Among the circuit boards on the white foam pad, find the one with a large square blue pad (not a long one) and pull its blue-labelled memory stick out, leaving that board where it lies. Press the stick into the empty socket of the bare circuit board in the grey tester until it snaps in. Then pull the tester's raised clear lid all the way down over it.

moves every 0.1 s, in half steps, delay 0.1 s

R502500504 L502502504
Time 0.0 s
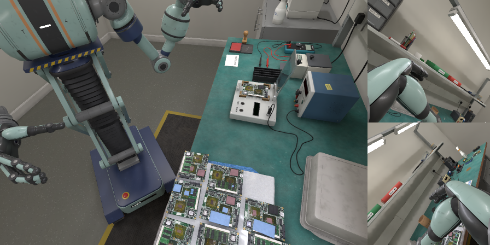C549 R421583306599512504504499400096t515488623i521606624m504606625r487607622e304619341 L508562427483517403408531521096t515512623i521394624m504394625r487393622e459636473

Lm500502500
Li498500500m500519499r500511501
Li496500500m500544485r500542494
Li495500500m502556462r502564467
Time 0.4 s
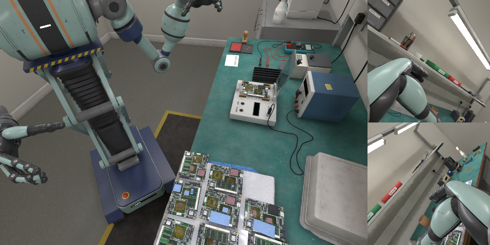C549 R421583306599512504504499400096t515488623i521606624m504606625r487607622e304619341 L508562427483518403408531521096t515512623i520394624m504405625r487400622e459636473

Lm502543456r503552448
Li498500500m502519468r503525455
Lr501503475
Lm500501494r500500492
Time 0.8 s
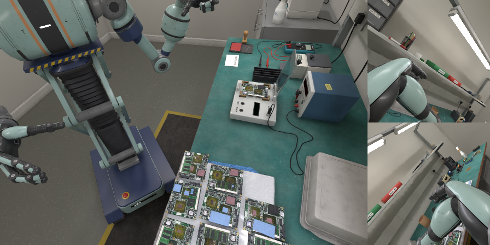C549 R421583306599512504504499400096t515488623i521606624m504606625r487607622e304619341 L508562427483518403408531521071t515512623i516396624m506456580r490460572e459636473

Lm500500495r500500496
Rt507504501i500503499m500501500
Rt537527501i501509496m500509499r500504499
Rt558557487i503525486m500522495r499513495
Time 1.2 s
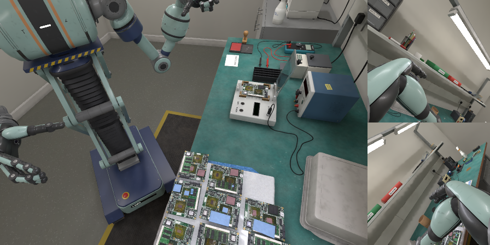C549 R421583306599512504504499400096t519490624i521607624m504607625r487607622e304619341 L508562427483518403408531521072t515512623i516395624m506456575r490460567e459636473

Rt551582467i505531479m500539482r497528485
Rt512589453i505530475m500536479r495531480
Rt487564462
Ri501504496m501508493r498509492
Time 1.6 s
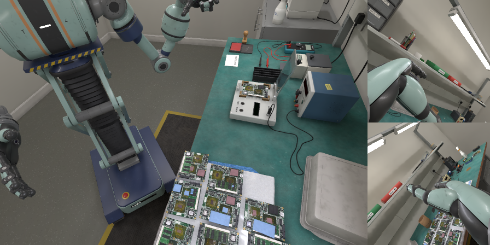C549 R421583306599512504504499400046t577582586i526639602m504648608r484637605e304619341 L508562427483518403408531521072t515512623i516395624m506456574r490460566e459636473

Rt488509496i499498502m501499501r500503497
Rt495494506i493475519m500472518r500490508
Rt492479512i490441528m499426517r502451520
Rt482465511i492420521m501401481r506410500
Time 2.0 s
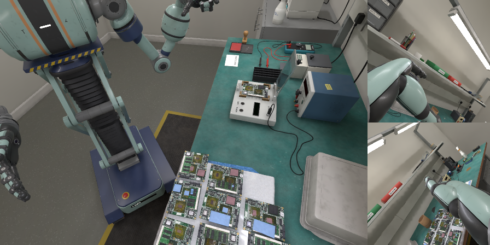C549 R421583306599512504504499400019t558598580i522628612m504636616r483636606e304619341 L508562427483518403408531521072t515512623i516395624m506456574r490460566e459636473

Rt470456501i497434507m502423454r507413462
Rt471462494i500464498m503465454r505447447
Rt481478494m501493478r502485463
Rt492490497i500497499
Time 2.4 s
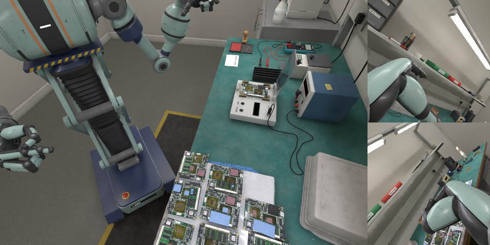C549 R421583306599512504504499400000t528551585i516554626m506544578r490540574e304619341 L508562427483518403408531521072t515512623i516395624m506456574r490460566e459636473

Ri501494498m500499498r500500496
R508506501498498502500t498498499m500500499 L499510490502504496500t500496501i500503501
R518510500495496506500t498498498 L497518468509510491500t500493502i499507502
R528516499493492509500t498498498 L495528445513514485500t500490501i499510501
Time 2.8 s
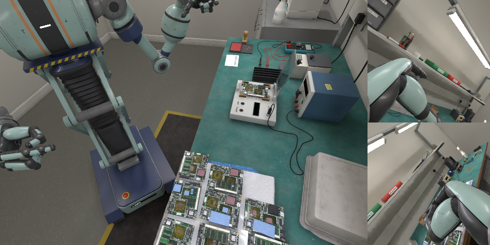C549 R422584306599513505505498400000t523546582i517548624m506544574r490540566e305619341 L508563425482519404409533524069t515510624i516396624m506456574r490460566e459636473

R536522497493490511500 L494534429518518482500t500489501i500511501
R538524497493490511500 L491538423518520480500t500490499i500510497
R540522500491488513500 L491538421518520478500t500491494i500507496
R540522500491488513500 L491538421520520478500t500496497i500504496
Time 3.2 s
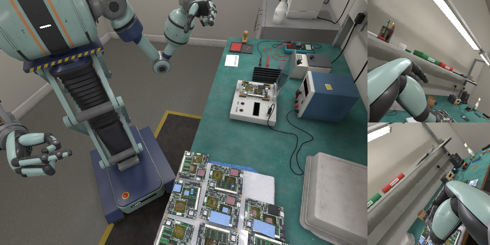C549 R429588305597521511513494401000t521544580i517548624m506544574r490540566e308617337 L506570409472535410419541541049t515497624i515411624m506456574r490460566e460636470

R540524498491488513500 L489538421520522480500t500497495i500502496e530490485
R540524498491488513500 L489538421520522480500t500497502i500504500m500500499r500500499e532490481
R540524498491490513500 L491538419520520478500t500500499i500501498m501500500e536486481
R540522500491490513500 L491538419520520478500t499500498m501500500e540482482
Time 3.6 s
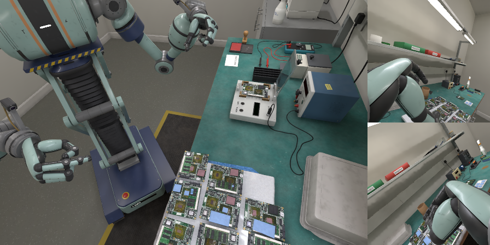C549 R438594304593532518523489403000t521544580i517548624m506544574r490540566e313612332 L503579391466553422434545560042t515492621i515415621m506456574r490460566e466635467

R540522500493488513500 L489538419520520478500t498500497m500500501e544480478
R540522498493488513500 L489538419520520478500t500500498e547476472
R540524498491488513500 L489538419520522478500i500499500m499500500e547474466
R540524498491490513500 L489538419520520480500r500500501
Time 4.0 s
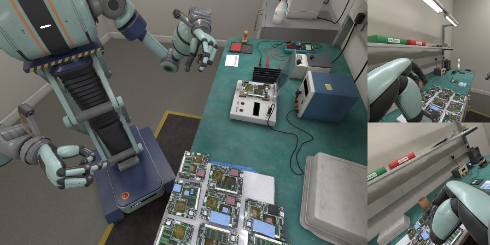C549 R446599304588542524532486406000t521544580i517548624m506544574r490540566e319607327 L500587373465570438453544576042t515492619i515414619m506456575r490460566e475630463

R540524500491490511500 L489538419518520480500
R540524500491488511500 L489538419518520478500
R540522500491488513500 L489538417520520478500
R542522500491490513500 L489538419520520480500
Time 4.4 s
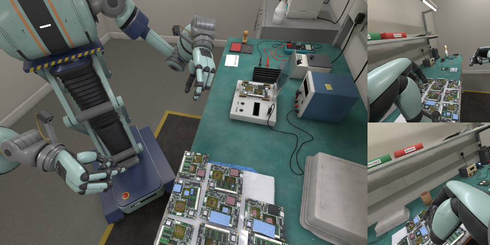C549 R455604303581551528542483411000t521544580i517548624m506544574r490540566e326601323 L497596355469584455473538589043t516493618i515414619m506456574r490460566e484624455

R542524500491490513500 L487538419518520480500e526470418
R542524500493488513500e532458483 L487538417518520478500e516472409
R540524498493488513500e534456483 L487538417518520478500
R540522498491488513500e535462489 L486538414518522478500
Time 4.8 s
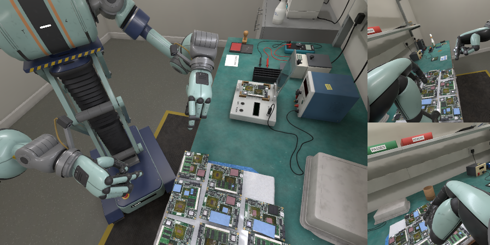C549 R463610302573560532551482416000t521544580i517548624m506544574r490540566e335594320 L495605337477594473493526596043t516493618i515414619m506456574r490460566e490617440

R540524500491490513500e539466493 L485538416520522478500
R542524500491490513500 L485538416520520478500
R542524500491490513500 L485538416518520480500
R536520501491490511500 L487534426516518481500
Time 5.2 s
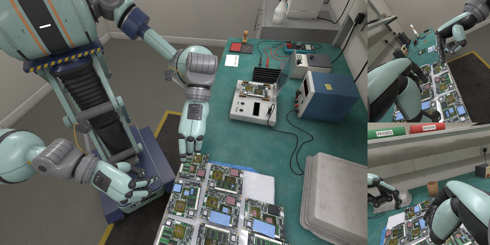C549 R472615301564569533559482422000t521544580i517548624m506544574r490540566e345587319 L492613319490599491513510599043t516493618i515414619m506456574r490460566e491609420

R530516503493492509500 L490528437514516483500
R520512502495494506500 L493520461507510489500
L495508486503504494500
L500502500
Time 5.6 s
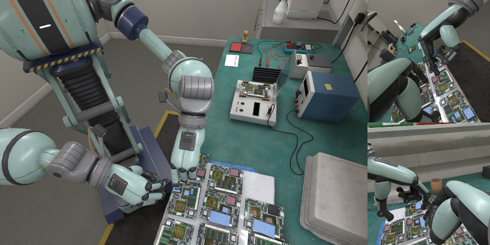C549 R477619300558574534565483426000t521544580i517548624m506544574r490540566e354582320 L490619308500600501523500597043t515493618i515414619m506456574r490460566e487602406

hold
hold
hold
hold
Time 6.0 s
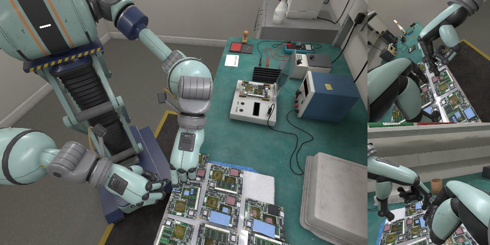C549 R477618301558574533565482426000t521544580i517548624m506544574r490540566e354582320 L490619308500600501523499597043t515493618i515414619m506456574r490460566e487602405

R501504506 L501502506
L501502506
hold
hold
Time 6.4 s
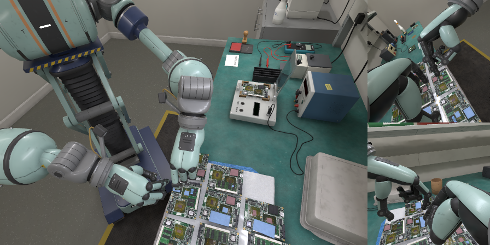C549 R477619301558574533565482426000t521544580i517548624m506544574r490540566e354582320 L490619308500600500523500597043t515493618i515414619m506456574r490460566e487602406

L502504502
R500510504e492506495 L502510502e495508491
R499524506e492520495 L500524502e495522491
R500538504e492536497 L500538504e495536491
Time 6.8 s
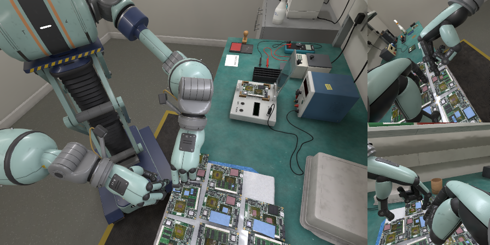C549 R477620301558574533565482426000t521544580i517548624m506544574r490540566e354583320 L490620308500600500523500597043t515493618i515414619m506456574r490460566e487603406

R502546502e494544499 L502548502e495542493
R502554502e494550499 L502554502e495546493
R502550504e494548499 L500550502e495544493
R500542504e492542497 L500542504e495540491
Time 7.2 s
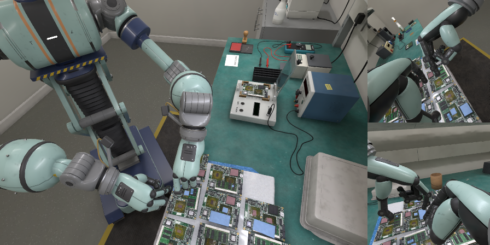C549 R477631301558574533565483426000t521544580i517548624m506544574r490540566e354592320 L490631308500600500523499597043t515493618i515414619m506456574r490460566e487612406

R500538504e492540497 L500540504e495538491
R500538504e492538497 L502538502e497536492
R502540504e494540497 L502540502e497536492
R502540504e494540497 L502540502e497538492
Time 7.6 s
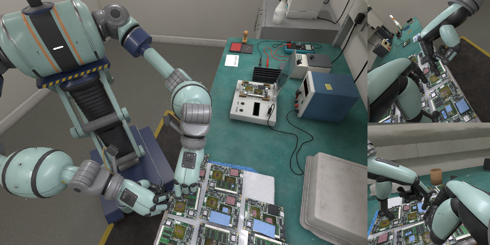C549 R477640301558574533565482426000t521544580i517548624m506544574r490540566e354601320 L490640308500600500523500597043t515493618i515414619m506456574r490460566e487621406

R502542504e494542497 L500542502e495540491
R500540504e492540497 L500540502e497540492
R500530502e492536495 L500530504e497534490
R500514502 L502514504e497518490
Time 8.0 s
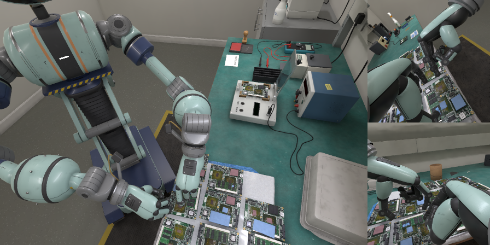C549 R477649301558574533565483426000t521544580i517548624m506544574r490540566e354610320 L490649308500600500523499597043t515493618i515414619m506456574r490460566e487630406

hold
hold
hold
hold
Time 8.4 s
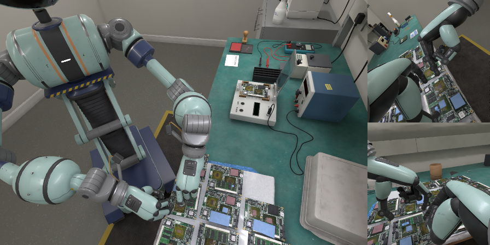C549 R477649301558574533565482426000t521544580i517548624m506544574r490540566e354612319 L490649308500600500523500597043t515493618i515414619m506456574r490460566e487633405

R508510505 L502508500
R513518507 L502510500
R517524510 L504512500
R519526510 L504514500
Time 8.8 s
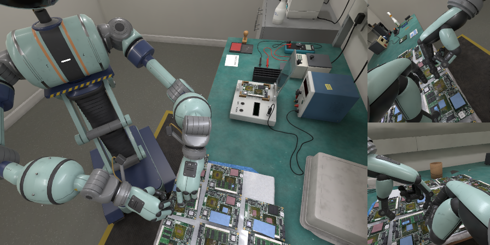C549 R479651302558574534565483426000t521544580i517548624m506544574r490540566e355613320 L490650308500600500523500597043t515493618i515414619m506456574r490460566e487633405

R519528508500502502500 L504516500
R515528507 L504514500
R509524507 L504514500498500502500
R506520505 L504514500
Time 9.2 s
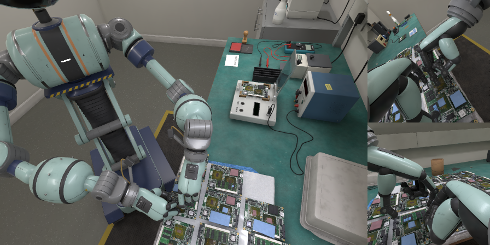C549 R482657302558575533564483425000t521544580i517548624m506544574r490540566e360616323 L491653307500600500523500597043t515493618i515414619m506456574r490460566e486634406

R502516502 L504512500
R500514504 L504510502
L502508502
Ri500503501
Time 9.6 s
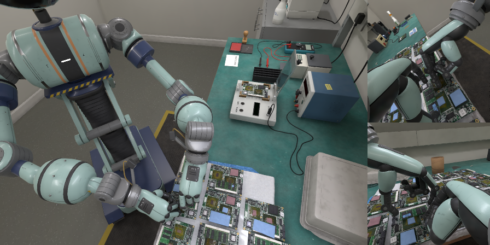C549 R482660303558574533564483425000t521544580i517548624m506544574r490540566e361617324 L492655307499600500523500597043t515493618i515414619m506456574r490460566e486634406

hold
hold
R502508502i499502501
R502516502
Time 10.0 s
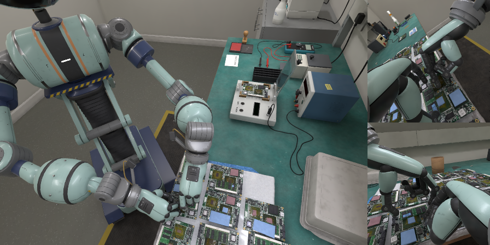C549 R482660303558574533564483425000t521544580i517550625m506544574r490540566e361617324 L492655307499600500523500597043t515493618i515414619m506456574r490460566e486634406

R500524504i499500500
R500530504i500497499
R500534502i500496499
R500538504
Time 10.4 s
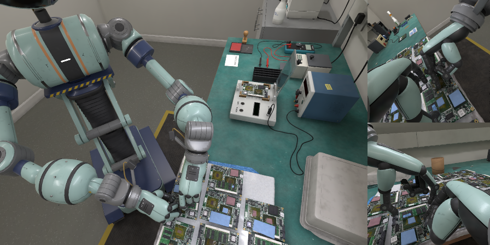C549 R483661303559573533564481425000t521544580i517549625m506544574r490540566e361618325 L491655307500600500523501597043t515493618i515414619m506456574r490460566e486634406

R498540504i500498499
R497542506
R497544506
hold
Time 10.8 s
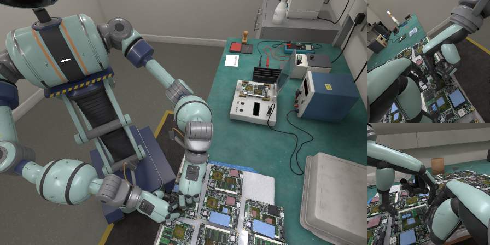C549 R483661302560573533564481426000t521544580i518546624m506544574r490540566e362619325 L491655307500600500523501597043t515493618i515414619m506456574r490460566e486634406

R495544506
hold
hold
R495546506 L504506498
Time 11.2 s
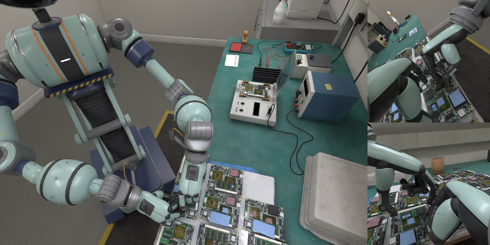C549 R483661302560573533564481426000t521544580i518546624m506544574r490540566e362619325 L491655307500600500523501597043t515493618i515414619m506456574r490460566e486634406

L504512498
L504516498
R495548506i499501500 L506518501
L506516501
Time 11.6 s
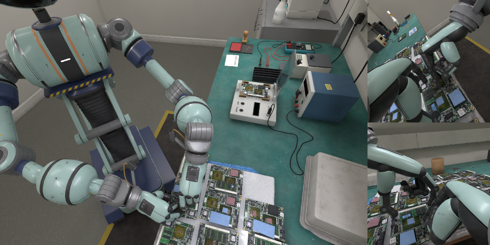C549 R483661302560573533564480426000t521543580i518545624m506544574r490540566e362619325 L491656307500600499523501597043t515493618i515414619m506456574r490460566e486635406

Ri499504501 L506516499502500500500
L504518498
Ri498505502 L504516498
Ri499503501 L504516498500500500500
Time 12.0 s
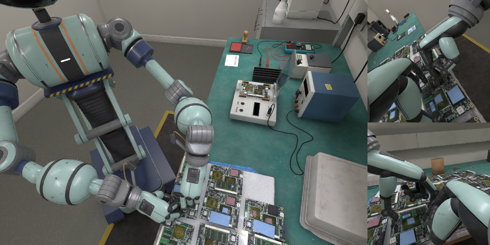C549 R483661302560573533564480426000t521543580i518546624m506544574r490540566e362619325 L492659307500600500523500597043t515493618i515414619m506456574r490460566e485635406

L504512498
Ri499503501 L504512498
R497548506i498503501 L504510498
L504512498
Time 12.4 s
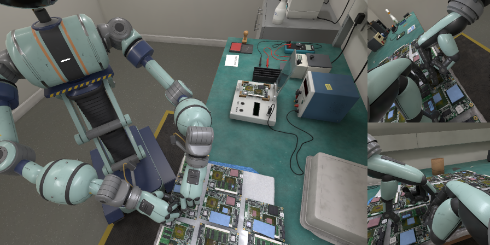C549 R483661302561573533564480426000t521544580i518546624m506544574r490540566e362619325 L492660307500600500523500597043t516493618i515414619m506456574r490460566e485636406

Ri498504501
L504514500t499500500
L504506498
Ri498505501
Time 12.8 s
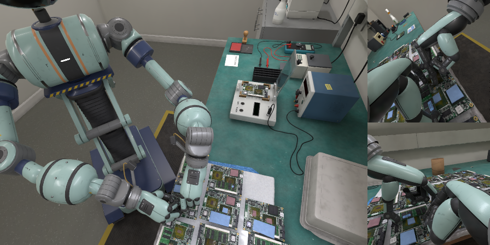C549 R483661302561573533564480426000t521544580i517546624m506544574r490540566e362619325 L492661307500600500523500597042t515492618i515414619m506456574r490460566e485636406

Ri498504501
hold
hold
Lt500501500
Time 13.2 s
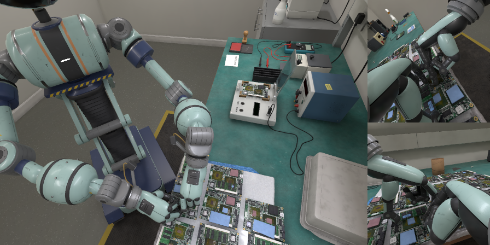C549 R483661302560573533564480426000t521544580i517546624m506544574r490540566e362619325 L492660307500600500523500597043t515493618i515414619m506456574r490460566e485636406

L504508500
L506510501
L506512501t500497495i500503495
L504516498t500496497i500502500
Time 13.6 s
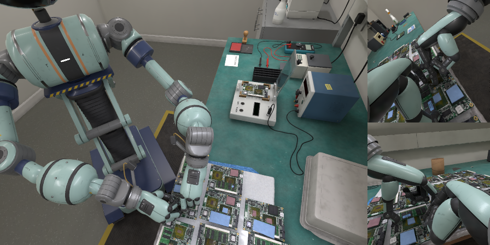C549 R483661302560573533564480426000t521544580i517546624m506544574r490540566e362619325 L492661307500600500523500597042t515492618i515414619m506456574r490460566e485636406

Ri498505501 L504516498t500493500i500507500m500500498r500500498
L504512498m501500497r500500497
Lt499494500i500507498
Ri498505501 Lm500500497r500500497
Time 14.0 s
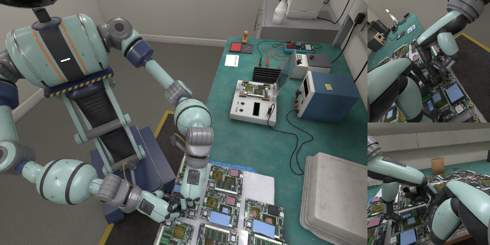C549 R483661303560573533564480426000t521544580i517547624m506544574r490540566e362619325 L492661307500600500523500597039t516491617i515417618m506456572r490460564e485636406

R498550504i498506501 Li501505498r500499498
hold
Ri498507501
hold
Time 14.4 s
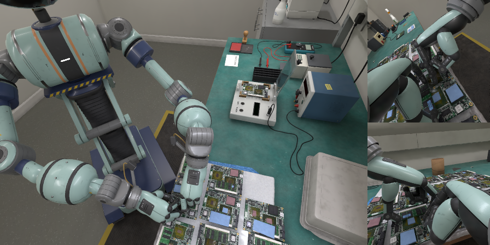C549 R483661302561573533564480426000t521544580i517546624m506544574r490540566e362619325 L492661307500600500523500597039t516490616i515416617m506456570r490459562e485636406

Ri497508502
hold
Ri497509502 L504516498
Ri497510502 L506520499
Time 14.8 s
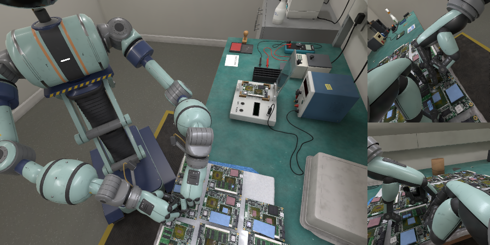C549 R483661303561573533564480426000t521544580i517547624m506544574r490540566e362619325 L492661307500600500523500597039t516490616i515417617m506456570r490459562e485636406

Ri497510502 L506524501
Ri497511502 L506528501
Ri497511502 L506530499
Ri497512502 L504532498
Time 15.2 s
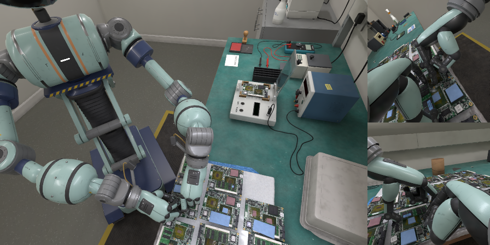C549 R483661303561573533564480426000t521544580i517548624m506544574r490540566e362619325 L492661307500600500523500597039t516490615i515417616m506456570r490459562e485636406

Ri496512502
Ri496512502
Ri496513502 Lm500500501r500500501
hold
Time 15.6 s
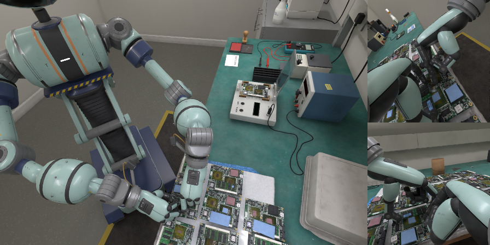C549 R483661303561573533564480426000t521544580i517549625m506544574r490540566e362619325 L492661307501600500523500597039t515490615i515417616m506456570r490459562e485636406

Ri496513502
Ri496513502
hold
hold
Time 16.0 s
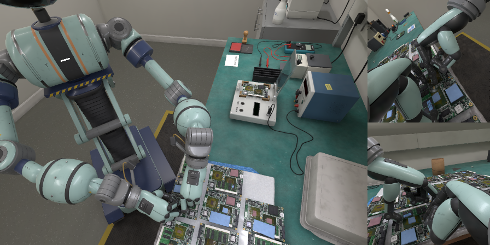C549 R483661303561573533564480426000t521544580i517549625m506544574r490540566e362619325 L492662307501600500523500597039t515491615i515417616m506456571r490459563e485636406

Ri496513502 L506526501
L506522501
L506516499
L506512499
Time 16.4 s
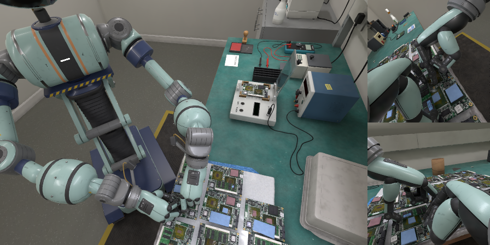C549 R483661303561573533564480426000t521544580i517548625m506544574r490540566e362619325 L492661307501600500523500597039t515490615i515417616m506456571r490459563e485636406

L506508499
L508504499
Ri496515503 L508504499
L506502499t500495499i500505499m500500499
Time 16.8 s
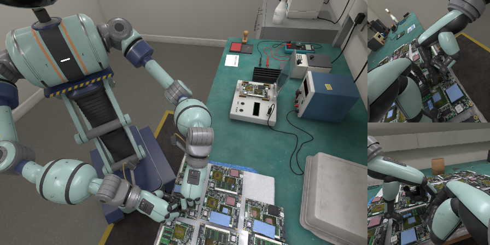C549 R483661303561573533564480426000t521544580i517548625m506544574r490540566e362619325 L492661307500600500523500597036t516488616i516418617m506456571r490459563e485636406

L506500497t500494499i500506499r500500499
Ri496514503 L506498497t500494499i500507498
Lt500493499i500508498m500500499
Ri496514502 Li500509498r500500499
Lt500491499i500510498m500500499
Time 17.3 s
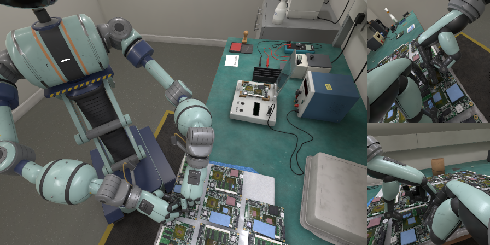C549 R483661303561572533564480426000t521544580i517548625m506544574r490540566e362619325 L492661307500600501523499597035t515487615i516418617m506456569r490459562e485636406

R498550504 Lm500500499r500500499
L506498499t500490498i501512497r500500499
Ri496515503 Lt500489498m500500499
L506496499t500488498i501513497m500500499r500499499
Lt500487497i501514496m500500498r500499499
Ri496514502
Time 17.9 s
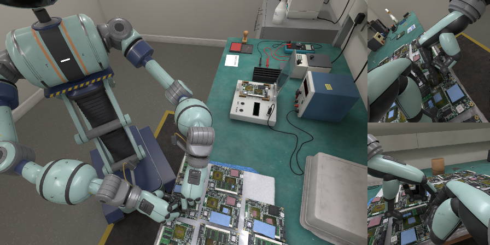C549 R483661303561573533564480426000t521544580i517549625m506544574r490540566e362619325 L493660307500600500523500597035t516487616i516418617m506456568r490458560e485635406

Lt500485497i501516496r500500499
hold
Lt501484497i502518496m500499499r500500499
hold
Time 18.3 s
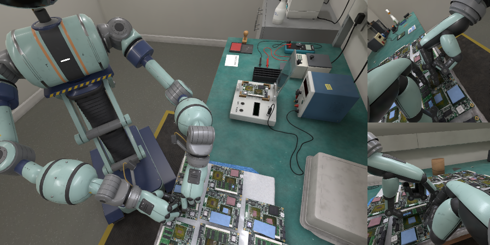C549 R483661303561572533564480426000t521544580i517549625m506544574r490540566e362619325 L492659307500600500523500597033t516485615i515418617m506456566r490458559e485635406

L506506499t500485496i502517495r500500499
L504512498503500508500t500493494i501506492m500500499
Ri496514502 L502514496505500514500t500508494i499491495m500501508r500502507
L504514496503500512500t500514497i498485497
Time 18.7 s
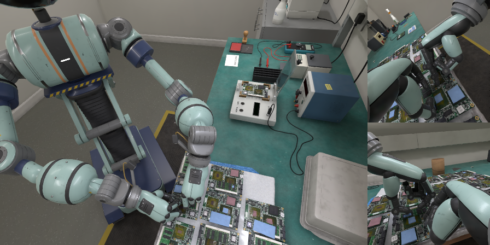C549 R483661303561573533564480426000t521544580i517549625m506544574r490540566e362619325 L493659307496600501523500597006t516468610i518438608m506455565r490458558e485635405

Lt500516500i498485500
L504508498t499509500i499492500m500500503
Lr500500501
Lt500499498i500501500
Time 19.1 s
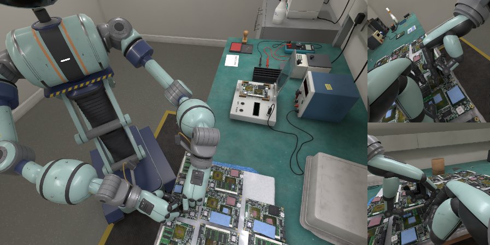C549 R483661303561573533564480426000t521544580i517549625m506544574r490540566e362619325 L492660307493600502523500597030t516484608i516422608m506456574r490460566e485634405

L504506498t499502502i499498503
L504504498500500498500t499506507i499495507
L504502498t499508511i500495510
L504500500498500496500i500496508
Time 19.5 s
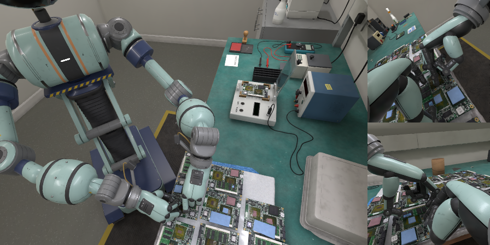C549 R483661303561573533564480426000t521544580i517549625m506544574r490540566e362619325 L492659307494600502523500597035t515488612i515418613m506457574r490460566e485634405

L504500500t500502504i500496505
L502502500500500496500t500501501
L502500498500500496500
L502500498500500496500
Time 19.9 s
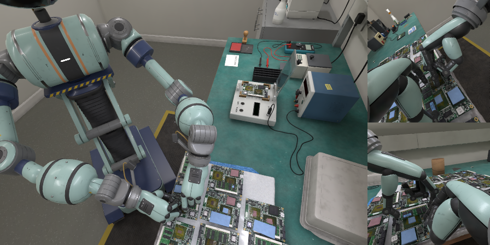C549 R483661303561573533564480426000t521544580i517549625m506544574r490540566e362619325 L492658307497600501523500597042t515492618i515414619m506457574r490460566e485635405

L504500498500500498500
L504502498498500498500
hold
hold
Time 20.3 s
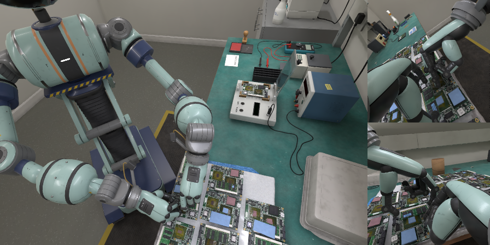C549 R483661303561573533564480426000t521544580i517549625m506544574r490540566e362619325 L492657307500600500523500597042t515492618i515413619m506457574r490460566e486634406

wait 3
L506508499
L508510497
L509510495
hold
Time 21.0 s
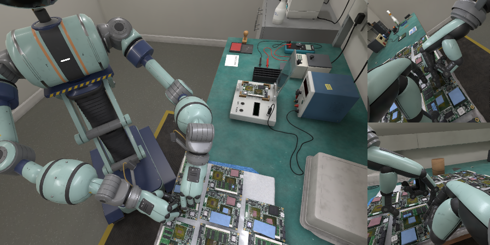C549 R483661303561573533564480426000t521544580i517549625m506544574r490540566e362619325 L492657307500600500523500597042t515492618i515413619m506457574r490460566e486635406

L504508498
hold
hold
L504510498
L502516498502498500500
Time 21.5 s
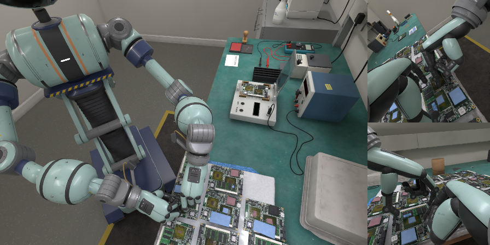C549 R483661303561573533564480426000t521544580i517549625m506544574r490540566e362619325 L492657307500600500523500597042t515492618i515413619m506457574r490460566e486635406

L502518498
L502518498
L504518498
L504516498500498500500
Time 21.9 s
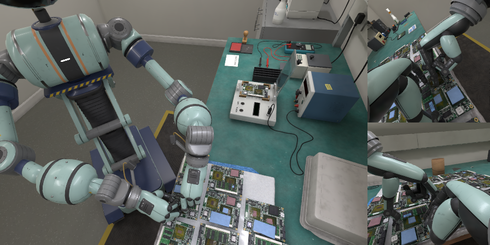C549 R483661303561573533564480426000t521544580i517549625m506544574r490540566e362619325 L492660307500600500522500597042t515492618i515413619m506457574r490460566e485635406

L504514498
L504514498
L506516499t501500501
L504506498
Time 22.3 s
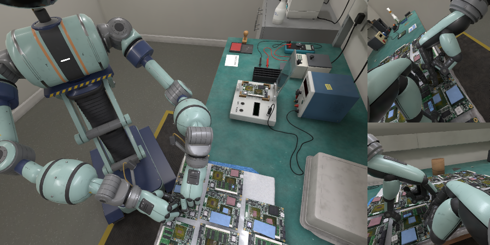C549 R483661303561573533564480426000t521544580i517550625m506544574r490540566e362619325 L492660307500600500521500598043t515493618i515413619m506457574r490460566e485636406

L504506498
hold
hold
hold
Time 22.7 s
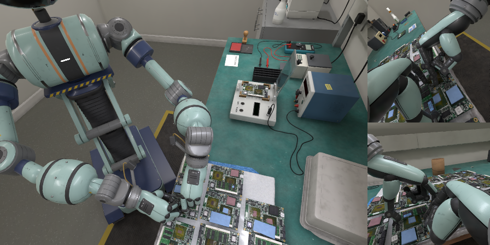C549 R483661303561573533564480426000t521544580i517550625m506544574r490540566e362619325 L492660307500600500522500598042t514492619i515413619m506457574r490460566e485636406

Lt501501500
hold
L504510498
L504512498t501498496i500503496
L504514498t501495496i500503499
L504514498t501491499i501509499m500500498r500500499
Lt501495501i501506501m500500497r500500497
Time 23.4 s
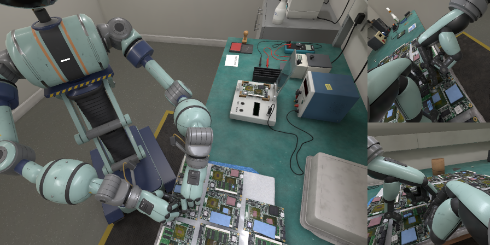C549 R483661303561573533564480426000t521544580i517550625m506544574r490540566e362619325 L492661307500600500522500598039t515490615i515416617m506457574r490460566e485636406

Lt500495501i501506499
Lt500494499m500500498
Lt501493499i501505499m500500498r500499498
Lt501493499i501506499m500500498
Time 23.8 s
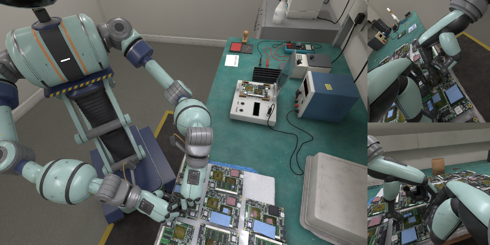C549 R483661303561573533564480426000t521544580i517550625m506544574r490540566e362619325 L492661307500600500522500598037t515489616i515418617m506457571r490460563e485636406

Lt501493499i501507499m500500498r500499498
Lt501493499i501508498
Lt501492499i501509498m500500498r500500499
Lt501491499i501510498r500500499
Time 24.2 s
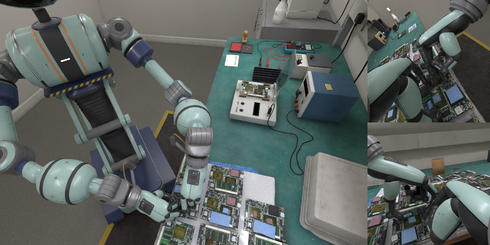C549 R483661303561573533564480426000t521544580i517550625m506544574r490540566e362619325 L492661307500600500521500598035t515487615i516419617m506456569r490459561e485636406

Lt501490499i501511498r500499498
Lt501489498i501512497m500499498
L504510498t501488498
L504508498t501487498i501514497m500499498r500500498
L504506498t501486498m500500498
L506504499500500504500t502485497i502515496r499499498
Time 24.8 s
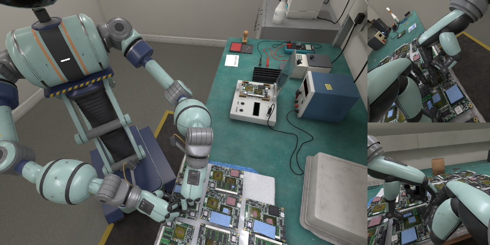C549 R483661303561573533564480426000t521544580i517550625m506544574r490540566e362619325 L492661307500600500522500598035t515487615i515419617m506455566r490458558e485636406

L506502499501500506500i502516496m500500498
L506500499501500506500r500499499
L506498499501500506500
L506496499501500508500
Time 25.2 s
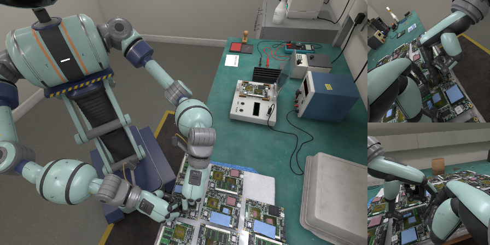C549 R483661303561572533564480426000t521544580i517550625m506544574r490540566e362619325 L492661307497600501522500598035t515487615i515418617m506455564r490457557e485635406

L506496499
hold
L504496498500500502500
hold
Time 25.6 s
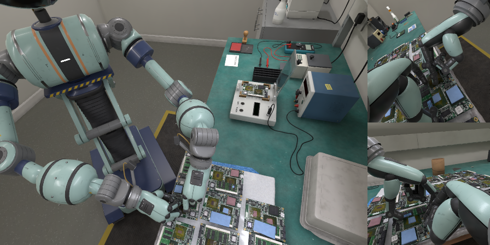C549 R483661303561572533564480426000t521544580i517549625m506544574r490540566e362619325 L492661307494600502522499598034t515486615i515418617m506455563r490457556e485635405

hold
hold
L506504501
L506504499
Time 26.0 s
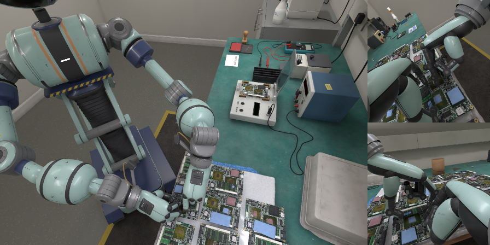C549 R483661303561572533564480426000t521544580i517550625m506544574r490540566e362619325 L492659307493600501522500598033t516485615i515419617m506455563r490457556e485634405

hold
hold
L506504499503500508500
L506506499505500516500
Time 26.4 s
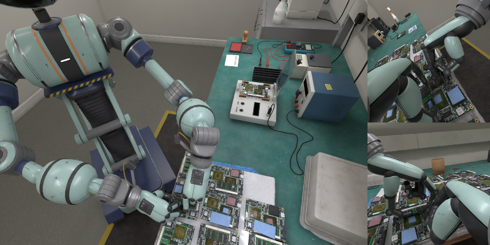C549 R483661303561572533564480426000t521544580i517550625m506544574r490540566e362619325 L492659307492600502522500598033t516485615i516419617m506455563r490457556e485634405

L508506499504500518500
L508506499504500518500
L508504497506500519500
L508504497506500519500
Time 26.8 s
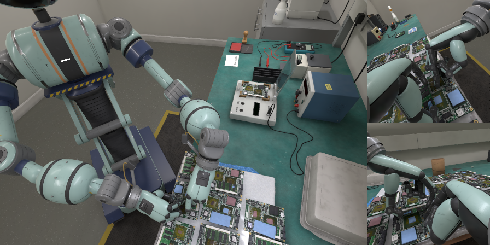C549 R483661303561572533564480426000t521544580i517550625m506544574r490540566e362619325 L493659307479598504522500597033t516485615i515419617m506455563r490457556e485632402

L508504499504500518500
L508504499504500518500
L508504497506500519500
L508504497506498519500
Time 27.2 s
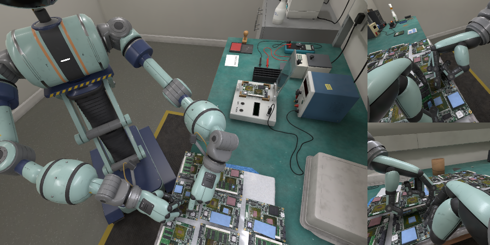C549 R483661303561572533564480426000t521544580i517550625m506544574r490540566e362619325 L493658307465593508522500597034t516486615i515419616m506455563r490457556e484628398

hold
L506506499502500504500
Lt500492499i501510498
Lt500496500i501505499m500500501r500501501
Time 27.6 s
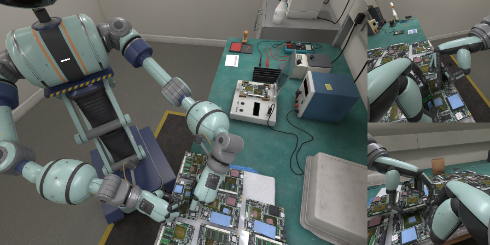C549 R483661303561572533564480426000t521544580i517550625m506544574r490540566e362619325 L493658307458591509522500598034t516486615i515419616m506455563r490457556e484625396

Lt499499500i500503499m500500503r500501502
Lm500501504r500501503
L502506500t500498499m500501504r500501503
L500506500r500501503
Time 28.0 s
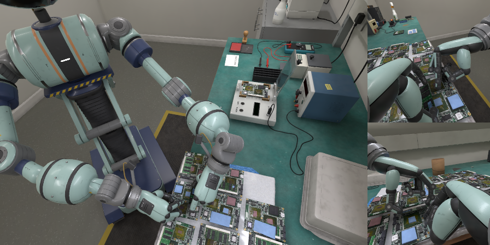C549 R483661303561572533564480426000t521544580i517550625m506544574r490540566e362619325 L493658307459591509522500598033t515486615i515421616m506456567r490458559e484625396

L500506498t500497499i500502499
L500504498t500498499i500501499
L500504498t500497499i500502499
L500504498t500497499i500502499r500500499
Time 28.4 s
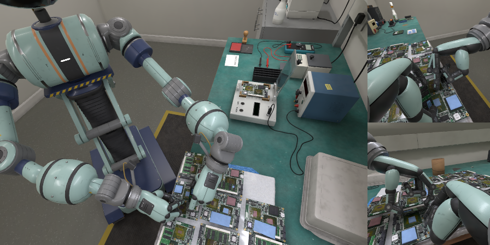C549 R483661303561572533564480426000t521544580i517550625m506544574r490540566e362619325 L492657307459591509522500598030t516485614i515423615m506456568r490459561e484626396

Lt500496499i501503499m500500499
Lt500495498i501503498
Ri497512502 Lt500495498i501503498m500500498r500499499
L504508498498500496500t499494498i500503498r500499498
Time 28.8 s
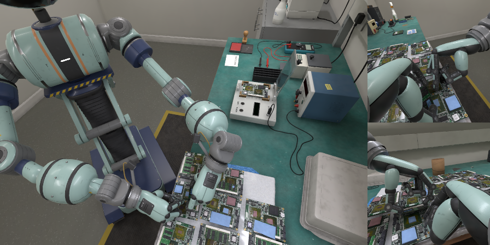C549 R483661303561572533564480426000t521544580i517551625m506544574r490540566e362619325 L492657307459591509522500598027t516483613i516426613m506456568r490459560e484626397

L502510498497500488500t499493497m500499499
L500512498496500480500t499496500i500500501r500501500
L500512496494500475500t498501503i499493505m500500504r500501504
L500512496494500475500t497509507i499486508m500500506r500502507
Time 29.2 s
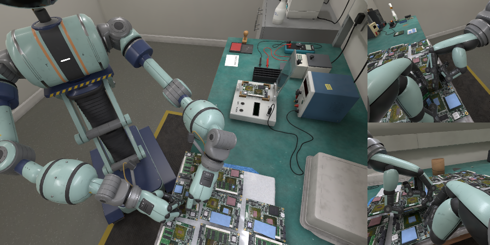C549 R483661303561573533564480426000t521544580i517551625m506544574r490540566e362619325 L491658307469595507522500598026t517483612i516428612m506456566r490459559e484629399

L500508498496500478500i499487507m500500506r500501506
Ri496512502 L500504500496500478500t498509504m500500505
L502500498494502475500t500504501i500497501
L502502498494502475500t500502501
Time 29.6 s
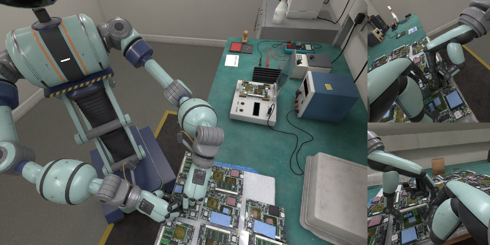C549 R483661303561572533564480426000t521544580i517550625m506544574r490540566e362619325 L491657307487599503522500598042t514492619i515414620m506456574r490460566e485633403

L502502498496500480500t501500500
L502504498497500488500
hold
Ri496511502
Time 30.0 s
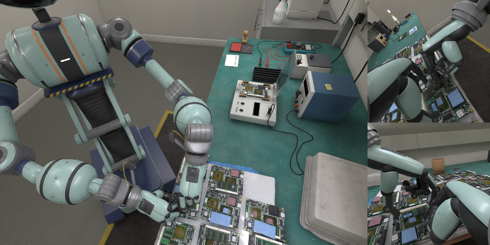C549 R483661303561572533564480426000t521544580i517551625m506544574r490540566e362619325 L491657307500600500522500597043t515493619i515413620m506456575r490460566e485635405

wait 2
L506508499
L506512499502496502500
L508516499502494502500
L506520499500494502500
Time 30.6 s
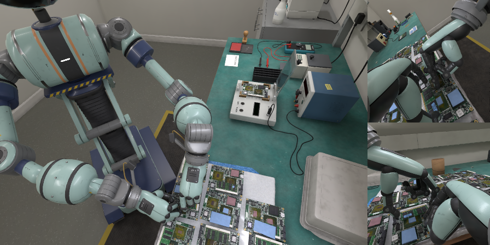C549 R483661303561572533564480426000t521544580i517550625m506544574r490540566e362619325 L492657307500600500521500598043t515493619i515413620m506456575r490460566e485635406

L506520499
L506516497500498500500
L506514497502498500500
L504514498
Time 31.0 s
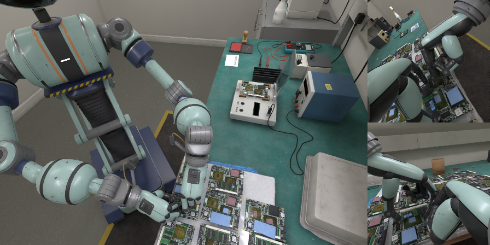C549 R483661303561572533564480426000t521544580i517550625m506544574r490540566e362619325 L492660307500600500518500598043t515493619i515413620m506456575r490460566e485636406

L504514498
Ri496510502 L504508498
Lt500501500
Ri497509501
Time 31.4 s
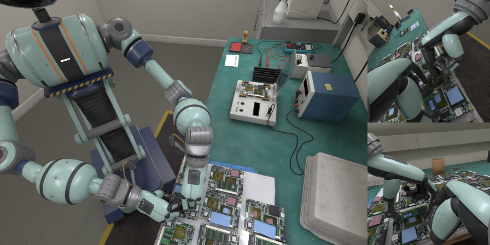C549 R483661303561572533564480426000t521544580i517551625m506544574r490540566e362619325 L492660307500600501518499598043t515493619i515413620m506456575r490460566e485636406

hold
Ri497508501
Ri497509501
Lt500501501
Ri496510502
L504510498
L504512498t500496494i500504494
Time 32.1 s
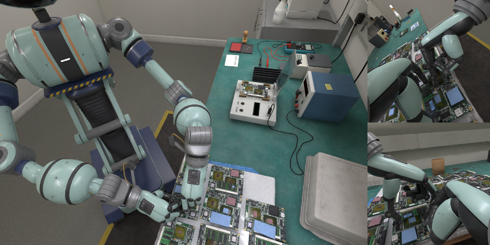C549 R483661303561572533564480426000t521544580i517550625m506544574r490540566e362619325 L492660307500600501518499598043t515493620i515413620m506456575r490460566e485636406

Ri497509501 L504514498t500495496i500503500
Ri497508501 L504514498t500491499i500508500m500500498r500500499
Ri497508501 Lt500493500i500507500m500500497r500500497
Ri497509501 Lt500496500i500504498
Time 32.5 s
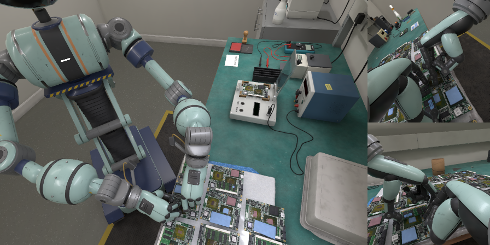C549 R483661303561573533564480426000t521544580i517551625m506544574r490540566e362619325 L492660307500600500518500598038t515489617i515418619m506456574r490460565e485636406

Lt500496499m500500497r500500497
Lt501496500i501504499m500500497r500499498
Lt501495500i501506499
Lt501494500m500500498r500499498
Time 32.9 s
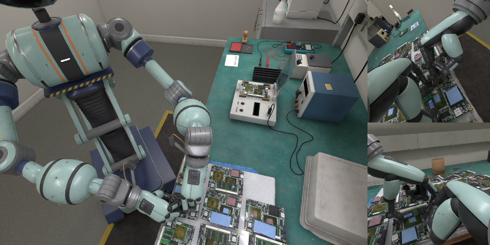C549 R483661303561572533564480426000t521544580i517551625m506544574r490540566e362619325 L492660307500600501518499598036t515488616i515418617m506456570r490459562e485636406

Lt501493499i501508498m500500498
hold
Lt500492499i501509498m500500498r500500499
Lt500491499i501510498r500499498
L504510498500500502500t500490499i501511498m500500498
L506508499500500504500i501512497
L506506499501500510500t501488498i502513497m500499498r500500499
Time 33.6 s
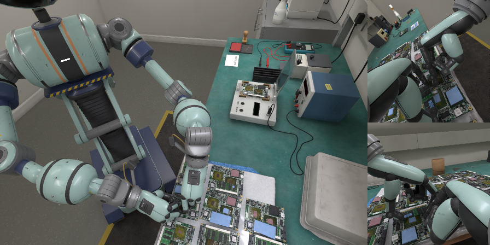C549 R483661303561572533564480426000t521544580i517551625m506544574r490540566e362619325 L492660307500600501518499598035t515487616i515418617m506456566r490458558e485636406

L508504499503500514500
L508502497504500518500t501487498i502514497m500499498r500499498
L508502497504500522500
L508502497504500524500
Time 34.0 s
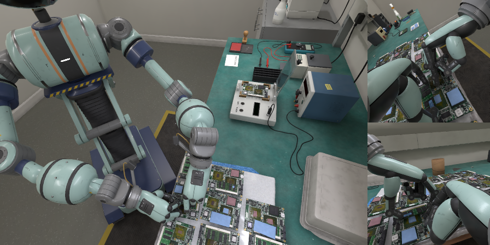C549 R483661303561572533564480426000t521544580i517550625m506544574r490540566e362619325 L493660307490599503518499598035t516487616i516418617m506455564r490458557e485634404

L508502497504500524500
L506504499504500520500
L504502498505500516500
L504504498503500510500
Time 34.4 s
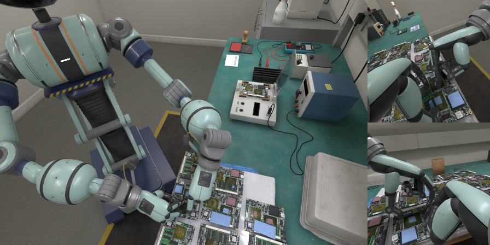C549 R483661303561572533564480426000t521544580i517550625m506544574r490540566e362619325 L493659307474596506518499598035t516487616i516418617m506455563r490457556e484631401

L502506498
L502504498
L502504500
Ri496510502 L502502500
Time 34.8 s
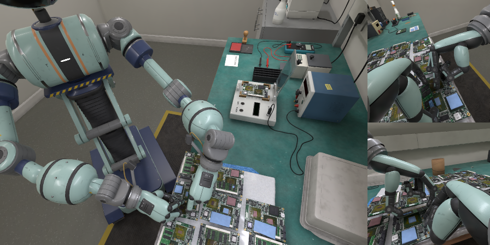C549 R483661303561572533564480426000t521544580i517550625m506544574r490540566e362619325 L492658307470595507518499598035t516487616i516418617m506455563r490457556e484630400

L504500498
L504500498
Ri497508501
L504506498
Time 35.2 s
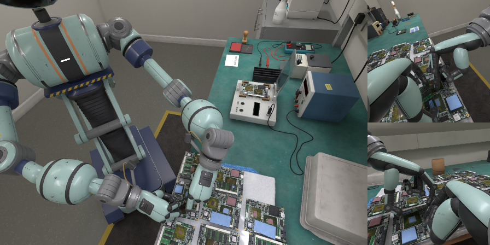C549 R483661303561572533564480426000t521544580i517551625m506544574r490540566e362619325 L492657307470595507518499598035t516487616i516418617m506455563r490457556e484630400

hold
Ri497507501
Ri497508501
Ri497508501
Ri497508501
Ri497508501
Ri497508501
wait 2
R494540501 L504496498
R490528499i497509501 L504486498
R484514495i497508501 L508480505500502500500
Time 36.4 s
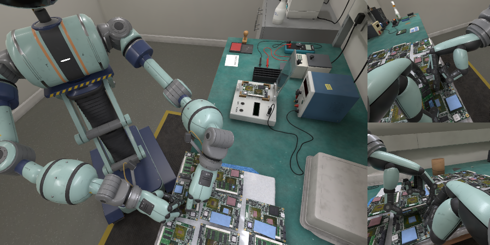C549 R483661303560573533564480426000t521544580i517551625m506544574r490540566e362619325 L492656307470595507518498598035t516487616i516418617m506455563r490457556e485630400

R479500492i497507501 L509476513498508500500
R471484485i497505500 L516478526496518498500
R463468483 L523482538495526493500
R456458480i500497499 L532490551493532491500
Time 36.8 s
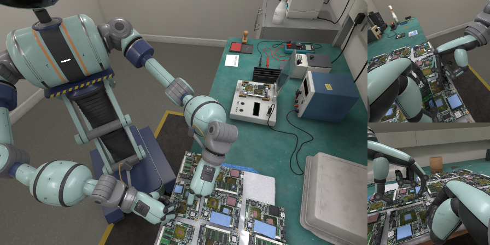C549 R479660301558574533564483425000t521544580i516554626m506544574r490540566e357618323 L494651309471595508525500597035t516487616i516418617m506455563r490457556e487628401

R447460481500502500500i501495499e438476472 L535494557493534493500
R439464482502508498500i501495499 L540500564493536493500
R435470490504514498500 L542504568493536491500
R429480504506522497500 L542506570493534491500
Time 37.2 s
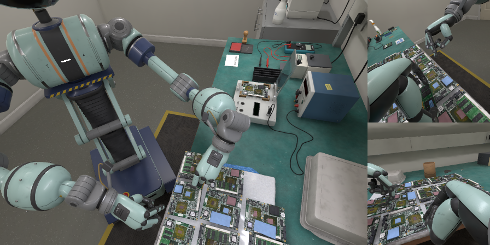C549 R468651296560574531562483423000t521544580i517549625m506544574r490540566e345614317 L502649321479597509548503588035t516487616i516418617m506455563r490457556e492626406

R423484509507530495500 L544506572493534491500
R423486513509532493500 L544506570493534493500
R421486511509534493500 L546506570493536491500
R423486511509534495500e426530517 L544506568493536491500
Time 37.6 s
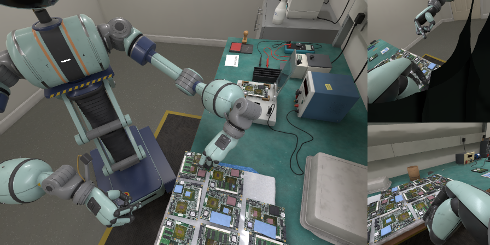C549 R451646296568570522544485412000t521544580i517547624m506544574r490540566e328622318 L511650336487599507569504572035t516487616i516418617m506455563r490457556e497625413

R423486513509534495500e430522518 L544508570493536491500e527478535
R424486513509534493500e436520518 L544508570493534491500e532470543
R424488515509534493500 L544508570493534493500e530468543
R424486513509534495500 L540512566495532493500e523474536
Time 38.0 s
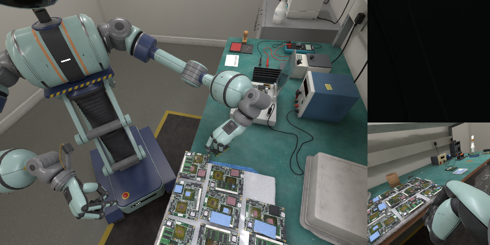C549 R435642297575566508519489403000t521544580i517547624m506544574r490540566e314628322 L521651350495600504586502551035t516487616i516418617m506455563r490457556e503621422

R424488513509534495500 L537522560495526493500e517484532
R426488513509534495500 L530536547496516496500e512492527
R426488513509534495500 L525548536e504502520
R426490513509534495500 L518550526500502500500e499508510
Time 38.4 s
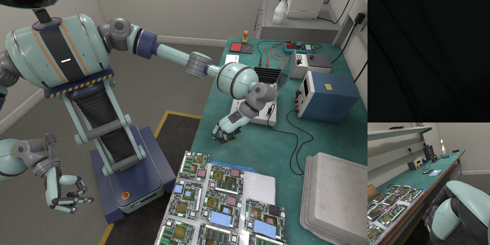C549 R418638299578562491493495400000t521544580i517547624m506544574r490540566e304631326 L529655362500600501594500534035t516487616i516418617m506455563r490457556e507617431

R428488514509532495500 L512548519
R439490513508528497500 L507536511
R453494510506522497500 L503524506
R475498506504512498500 L502512502
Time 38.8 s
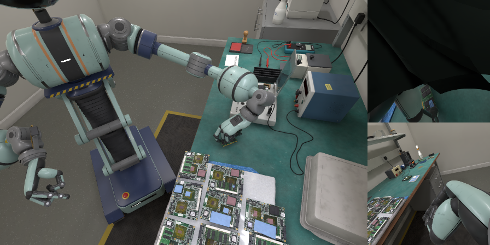C549 R402635301577559476469501405000t521544580i517547624m506544574r490540566e297632329 L531665366500600501595500533035t516487616i516418617m506455563r490457556e507619433

L502506502
hold
hold
hold
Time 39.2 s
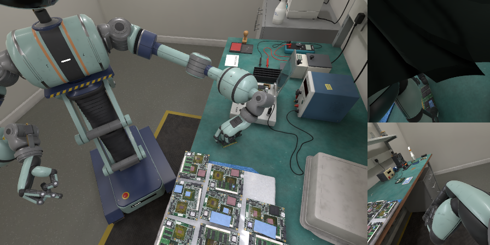C549 R398635301576559473464503407000t521544580i517547624m506544574r490540566e296632330 L532666367500600501595500533035t516487616i516418617m506455563r490457556e507620433

hold
L500500502
L498498504
R504500502
L502500504
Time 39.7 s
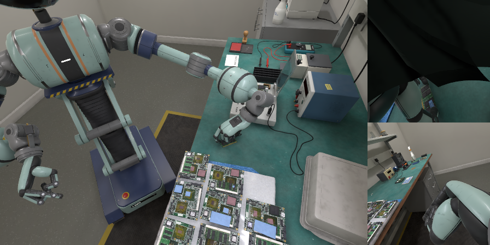C549 R399635301576559473464503407000t521544580i517547624m506544574r490540566e296632330 L531666367500600501594500533035t516487616i516418617m506455563r490457556e507620433

hold
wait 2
L500504502
L500508502
L500510502
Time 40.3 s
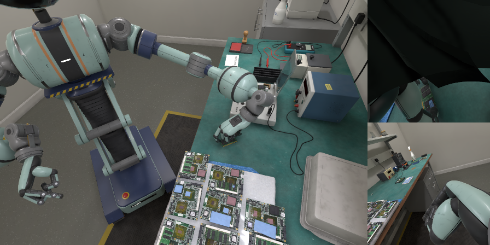C549 R399635301576559473464503407000t521544580i517547624m506544574r490540566e296632330 L531665367500600501594500533035t516487616i516418617m506455563r490457556e507620434

L502510500
L502502502
hold
hold
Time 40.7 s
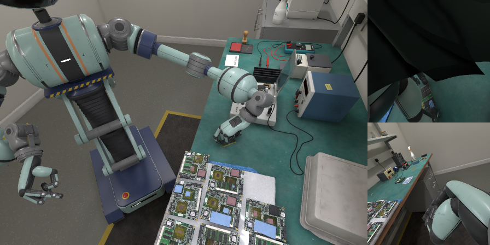C549 R399634301576559473464503407000t521544580i517547624m506544574r490540566e296632330 L531666367500600501595500533035t516487616i516419617m506455563r490457556e507620433

hold
hold
hold
L502500500t501489498i500511498
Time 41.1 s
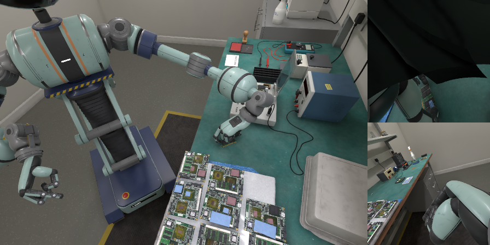C549 R399635301576559473464503407000t521544580i517547624m506544574r490540566e296632330 L531666367500600501594500533035t516487616i516419617m506455563r490457556e507620434

L502498500t500495499i500505499
L500494502t500500501i500500501
L500492502t500501502i501499502
L502486502
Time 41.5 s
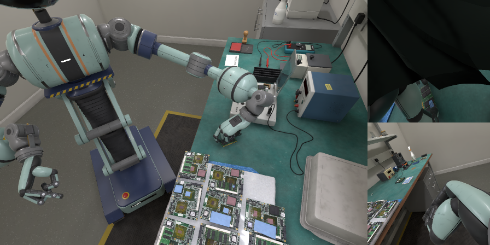C549 R399635301576559473464503407000t521544580i517547624m506544574r490540566e296632330 L531665367500600501594500533035t516487616i516419617m506455563r490457556e507620433

L502480502t500502503i500498503
L502476502t500501503i500498503
L500478502
L500486502t499500502i500500501
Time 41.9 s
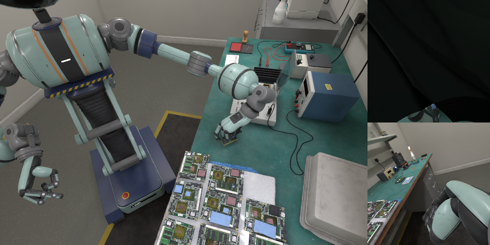C549 R399635301576559473464503407000t521544580i517547624m506544574r490540566e296632330 L531660367500600501594500533039t516489620i516416621m506455563r490457556e508618434

Lt499501501
Lt498501501
hold
hold
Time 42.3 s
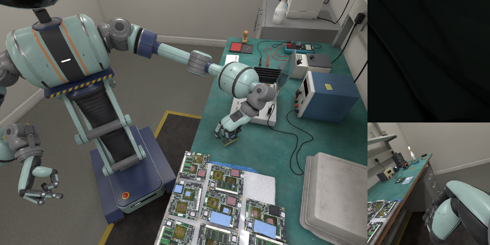C549 R399635301576559473464503407000t521544580i517547624m506544574r490540566e296632330 L531659367500600501594500533039t514490621i516416621m506455563r490457556e508618434

Lt500500499
hold
hold
hold
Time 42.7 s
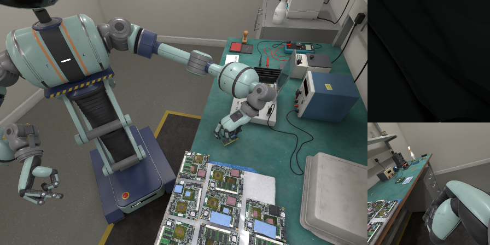C549 R399635301576559473464503407000t521544580i517547624m506544574r490540566e296632330 L531659367500600501594500533039t514490621i516416621m506455563r490457556e508618434

hold
L502512502t499500500
L502522502
L502526502t498500500
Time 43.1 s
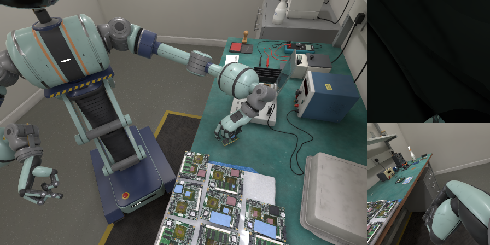C549 R399635301576559473464503407000t521544580i517547624m506544574r490540566e296632330 L531660367500600501594500533039t514490621i516416621m506455563r490457556e508618434

L502524502t499502502i500498503
L502520502t499506505i500494505m500501504r500501503
L504514502t503508504i499493503m500500506r500502506
L506508503t503507502m500500506r500503507
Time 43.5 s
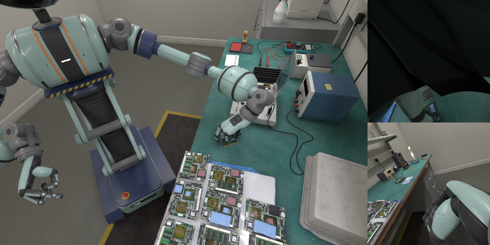C549 R399635301576559473464503407000t521544580i517547624m506544574r490540566e296632330 L531665367500600501594500533045t512494624i516411625m506456565r490457558e507620433

L506506505t503506500i499497500m500500506r500502506
L506504505t503506500i500498500m500501505r500501504
L506502505t501505499m500501504
L504494504t501504499
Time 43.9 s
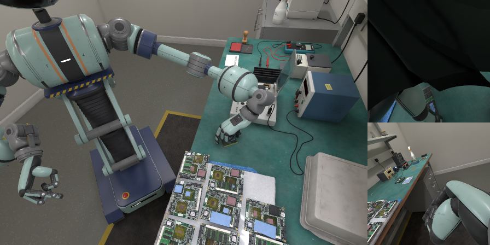C549 R399635301576559473464503407000t521544580i517547624m506544574r490540566e296632330 L532665367500600501595500533052t516499625i515407626m506456573r490460565e507619433

L502484502r500500501
L502476502t500499500
L502476502t499498500
L502486502
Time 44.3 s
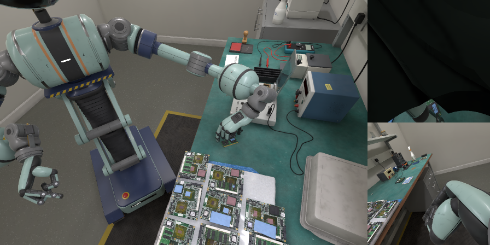C549 R399635301576559473464503407000t521544580i517547624m506544574r490540566e296632330 L532661367500600501594500533054t516501624i515407625m506456574r490460566e507618433

hold
hold
L500502502500476500500t500497500i500502500
L500502502500450500500t500495498i500505497
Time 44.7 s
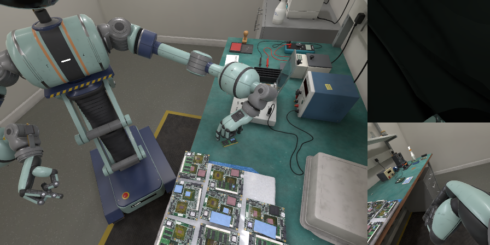C549 R399635301576559473464503407000t521544580i517547624m506544574r490540566e296632330 L532659367500600501594500535053t515499624i515407625m506456574r490460566e508618433

L502502504500422500500t500494495i500505496
L502502504500406500500t500495497i500504498e503510605
L500500504498402500500t500494500i500505501m500500499r500500499
L498500502498406502500t500501499i500500498m500500501r500499500
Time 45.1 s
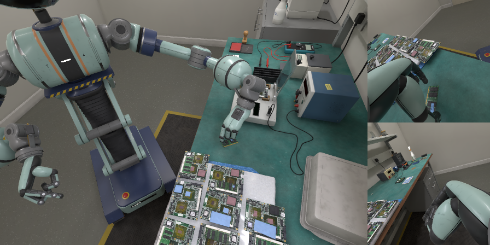C549 R399635301576559473465503407000t521544580i517547624m506544574r490540566e296632330 L533659368501600502558498582043t515493621i515413622m506456574r490460566e508621450

L498502502498412502500t500497498i500502499m501500500r500499500
L500504502498420502500t500491497i500508499m500500498r500500498
L500502502500424500500t499502499i500498500m500500499r500501500e497490534
L500502502500426500500t500504499i500497498m500500501
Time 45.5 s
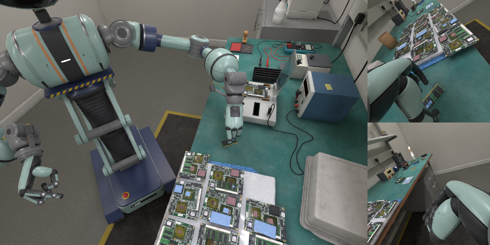C549 R399635301576559473464503407000t521544580i517547624m506544574r490540566e296632329 L532659367500600501498499600034t515486619i515419622m506456573r490459565e508617468

L500502502500424500500
L500504502500424502500i500498498m500500501
L502504502500418500500t499501500
L502504502500412500500
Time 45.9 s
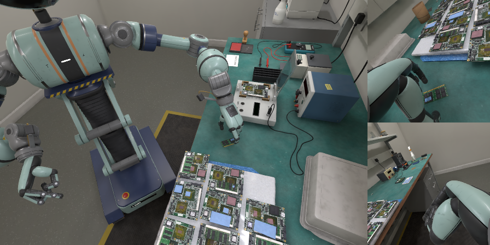C549 R399635301576559473464503407000t521544580i517547624m506544574r490540566e296632329 L532659368500600501445499583042t515492619i515414620m506456574r490460566e507617470

L502502502500404500500
L504502502500396498500t501500500
L504502500500396498500
L502502500502404500500
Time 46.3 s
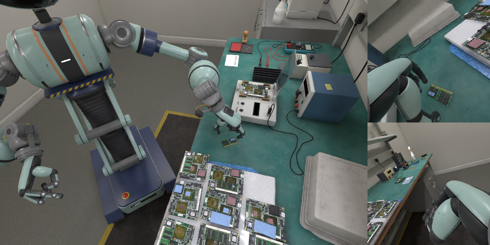C549 R399635301576559473464503407000t521544580i517547624m506544574r490540566e296632329 L533659367500600500403500525043t515493619i515414619m506456574r490460566e505628459

L500502502502422500500
L498504502502444500500e502488438
L498504502502460500500e525446466
L503502506502478500500
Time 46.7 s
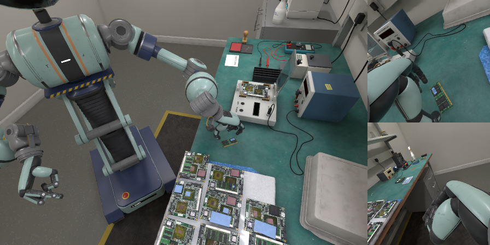C549 R399635301576559473464503407000t521544580i517547624m506544574r490540566e296632329 L532659367500600501404501473043t515493619i515414619m506456574r490460566e502632442

Le509480493
hold
hold
hold
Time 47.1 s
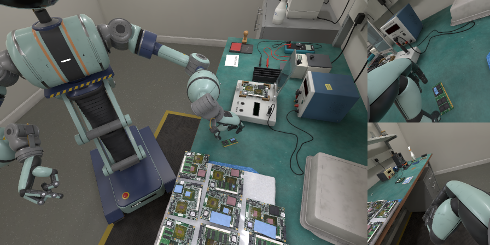C549 R399635301576559473464503407000t521544580i517547624m506544574r490540566e296632330 L532659368500600501405501467043t515493619i515414619m506456574r490460566e506626441

L500506502
L502512502
L502514502498502502500
L502514502
L502514502
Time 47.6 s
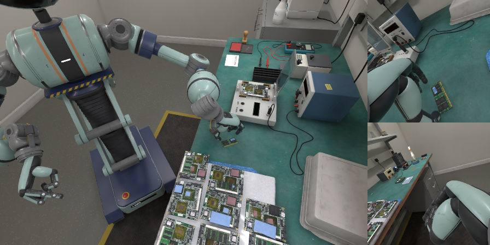C549 R399635301576559473464503407000t521544580i517547624m506544574r490540566e296632330 L532661367500600501405500468043t515493619i515414619m506456574r490460566e505626442

L502514502
L502514502498502500500
L502514502
L502512502
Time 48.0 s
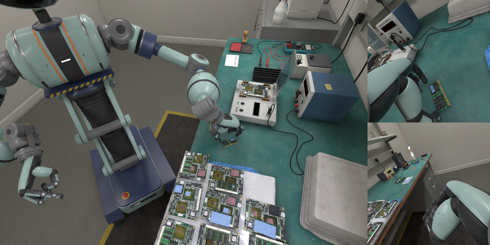C549 R399635301576559473464503407000t521544580i517547624m506544574r490540566e296632330 L533664367500600500405500469043t515493619i515414619m506456574r490460566e505627443

L500510502
L500510502
L502508502
L502508502
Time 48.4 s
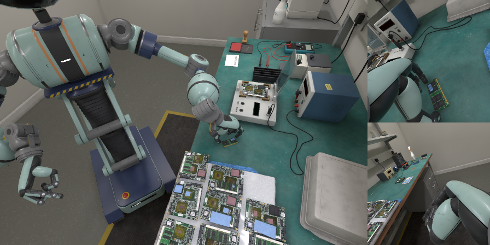C549 R399635301576559473464503407000t521544580i517547624m506544574r490540566e296632330 L533665367500600500405500469043t515493619i515414619m506456574r490460566e505628443

L500510502
L502502502t500500499
hold
hold
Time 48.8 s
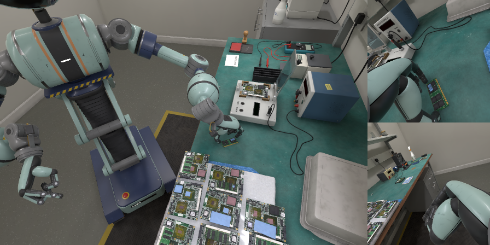C549 R399635301576559473464503407000t521544580i517547624m506544574r490540566e296632330 L533665367500600500405500469043t515493618i515414619m506456574r490460566e505628443

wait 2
Lt500500501
L500504504
hold
L500506504t500498497i500502497
L500510504t500495494i500504495
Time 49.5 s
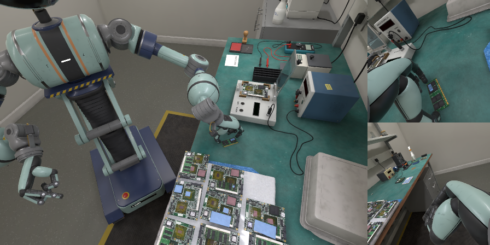C549 R399635301576559473464503407000t521544580i517547624m506544574r490540566e296632330 L533665367500600500405500469043t515493619i515413619m506456574r490460566e505628443

L500512504t500493500i500507500m500500499r500499499
L502508502t501488499i501512499m500500497r500500497
Lt501485498i502516497
Lt501486496m500500497r500500497
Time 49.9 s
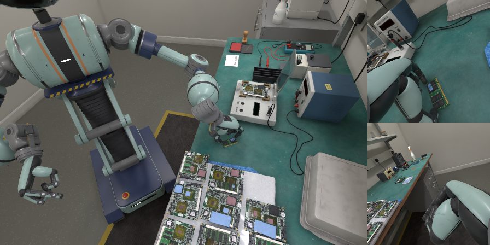C549 R399634301576559473464503407000t521544580i517547624m506544574r490540566e296632330 L533666368500600499405500469035t515487616i515418617m506456573r490460565e505628443

Lm500500497r500500497
Lm500500497
Lm500500497r500500497
hold
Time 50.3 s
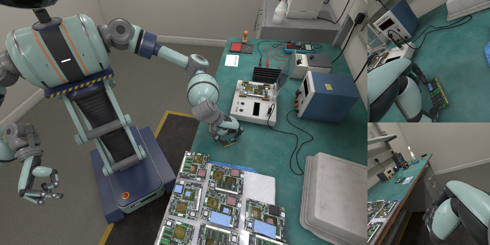C549 R399635301576559473464503407000t521544580i517547624m506544574r490540566e296632330 L533666368500600500405500469035t515487615i515419616m506456569r490460561e505628443

Lm500500497r500499497
L500504502
L500500502
L500492502m500500497r500499499
L502478502
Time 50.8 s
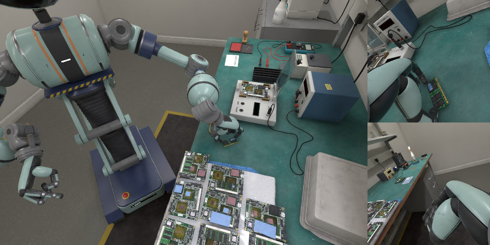C549 R399635301576559473464503407000t521544580i517547624m506544574r490540566e296632330 L533666368500600500405500469035t515488615i516419616m506456566r490459557e505628443

L504464504
L505446509m500499499r500499499
L507434511e518458496
L509428513500502500500e528434503
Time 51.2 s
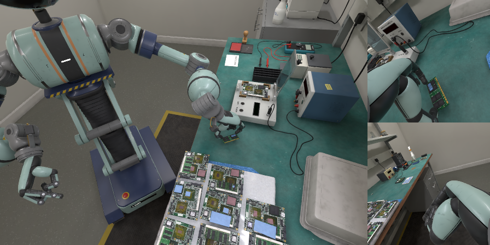C549 R399635301576559473464503407000t521544580i517547624m506544574r490540566e296632330 L533658368500600500405500469035t515488615i516419616m506456563r490458557e506626443

L511430517500504500500e527426509
L512444521500510500500e518446518
L516462526500520502500
L520480528502528502500
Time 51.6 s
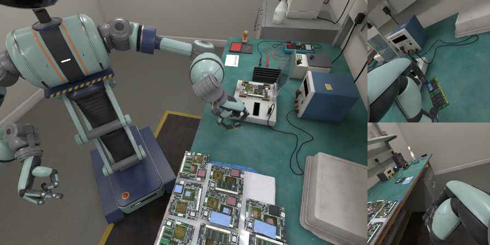C549 R399634301576559473464503407000t521544580i517547624m506544574r490540566e296632329 L535643371500600500404500473036t515488615i516419616m506455563r490457556e511612447

L521492530502534500500
L521498530500536500500
L521498532500536500500
L521496532500536500500
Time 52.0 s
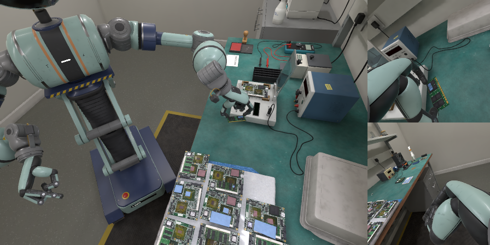C549 R399635301576559473465503407000t521544580i517547624m506544574r490540566e296632329 L539640377500600501400500496036t515488615i516419616m506455563r490457556e512607459

L521498534500536500500
L523498536500534500500
L526498541500530500500
L537498556500520500500
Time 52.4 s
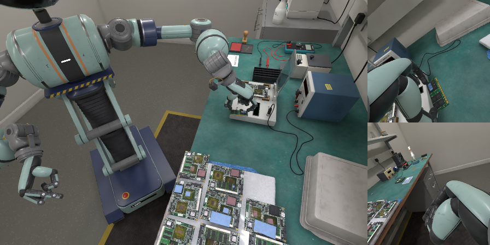C549 R399635301576559473465503407000t521544580i517547624m506544574r490540566e296632329 L544639384500600502403500523036t515488615i516419616m506455563r490457556e511599473

L548500569500512502500
L555502581
L559504586
L562502588
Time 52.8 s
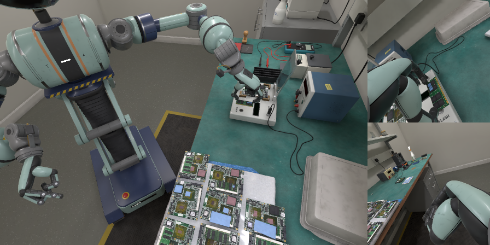C549 R399635301576559473465503407000t521544580i517547624m506544574r490540566e296632329 L554639397500600502406499534036t515488615i516419616m506455563r490457556e507588486

L560504586
L557508581
L550514573
L539520558500500498500
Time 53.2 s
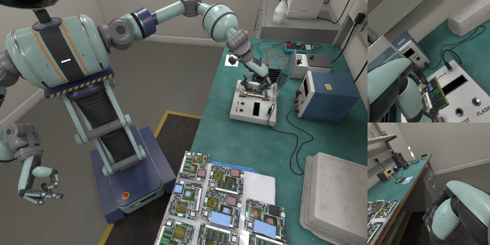C549 R399635301576559473465503407000t521544580i517547624m506544574r490540566e296632329 L566639415500600502406499534036t515488615i516419616m506455563r490457556e502578494

L532526545
L523526534
L518522528
L511514517
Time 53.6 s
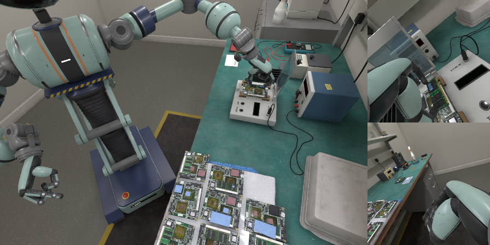C549 R399635301576559473464503407000t521544580i517547624m506544574r490540566e296632329 L573644425501600503406500534036t515488615i516419616m506455563r490457556e501575496

L505506507
hold
hold
L500510504
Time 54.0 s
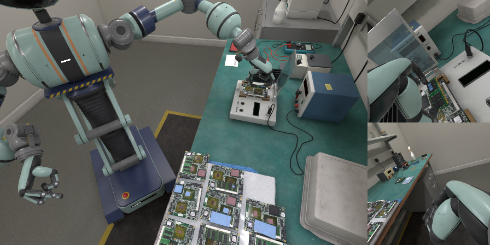C549 R399635301576559473464503407000t521544580i517547624m506544574r490540566e296632329 L575645427501600503406500534036t515488615i516419616m506455563r490457556e501575496

L500518504500498500500
L499524506
L499526506502498498500
L500524504
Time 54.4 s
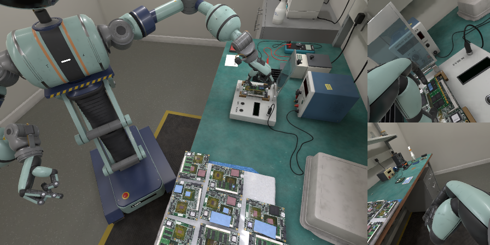C549 R399635301576559473464503407000t521544580i517547624m506544574r490540566e296632329 L574649428501600503406500533036t515488615i516419616m506455563r490457556e501576496

L500522502
L502518504
L502512504
L502508502
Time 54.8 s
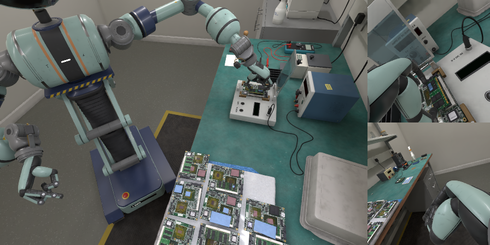C549 R399635301576559473464503407000t521544580i517547624m506544574r490540566e296632329 L574652428502600504405500533036t515488615i516419616m506455563r490457556e502577495

hold
hold
hold
L500502502502500500500
L500504502
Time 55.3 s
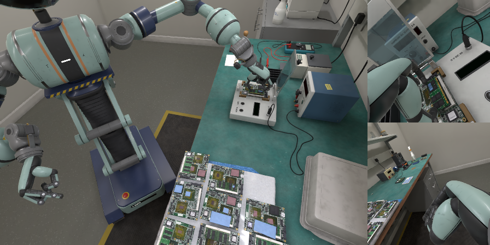C549 R399635301576559473464503407000t521544580i517547624m506544574r490540566e296632329 L574653428502600504405500533036t515488615i516419616m506455563r490457556e502577495

L502508502502500500500
hold
L502506504
L502506504
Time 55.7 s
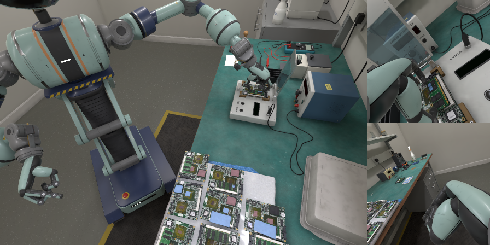C549 R399635301576559473464503407000t521544580i517547624m506544574r490540566e296632329 L574653428502600506405500533036t515488615i516419616m506455563r490457556e502577494

hold
L502506502
L502506502
L502506502
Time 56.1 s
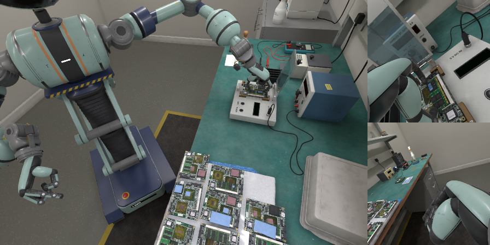C549 R399635301576559473464503407000t521544580i517547624m506544574r490540566e296632329 L574654428502600506405500533036t515488615i516419616m506455563r490457556e502578494

L502506502
L502508502
L502502502
hold
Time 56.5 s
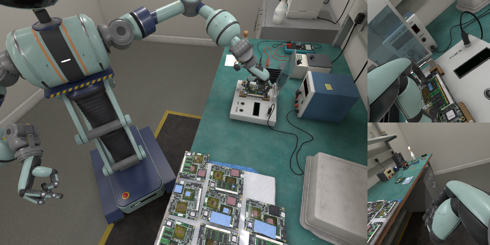C549 R399635301576559473464503407000t521544580i517547624m506544574r490540566e296632329 L574654428502600506405500533036t515488615i516419616m506455563r490457556e502578494

hold
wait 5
L500502502
L500502500
hold
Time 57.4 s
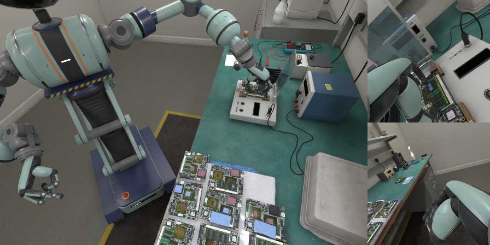C549 R399635301576559473464503407000t521544580i517547624m506544574r490540566e296632329 L574654428502600506405500533036t515488615i516419616m506455563r490457556e502578494

L500504500
L500504500
L500504498
hold
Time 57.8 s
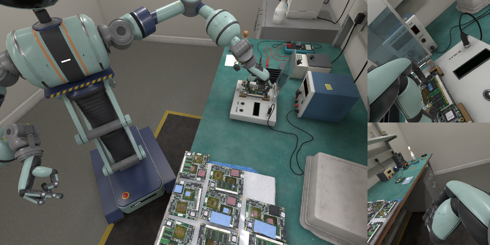C549 R399635301576559473464503407000t521544580i517547624m506544574r490540566e296632329 L574654427502600506405500533036t515488615i516419616m506455563r490457556e502578494

L500502500
hold
hold
L500504500
hold
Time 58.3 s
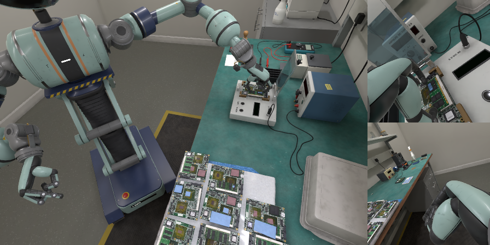C549 R399635301576559473464503407000t521544580i517547624m506544574r490540566e296632329 L574654427502600506405500532036t515488615i515419616m506455563r490457556e502578494

hold
L500502500498500502500
hold
hold
L500502500496500500500
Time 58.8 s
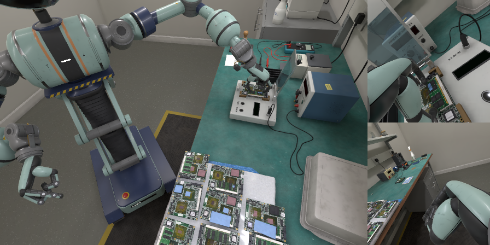C549 R399635301576559473464503407000t521544580i517547624m506544574r490540566e296632329 L574654427501600505405499532036t514488615i515419616m506455563r490457556e502578494

hold
hold
hold
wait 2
L502502504500500502500
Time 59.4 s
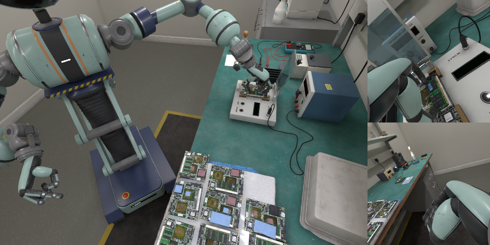C549 R399635301576559473464503407000t521544580i517547624m506544574r490540566e296632329 L573654426501600503405500532036t515488615i516419616m506455563r490457556e502578494

hold
L504502504
L505502507
L505502509
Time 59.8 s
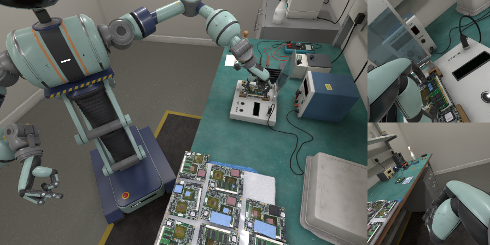C549 R399635301576559473464503407000t521544580i517547624m506544574r490540566e296632329 L574654427500600503405499532036t515488615i516419616m506455563r490457556e502578494

hold
hold
L502502504
hold
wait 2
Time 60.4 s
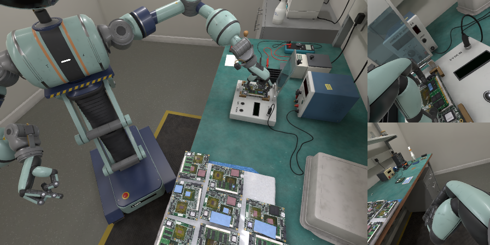C549 R399635301576559473464503407000t521544580i517547624m506544574r490540566e296632329 L574654428500600503405499532036t515488615i516419616m506455563r490457556e502577494

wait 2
L502500502
L502500504
L503502506
hold
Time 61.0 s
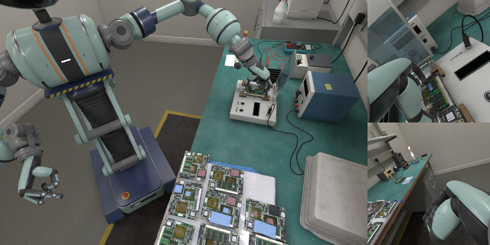C549 R399635301576559473464503407000t521544580i517547624m506544574r490540566e296632329 L574653428500600503405499532036t515488615i516419616m506455563r490457556e502577495

L502504504
L502502504
L502502504
hold
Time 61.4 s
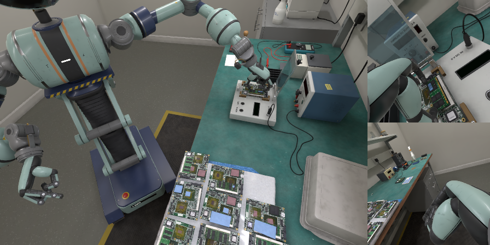C549 R399635301576559473464503407000t521544580i517547624m506544574r490540566e296632329 L574653428500600503405499532036t515488615i516419616m506455563r490457556e502577495

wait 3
L502504502502500500500
hold
L502506502
L502506502
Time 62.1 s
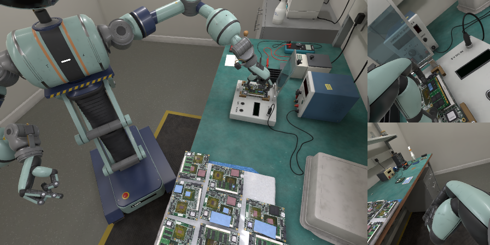C549 R399635301576559473464503407000t521544580i517547624m506544574r490540566e296632329 L575654428500600504405499532036t515488615i516419616m506455563r490457556e502577494

L502506502
L502506502
hold
hold
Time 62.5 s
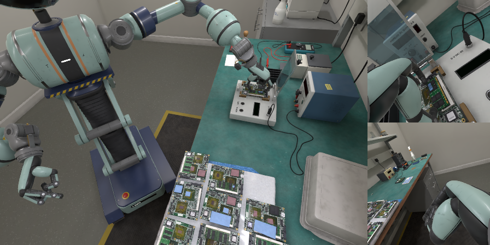C549 R399635301576559473464503407000t521544580i517547624m506544574r490540566e296632329 L575654428501600504405499532036t515488615i516419616m506455563r490457556e502578494

L502508504
hold
L502502502
hold
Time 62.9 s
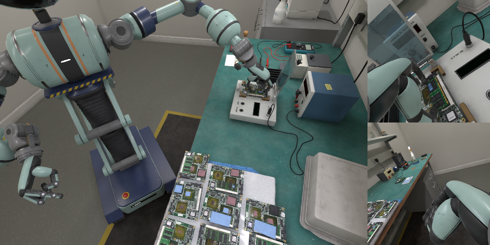C549 R399635301576559473464503407000t521544580i517547624m506544574r490540566e296632329 L575654428501600504405499532036t515488615i516419615m506455563r490457556e502578494

hold
hold
hold
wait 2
L500504504500502498500
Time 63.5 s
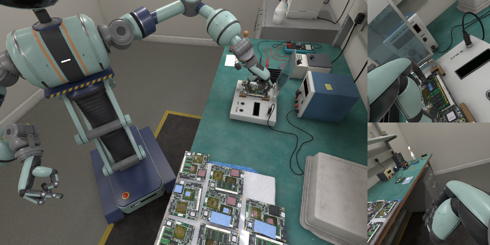C549 R399635301576559473464503407000t521544580i517547624m506544574r490540566e296632329 L575654428500600504405499532036t515488615i516419615m506455563r490457556e502578494

L500504504498502496500
L500504504498500496500
L500504502498500496500
L500504502
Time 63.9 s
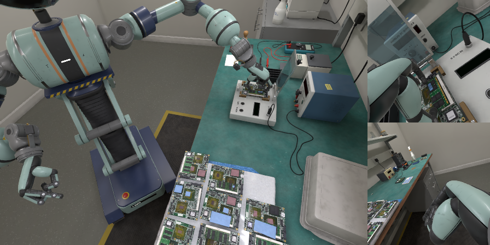C549 R399635301576559473464503407000t521544580i517547624m506544574r490540566e296632329 L575654429503600504406502533036t515488615i516419616m506455563r490457556e502577495

hold
L500504504
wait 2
L500504502
L500504502500500502500
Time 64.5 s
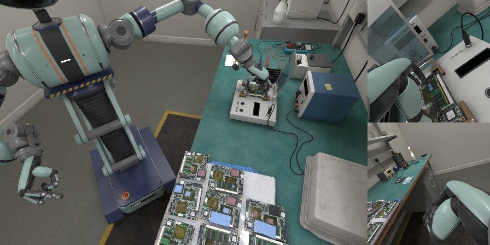C549 R399635301576559473464503407000t521544580i517547624m506544574r490540566e296632329 L574654429504600504406503533036t515488615i516419616m506455563r490457556e501576495

L502504502502500504500
hold
L502504502500500502500
L502504502500500502500
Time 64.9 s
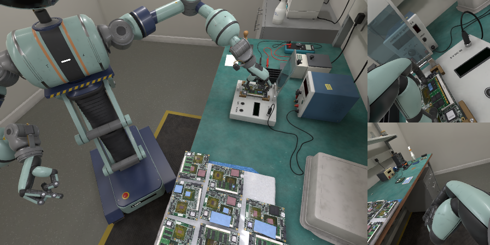C549 R399635301576559473464503407000t521544580i517547624m506544574r490540566e296632329 L574654429502600505405500533036t515488615i516419616m506455563r490457556e502577495

hold
L502506502
hold
L502502502
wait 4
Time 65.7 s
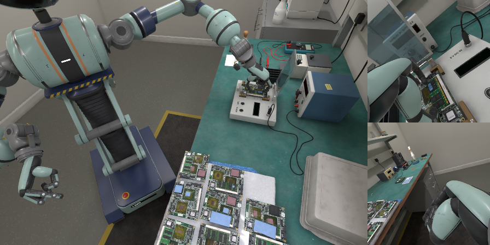C549 R399635301576559473464503407000t521544580i517547624m506544574r490540566e296632329 L574654429501600505405500533036t515488615i516419616m506455563r490457556e502577495

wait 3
L500502500
L500502498
L500504498
L498504498
hold
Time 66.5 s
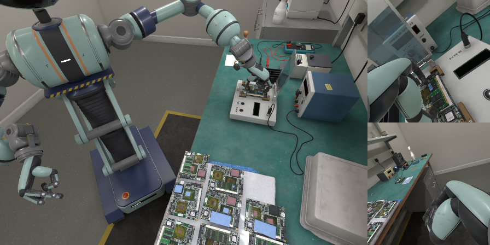C549 R399635301576559473464503407000t521544580i517547624m506544574r490540566e296632329 L574654428501600504405500533031t515485614i516423615m506455563r490457556e502577494

L502504498t501492497i500504498
Lt502494493i500500495
L502500496t502498494i499496496
Lt503500496i499494498
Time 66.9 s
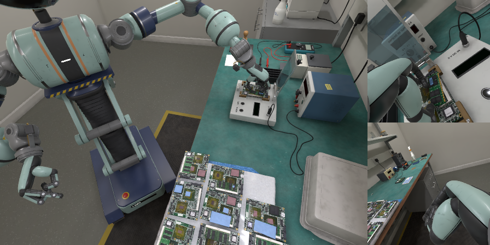C549 R399634301576559473464503407000t521544580i517547624m506544574r490540566e296632329 L573655428501600505406500533022t512480611i517432610m506455563r490457556e502578494

Lt503503498i499493499m500501512r500502510
Lt500507499i499493499
Lt500507501i499493502
hold
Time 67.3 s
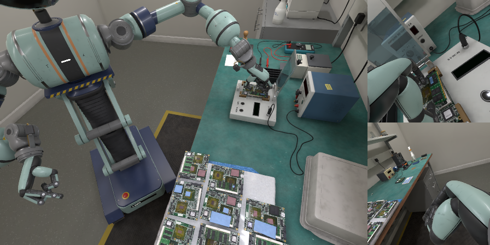C549 R399635301576559473464503407000t521544580i517547624m506544574r490540566e296632329 L574654427501600505406500533028t516483608i516424608m506457573r490460565e502578494

hold
L502500502
L502496502t500502503i500498502
L502492502t500506508i500495507
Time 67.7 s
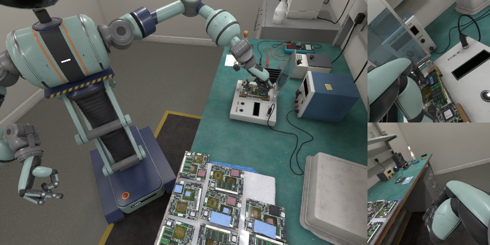C549 R399635301576559473464503407000t521544580i517547624m506544574r490540566e296632329 L574654427501600505405500533033t516486609i515420611m506456575r490459566e502578494

L502490502498502500500t499507509i500496508
L502492500496504500500i500496507
L504494498494506501500t500502503
L504496496490510501500
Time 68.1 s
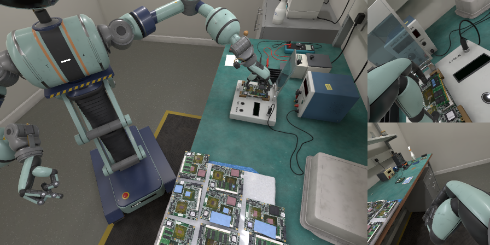C549 R399635301576559473464503407000t521544580i517547624m506544574r490540566e296632329 L574652426502600503406500534043t515493618i515414620m506456575r490459566e502577495

L507496495488512501500
L507496495488512501500
L507496495488512501500
L507498495488512501500
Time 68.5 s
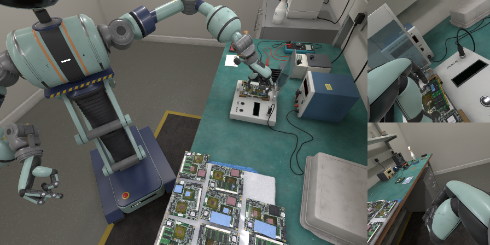C549 R399635301576559473464503407000t521544580i517547624m506544574r490540566e296632329 L575650424501600495409503542043t515493619i515413620m506456575r490459566e501576496

L506498499490510501500
L504500500
hold
hold
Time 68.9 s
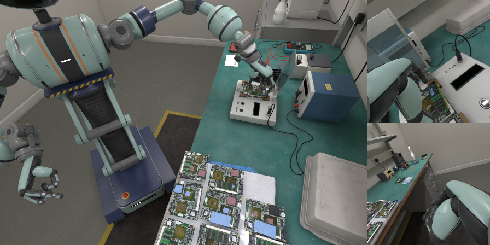C549 R399635301576559473464503407000t521544580i517547624m506544574r490540566e296632329 L575649423500599489412505547043t515493619i515413620m506456575r490459566e501576496

hold
hold
hold
L502504504
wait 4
L502506504500500498500
L502510504
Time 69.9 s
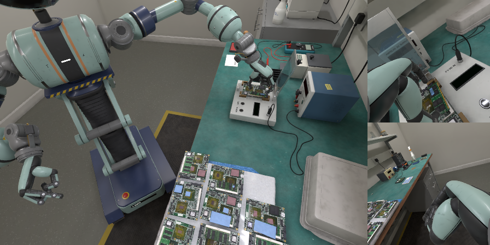C549 R399635301576559473464503407000t521544580i517547624m506544574r490540566e296632329 L575650423500599489412505547043t515493619i515413620m506456575r490459566e501576496

L502514502502500498500
L502514502
L502512502
L502510504
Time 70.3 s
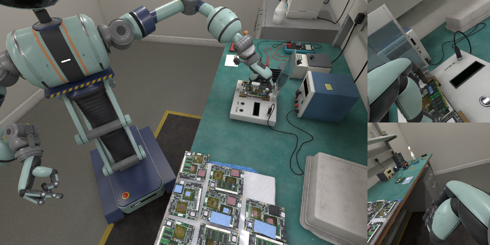C549 R399635301576559473464503407000t521544580i517547624m506544574r490540566e296632329 L575652423501600490412506547043t515493619i515413620m506456575r490459566e501576496

L502508504
L502508502
L502508502
L502508504
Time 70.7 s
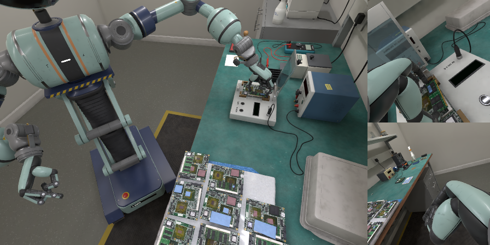C549 R399635301576559473464503407000t521544580i517547624m506544574r490540566e296632329 L575653423501600490412506547043t515493619i515413620m506456575r490459566e501577495

L502508504
L502510504
L504502504t499501501
L502502502t499502501
hold
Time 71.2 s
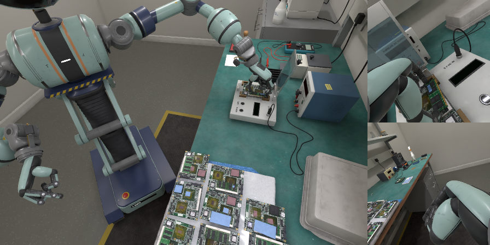C549 R399635301576559473464503407000t521544580i517547624m506544574r490540566e296632329 L575653423501600490412505547042t516492619i515413620m506456575r490459566e501577495

hold
hold
hold
Lt500501499
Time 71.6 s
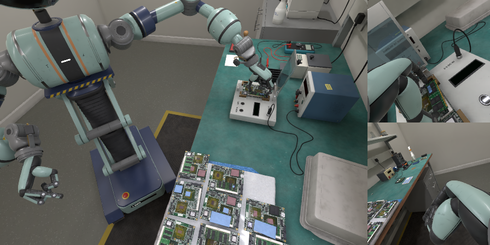C549 R399635301576559473464503407000t521544580i517547624m506544574r490540566e296632329 L575653423501600490412506547043t515493620i515413620m506456575r490459566e501577495

hold
hold
hold
L502506504t500498497i500502497
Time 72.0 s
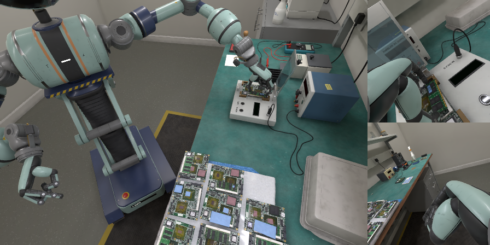C549 R399635301576559473464503407000t521544580i517547624m506544574r490540566e296632329 L575653423501600490412506547044t515494619i515413620m506456575r490459566e501577495

L502508504t500494492i500505492
L502508502
Lt500496500i500503500m500500499
Lt501492499i501508499m500500497r500500498
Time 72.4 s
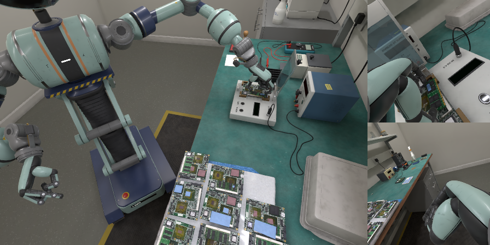C549 R399635301576559473464503407000t521544580i517547624m506544574r490540566e296632329 L575654423501600490412506547036t515488612i515418613m506456575r490459566e502577495

Lt500500499i500500499m499500500r500501500
Li500499496m500500501
Lr500500501
Li500499499
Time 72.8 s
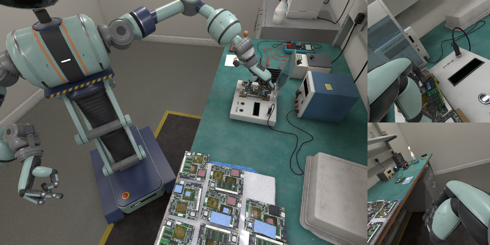C549 R399635301576559473464503407000t521544580i517547624m506544574r490540566e296632329 L575654423501600490412506547034t515487611i515420612m506456574r490460566e502577495

hold
hold
L504498504
L504494502t500502502i499498503
L504488500500504498500t500504506i499495507
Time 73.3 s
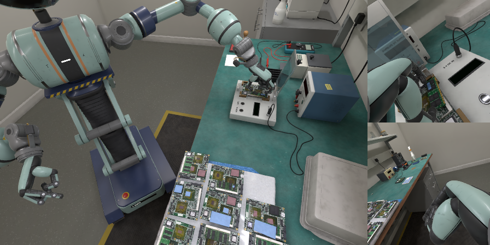C549 R399635301576559473464503407000t521544580i517547624m506544574r490540566e296632329 L575654423501600490412506547035t515488611i515419612m506456574r490460566e502577495

L504488500500508498500
L506492501500508498500i500498504
L506498501500508498500i501500501
L504502500t500501501
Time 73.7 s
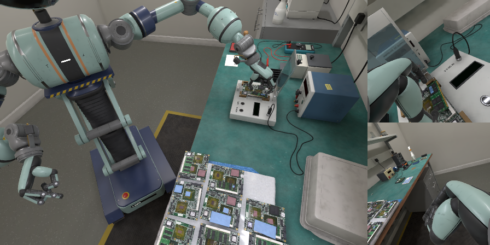C549 R399635301576559473464503407000t521544580i517547624m506544574r490540566e296632329 L576651423503600491415507551041t515492617i514414619m506456574r490460566e501577495

hold
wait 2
L502506502
L502512502
L502514502502500502500
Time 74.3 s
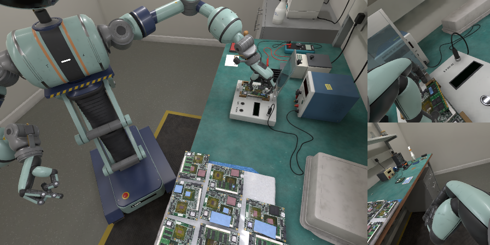C549 R399635301576559473464503407000t521544580i517547624m506544574r490540566e296632329 L576651422503600491415507553042t515493618i515414619m506456574r490460566e501577495

L502510502
L502508504500500500500
L502508504
L502508504
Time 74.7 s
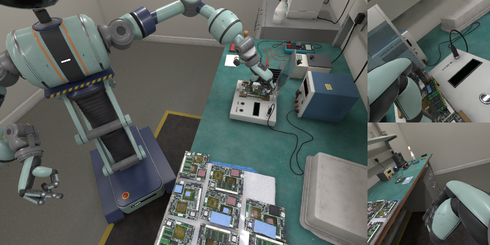C549 R399635301576559473464503407000t521544580i517547624m506544574r490540566e296632329 L576653422502600492415506553042t515493618i515414619m506456574r490460566e502578495

hold
L504506502
L504508502
L502510504t500499500
L504504504
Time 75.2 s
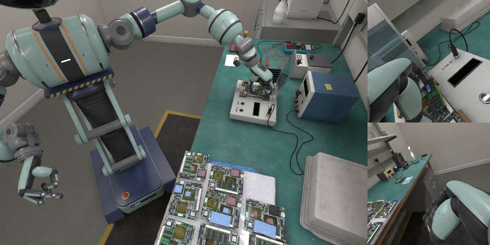C549 R399635301576559473464503407000t521544580i517547624m506544574r490540566e296632329 L576654422502600491415506553042t515493618i515414619m506456574r490460566e502578494

hold
L504504502
hold
hold
hold
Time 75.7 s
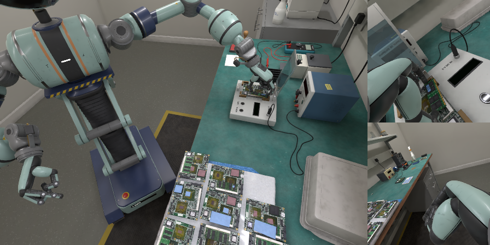C549 R399635301576559473464503407000t521544580i517547624m506544574r490540566e296632329 L576654422502600492415506553042t515492618i515414619m506456574r490460566e502578494

Lt501501500
hold
L502508504t501499497i500502497
Lt500496494i500504495
L502510502t500494500i500506500m500500499r500500499
Lm500500497r500500498
Lt501493500i501507499r500500497
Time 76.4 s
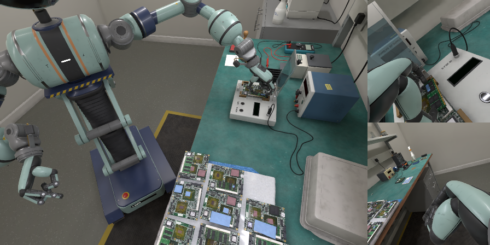C549 R399635301576559473464503407000t521544580i517547624m506544574r490540566e296632329 L576654422502600491415507553038t515490615i515418616m506456574r490460565e502578494

Lt501492497i501507496m500500497r500500497
Li501507496m500500497r500500497
Lt500492498i501508498m500500497r500500497
Lt500491499i501509499m500500497
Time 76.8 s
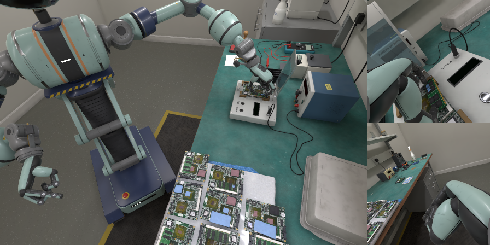C549 R399635301576559473464503407000t521544580i517547624m506544574r490540566e296632329 L576654422502600491415506553036t516488614i515418614m506456570r490460562e502578494

Lt500490499m500500497r500499498
Lt500489499i501511498m500500497r500499498
hold
L502504504t500487498i501513497m500499498r500499498
L502502504
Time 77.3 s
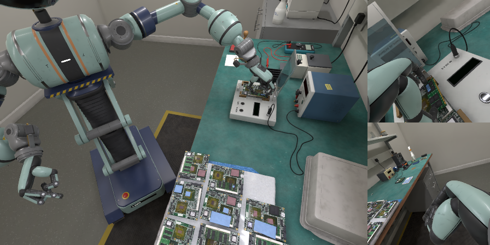C549 R399635301576559473464503407000t521544580i517547624m506544574r490540566e296632329 L576654422502600491415507553036t516488614i515418615m506456566r490459559e502578494

L504500504m500499498r500499498
L504498502
L504496502
L502494502
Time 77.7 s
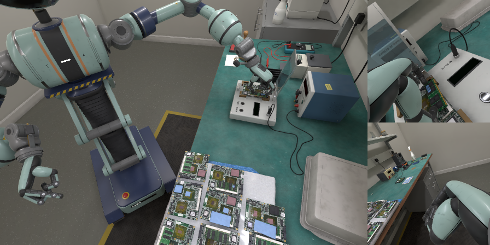C549 R399635301576559473464503407000t521544580i517547624m506544574r490540566e296632329 L576654422502600492415506553034t516487614i515420614m506455564r490457557e502578495

L502490504
L502490504
hold
hold
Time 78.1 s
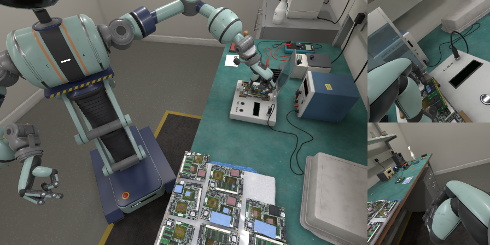C549 R399635301576559473464503407000t521544580i517547624m506544574r490540566e296632329 L576652423502600491415507553034t515487614i515420614m506455564r490457556e502577495

hold
L500504504506494501500
L497504508514488501500
L497504512520484500500
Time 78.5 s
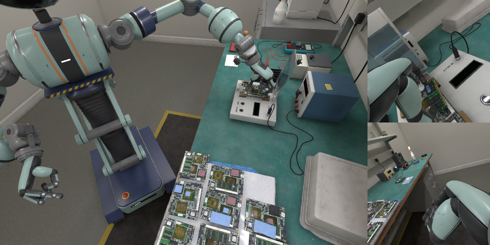C549 R399635301576559473464503407000t521544580i517547624m506544574r490540566e296632329 L576652423502600493414505551034t515487614i515420614m506455564r490457556e502577495

L497504512522480498500
L497506510520482500500
L499506510516486499500t502488497m500500499
L499508508
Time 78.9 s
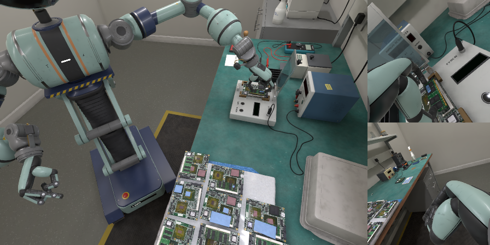C549 R399635301576559473464503407000t521544580i517547624m506544574r490540566e296632329 L575652425503600508408499540034t515487614i515420614m506455564r490457556e503579493

L500508504504498500500
hold
hold
hold
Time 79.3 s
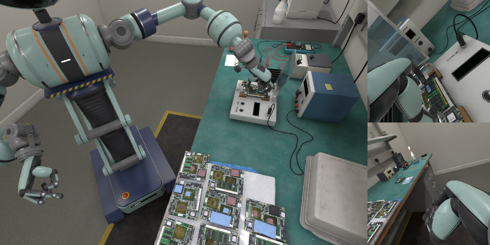C549 R399635301576559473464503407000t521544580i517547624m506544574r490540566e296632329 L575653426502599513407497536034t517487613i515420614m506455563r490457556e504580492

hold
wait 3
L500504502500500498500
L502504502500500496500
L502504504502500496500
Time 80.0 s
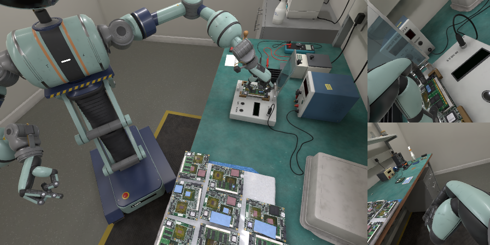C549 R399635301576559473464503407000t521544580i517547624m506544574r490540566e296632329 L575653426503599513407498537034t517487613i515420614m506455563r490457556e504580492

L501506506500500496500t499488498i502512497
L502506504
L502506504
hold
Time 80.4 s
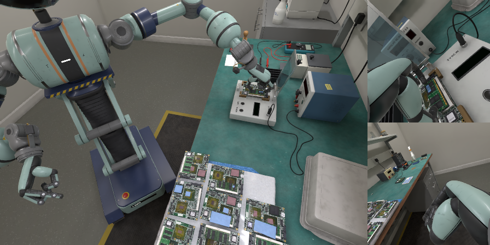C549 R399635301576559473464503407000t521544580i517547624m506544574r490540566e296632329 L575653426506599514407501537034t516487613i515420614m506455563r490457556e503579492

L500506502
hold
hold
L502502502
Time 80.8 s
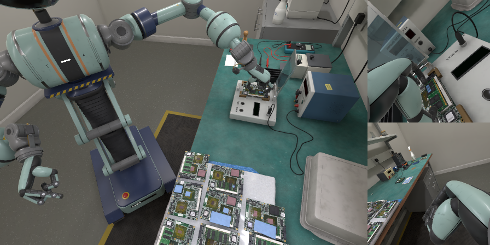C549 R399635301576559473464503407000t521544580i517547624m506544574r490540566e296632329 L575654426506599514407500537034t515487613i515420614m506455563r490457556e503580492

hold
hold
L502502502500498500500
L500502504500494500500
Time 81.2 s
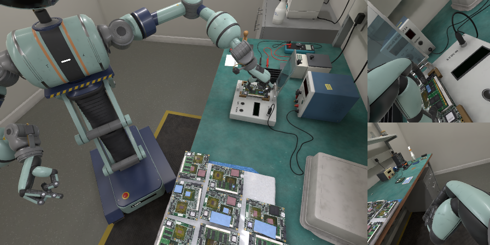C549 R399635301576559473464503407000t521544580i517547624m506544574r490540566e296632329 L575654426506599514407500536034t515487613i515420614m506455563r490457556e504580492

hold
L500502502502498502500
hold
L502504502502500504500
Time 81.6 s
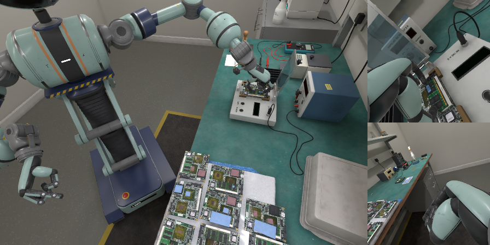C549 R399635301576559473464503407000t521544580i517547624m506544574r490540566e296632329 L574654426505599515406499534034t515487613i515420614m506455563r490457556e504580492

L502504502500500504500
hold
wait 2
Lt502488498
hold
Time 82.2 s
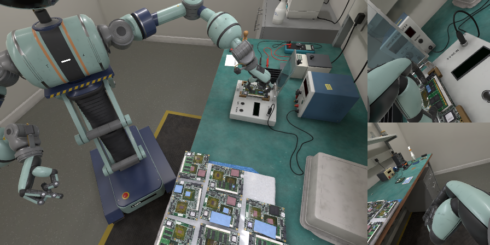C549 R399635301576559473464503407000t521544580i517547624m506544574r490540566e296632329 L574654426503599515406498534034t515487613i515420614m506455563r490457556e504581492

L500502500
hold
L500502500
L500502500
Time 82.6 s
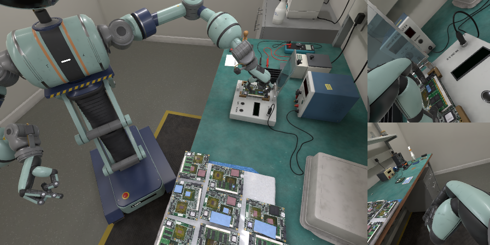C549 R399635301576559473464503407000t521544580i517547624m506544574r490540566e296632329 L574654426503599515406498534034t517487613i515420614m506455563r490457556e504581492

L500504498
L500504498
hold
L502502502
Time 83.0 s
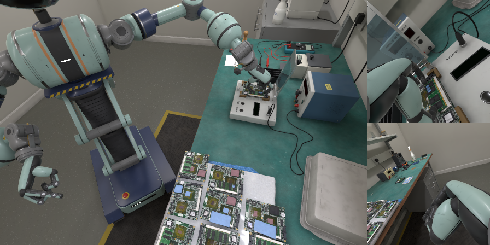C549 R399635301576559473464503407000t521544580i517547624m506544574r490540566e296632329 L574654425503599515406498534034t515487613i515420614m506455563r490457556e504581491

hold
hold
hold
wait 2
L500504502
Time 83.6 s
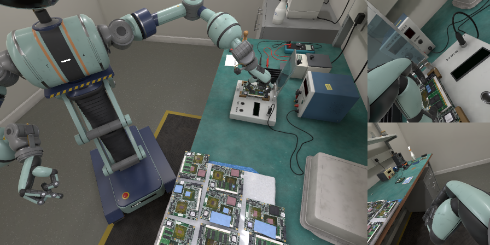C549 R399635301576559473464503407000t521544580i517547624m506544574r490540566e296632329 L574654425503599515406498534034t515487613i515420614m506455563r490457556e504581491

hold
hold
hold
hold
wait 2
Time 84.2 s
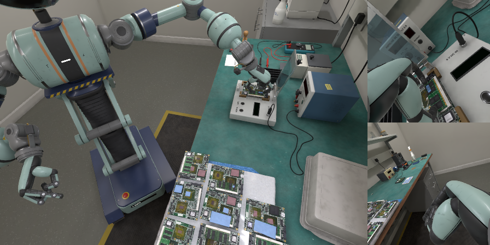C549 R399635301576559473464503407000t521544580i517547624m506544574r490540566e296632329 L574654426503599515406498534034t515487613i515420614m506455563r490457556e504581491

hold
hold
L502504502502500500500
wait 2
L502502504
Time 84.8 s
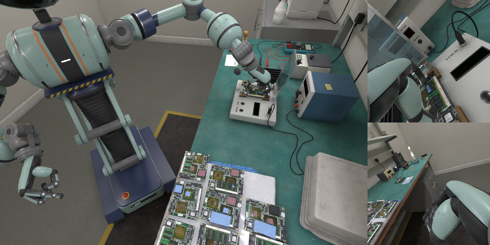C549 R399635301576559473464503407000t521544580i517547624m506544574r490540566e296632329 L574654426503599516406497534035t516487613i515420614m506455563r490457556e504581491

hold
L502504504
hold
hold
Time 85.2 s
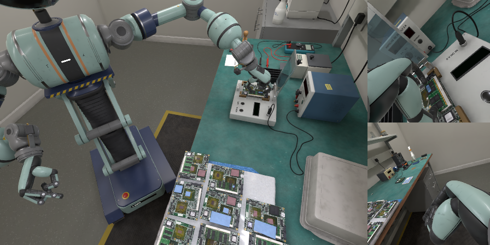C549 R399635301576559473464503407000t521544580i517547624m506544574r490540566e296632329 L574654426503599516406497534035t516487613i515420614m506455563r490457556e504581491

hold
L502502504502500498500
L502502504504500498500
L500502502504500498500
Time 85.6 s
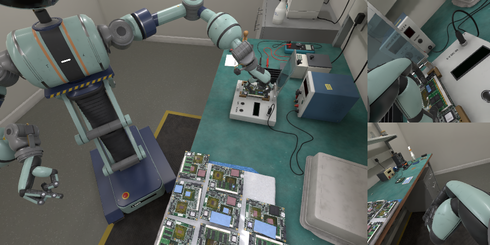C549 R399635301576559473464503407000t521544580i517547624m506544574r490540566e296632329 L574654426503599516406498534035t517487613i515420614m506455563r490457556e504581491

L500502502504500498500
hold
L502504502502500500500
hold
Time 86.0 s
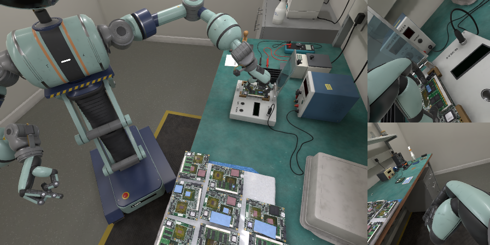C549 R399635301576559473464503407000t521544580i517547624m506544574r490540566e296632329 L574654426504598519406498534035t517487613i515420614m506455563r490457556e504582491

hold
L502502504496500502500
L502500504492500503500
L502500504492500503500
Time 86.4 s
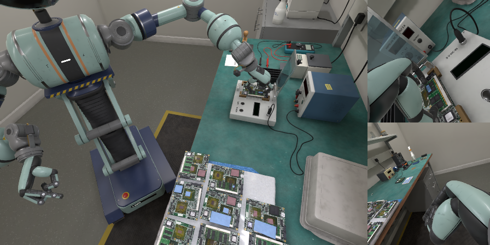C549 R399635301576559473464503407000t521544580i517547624m506544574r490540566e296632329 L574654426504598519406497534035t517487613i515420614m506455563r490457556e505582491

L502502504494500503500
hold
L500502500498500502500
L500502498
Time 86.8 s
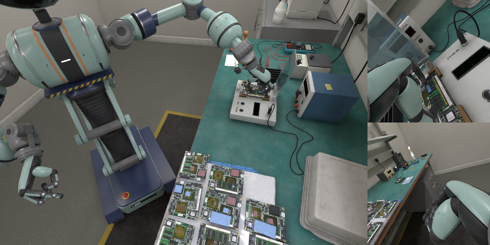C549 R399635301576559473464503407000t521544580i517547624m506544574r490540566e296632329 L574654426502599515406497534035t517487613i515420614m506455563r490457556e504581492

L500502498
hold
hold
hold
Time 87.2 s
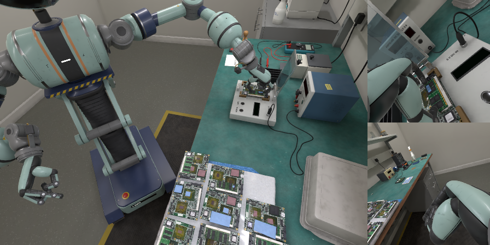C549 R399635301576559473464503407000t521544580i517547624m506544574r490540566e296632329 L574653426502599514406497534035t516487613i515420614m506455563r490457556e504581492

hold
L502504502500502500500
L502504502500502498500
L500504502502500498500
L500504502
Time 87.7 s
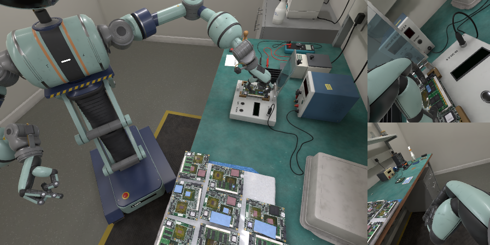C549 R399635301576559473464503407000t521544580i517547624m506544574r490540566e296632329 L574654426502599514406497535035t516487613i515420614m506455563r490457556e504581492

L500504500502500500500
hold
L500504500
hold
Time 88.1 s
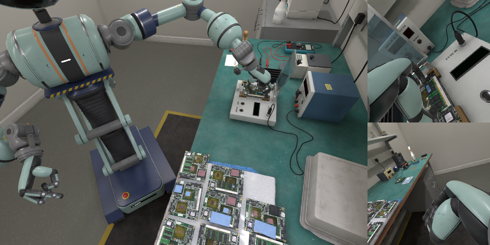C549 R399635301576559473464503407000t521544580i517547624m506544574r490540566e296632329 L574654426503599516406497535035t516487613i515420614m506455563r490457556e504581491

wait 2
L500504500500498500500
L500504500502496500500
L500504500502496502500
L500504500500496502500
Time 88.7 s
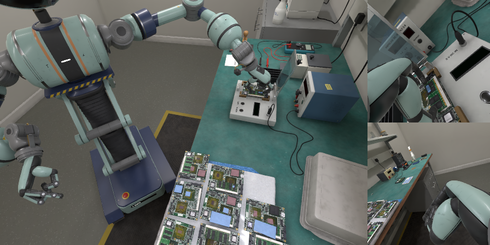C549 R399635301576559473464503407000t521544580i517547624m506544574r490540566e296632329 L574654425502599517406497533035t515487613i515420614m506455563r490457556e505582491

L500504500t504488498i501512497
hold
hold
hold
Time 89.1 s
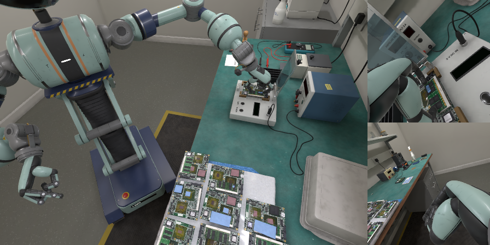C549 R399634301576559473464503407000t521544580i517547624m506544574r490540566e296632329 L574654425502599517405496532034t515487614i515420614m506455563r490457556e505582491

hold
L500504500500500498500
hold
L500502500502498498500
Lt499490497
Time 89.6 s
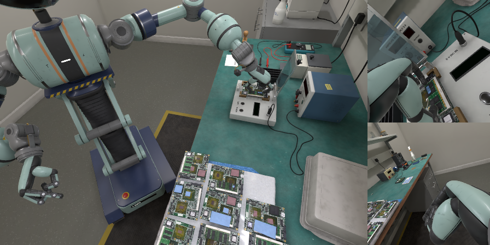C549 R399635301576559473464503407000t521544580i517547624m506544574r490540566e296632329 L574654425503598517405497532026t518480612i515424613m506455563r490457556e505582491

Li501507497r500499499
hold
L498504502t499500499
Lt500502500i501504498
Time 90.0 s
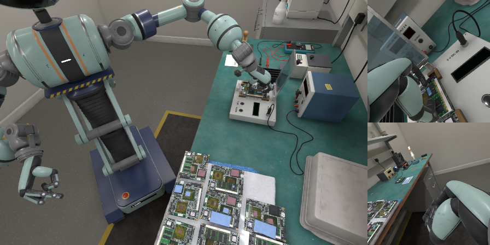C549 R399635301576559473464503407000t521544580i517547624m506544574r490540566e296632329 L574654425503598518405498531019t516475610i516426612m506455563r490456555e505582490

Lt499512499i499492499m500501512r500503511
L502502504
hold
Lt499506504i499494504
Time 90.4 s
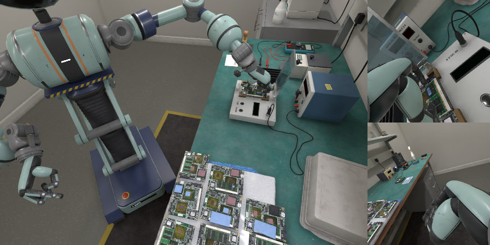C549 R399635301576559473464503407000t521544580i517547624m506544574r490540566e296632329 L574654425503598518405497531031t515485609i515421610m506456573r490460565e505582490

L500500504496500502500t500506508i500494509
L499498506494500501500i500495508
L499496508492500501500
L501496510492498503500i500497502
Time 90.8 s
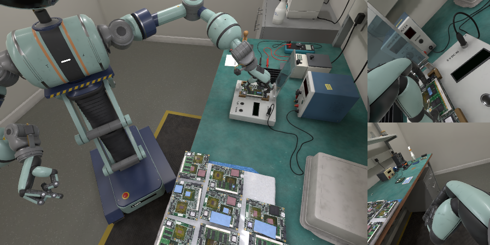C549 R399635301576559473464503407000t521544580i517547624m506544574r490540566e296632329 L574653425503599515405498531041t515491617i515416619m506456575r490459566e504581491

L501496508490498503500t500501501
L501494508490500503500
L499494508490500503500i500501500
L499494510490500501500
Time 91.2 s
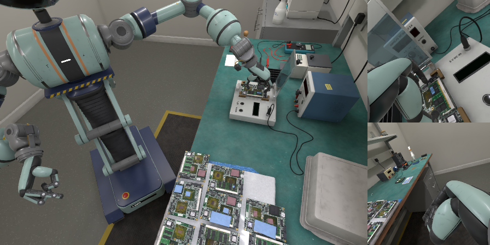C549 R399635301576559473464503407000t521544580i517547624m506544574r490540566e296632329 L574651426501600508405498531043t515492618i515413620m506456575r490459566e503578493

L499496508492500501500
L501498506
L502502504498500502500
hold
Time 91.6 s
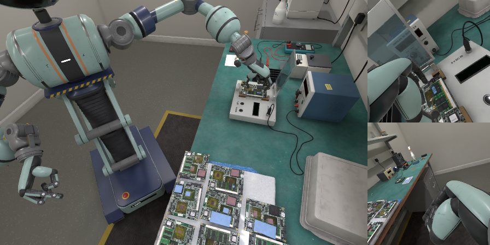C549 R399635301576559473464503407000t521544580i517547624m506544574r490540566e296632329 L573650427500600504405499531042t515492618i515414620m506456575r490459566e502576495

hold
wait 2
L502504504498500500500t500498496i500502496
L501506506496500500500t500494491i500506491
L501506510494500501500t501491489i501508489
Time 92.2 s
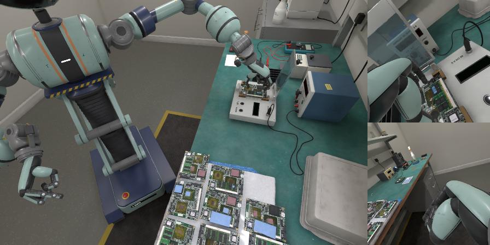C549 R399635301576559473464503407000t521544580i517547624m506544574r490540566e296632329 L573650428500600502405499531040t515491616i515416618m506456575r490459566e501576495

L501508512t501490492i501509492
L503510510t500499500i500501500
L503512510t500500499i500498499
L505512509t501498499i500500499
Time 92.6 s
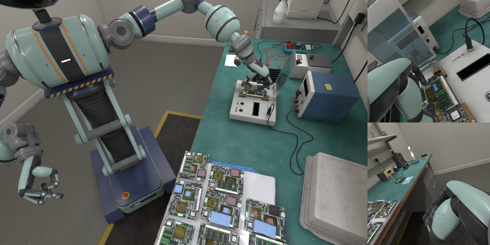C549 R399635301576559473464503407000t521544580i517547624m506544574r490540566e296632329 L573652429499600500405499531029t516483608i516423610m506456575r490459566e501575496

L503512506t501497498i501503498
L501512506t501497499i501504499
L502510504i500502500
L502510504t500496499i500504499m500501499r500500499
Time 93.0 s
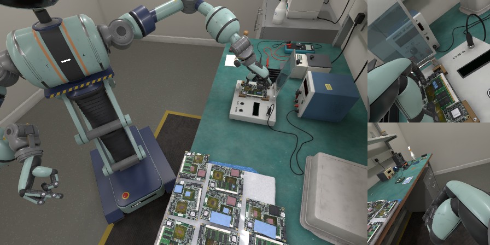C549 R399635301576559473464503407000t521544580i517547624m506544574r490540566e296632329 L574654430499600500405499531025t517481607i517425608m506456575r490459566e501575496

L502508502t500499500i500502500r500501500
L502508502
Lt500497499i501505498m500500498r500500498
L502506502t500501500i500500501m500500501r500499500
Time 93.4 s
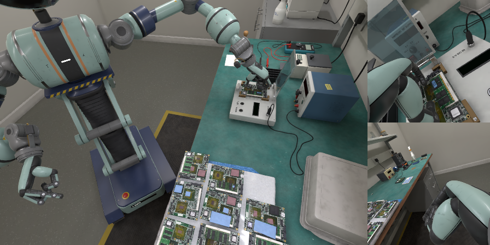C549 R399635301576559473464503407000t521544580i517547624m506544574r490540566e296632329 L574655430499600500405499531022t517479606i517428608m506457574r490460566e501575495

L502506502t500501500i500499500
L502508502t500502501r500500501
Li500499500
L502506504
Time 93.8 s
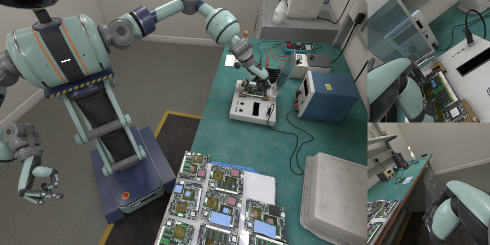C549 R399635301576559473464503407000t521544580i517547624m506544574r490540566e296632329 L574656430499600500405499531022t516479606i517428607m506457574r490459566e501576495

hold
L502506502
L502506502
hold
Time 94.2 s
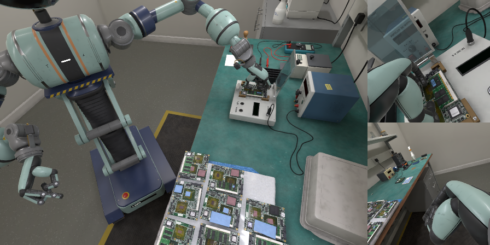C549 R399635301576559473464503407000t521544580i517547624m506544574r490540566e296632329 L574656430499600500405499531022t516479607i517428608m506457575r490460566e501576495

L502506502
hold
hold
hold
L500504502498500498500
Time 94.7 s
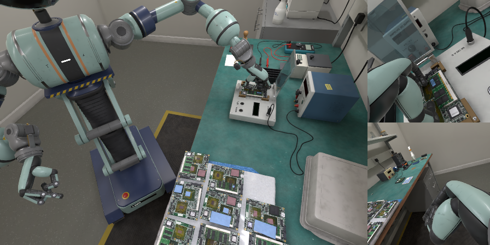C549 R399635301576559473464503407000t521544580i517547624m506544574r490540566e296632329 L574657430499600500405499531022t516479607i517428608m506457575r490460566e502576495

L498504502499500494500
L498504500
L500502498498500498500
L500504498
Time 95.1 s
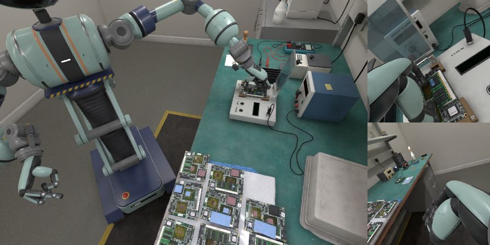C549 R399635301576559473464503407000t521544580i517547624m506544574r490540566e296632329 L574657430502600500405502531022t516479607i517428608m506457575r490460566e501576495

L500504498
hold
Lt501500500
L502504500
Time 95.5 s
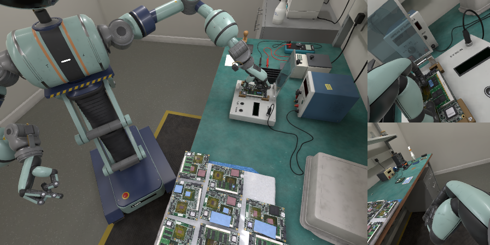C549 R399635301576559473464503407000t521544580i517547624m506544574r490540566e296632329 L573657429502600499405502531022t516479607i517428608m506457575r490460566e501576495

L500504498t501499500
L500502498
L500502498
hold
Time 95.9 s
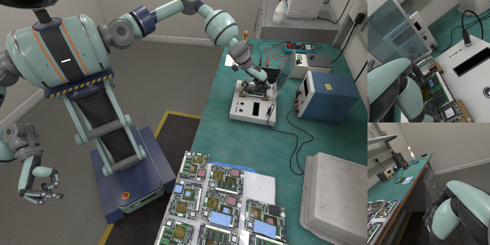C549 R399635301576559473464503407000t521544580i517547624m506544574r490540566e296632329 L573657429502600499405502531021t516479606i517428608m506457575r490460566e501576495

L500504498
hold
Lt502500500
hold
Lt503500500
hold
L502502500
L502500502
L502498500t504500500
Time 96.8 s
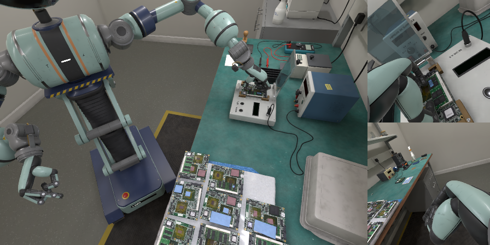C549 R399635301576559473464503407000t521544580i517547624m506544574r490540566e296632329 L573657428502600499405502531021t516478606i517428608m506457575r490460566e501576495

L500494500
L498494496
L499498492t503501500
L497502490
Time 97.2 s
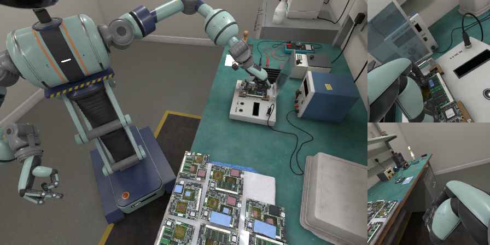C549 R399634301576559473464503407000t521544580i517547624m506544574r490540566e296632329 L573655428502600499405502531021t516478606i517428608m506457575r490460566e501576495

L497504488
L497508488
L497510490
L497512490t506501500
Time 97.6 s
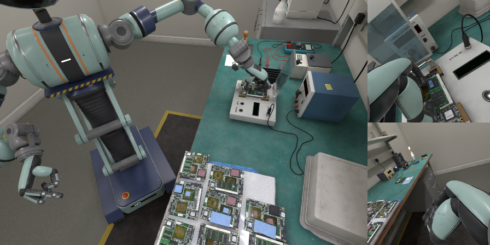C549 R399634301576559473464503407000t521544580i517547624m506544574r490540566e296632329 L573655428503600499405503530021t515479606i517428607m506457575r490460566e501576495

L495512489
L495512488t506500501
L502502500500500500500t507500501i500499501
hold
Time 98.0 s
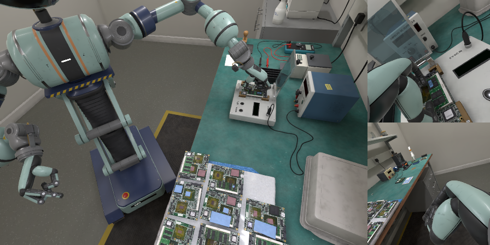C549 R399634301576559473464503407000t521544580i517547624m506544574r490540566e296632329 L573656428503600499405503530022t515479606i517428607m506457575r490460566e502576495

hold
hold
hold
Li500500499
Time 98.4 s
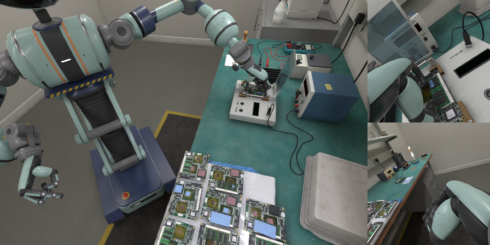C549 R399634301576559473464503407000t521544580i517547624m506544574r490540566e296632329 L574656428503600500405503531022t517479607i517427608m506457575r490460566e501576495

Lt505499499
L500504500
L500504502
L502504504
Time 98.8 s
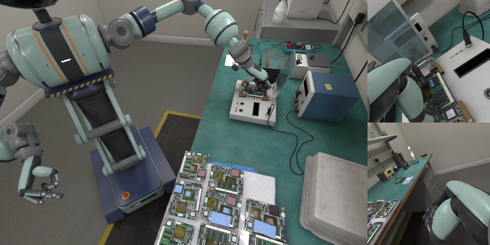C549 R399634301576559473464503407000t521544580i517547624m506544574r490540566e296632329 L574656429503600500405503531022t518479606i517427607m506457575r490460566e501576495

L502504504
L504500504t503499500
L502494504t502499500
L500492500t500499500
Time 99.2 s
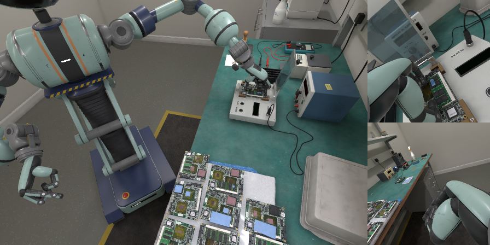C549 R399635301576559473464503407000t521544580i517547624m506544574r490540566e296632329 L574656429503600499405503531022t520479606i517427607m506457575r490460566e501576495

L499496494
L497502490t499500500
L495506488
Lt501500500
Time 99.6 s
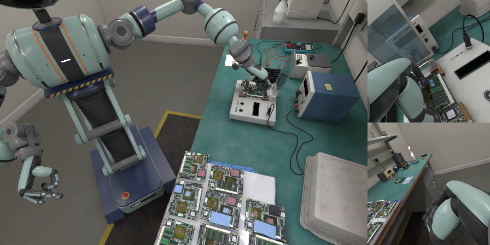C549 R399634301576559473464503407000t521544580i517547624m506544574r490540566e296632329 L573655428503600500405503530021t516478606i517427607m506457575r490460566e501575495

hold
L499506494t503501501
Li500501501
Lt504501501
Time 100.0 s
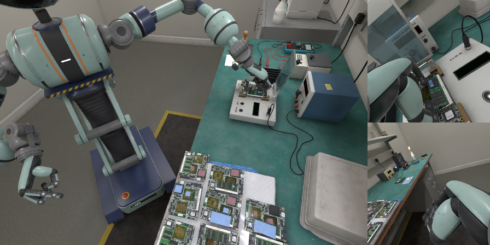C549 R399634301576559473464503407000t521544580i517547624m506544574r490540566e296632329 L573655428503600500405503530021t515478606i517427607m506457575r490460566e501576495

Lt505501501
hold
hold
L498506498t506501500
L500506502
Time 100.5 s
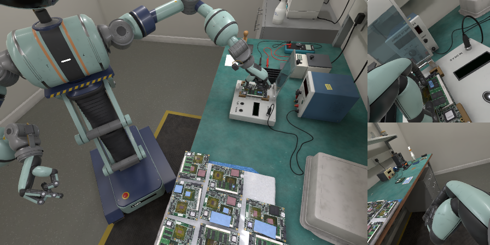C549 R399634301576559473464503407000t521544580i517547624m506544574r490540566e296632329 L573655428503600500405503530021t515479607i517428608m506457575r490460566e501576495

L501502506t506501500
L501498506t506501501
L502494504
L500490502
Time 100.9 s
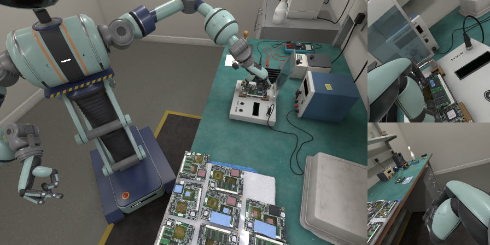C549 R399635301576559473464503407000t521544580i517547624m506544574r490540566e296632329 L573654428503600499405503531022t519479606i517428608m506457575r490460566e501575496

L498492498t501500500
L499498494t499500500
L499504494
L499506494t498500500
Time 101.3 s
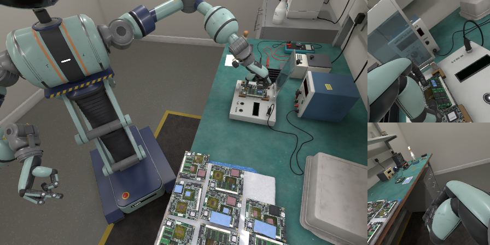C549 R399635301576559473464503407000t521544580i517547624m506544574r490540566e296632329 L573652428503600499405503530022t520479607i517428608m506457575r490460566e501574496

L500508496t499500500
L500508498
hold
hold
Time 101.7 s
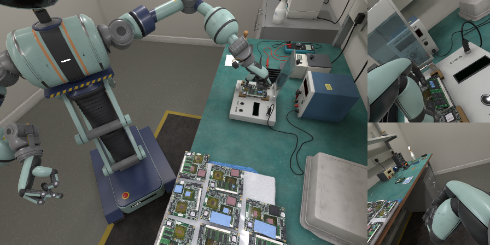C549 R399634301576559473464503407000t521544580i517547624m506544574r490540566e296632329 L573652427503600499405503530021t516479606i517428608m506457575r490460566e501575495

hold
hold
L502508502
L503512506
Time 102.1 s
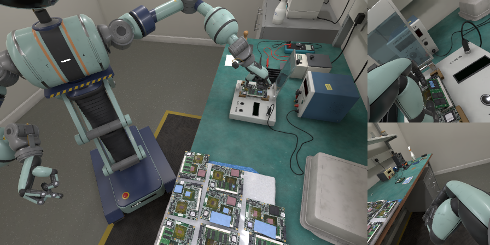C549 R399635301576559473464503407000t521544580i517547624m506544574r490540566e296632329 L573652427503600499405503530021t516478606i517428608m506457575r490460566e501575495

L503516508
L503516506
L502514504
L502514504t502501501
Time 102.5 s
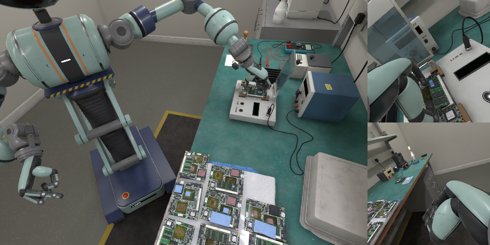C549 R399635301576559473464503407000t521544580i517547624m506544574r490540566e296632329 L573654428503600499405503530021t516479606i517428608m506457575r490460566e501575495

L502514504
L502514502
L502512502
L502510502i500499499
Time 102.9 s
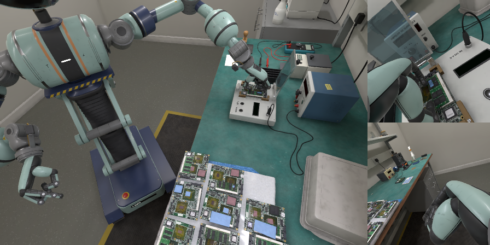C549 R399635301576559473464503407000t521544580i517547624m506544574r490540566e296632329 L573656428503600499405503531022t516479607i517428608m506457575r490460566e501576495

L502508504t503500500
L503506506
L505506511
L505506511
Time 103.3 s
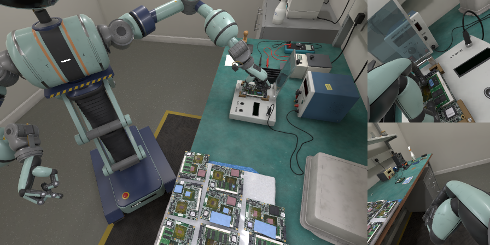C549 R399635301576559473464503407000t521544580i517547624m506544574r490540566e296632329 L573656429503600499405503531022t518479606i517427607m506457575r490460566e501576495

L503506508
Lt499500500
hold
Lt498500500
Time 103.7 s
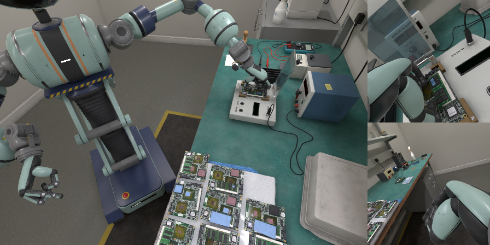C549 R399635301576559473464503407000t521544580i517547624m506544574r490540566e296632329 L574657430503600499405503530022t518479607i517427607m506457575r490460566e501575495

hold
Lt498500500
L502502504
L503502506
L503500506
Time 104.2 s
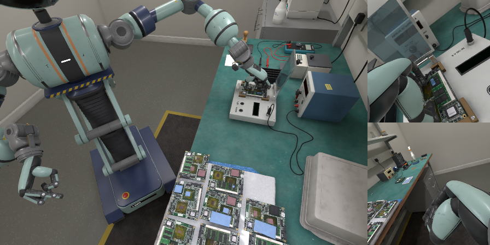C549 R399635301576559473464503407000t521544580i517547624m506544574r490540566e296632329 L574657430503600499405503530022t516479606i517427607m506457575r490460566e501575495

L503498506
L501496506t501500500
L502494504
L500496500
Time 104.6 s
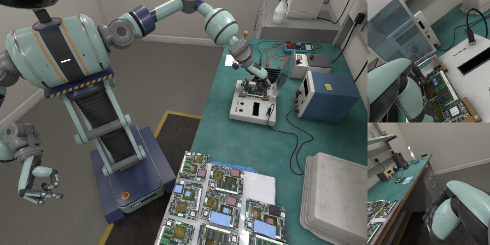C549 R399635301576559473464503407000t521544580i517547624m506544574r490540566e296632329 L574656431503600499405503530022t516479606i517427607m506457575r490460566e501575496

L500498496
L499500492
L499500492
L499502492
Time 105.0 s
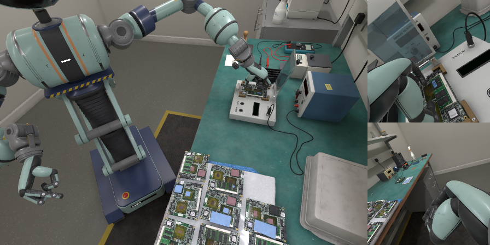C549 R399635301576559473464503407000t521544580i517547624m506544574r490540566e296632329 L573655429503600499405503530022t517479606i517427607m506457575r490460566e501575496

L499504492
L498506496
L500504500
hold
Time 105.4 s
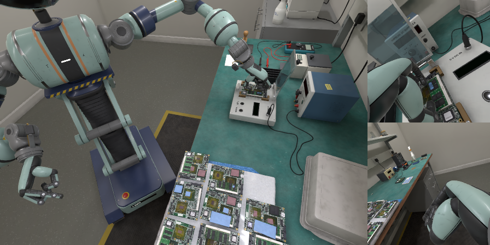C549 R399635301576559473464503407000t521544580i517547624m506544574r490540566e296632329 L573655428503600499405503530022t517479606i517427607m506457575r490460566e501575495

hold
L500502500
L500504498
L500506496
L500506498
L500506500
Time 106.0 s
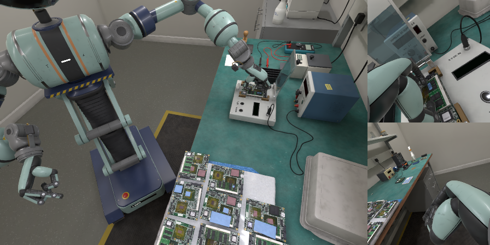C549 R399635301576559473464503407000t521544580i517547624m506544574r490540566e296632329 L573655427503600499405503530022t517479606i517427607m506457575r490460566e502576495

L500508500
L500508502
L502508502
L502508502
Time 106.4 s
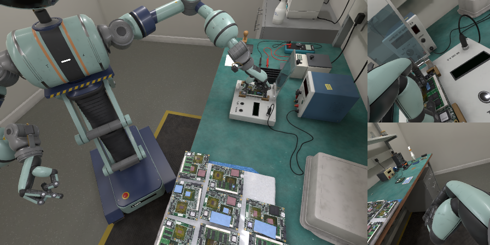C549 R399635301576559473464503407000t521544580i517547624m506544574r490540566e296632329 L572656426503600499405503530022t517479606i517427607m506457575r490460566e502576495

L502510502
L502512502
L502514502
L502516502t499500501i500501501
L502518500
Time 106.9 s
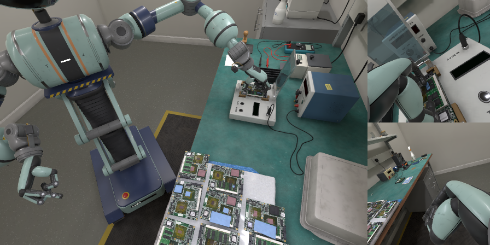C549 R399634301576559473464503407000t521544580i517547624m506544574r490540566e296632329 L572656426503600499405503530022t517479606i517427607m506457575r490460566e502577494

hold
L504506502
hold
hold
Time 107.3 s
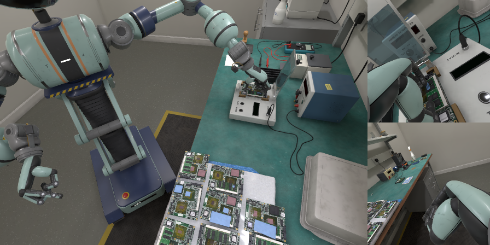C549 R399635301576559473464503407000t521544580i517547624m506544574r490540566e296632329 L573656426503600499405503530022t516479606i517428608m506457575r490460566e502577494

L500508504t501499501
hold
hold
L500498504i500499500
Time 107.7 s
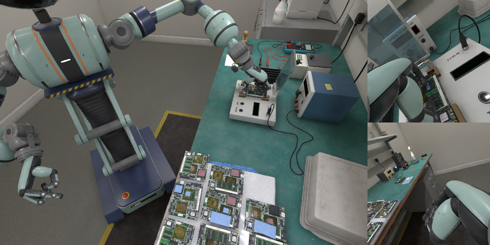C549 R399635301576559473464503407000t521544580i517547624m506544574r490540566e296632329 L572656426503600499405503530021t516478607i517428608m506457575r490460566e502577494

L498488504
L498474504
L496464504t500500499
L491452507
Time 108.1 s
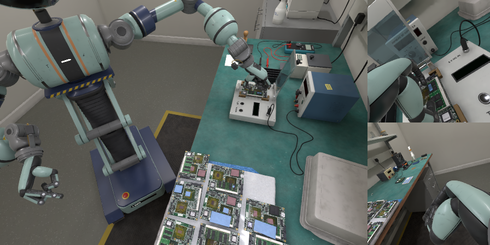C549 R399635301576559473464503407000t521544580i517547624m506544574r490540566e296632329 L572652426503600499405503530021t517478607i517427608m506457575r490460566e501575495

L487444509t500502499i500499500
L493436513496506496500t499505500i499495500
L500436518493510491500
L516438522489516485500
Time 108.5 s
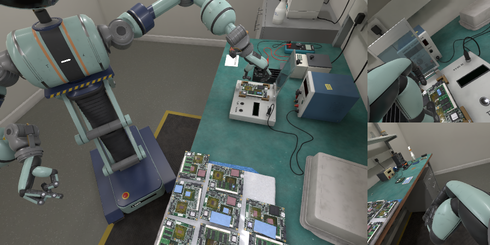C549 R399635301576559473464503407000t521544580i517547624m506544574r490540566e296632329 L570639428505600498406506533025t516481606i516425608m506457575r490460566e497568499

L530442525488522481500t500502500
L540446528486524479500t500501500
L542448528484524478500
L540450526484522476500
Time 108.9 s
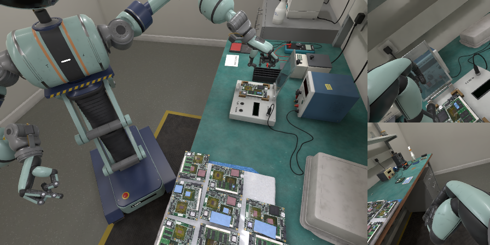C549 R399635301576559473464503407000t521544580i517547624m506544574r490540566e296632329 L576626432518597487414522546029t516483607i516422608m506457575r490460566e491563504

L540450528484522476500
L538454528486520481500
L536458525488520481500
L536460525490520481500
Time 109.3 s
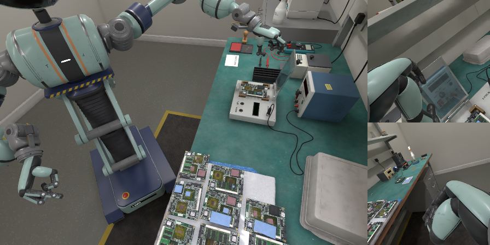C549 R399635301576559473465503407000t521544580i517547624m506544574r490540566e296632329 L584615437530591472427540555029t516483607i516422608m506457575r490460566e488569510

L538460524488520481500
L542464522488518481500
L551478511491514485500
L558496501495510489500
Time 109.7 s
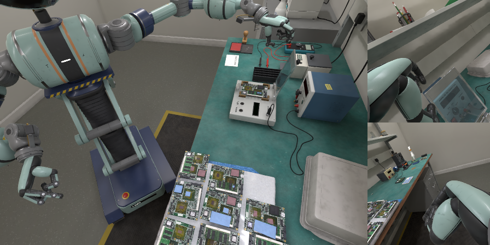C549 R399635301576559473465503407000t521544580i517547624m506544574r490540566e296632329 L593606440537584460441554560029t516483607i516422608m506457575r490460566e490585511

L563514492
L562528486
L547538488
L528544497
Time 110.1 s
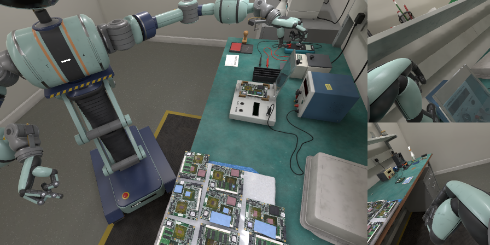C549 R399635301576559473465503407000t521544580i517547624m506544574r490540566e296632329 L605608437538582457445557561029t516483607i516422608m506457575r490460566e499589500

L510548503
L497550508
L493544507
L495536506
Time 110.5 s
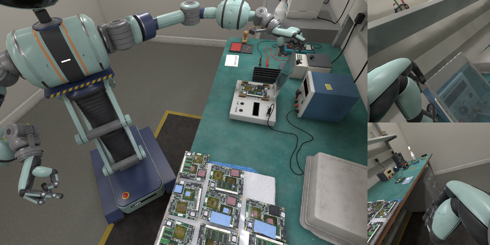C549 R399635301576559473464503407000t521544580i517547624m506544574r490540566e296632329 L606618437538582458445557561029t516483607i516422608m506457575r490460566e501591498

L500524504
hold
hold
hold
hold
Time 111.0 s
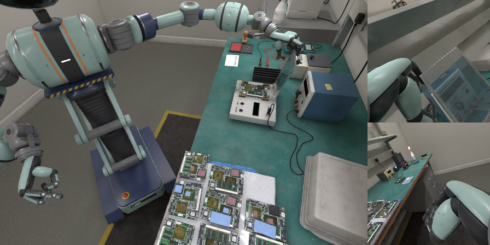C549 R399635301576559473464503407000t521544580i517547624m506544574r490540566e296632329 L605621437538582458445557561029t516483607i516422608m506457575r490460566e500592499

hold
L504506504
L506506505
hold
L504506502
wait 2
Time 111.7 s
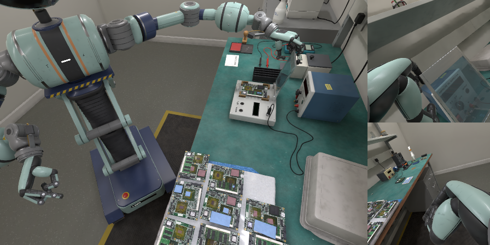C549 R399635301576559473464503407000t521544580i517547624m506544574r490540566e296632329 L606621437538582458445557561029t516483607i516422608m506457575r490460566e501592498

L498504500
L492504497
L482502498
L471498505
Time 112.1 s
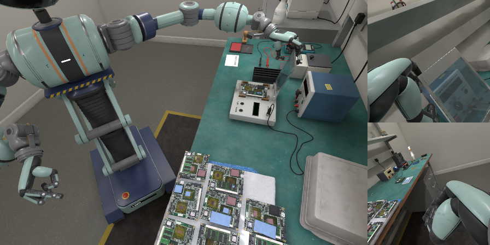C549 R399635301576559473464503407000t521544580i517547624m506544574r490540566e296632329 L604621436538582458445557561029t516483607i516422608m506457575r490460566e500592499

L461498513500502502500
L450500518502502502500
L442504521504500504500
L434508524504500504500
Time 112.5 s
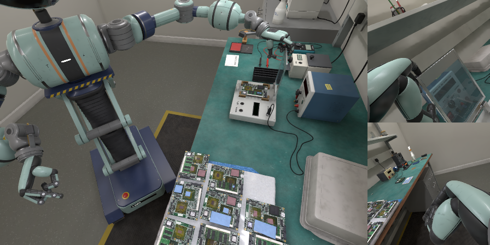C549 R399635301576559473464503407000t521544580i517547624m506544574r490540566e296632329 L595620439537583459445556562029t516483607i516422608m507457575r490460566e494591507

L429516526504502504500m499499499
L429524526504502504500
L429534526506500505500
L432542524506500505500i500501499
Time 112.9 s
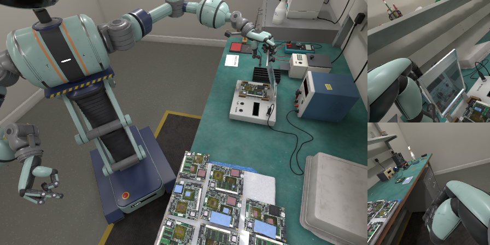C549 R399635301576559473464503407000t521544580i517547624m506544574r490540566e296632329 L579624444535585461443552564030t516483607i516422608m506456573r490460566e483587518

L438550522504500504500m500500501
L448552521504502504500
L456554518504502504500
L464554517504500504500
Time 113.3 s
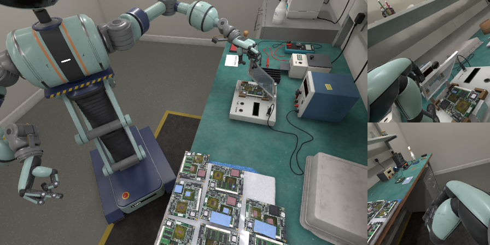C549 R399635301576559473464503407000t521544580i517547624m506544574r490540566e296632329 L566634448532588464442548565029t516483607i516423607m506456574r490460566e473587525

L472552516504500504500
L481546512504500502500
L487540509502500502500
L489536507502500502500
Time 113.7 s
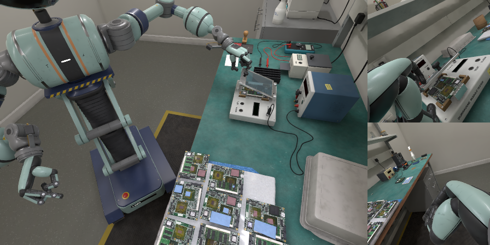C549 R399635301576559473464503407000t521544580i517547624m506544574r490540566e296632329 L560644450530589466441545567029t516483607i516423607m506456574r490460566e469590527

L493532507
L495524506
L497522506502500502500
L497522506
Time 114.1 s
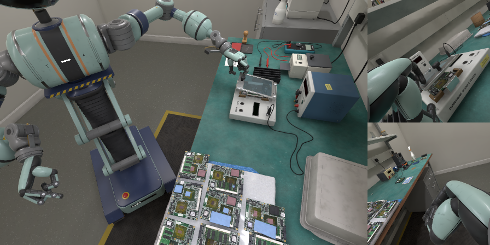C549 R399635301576559473464503407000t521544580i517547624m506544574r490540566e296632329 L558649451529590467440544567029t516483607i516423607m506456574r490460566e468593528

L500520504
L500518504
L500518504
L500516504
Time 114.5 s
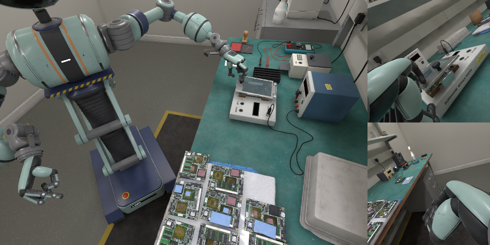C549 R399635301576559473464503407000t521544580i517547624m506544574r490540566e296632329 L557653451529590468440543567029t516483607i516423607m506456574r490460566e468594528

L500516504i500500501
L500516504502500502500
L502518504
L502520504
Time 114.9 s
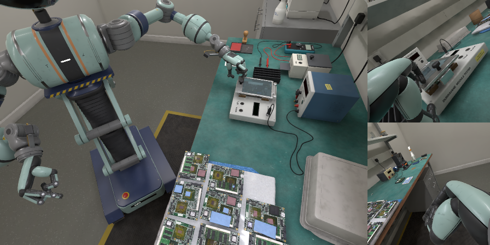C549 R399634301576559473464503407000t521544580i517547624m506544574r490540566e296632329 L557654451529590468440543567030t516483607i516421607m506456574r490460566e468596528

L502522504
L502524504i500502502
hold
hold
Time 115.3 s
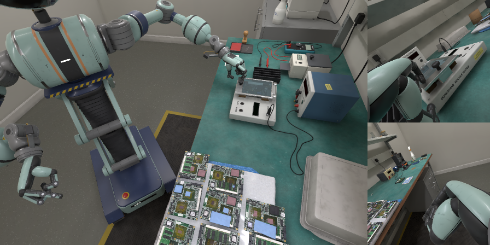C549 R399635301576559473464503407000t521544580i517547624m506544574r490540566e296632329 L557655452529590467440544567030t516483607i516421606m506456574r490460566e467597528

Li500502502
hold
L502514502
L502504504i500503503
L502490504
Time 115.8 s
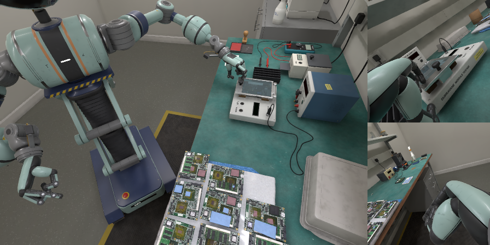C549 R399635301576559473464503407000t521544580i517547624m506544574r490540566e296632329 L557655452529590468440543567030t516483607i516422607m506456574r490460566e468597528

L502476502500498500500
L502464502498496500500t499503502i499498502
L497460506494490501500t499506507i499493506
L493462505488484501500t499509512i499489510
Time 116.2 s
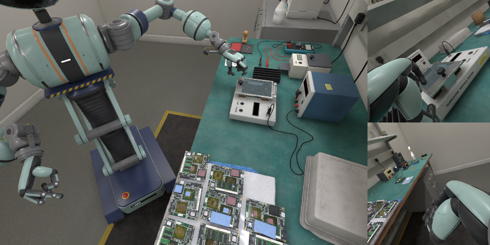C549 R399635301576559473464503407000t521544580i517547624m506544574r490540566e296632329 L557649452529590468438544565030t516485608i516423611m506456574r490460566e467592528

L493466507484476501500t500510514i500488514
L491466509484472501500t501509511i500489510
L489468509484472501500t502509506i500491505
L489468507482472500500t502510502i500492501
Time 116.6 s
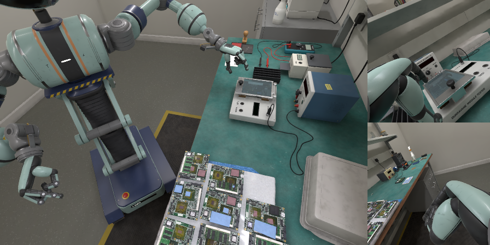C549 R399634301576559473464503407000t521544580i517547624m506544574r490540566e296632329 L555640452535586464428550548051t516497623i515407625m506456574r490460566e465580529

L491468507480472500500i500495500
L491468509482472500500t499505500e493430485
L489466509482472500500t498502500e498424478
L489468505482472502500t498500500e500428476
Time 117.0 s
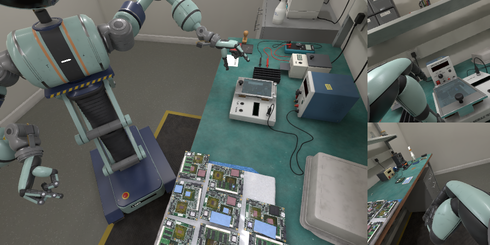C549 R399635301576559473464503407000t521544580i517547624m506544574r490540566e296632329 L553632453543581460420554525062t517506624i515401626m506456574r490460566e463568528

L491474505484476501500e502440476
L493482507488480501500e502450478
L497490506e501468484
hold
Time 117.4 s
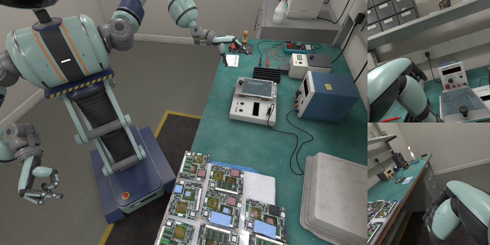C549 R399635301576559473464503407000t521544580i517547624m506544574r490540566e296632329 L551626454549577459417555505062t515505624i515401625m506456574r490460566e463556523

hold
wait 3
L500502502
L500500502
hold
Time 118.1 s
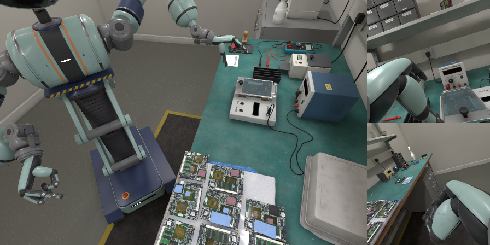C549 R399635301576559473464503407000t521544580i517547624m506544574r490540566e296632330 L551626454549577459417555505062t515505624i515401625m506456574r490460566e463555523

hold
hold
hold
hold
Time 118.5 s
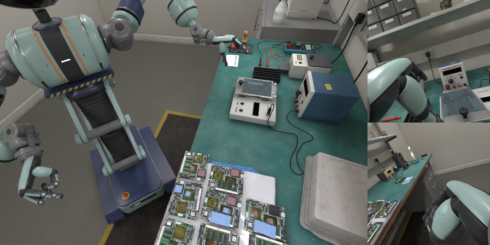C549 R399635301576559473464503407000t521544580i517547624m506544574r490540566e296632330 L551625453549577459417555505062t515505624i515401625m506456574r490460566e463555523

hold
hold
hold
hold
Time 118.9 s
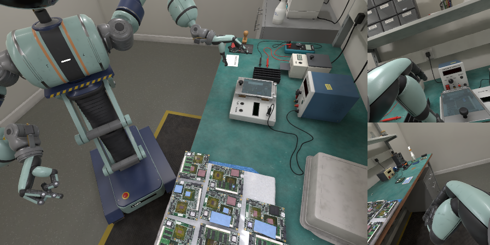C549 R399635301576559473464503407000t521544580i517547624m506544574r490540566e296632330 L551625453549577459417555505062t515505624i515401625m506456574r490460566e463555523

done
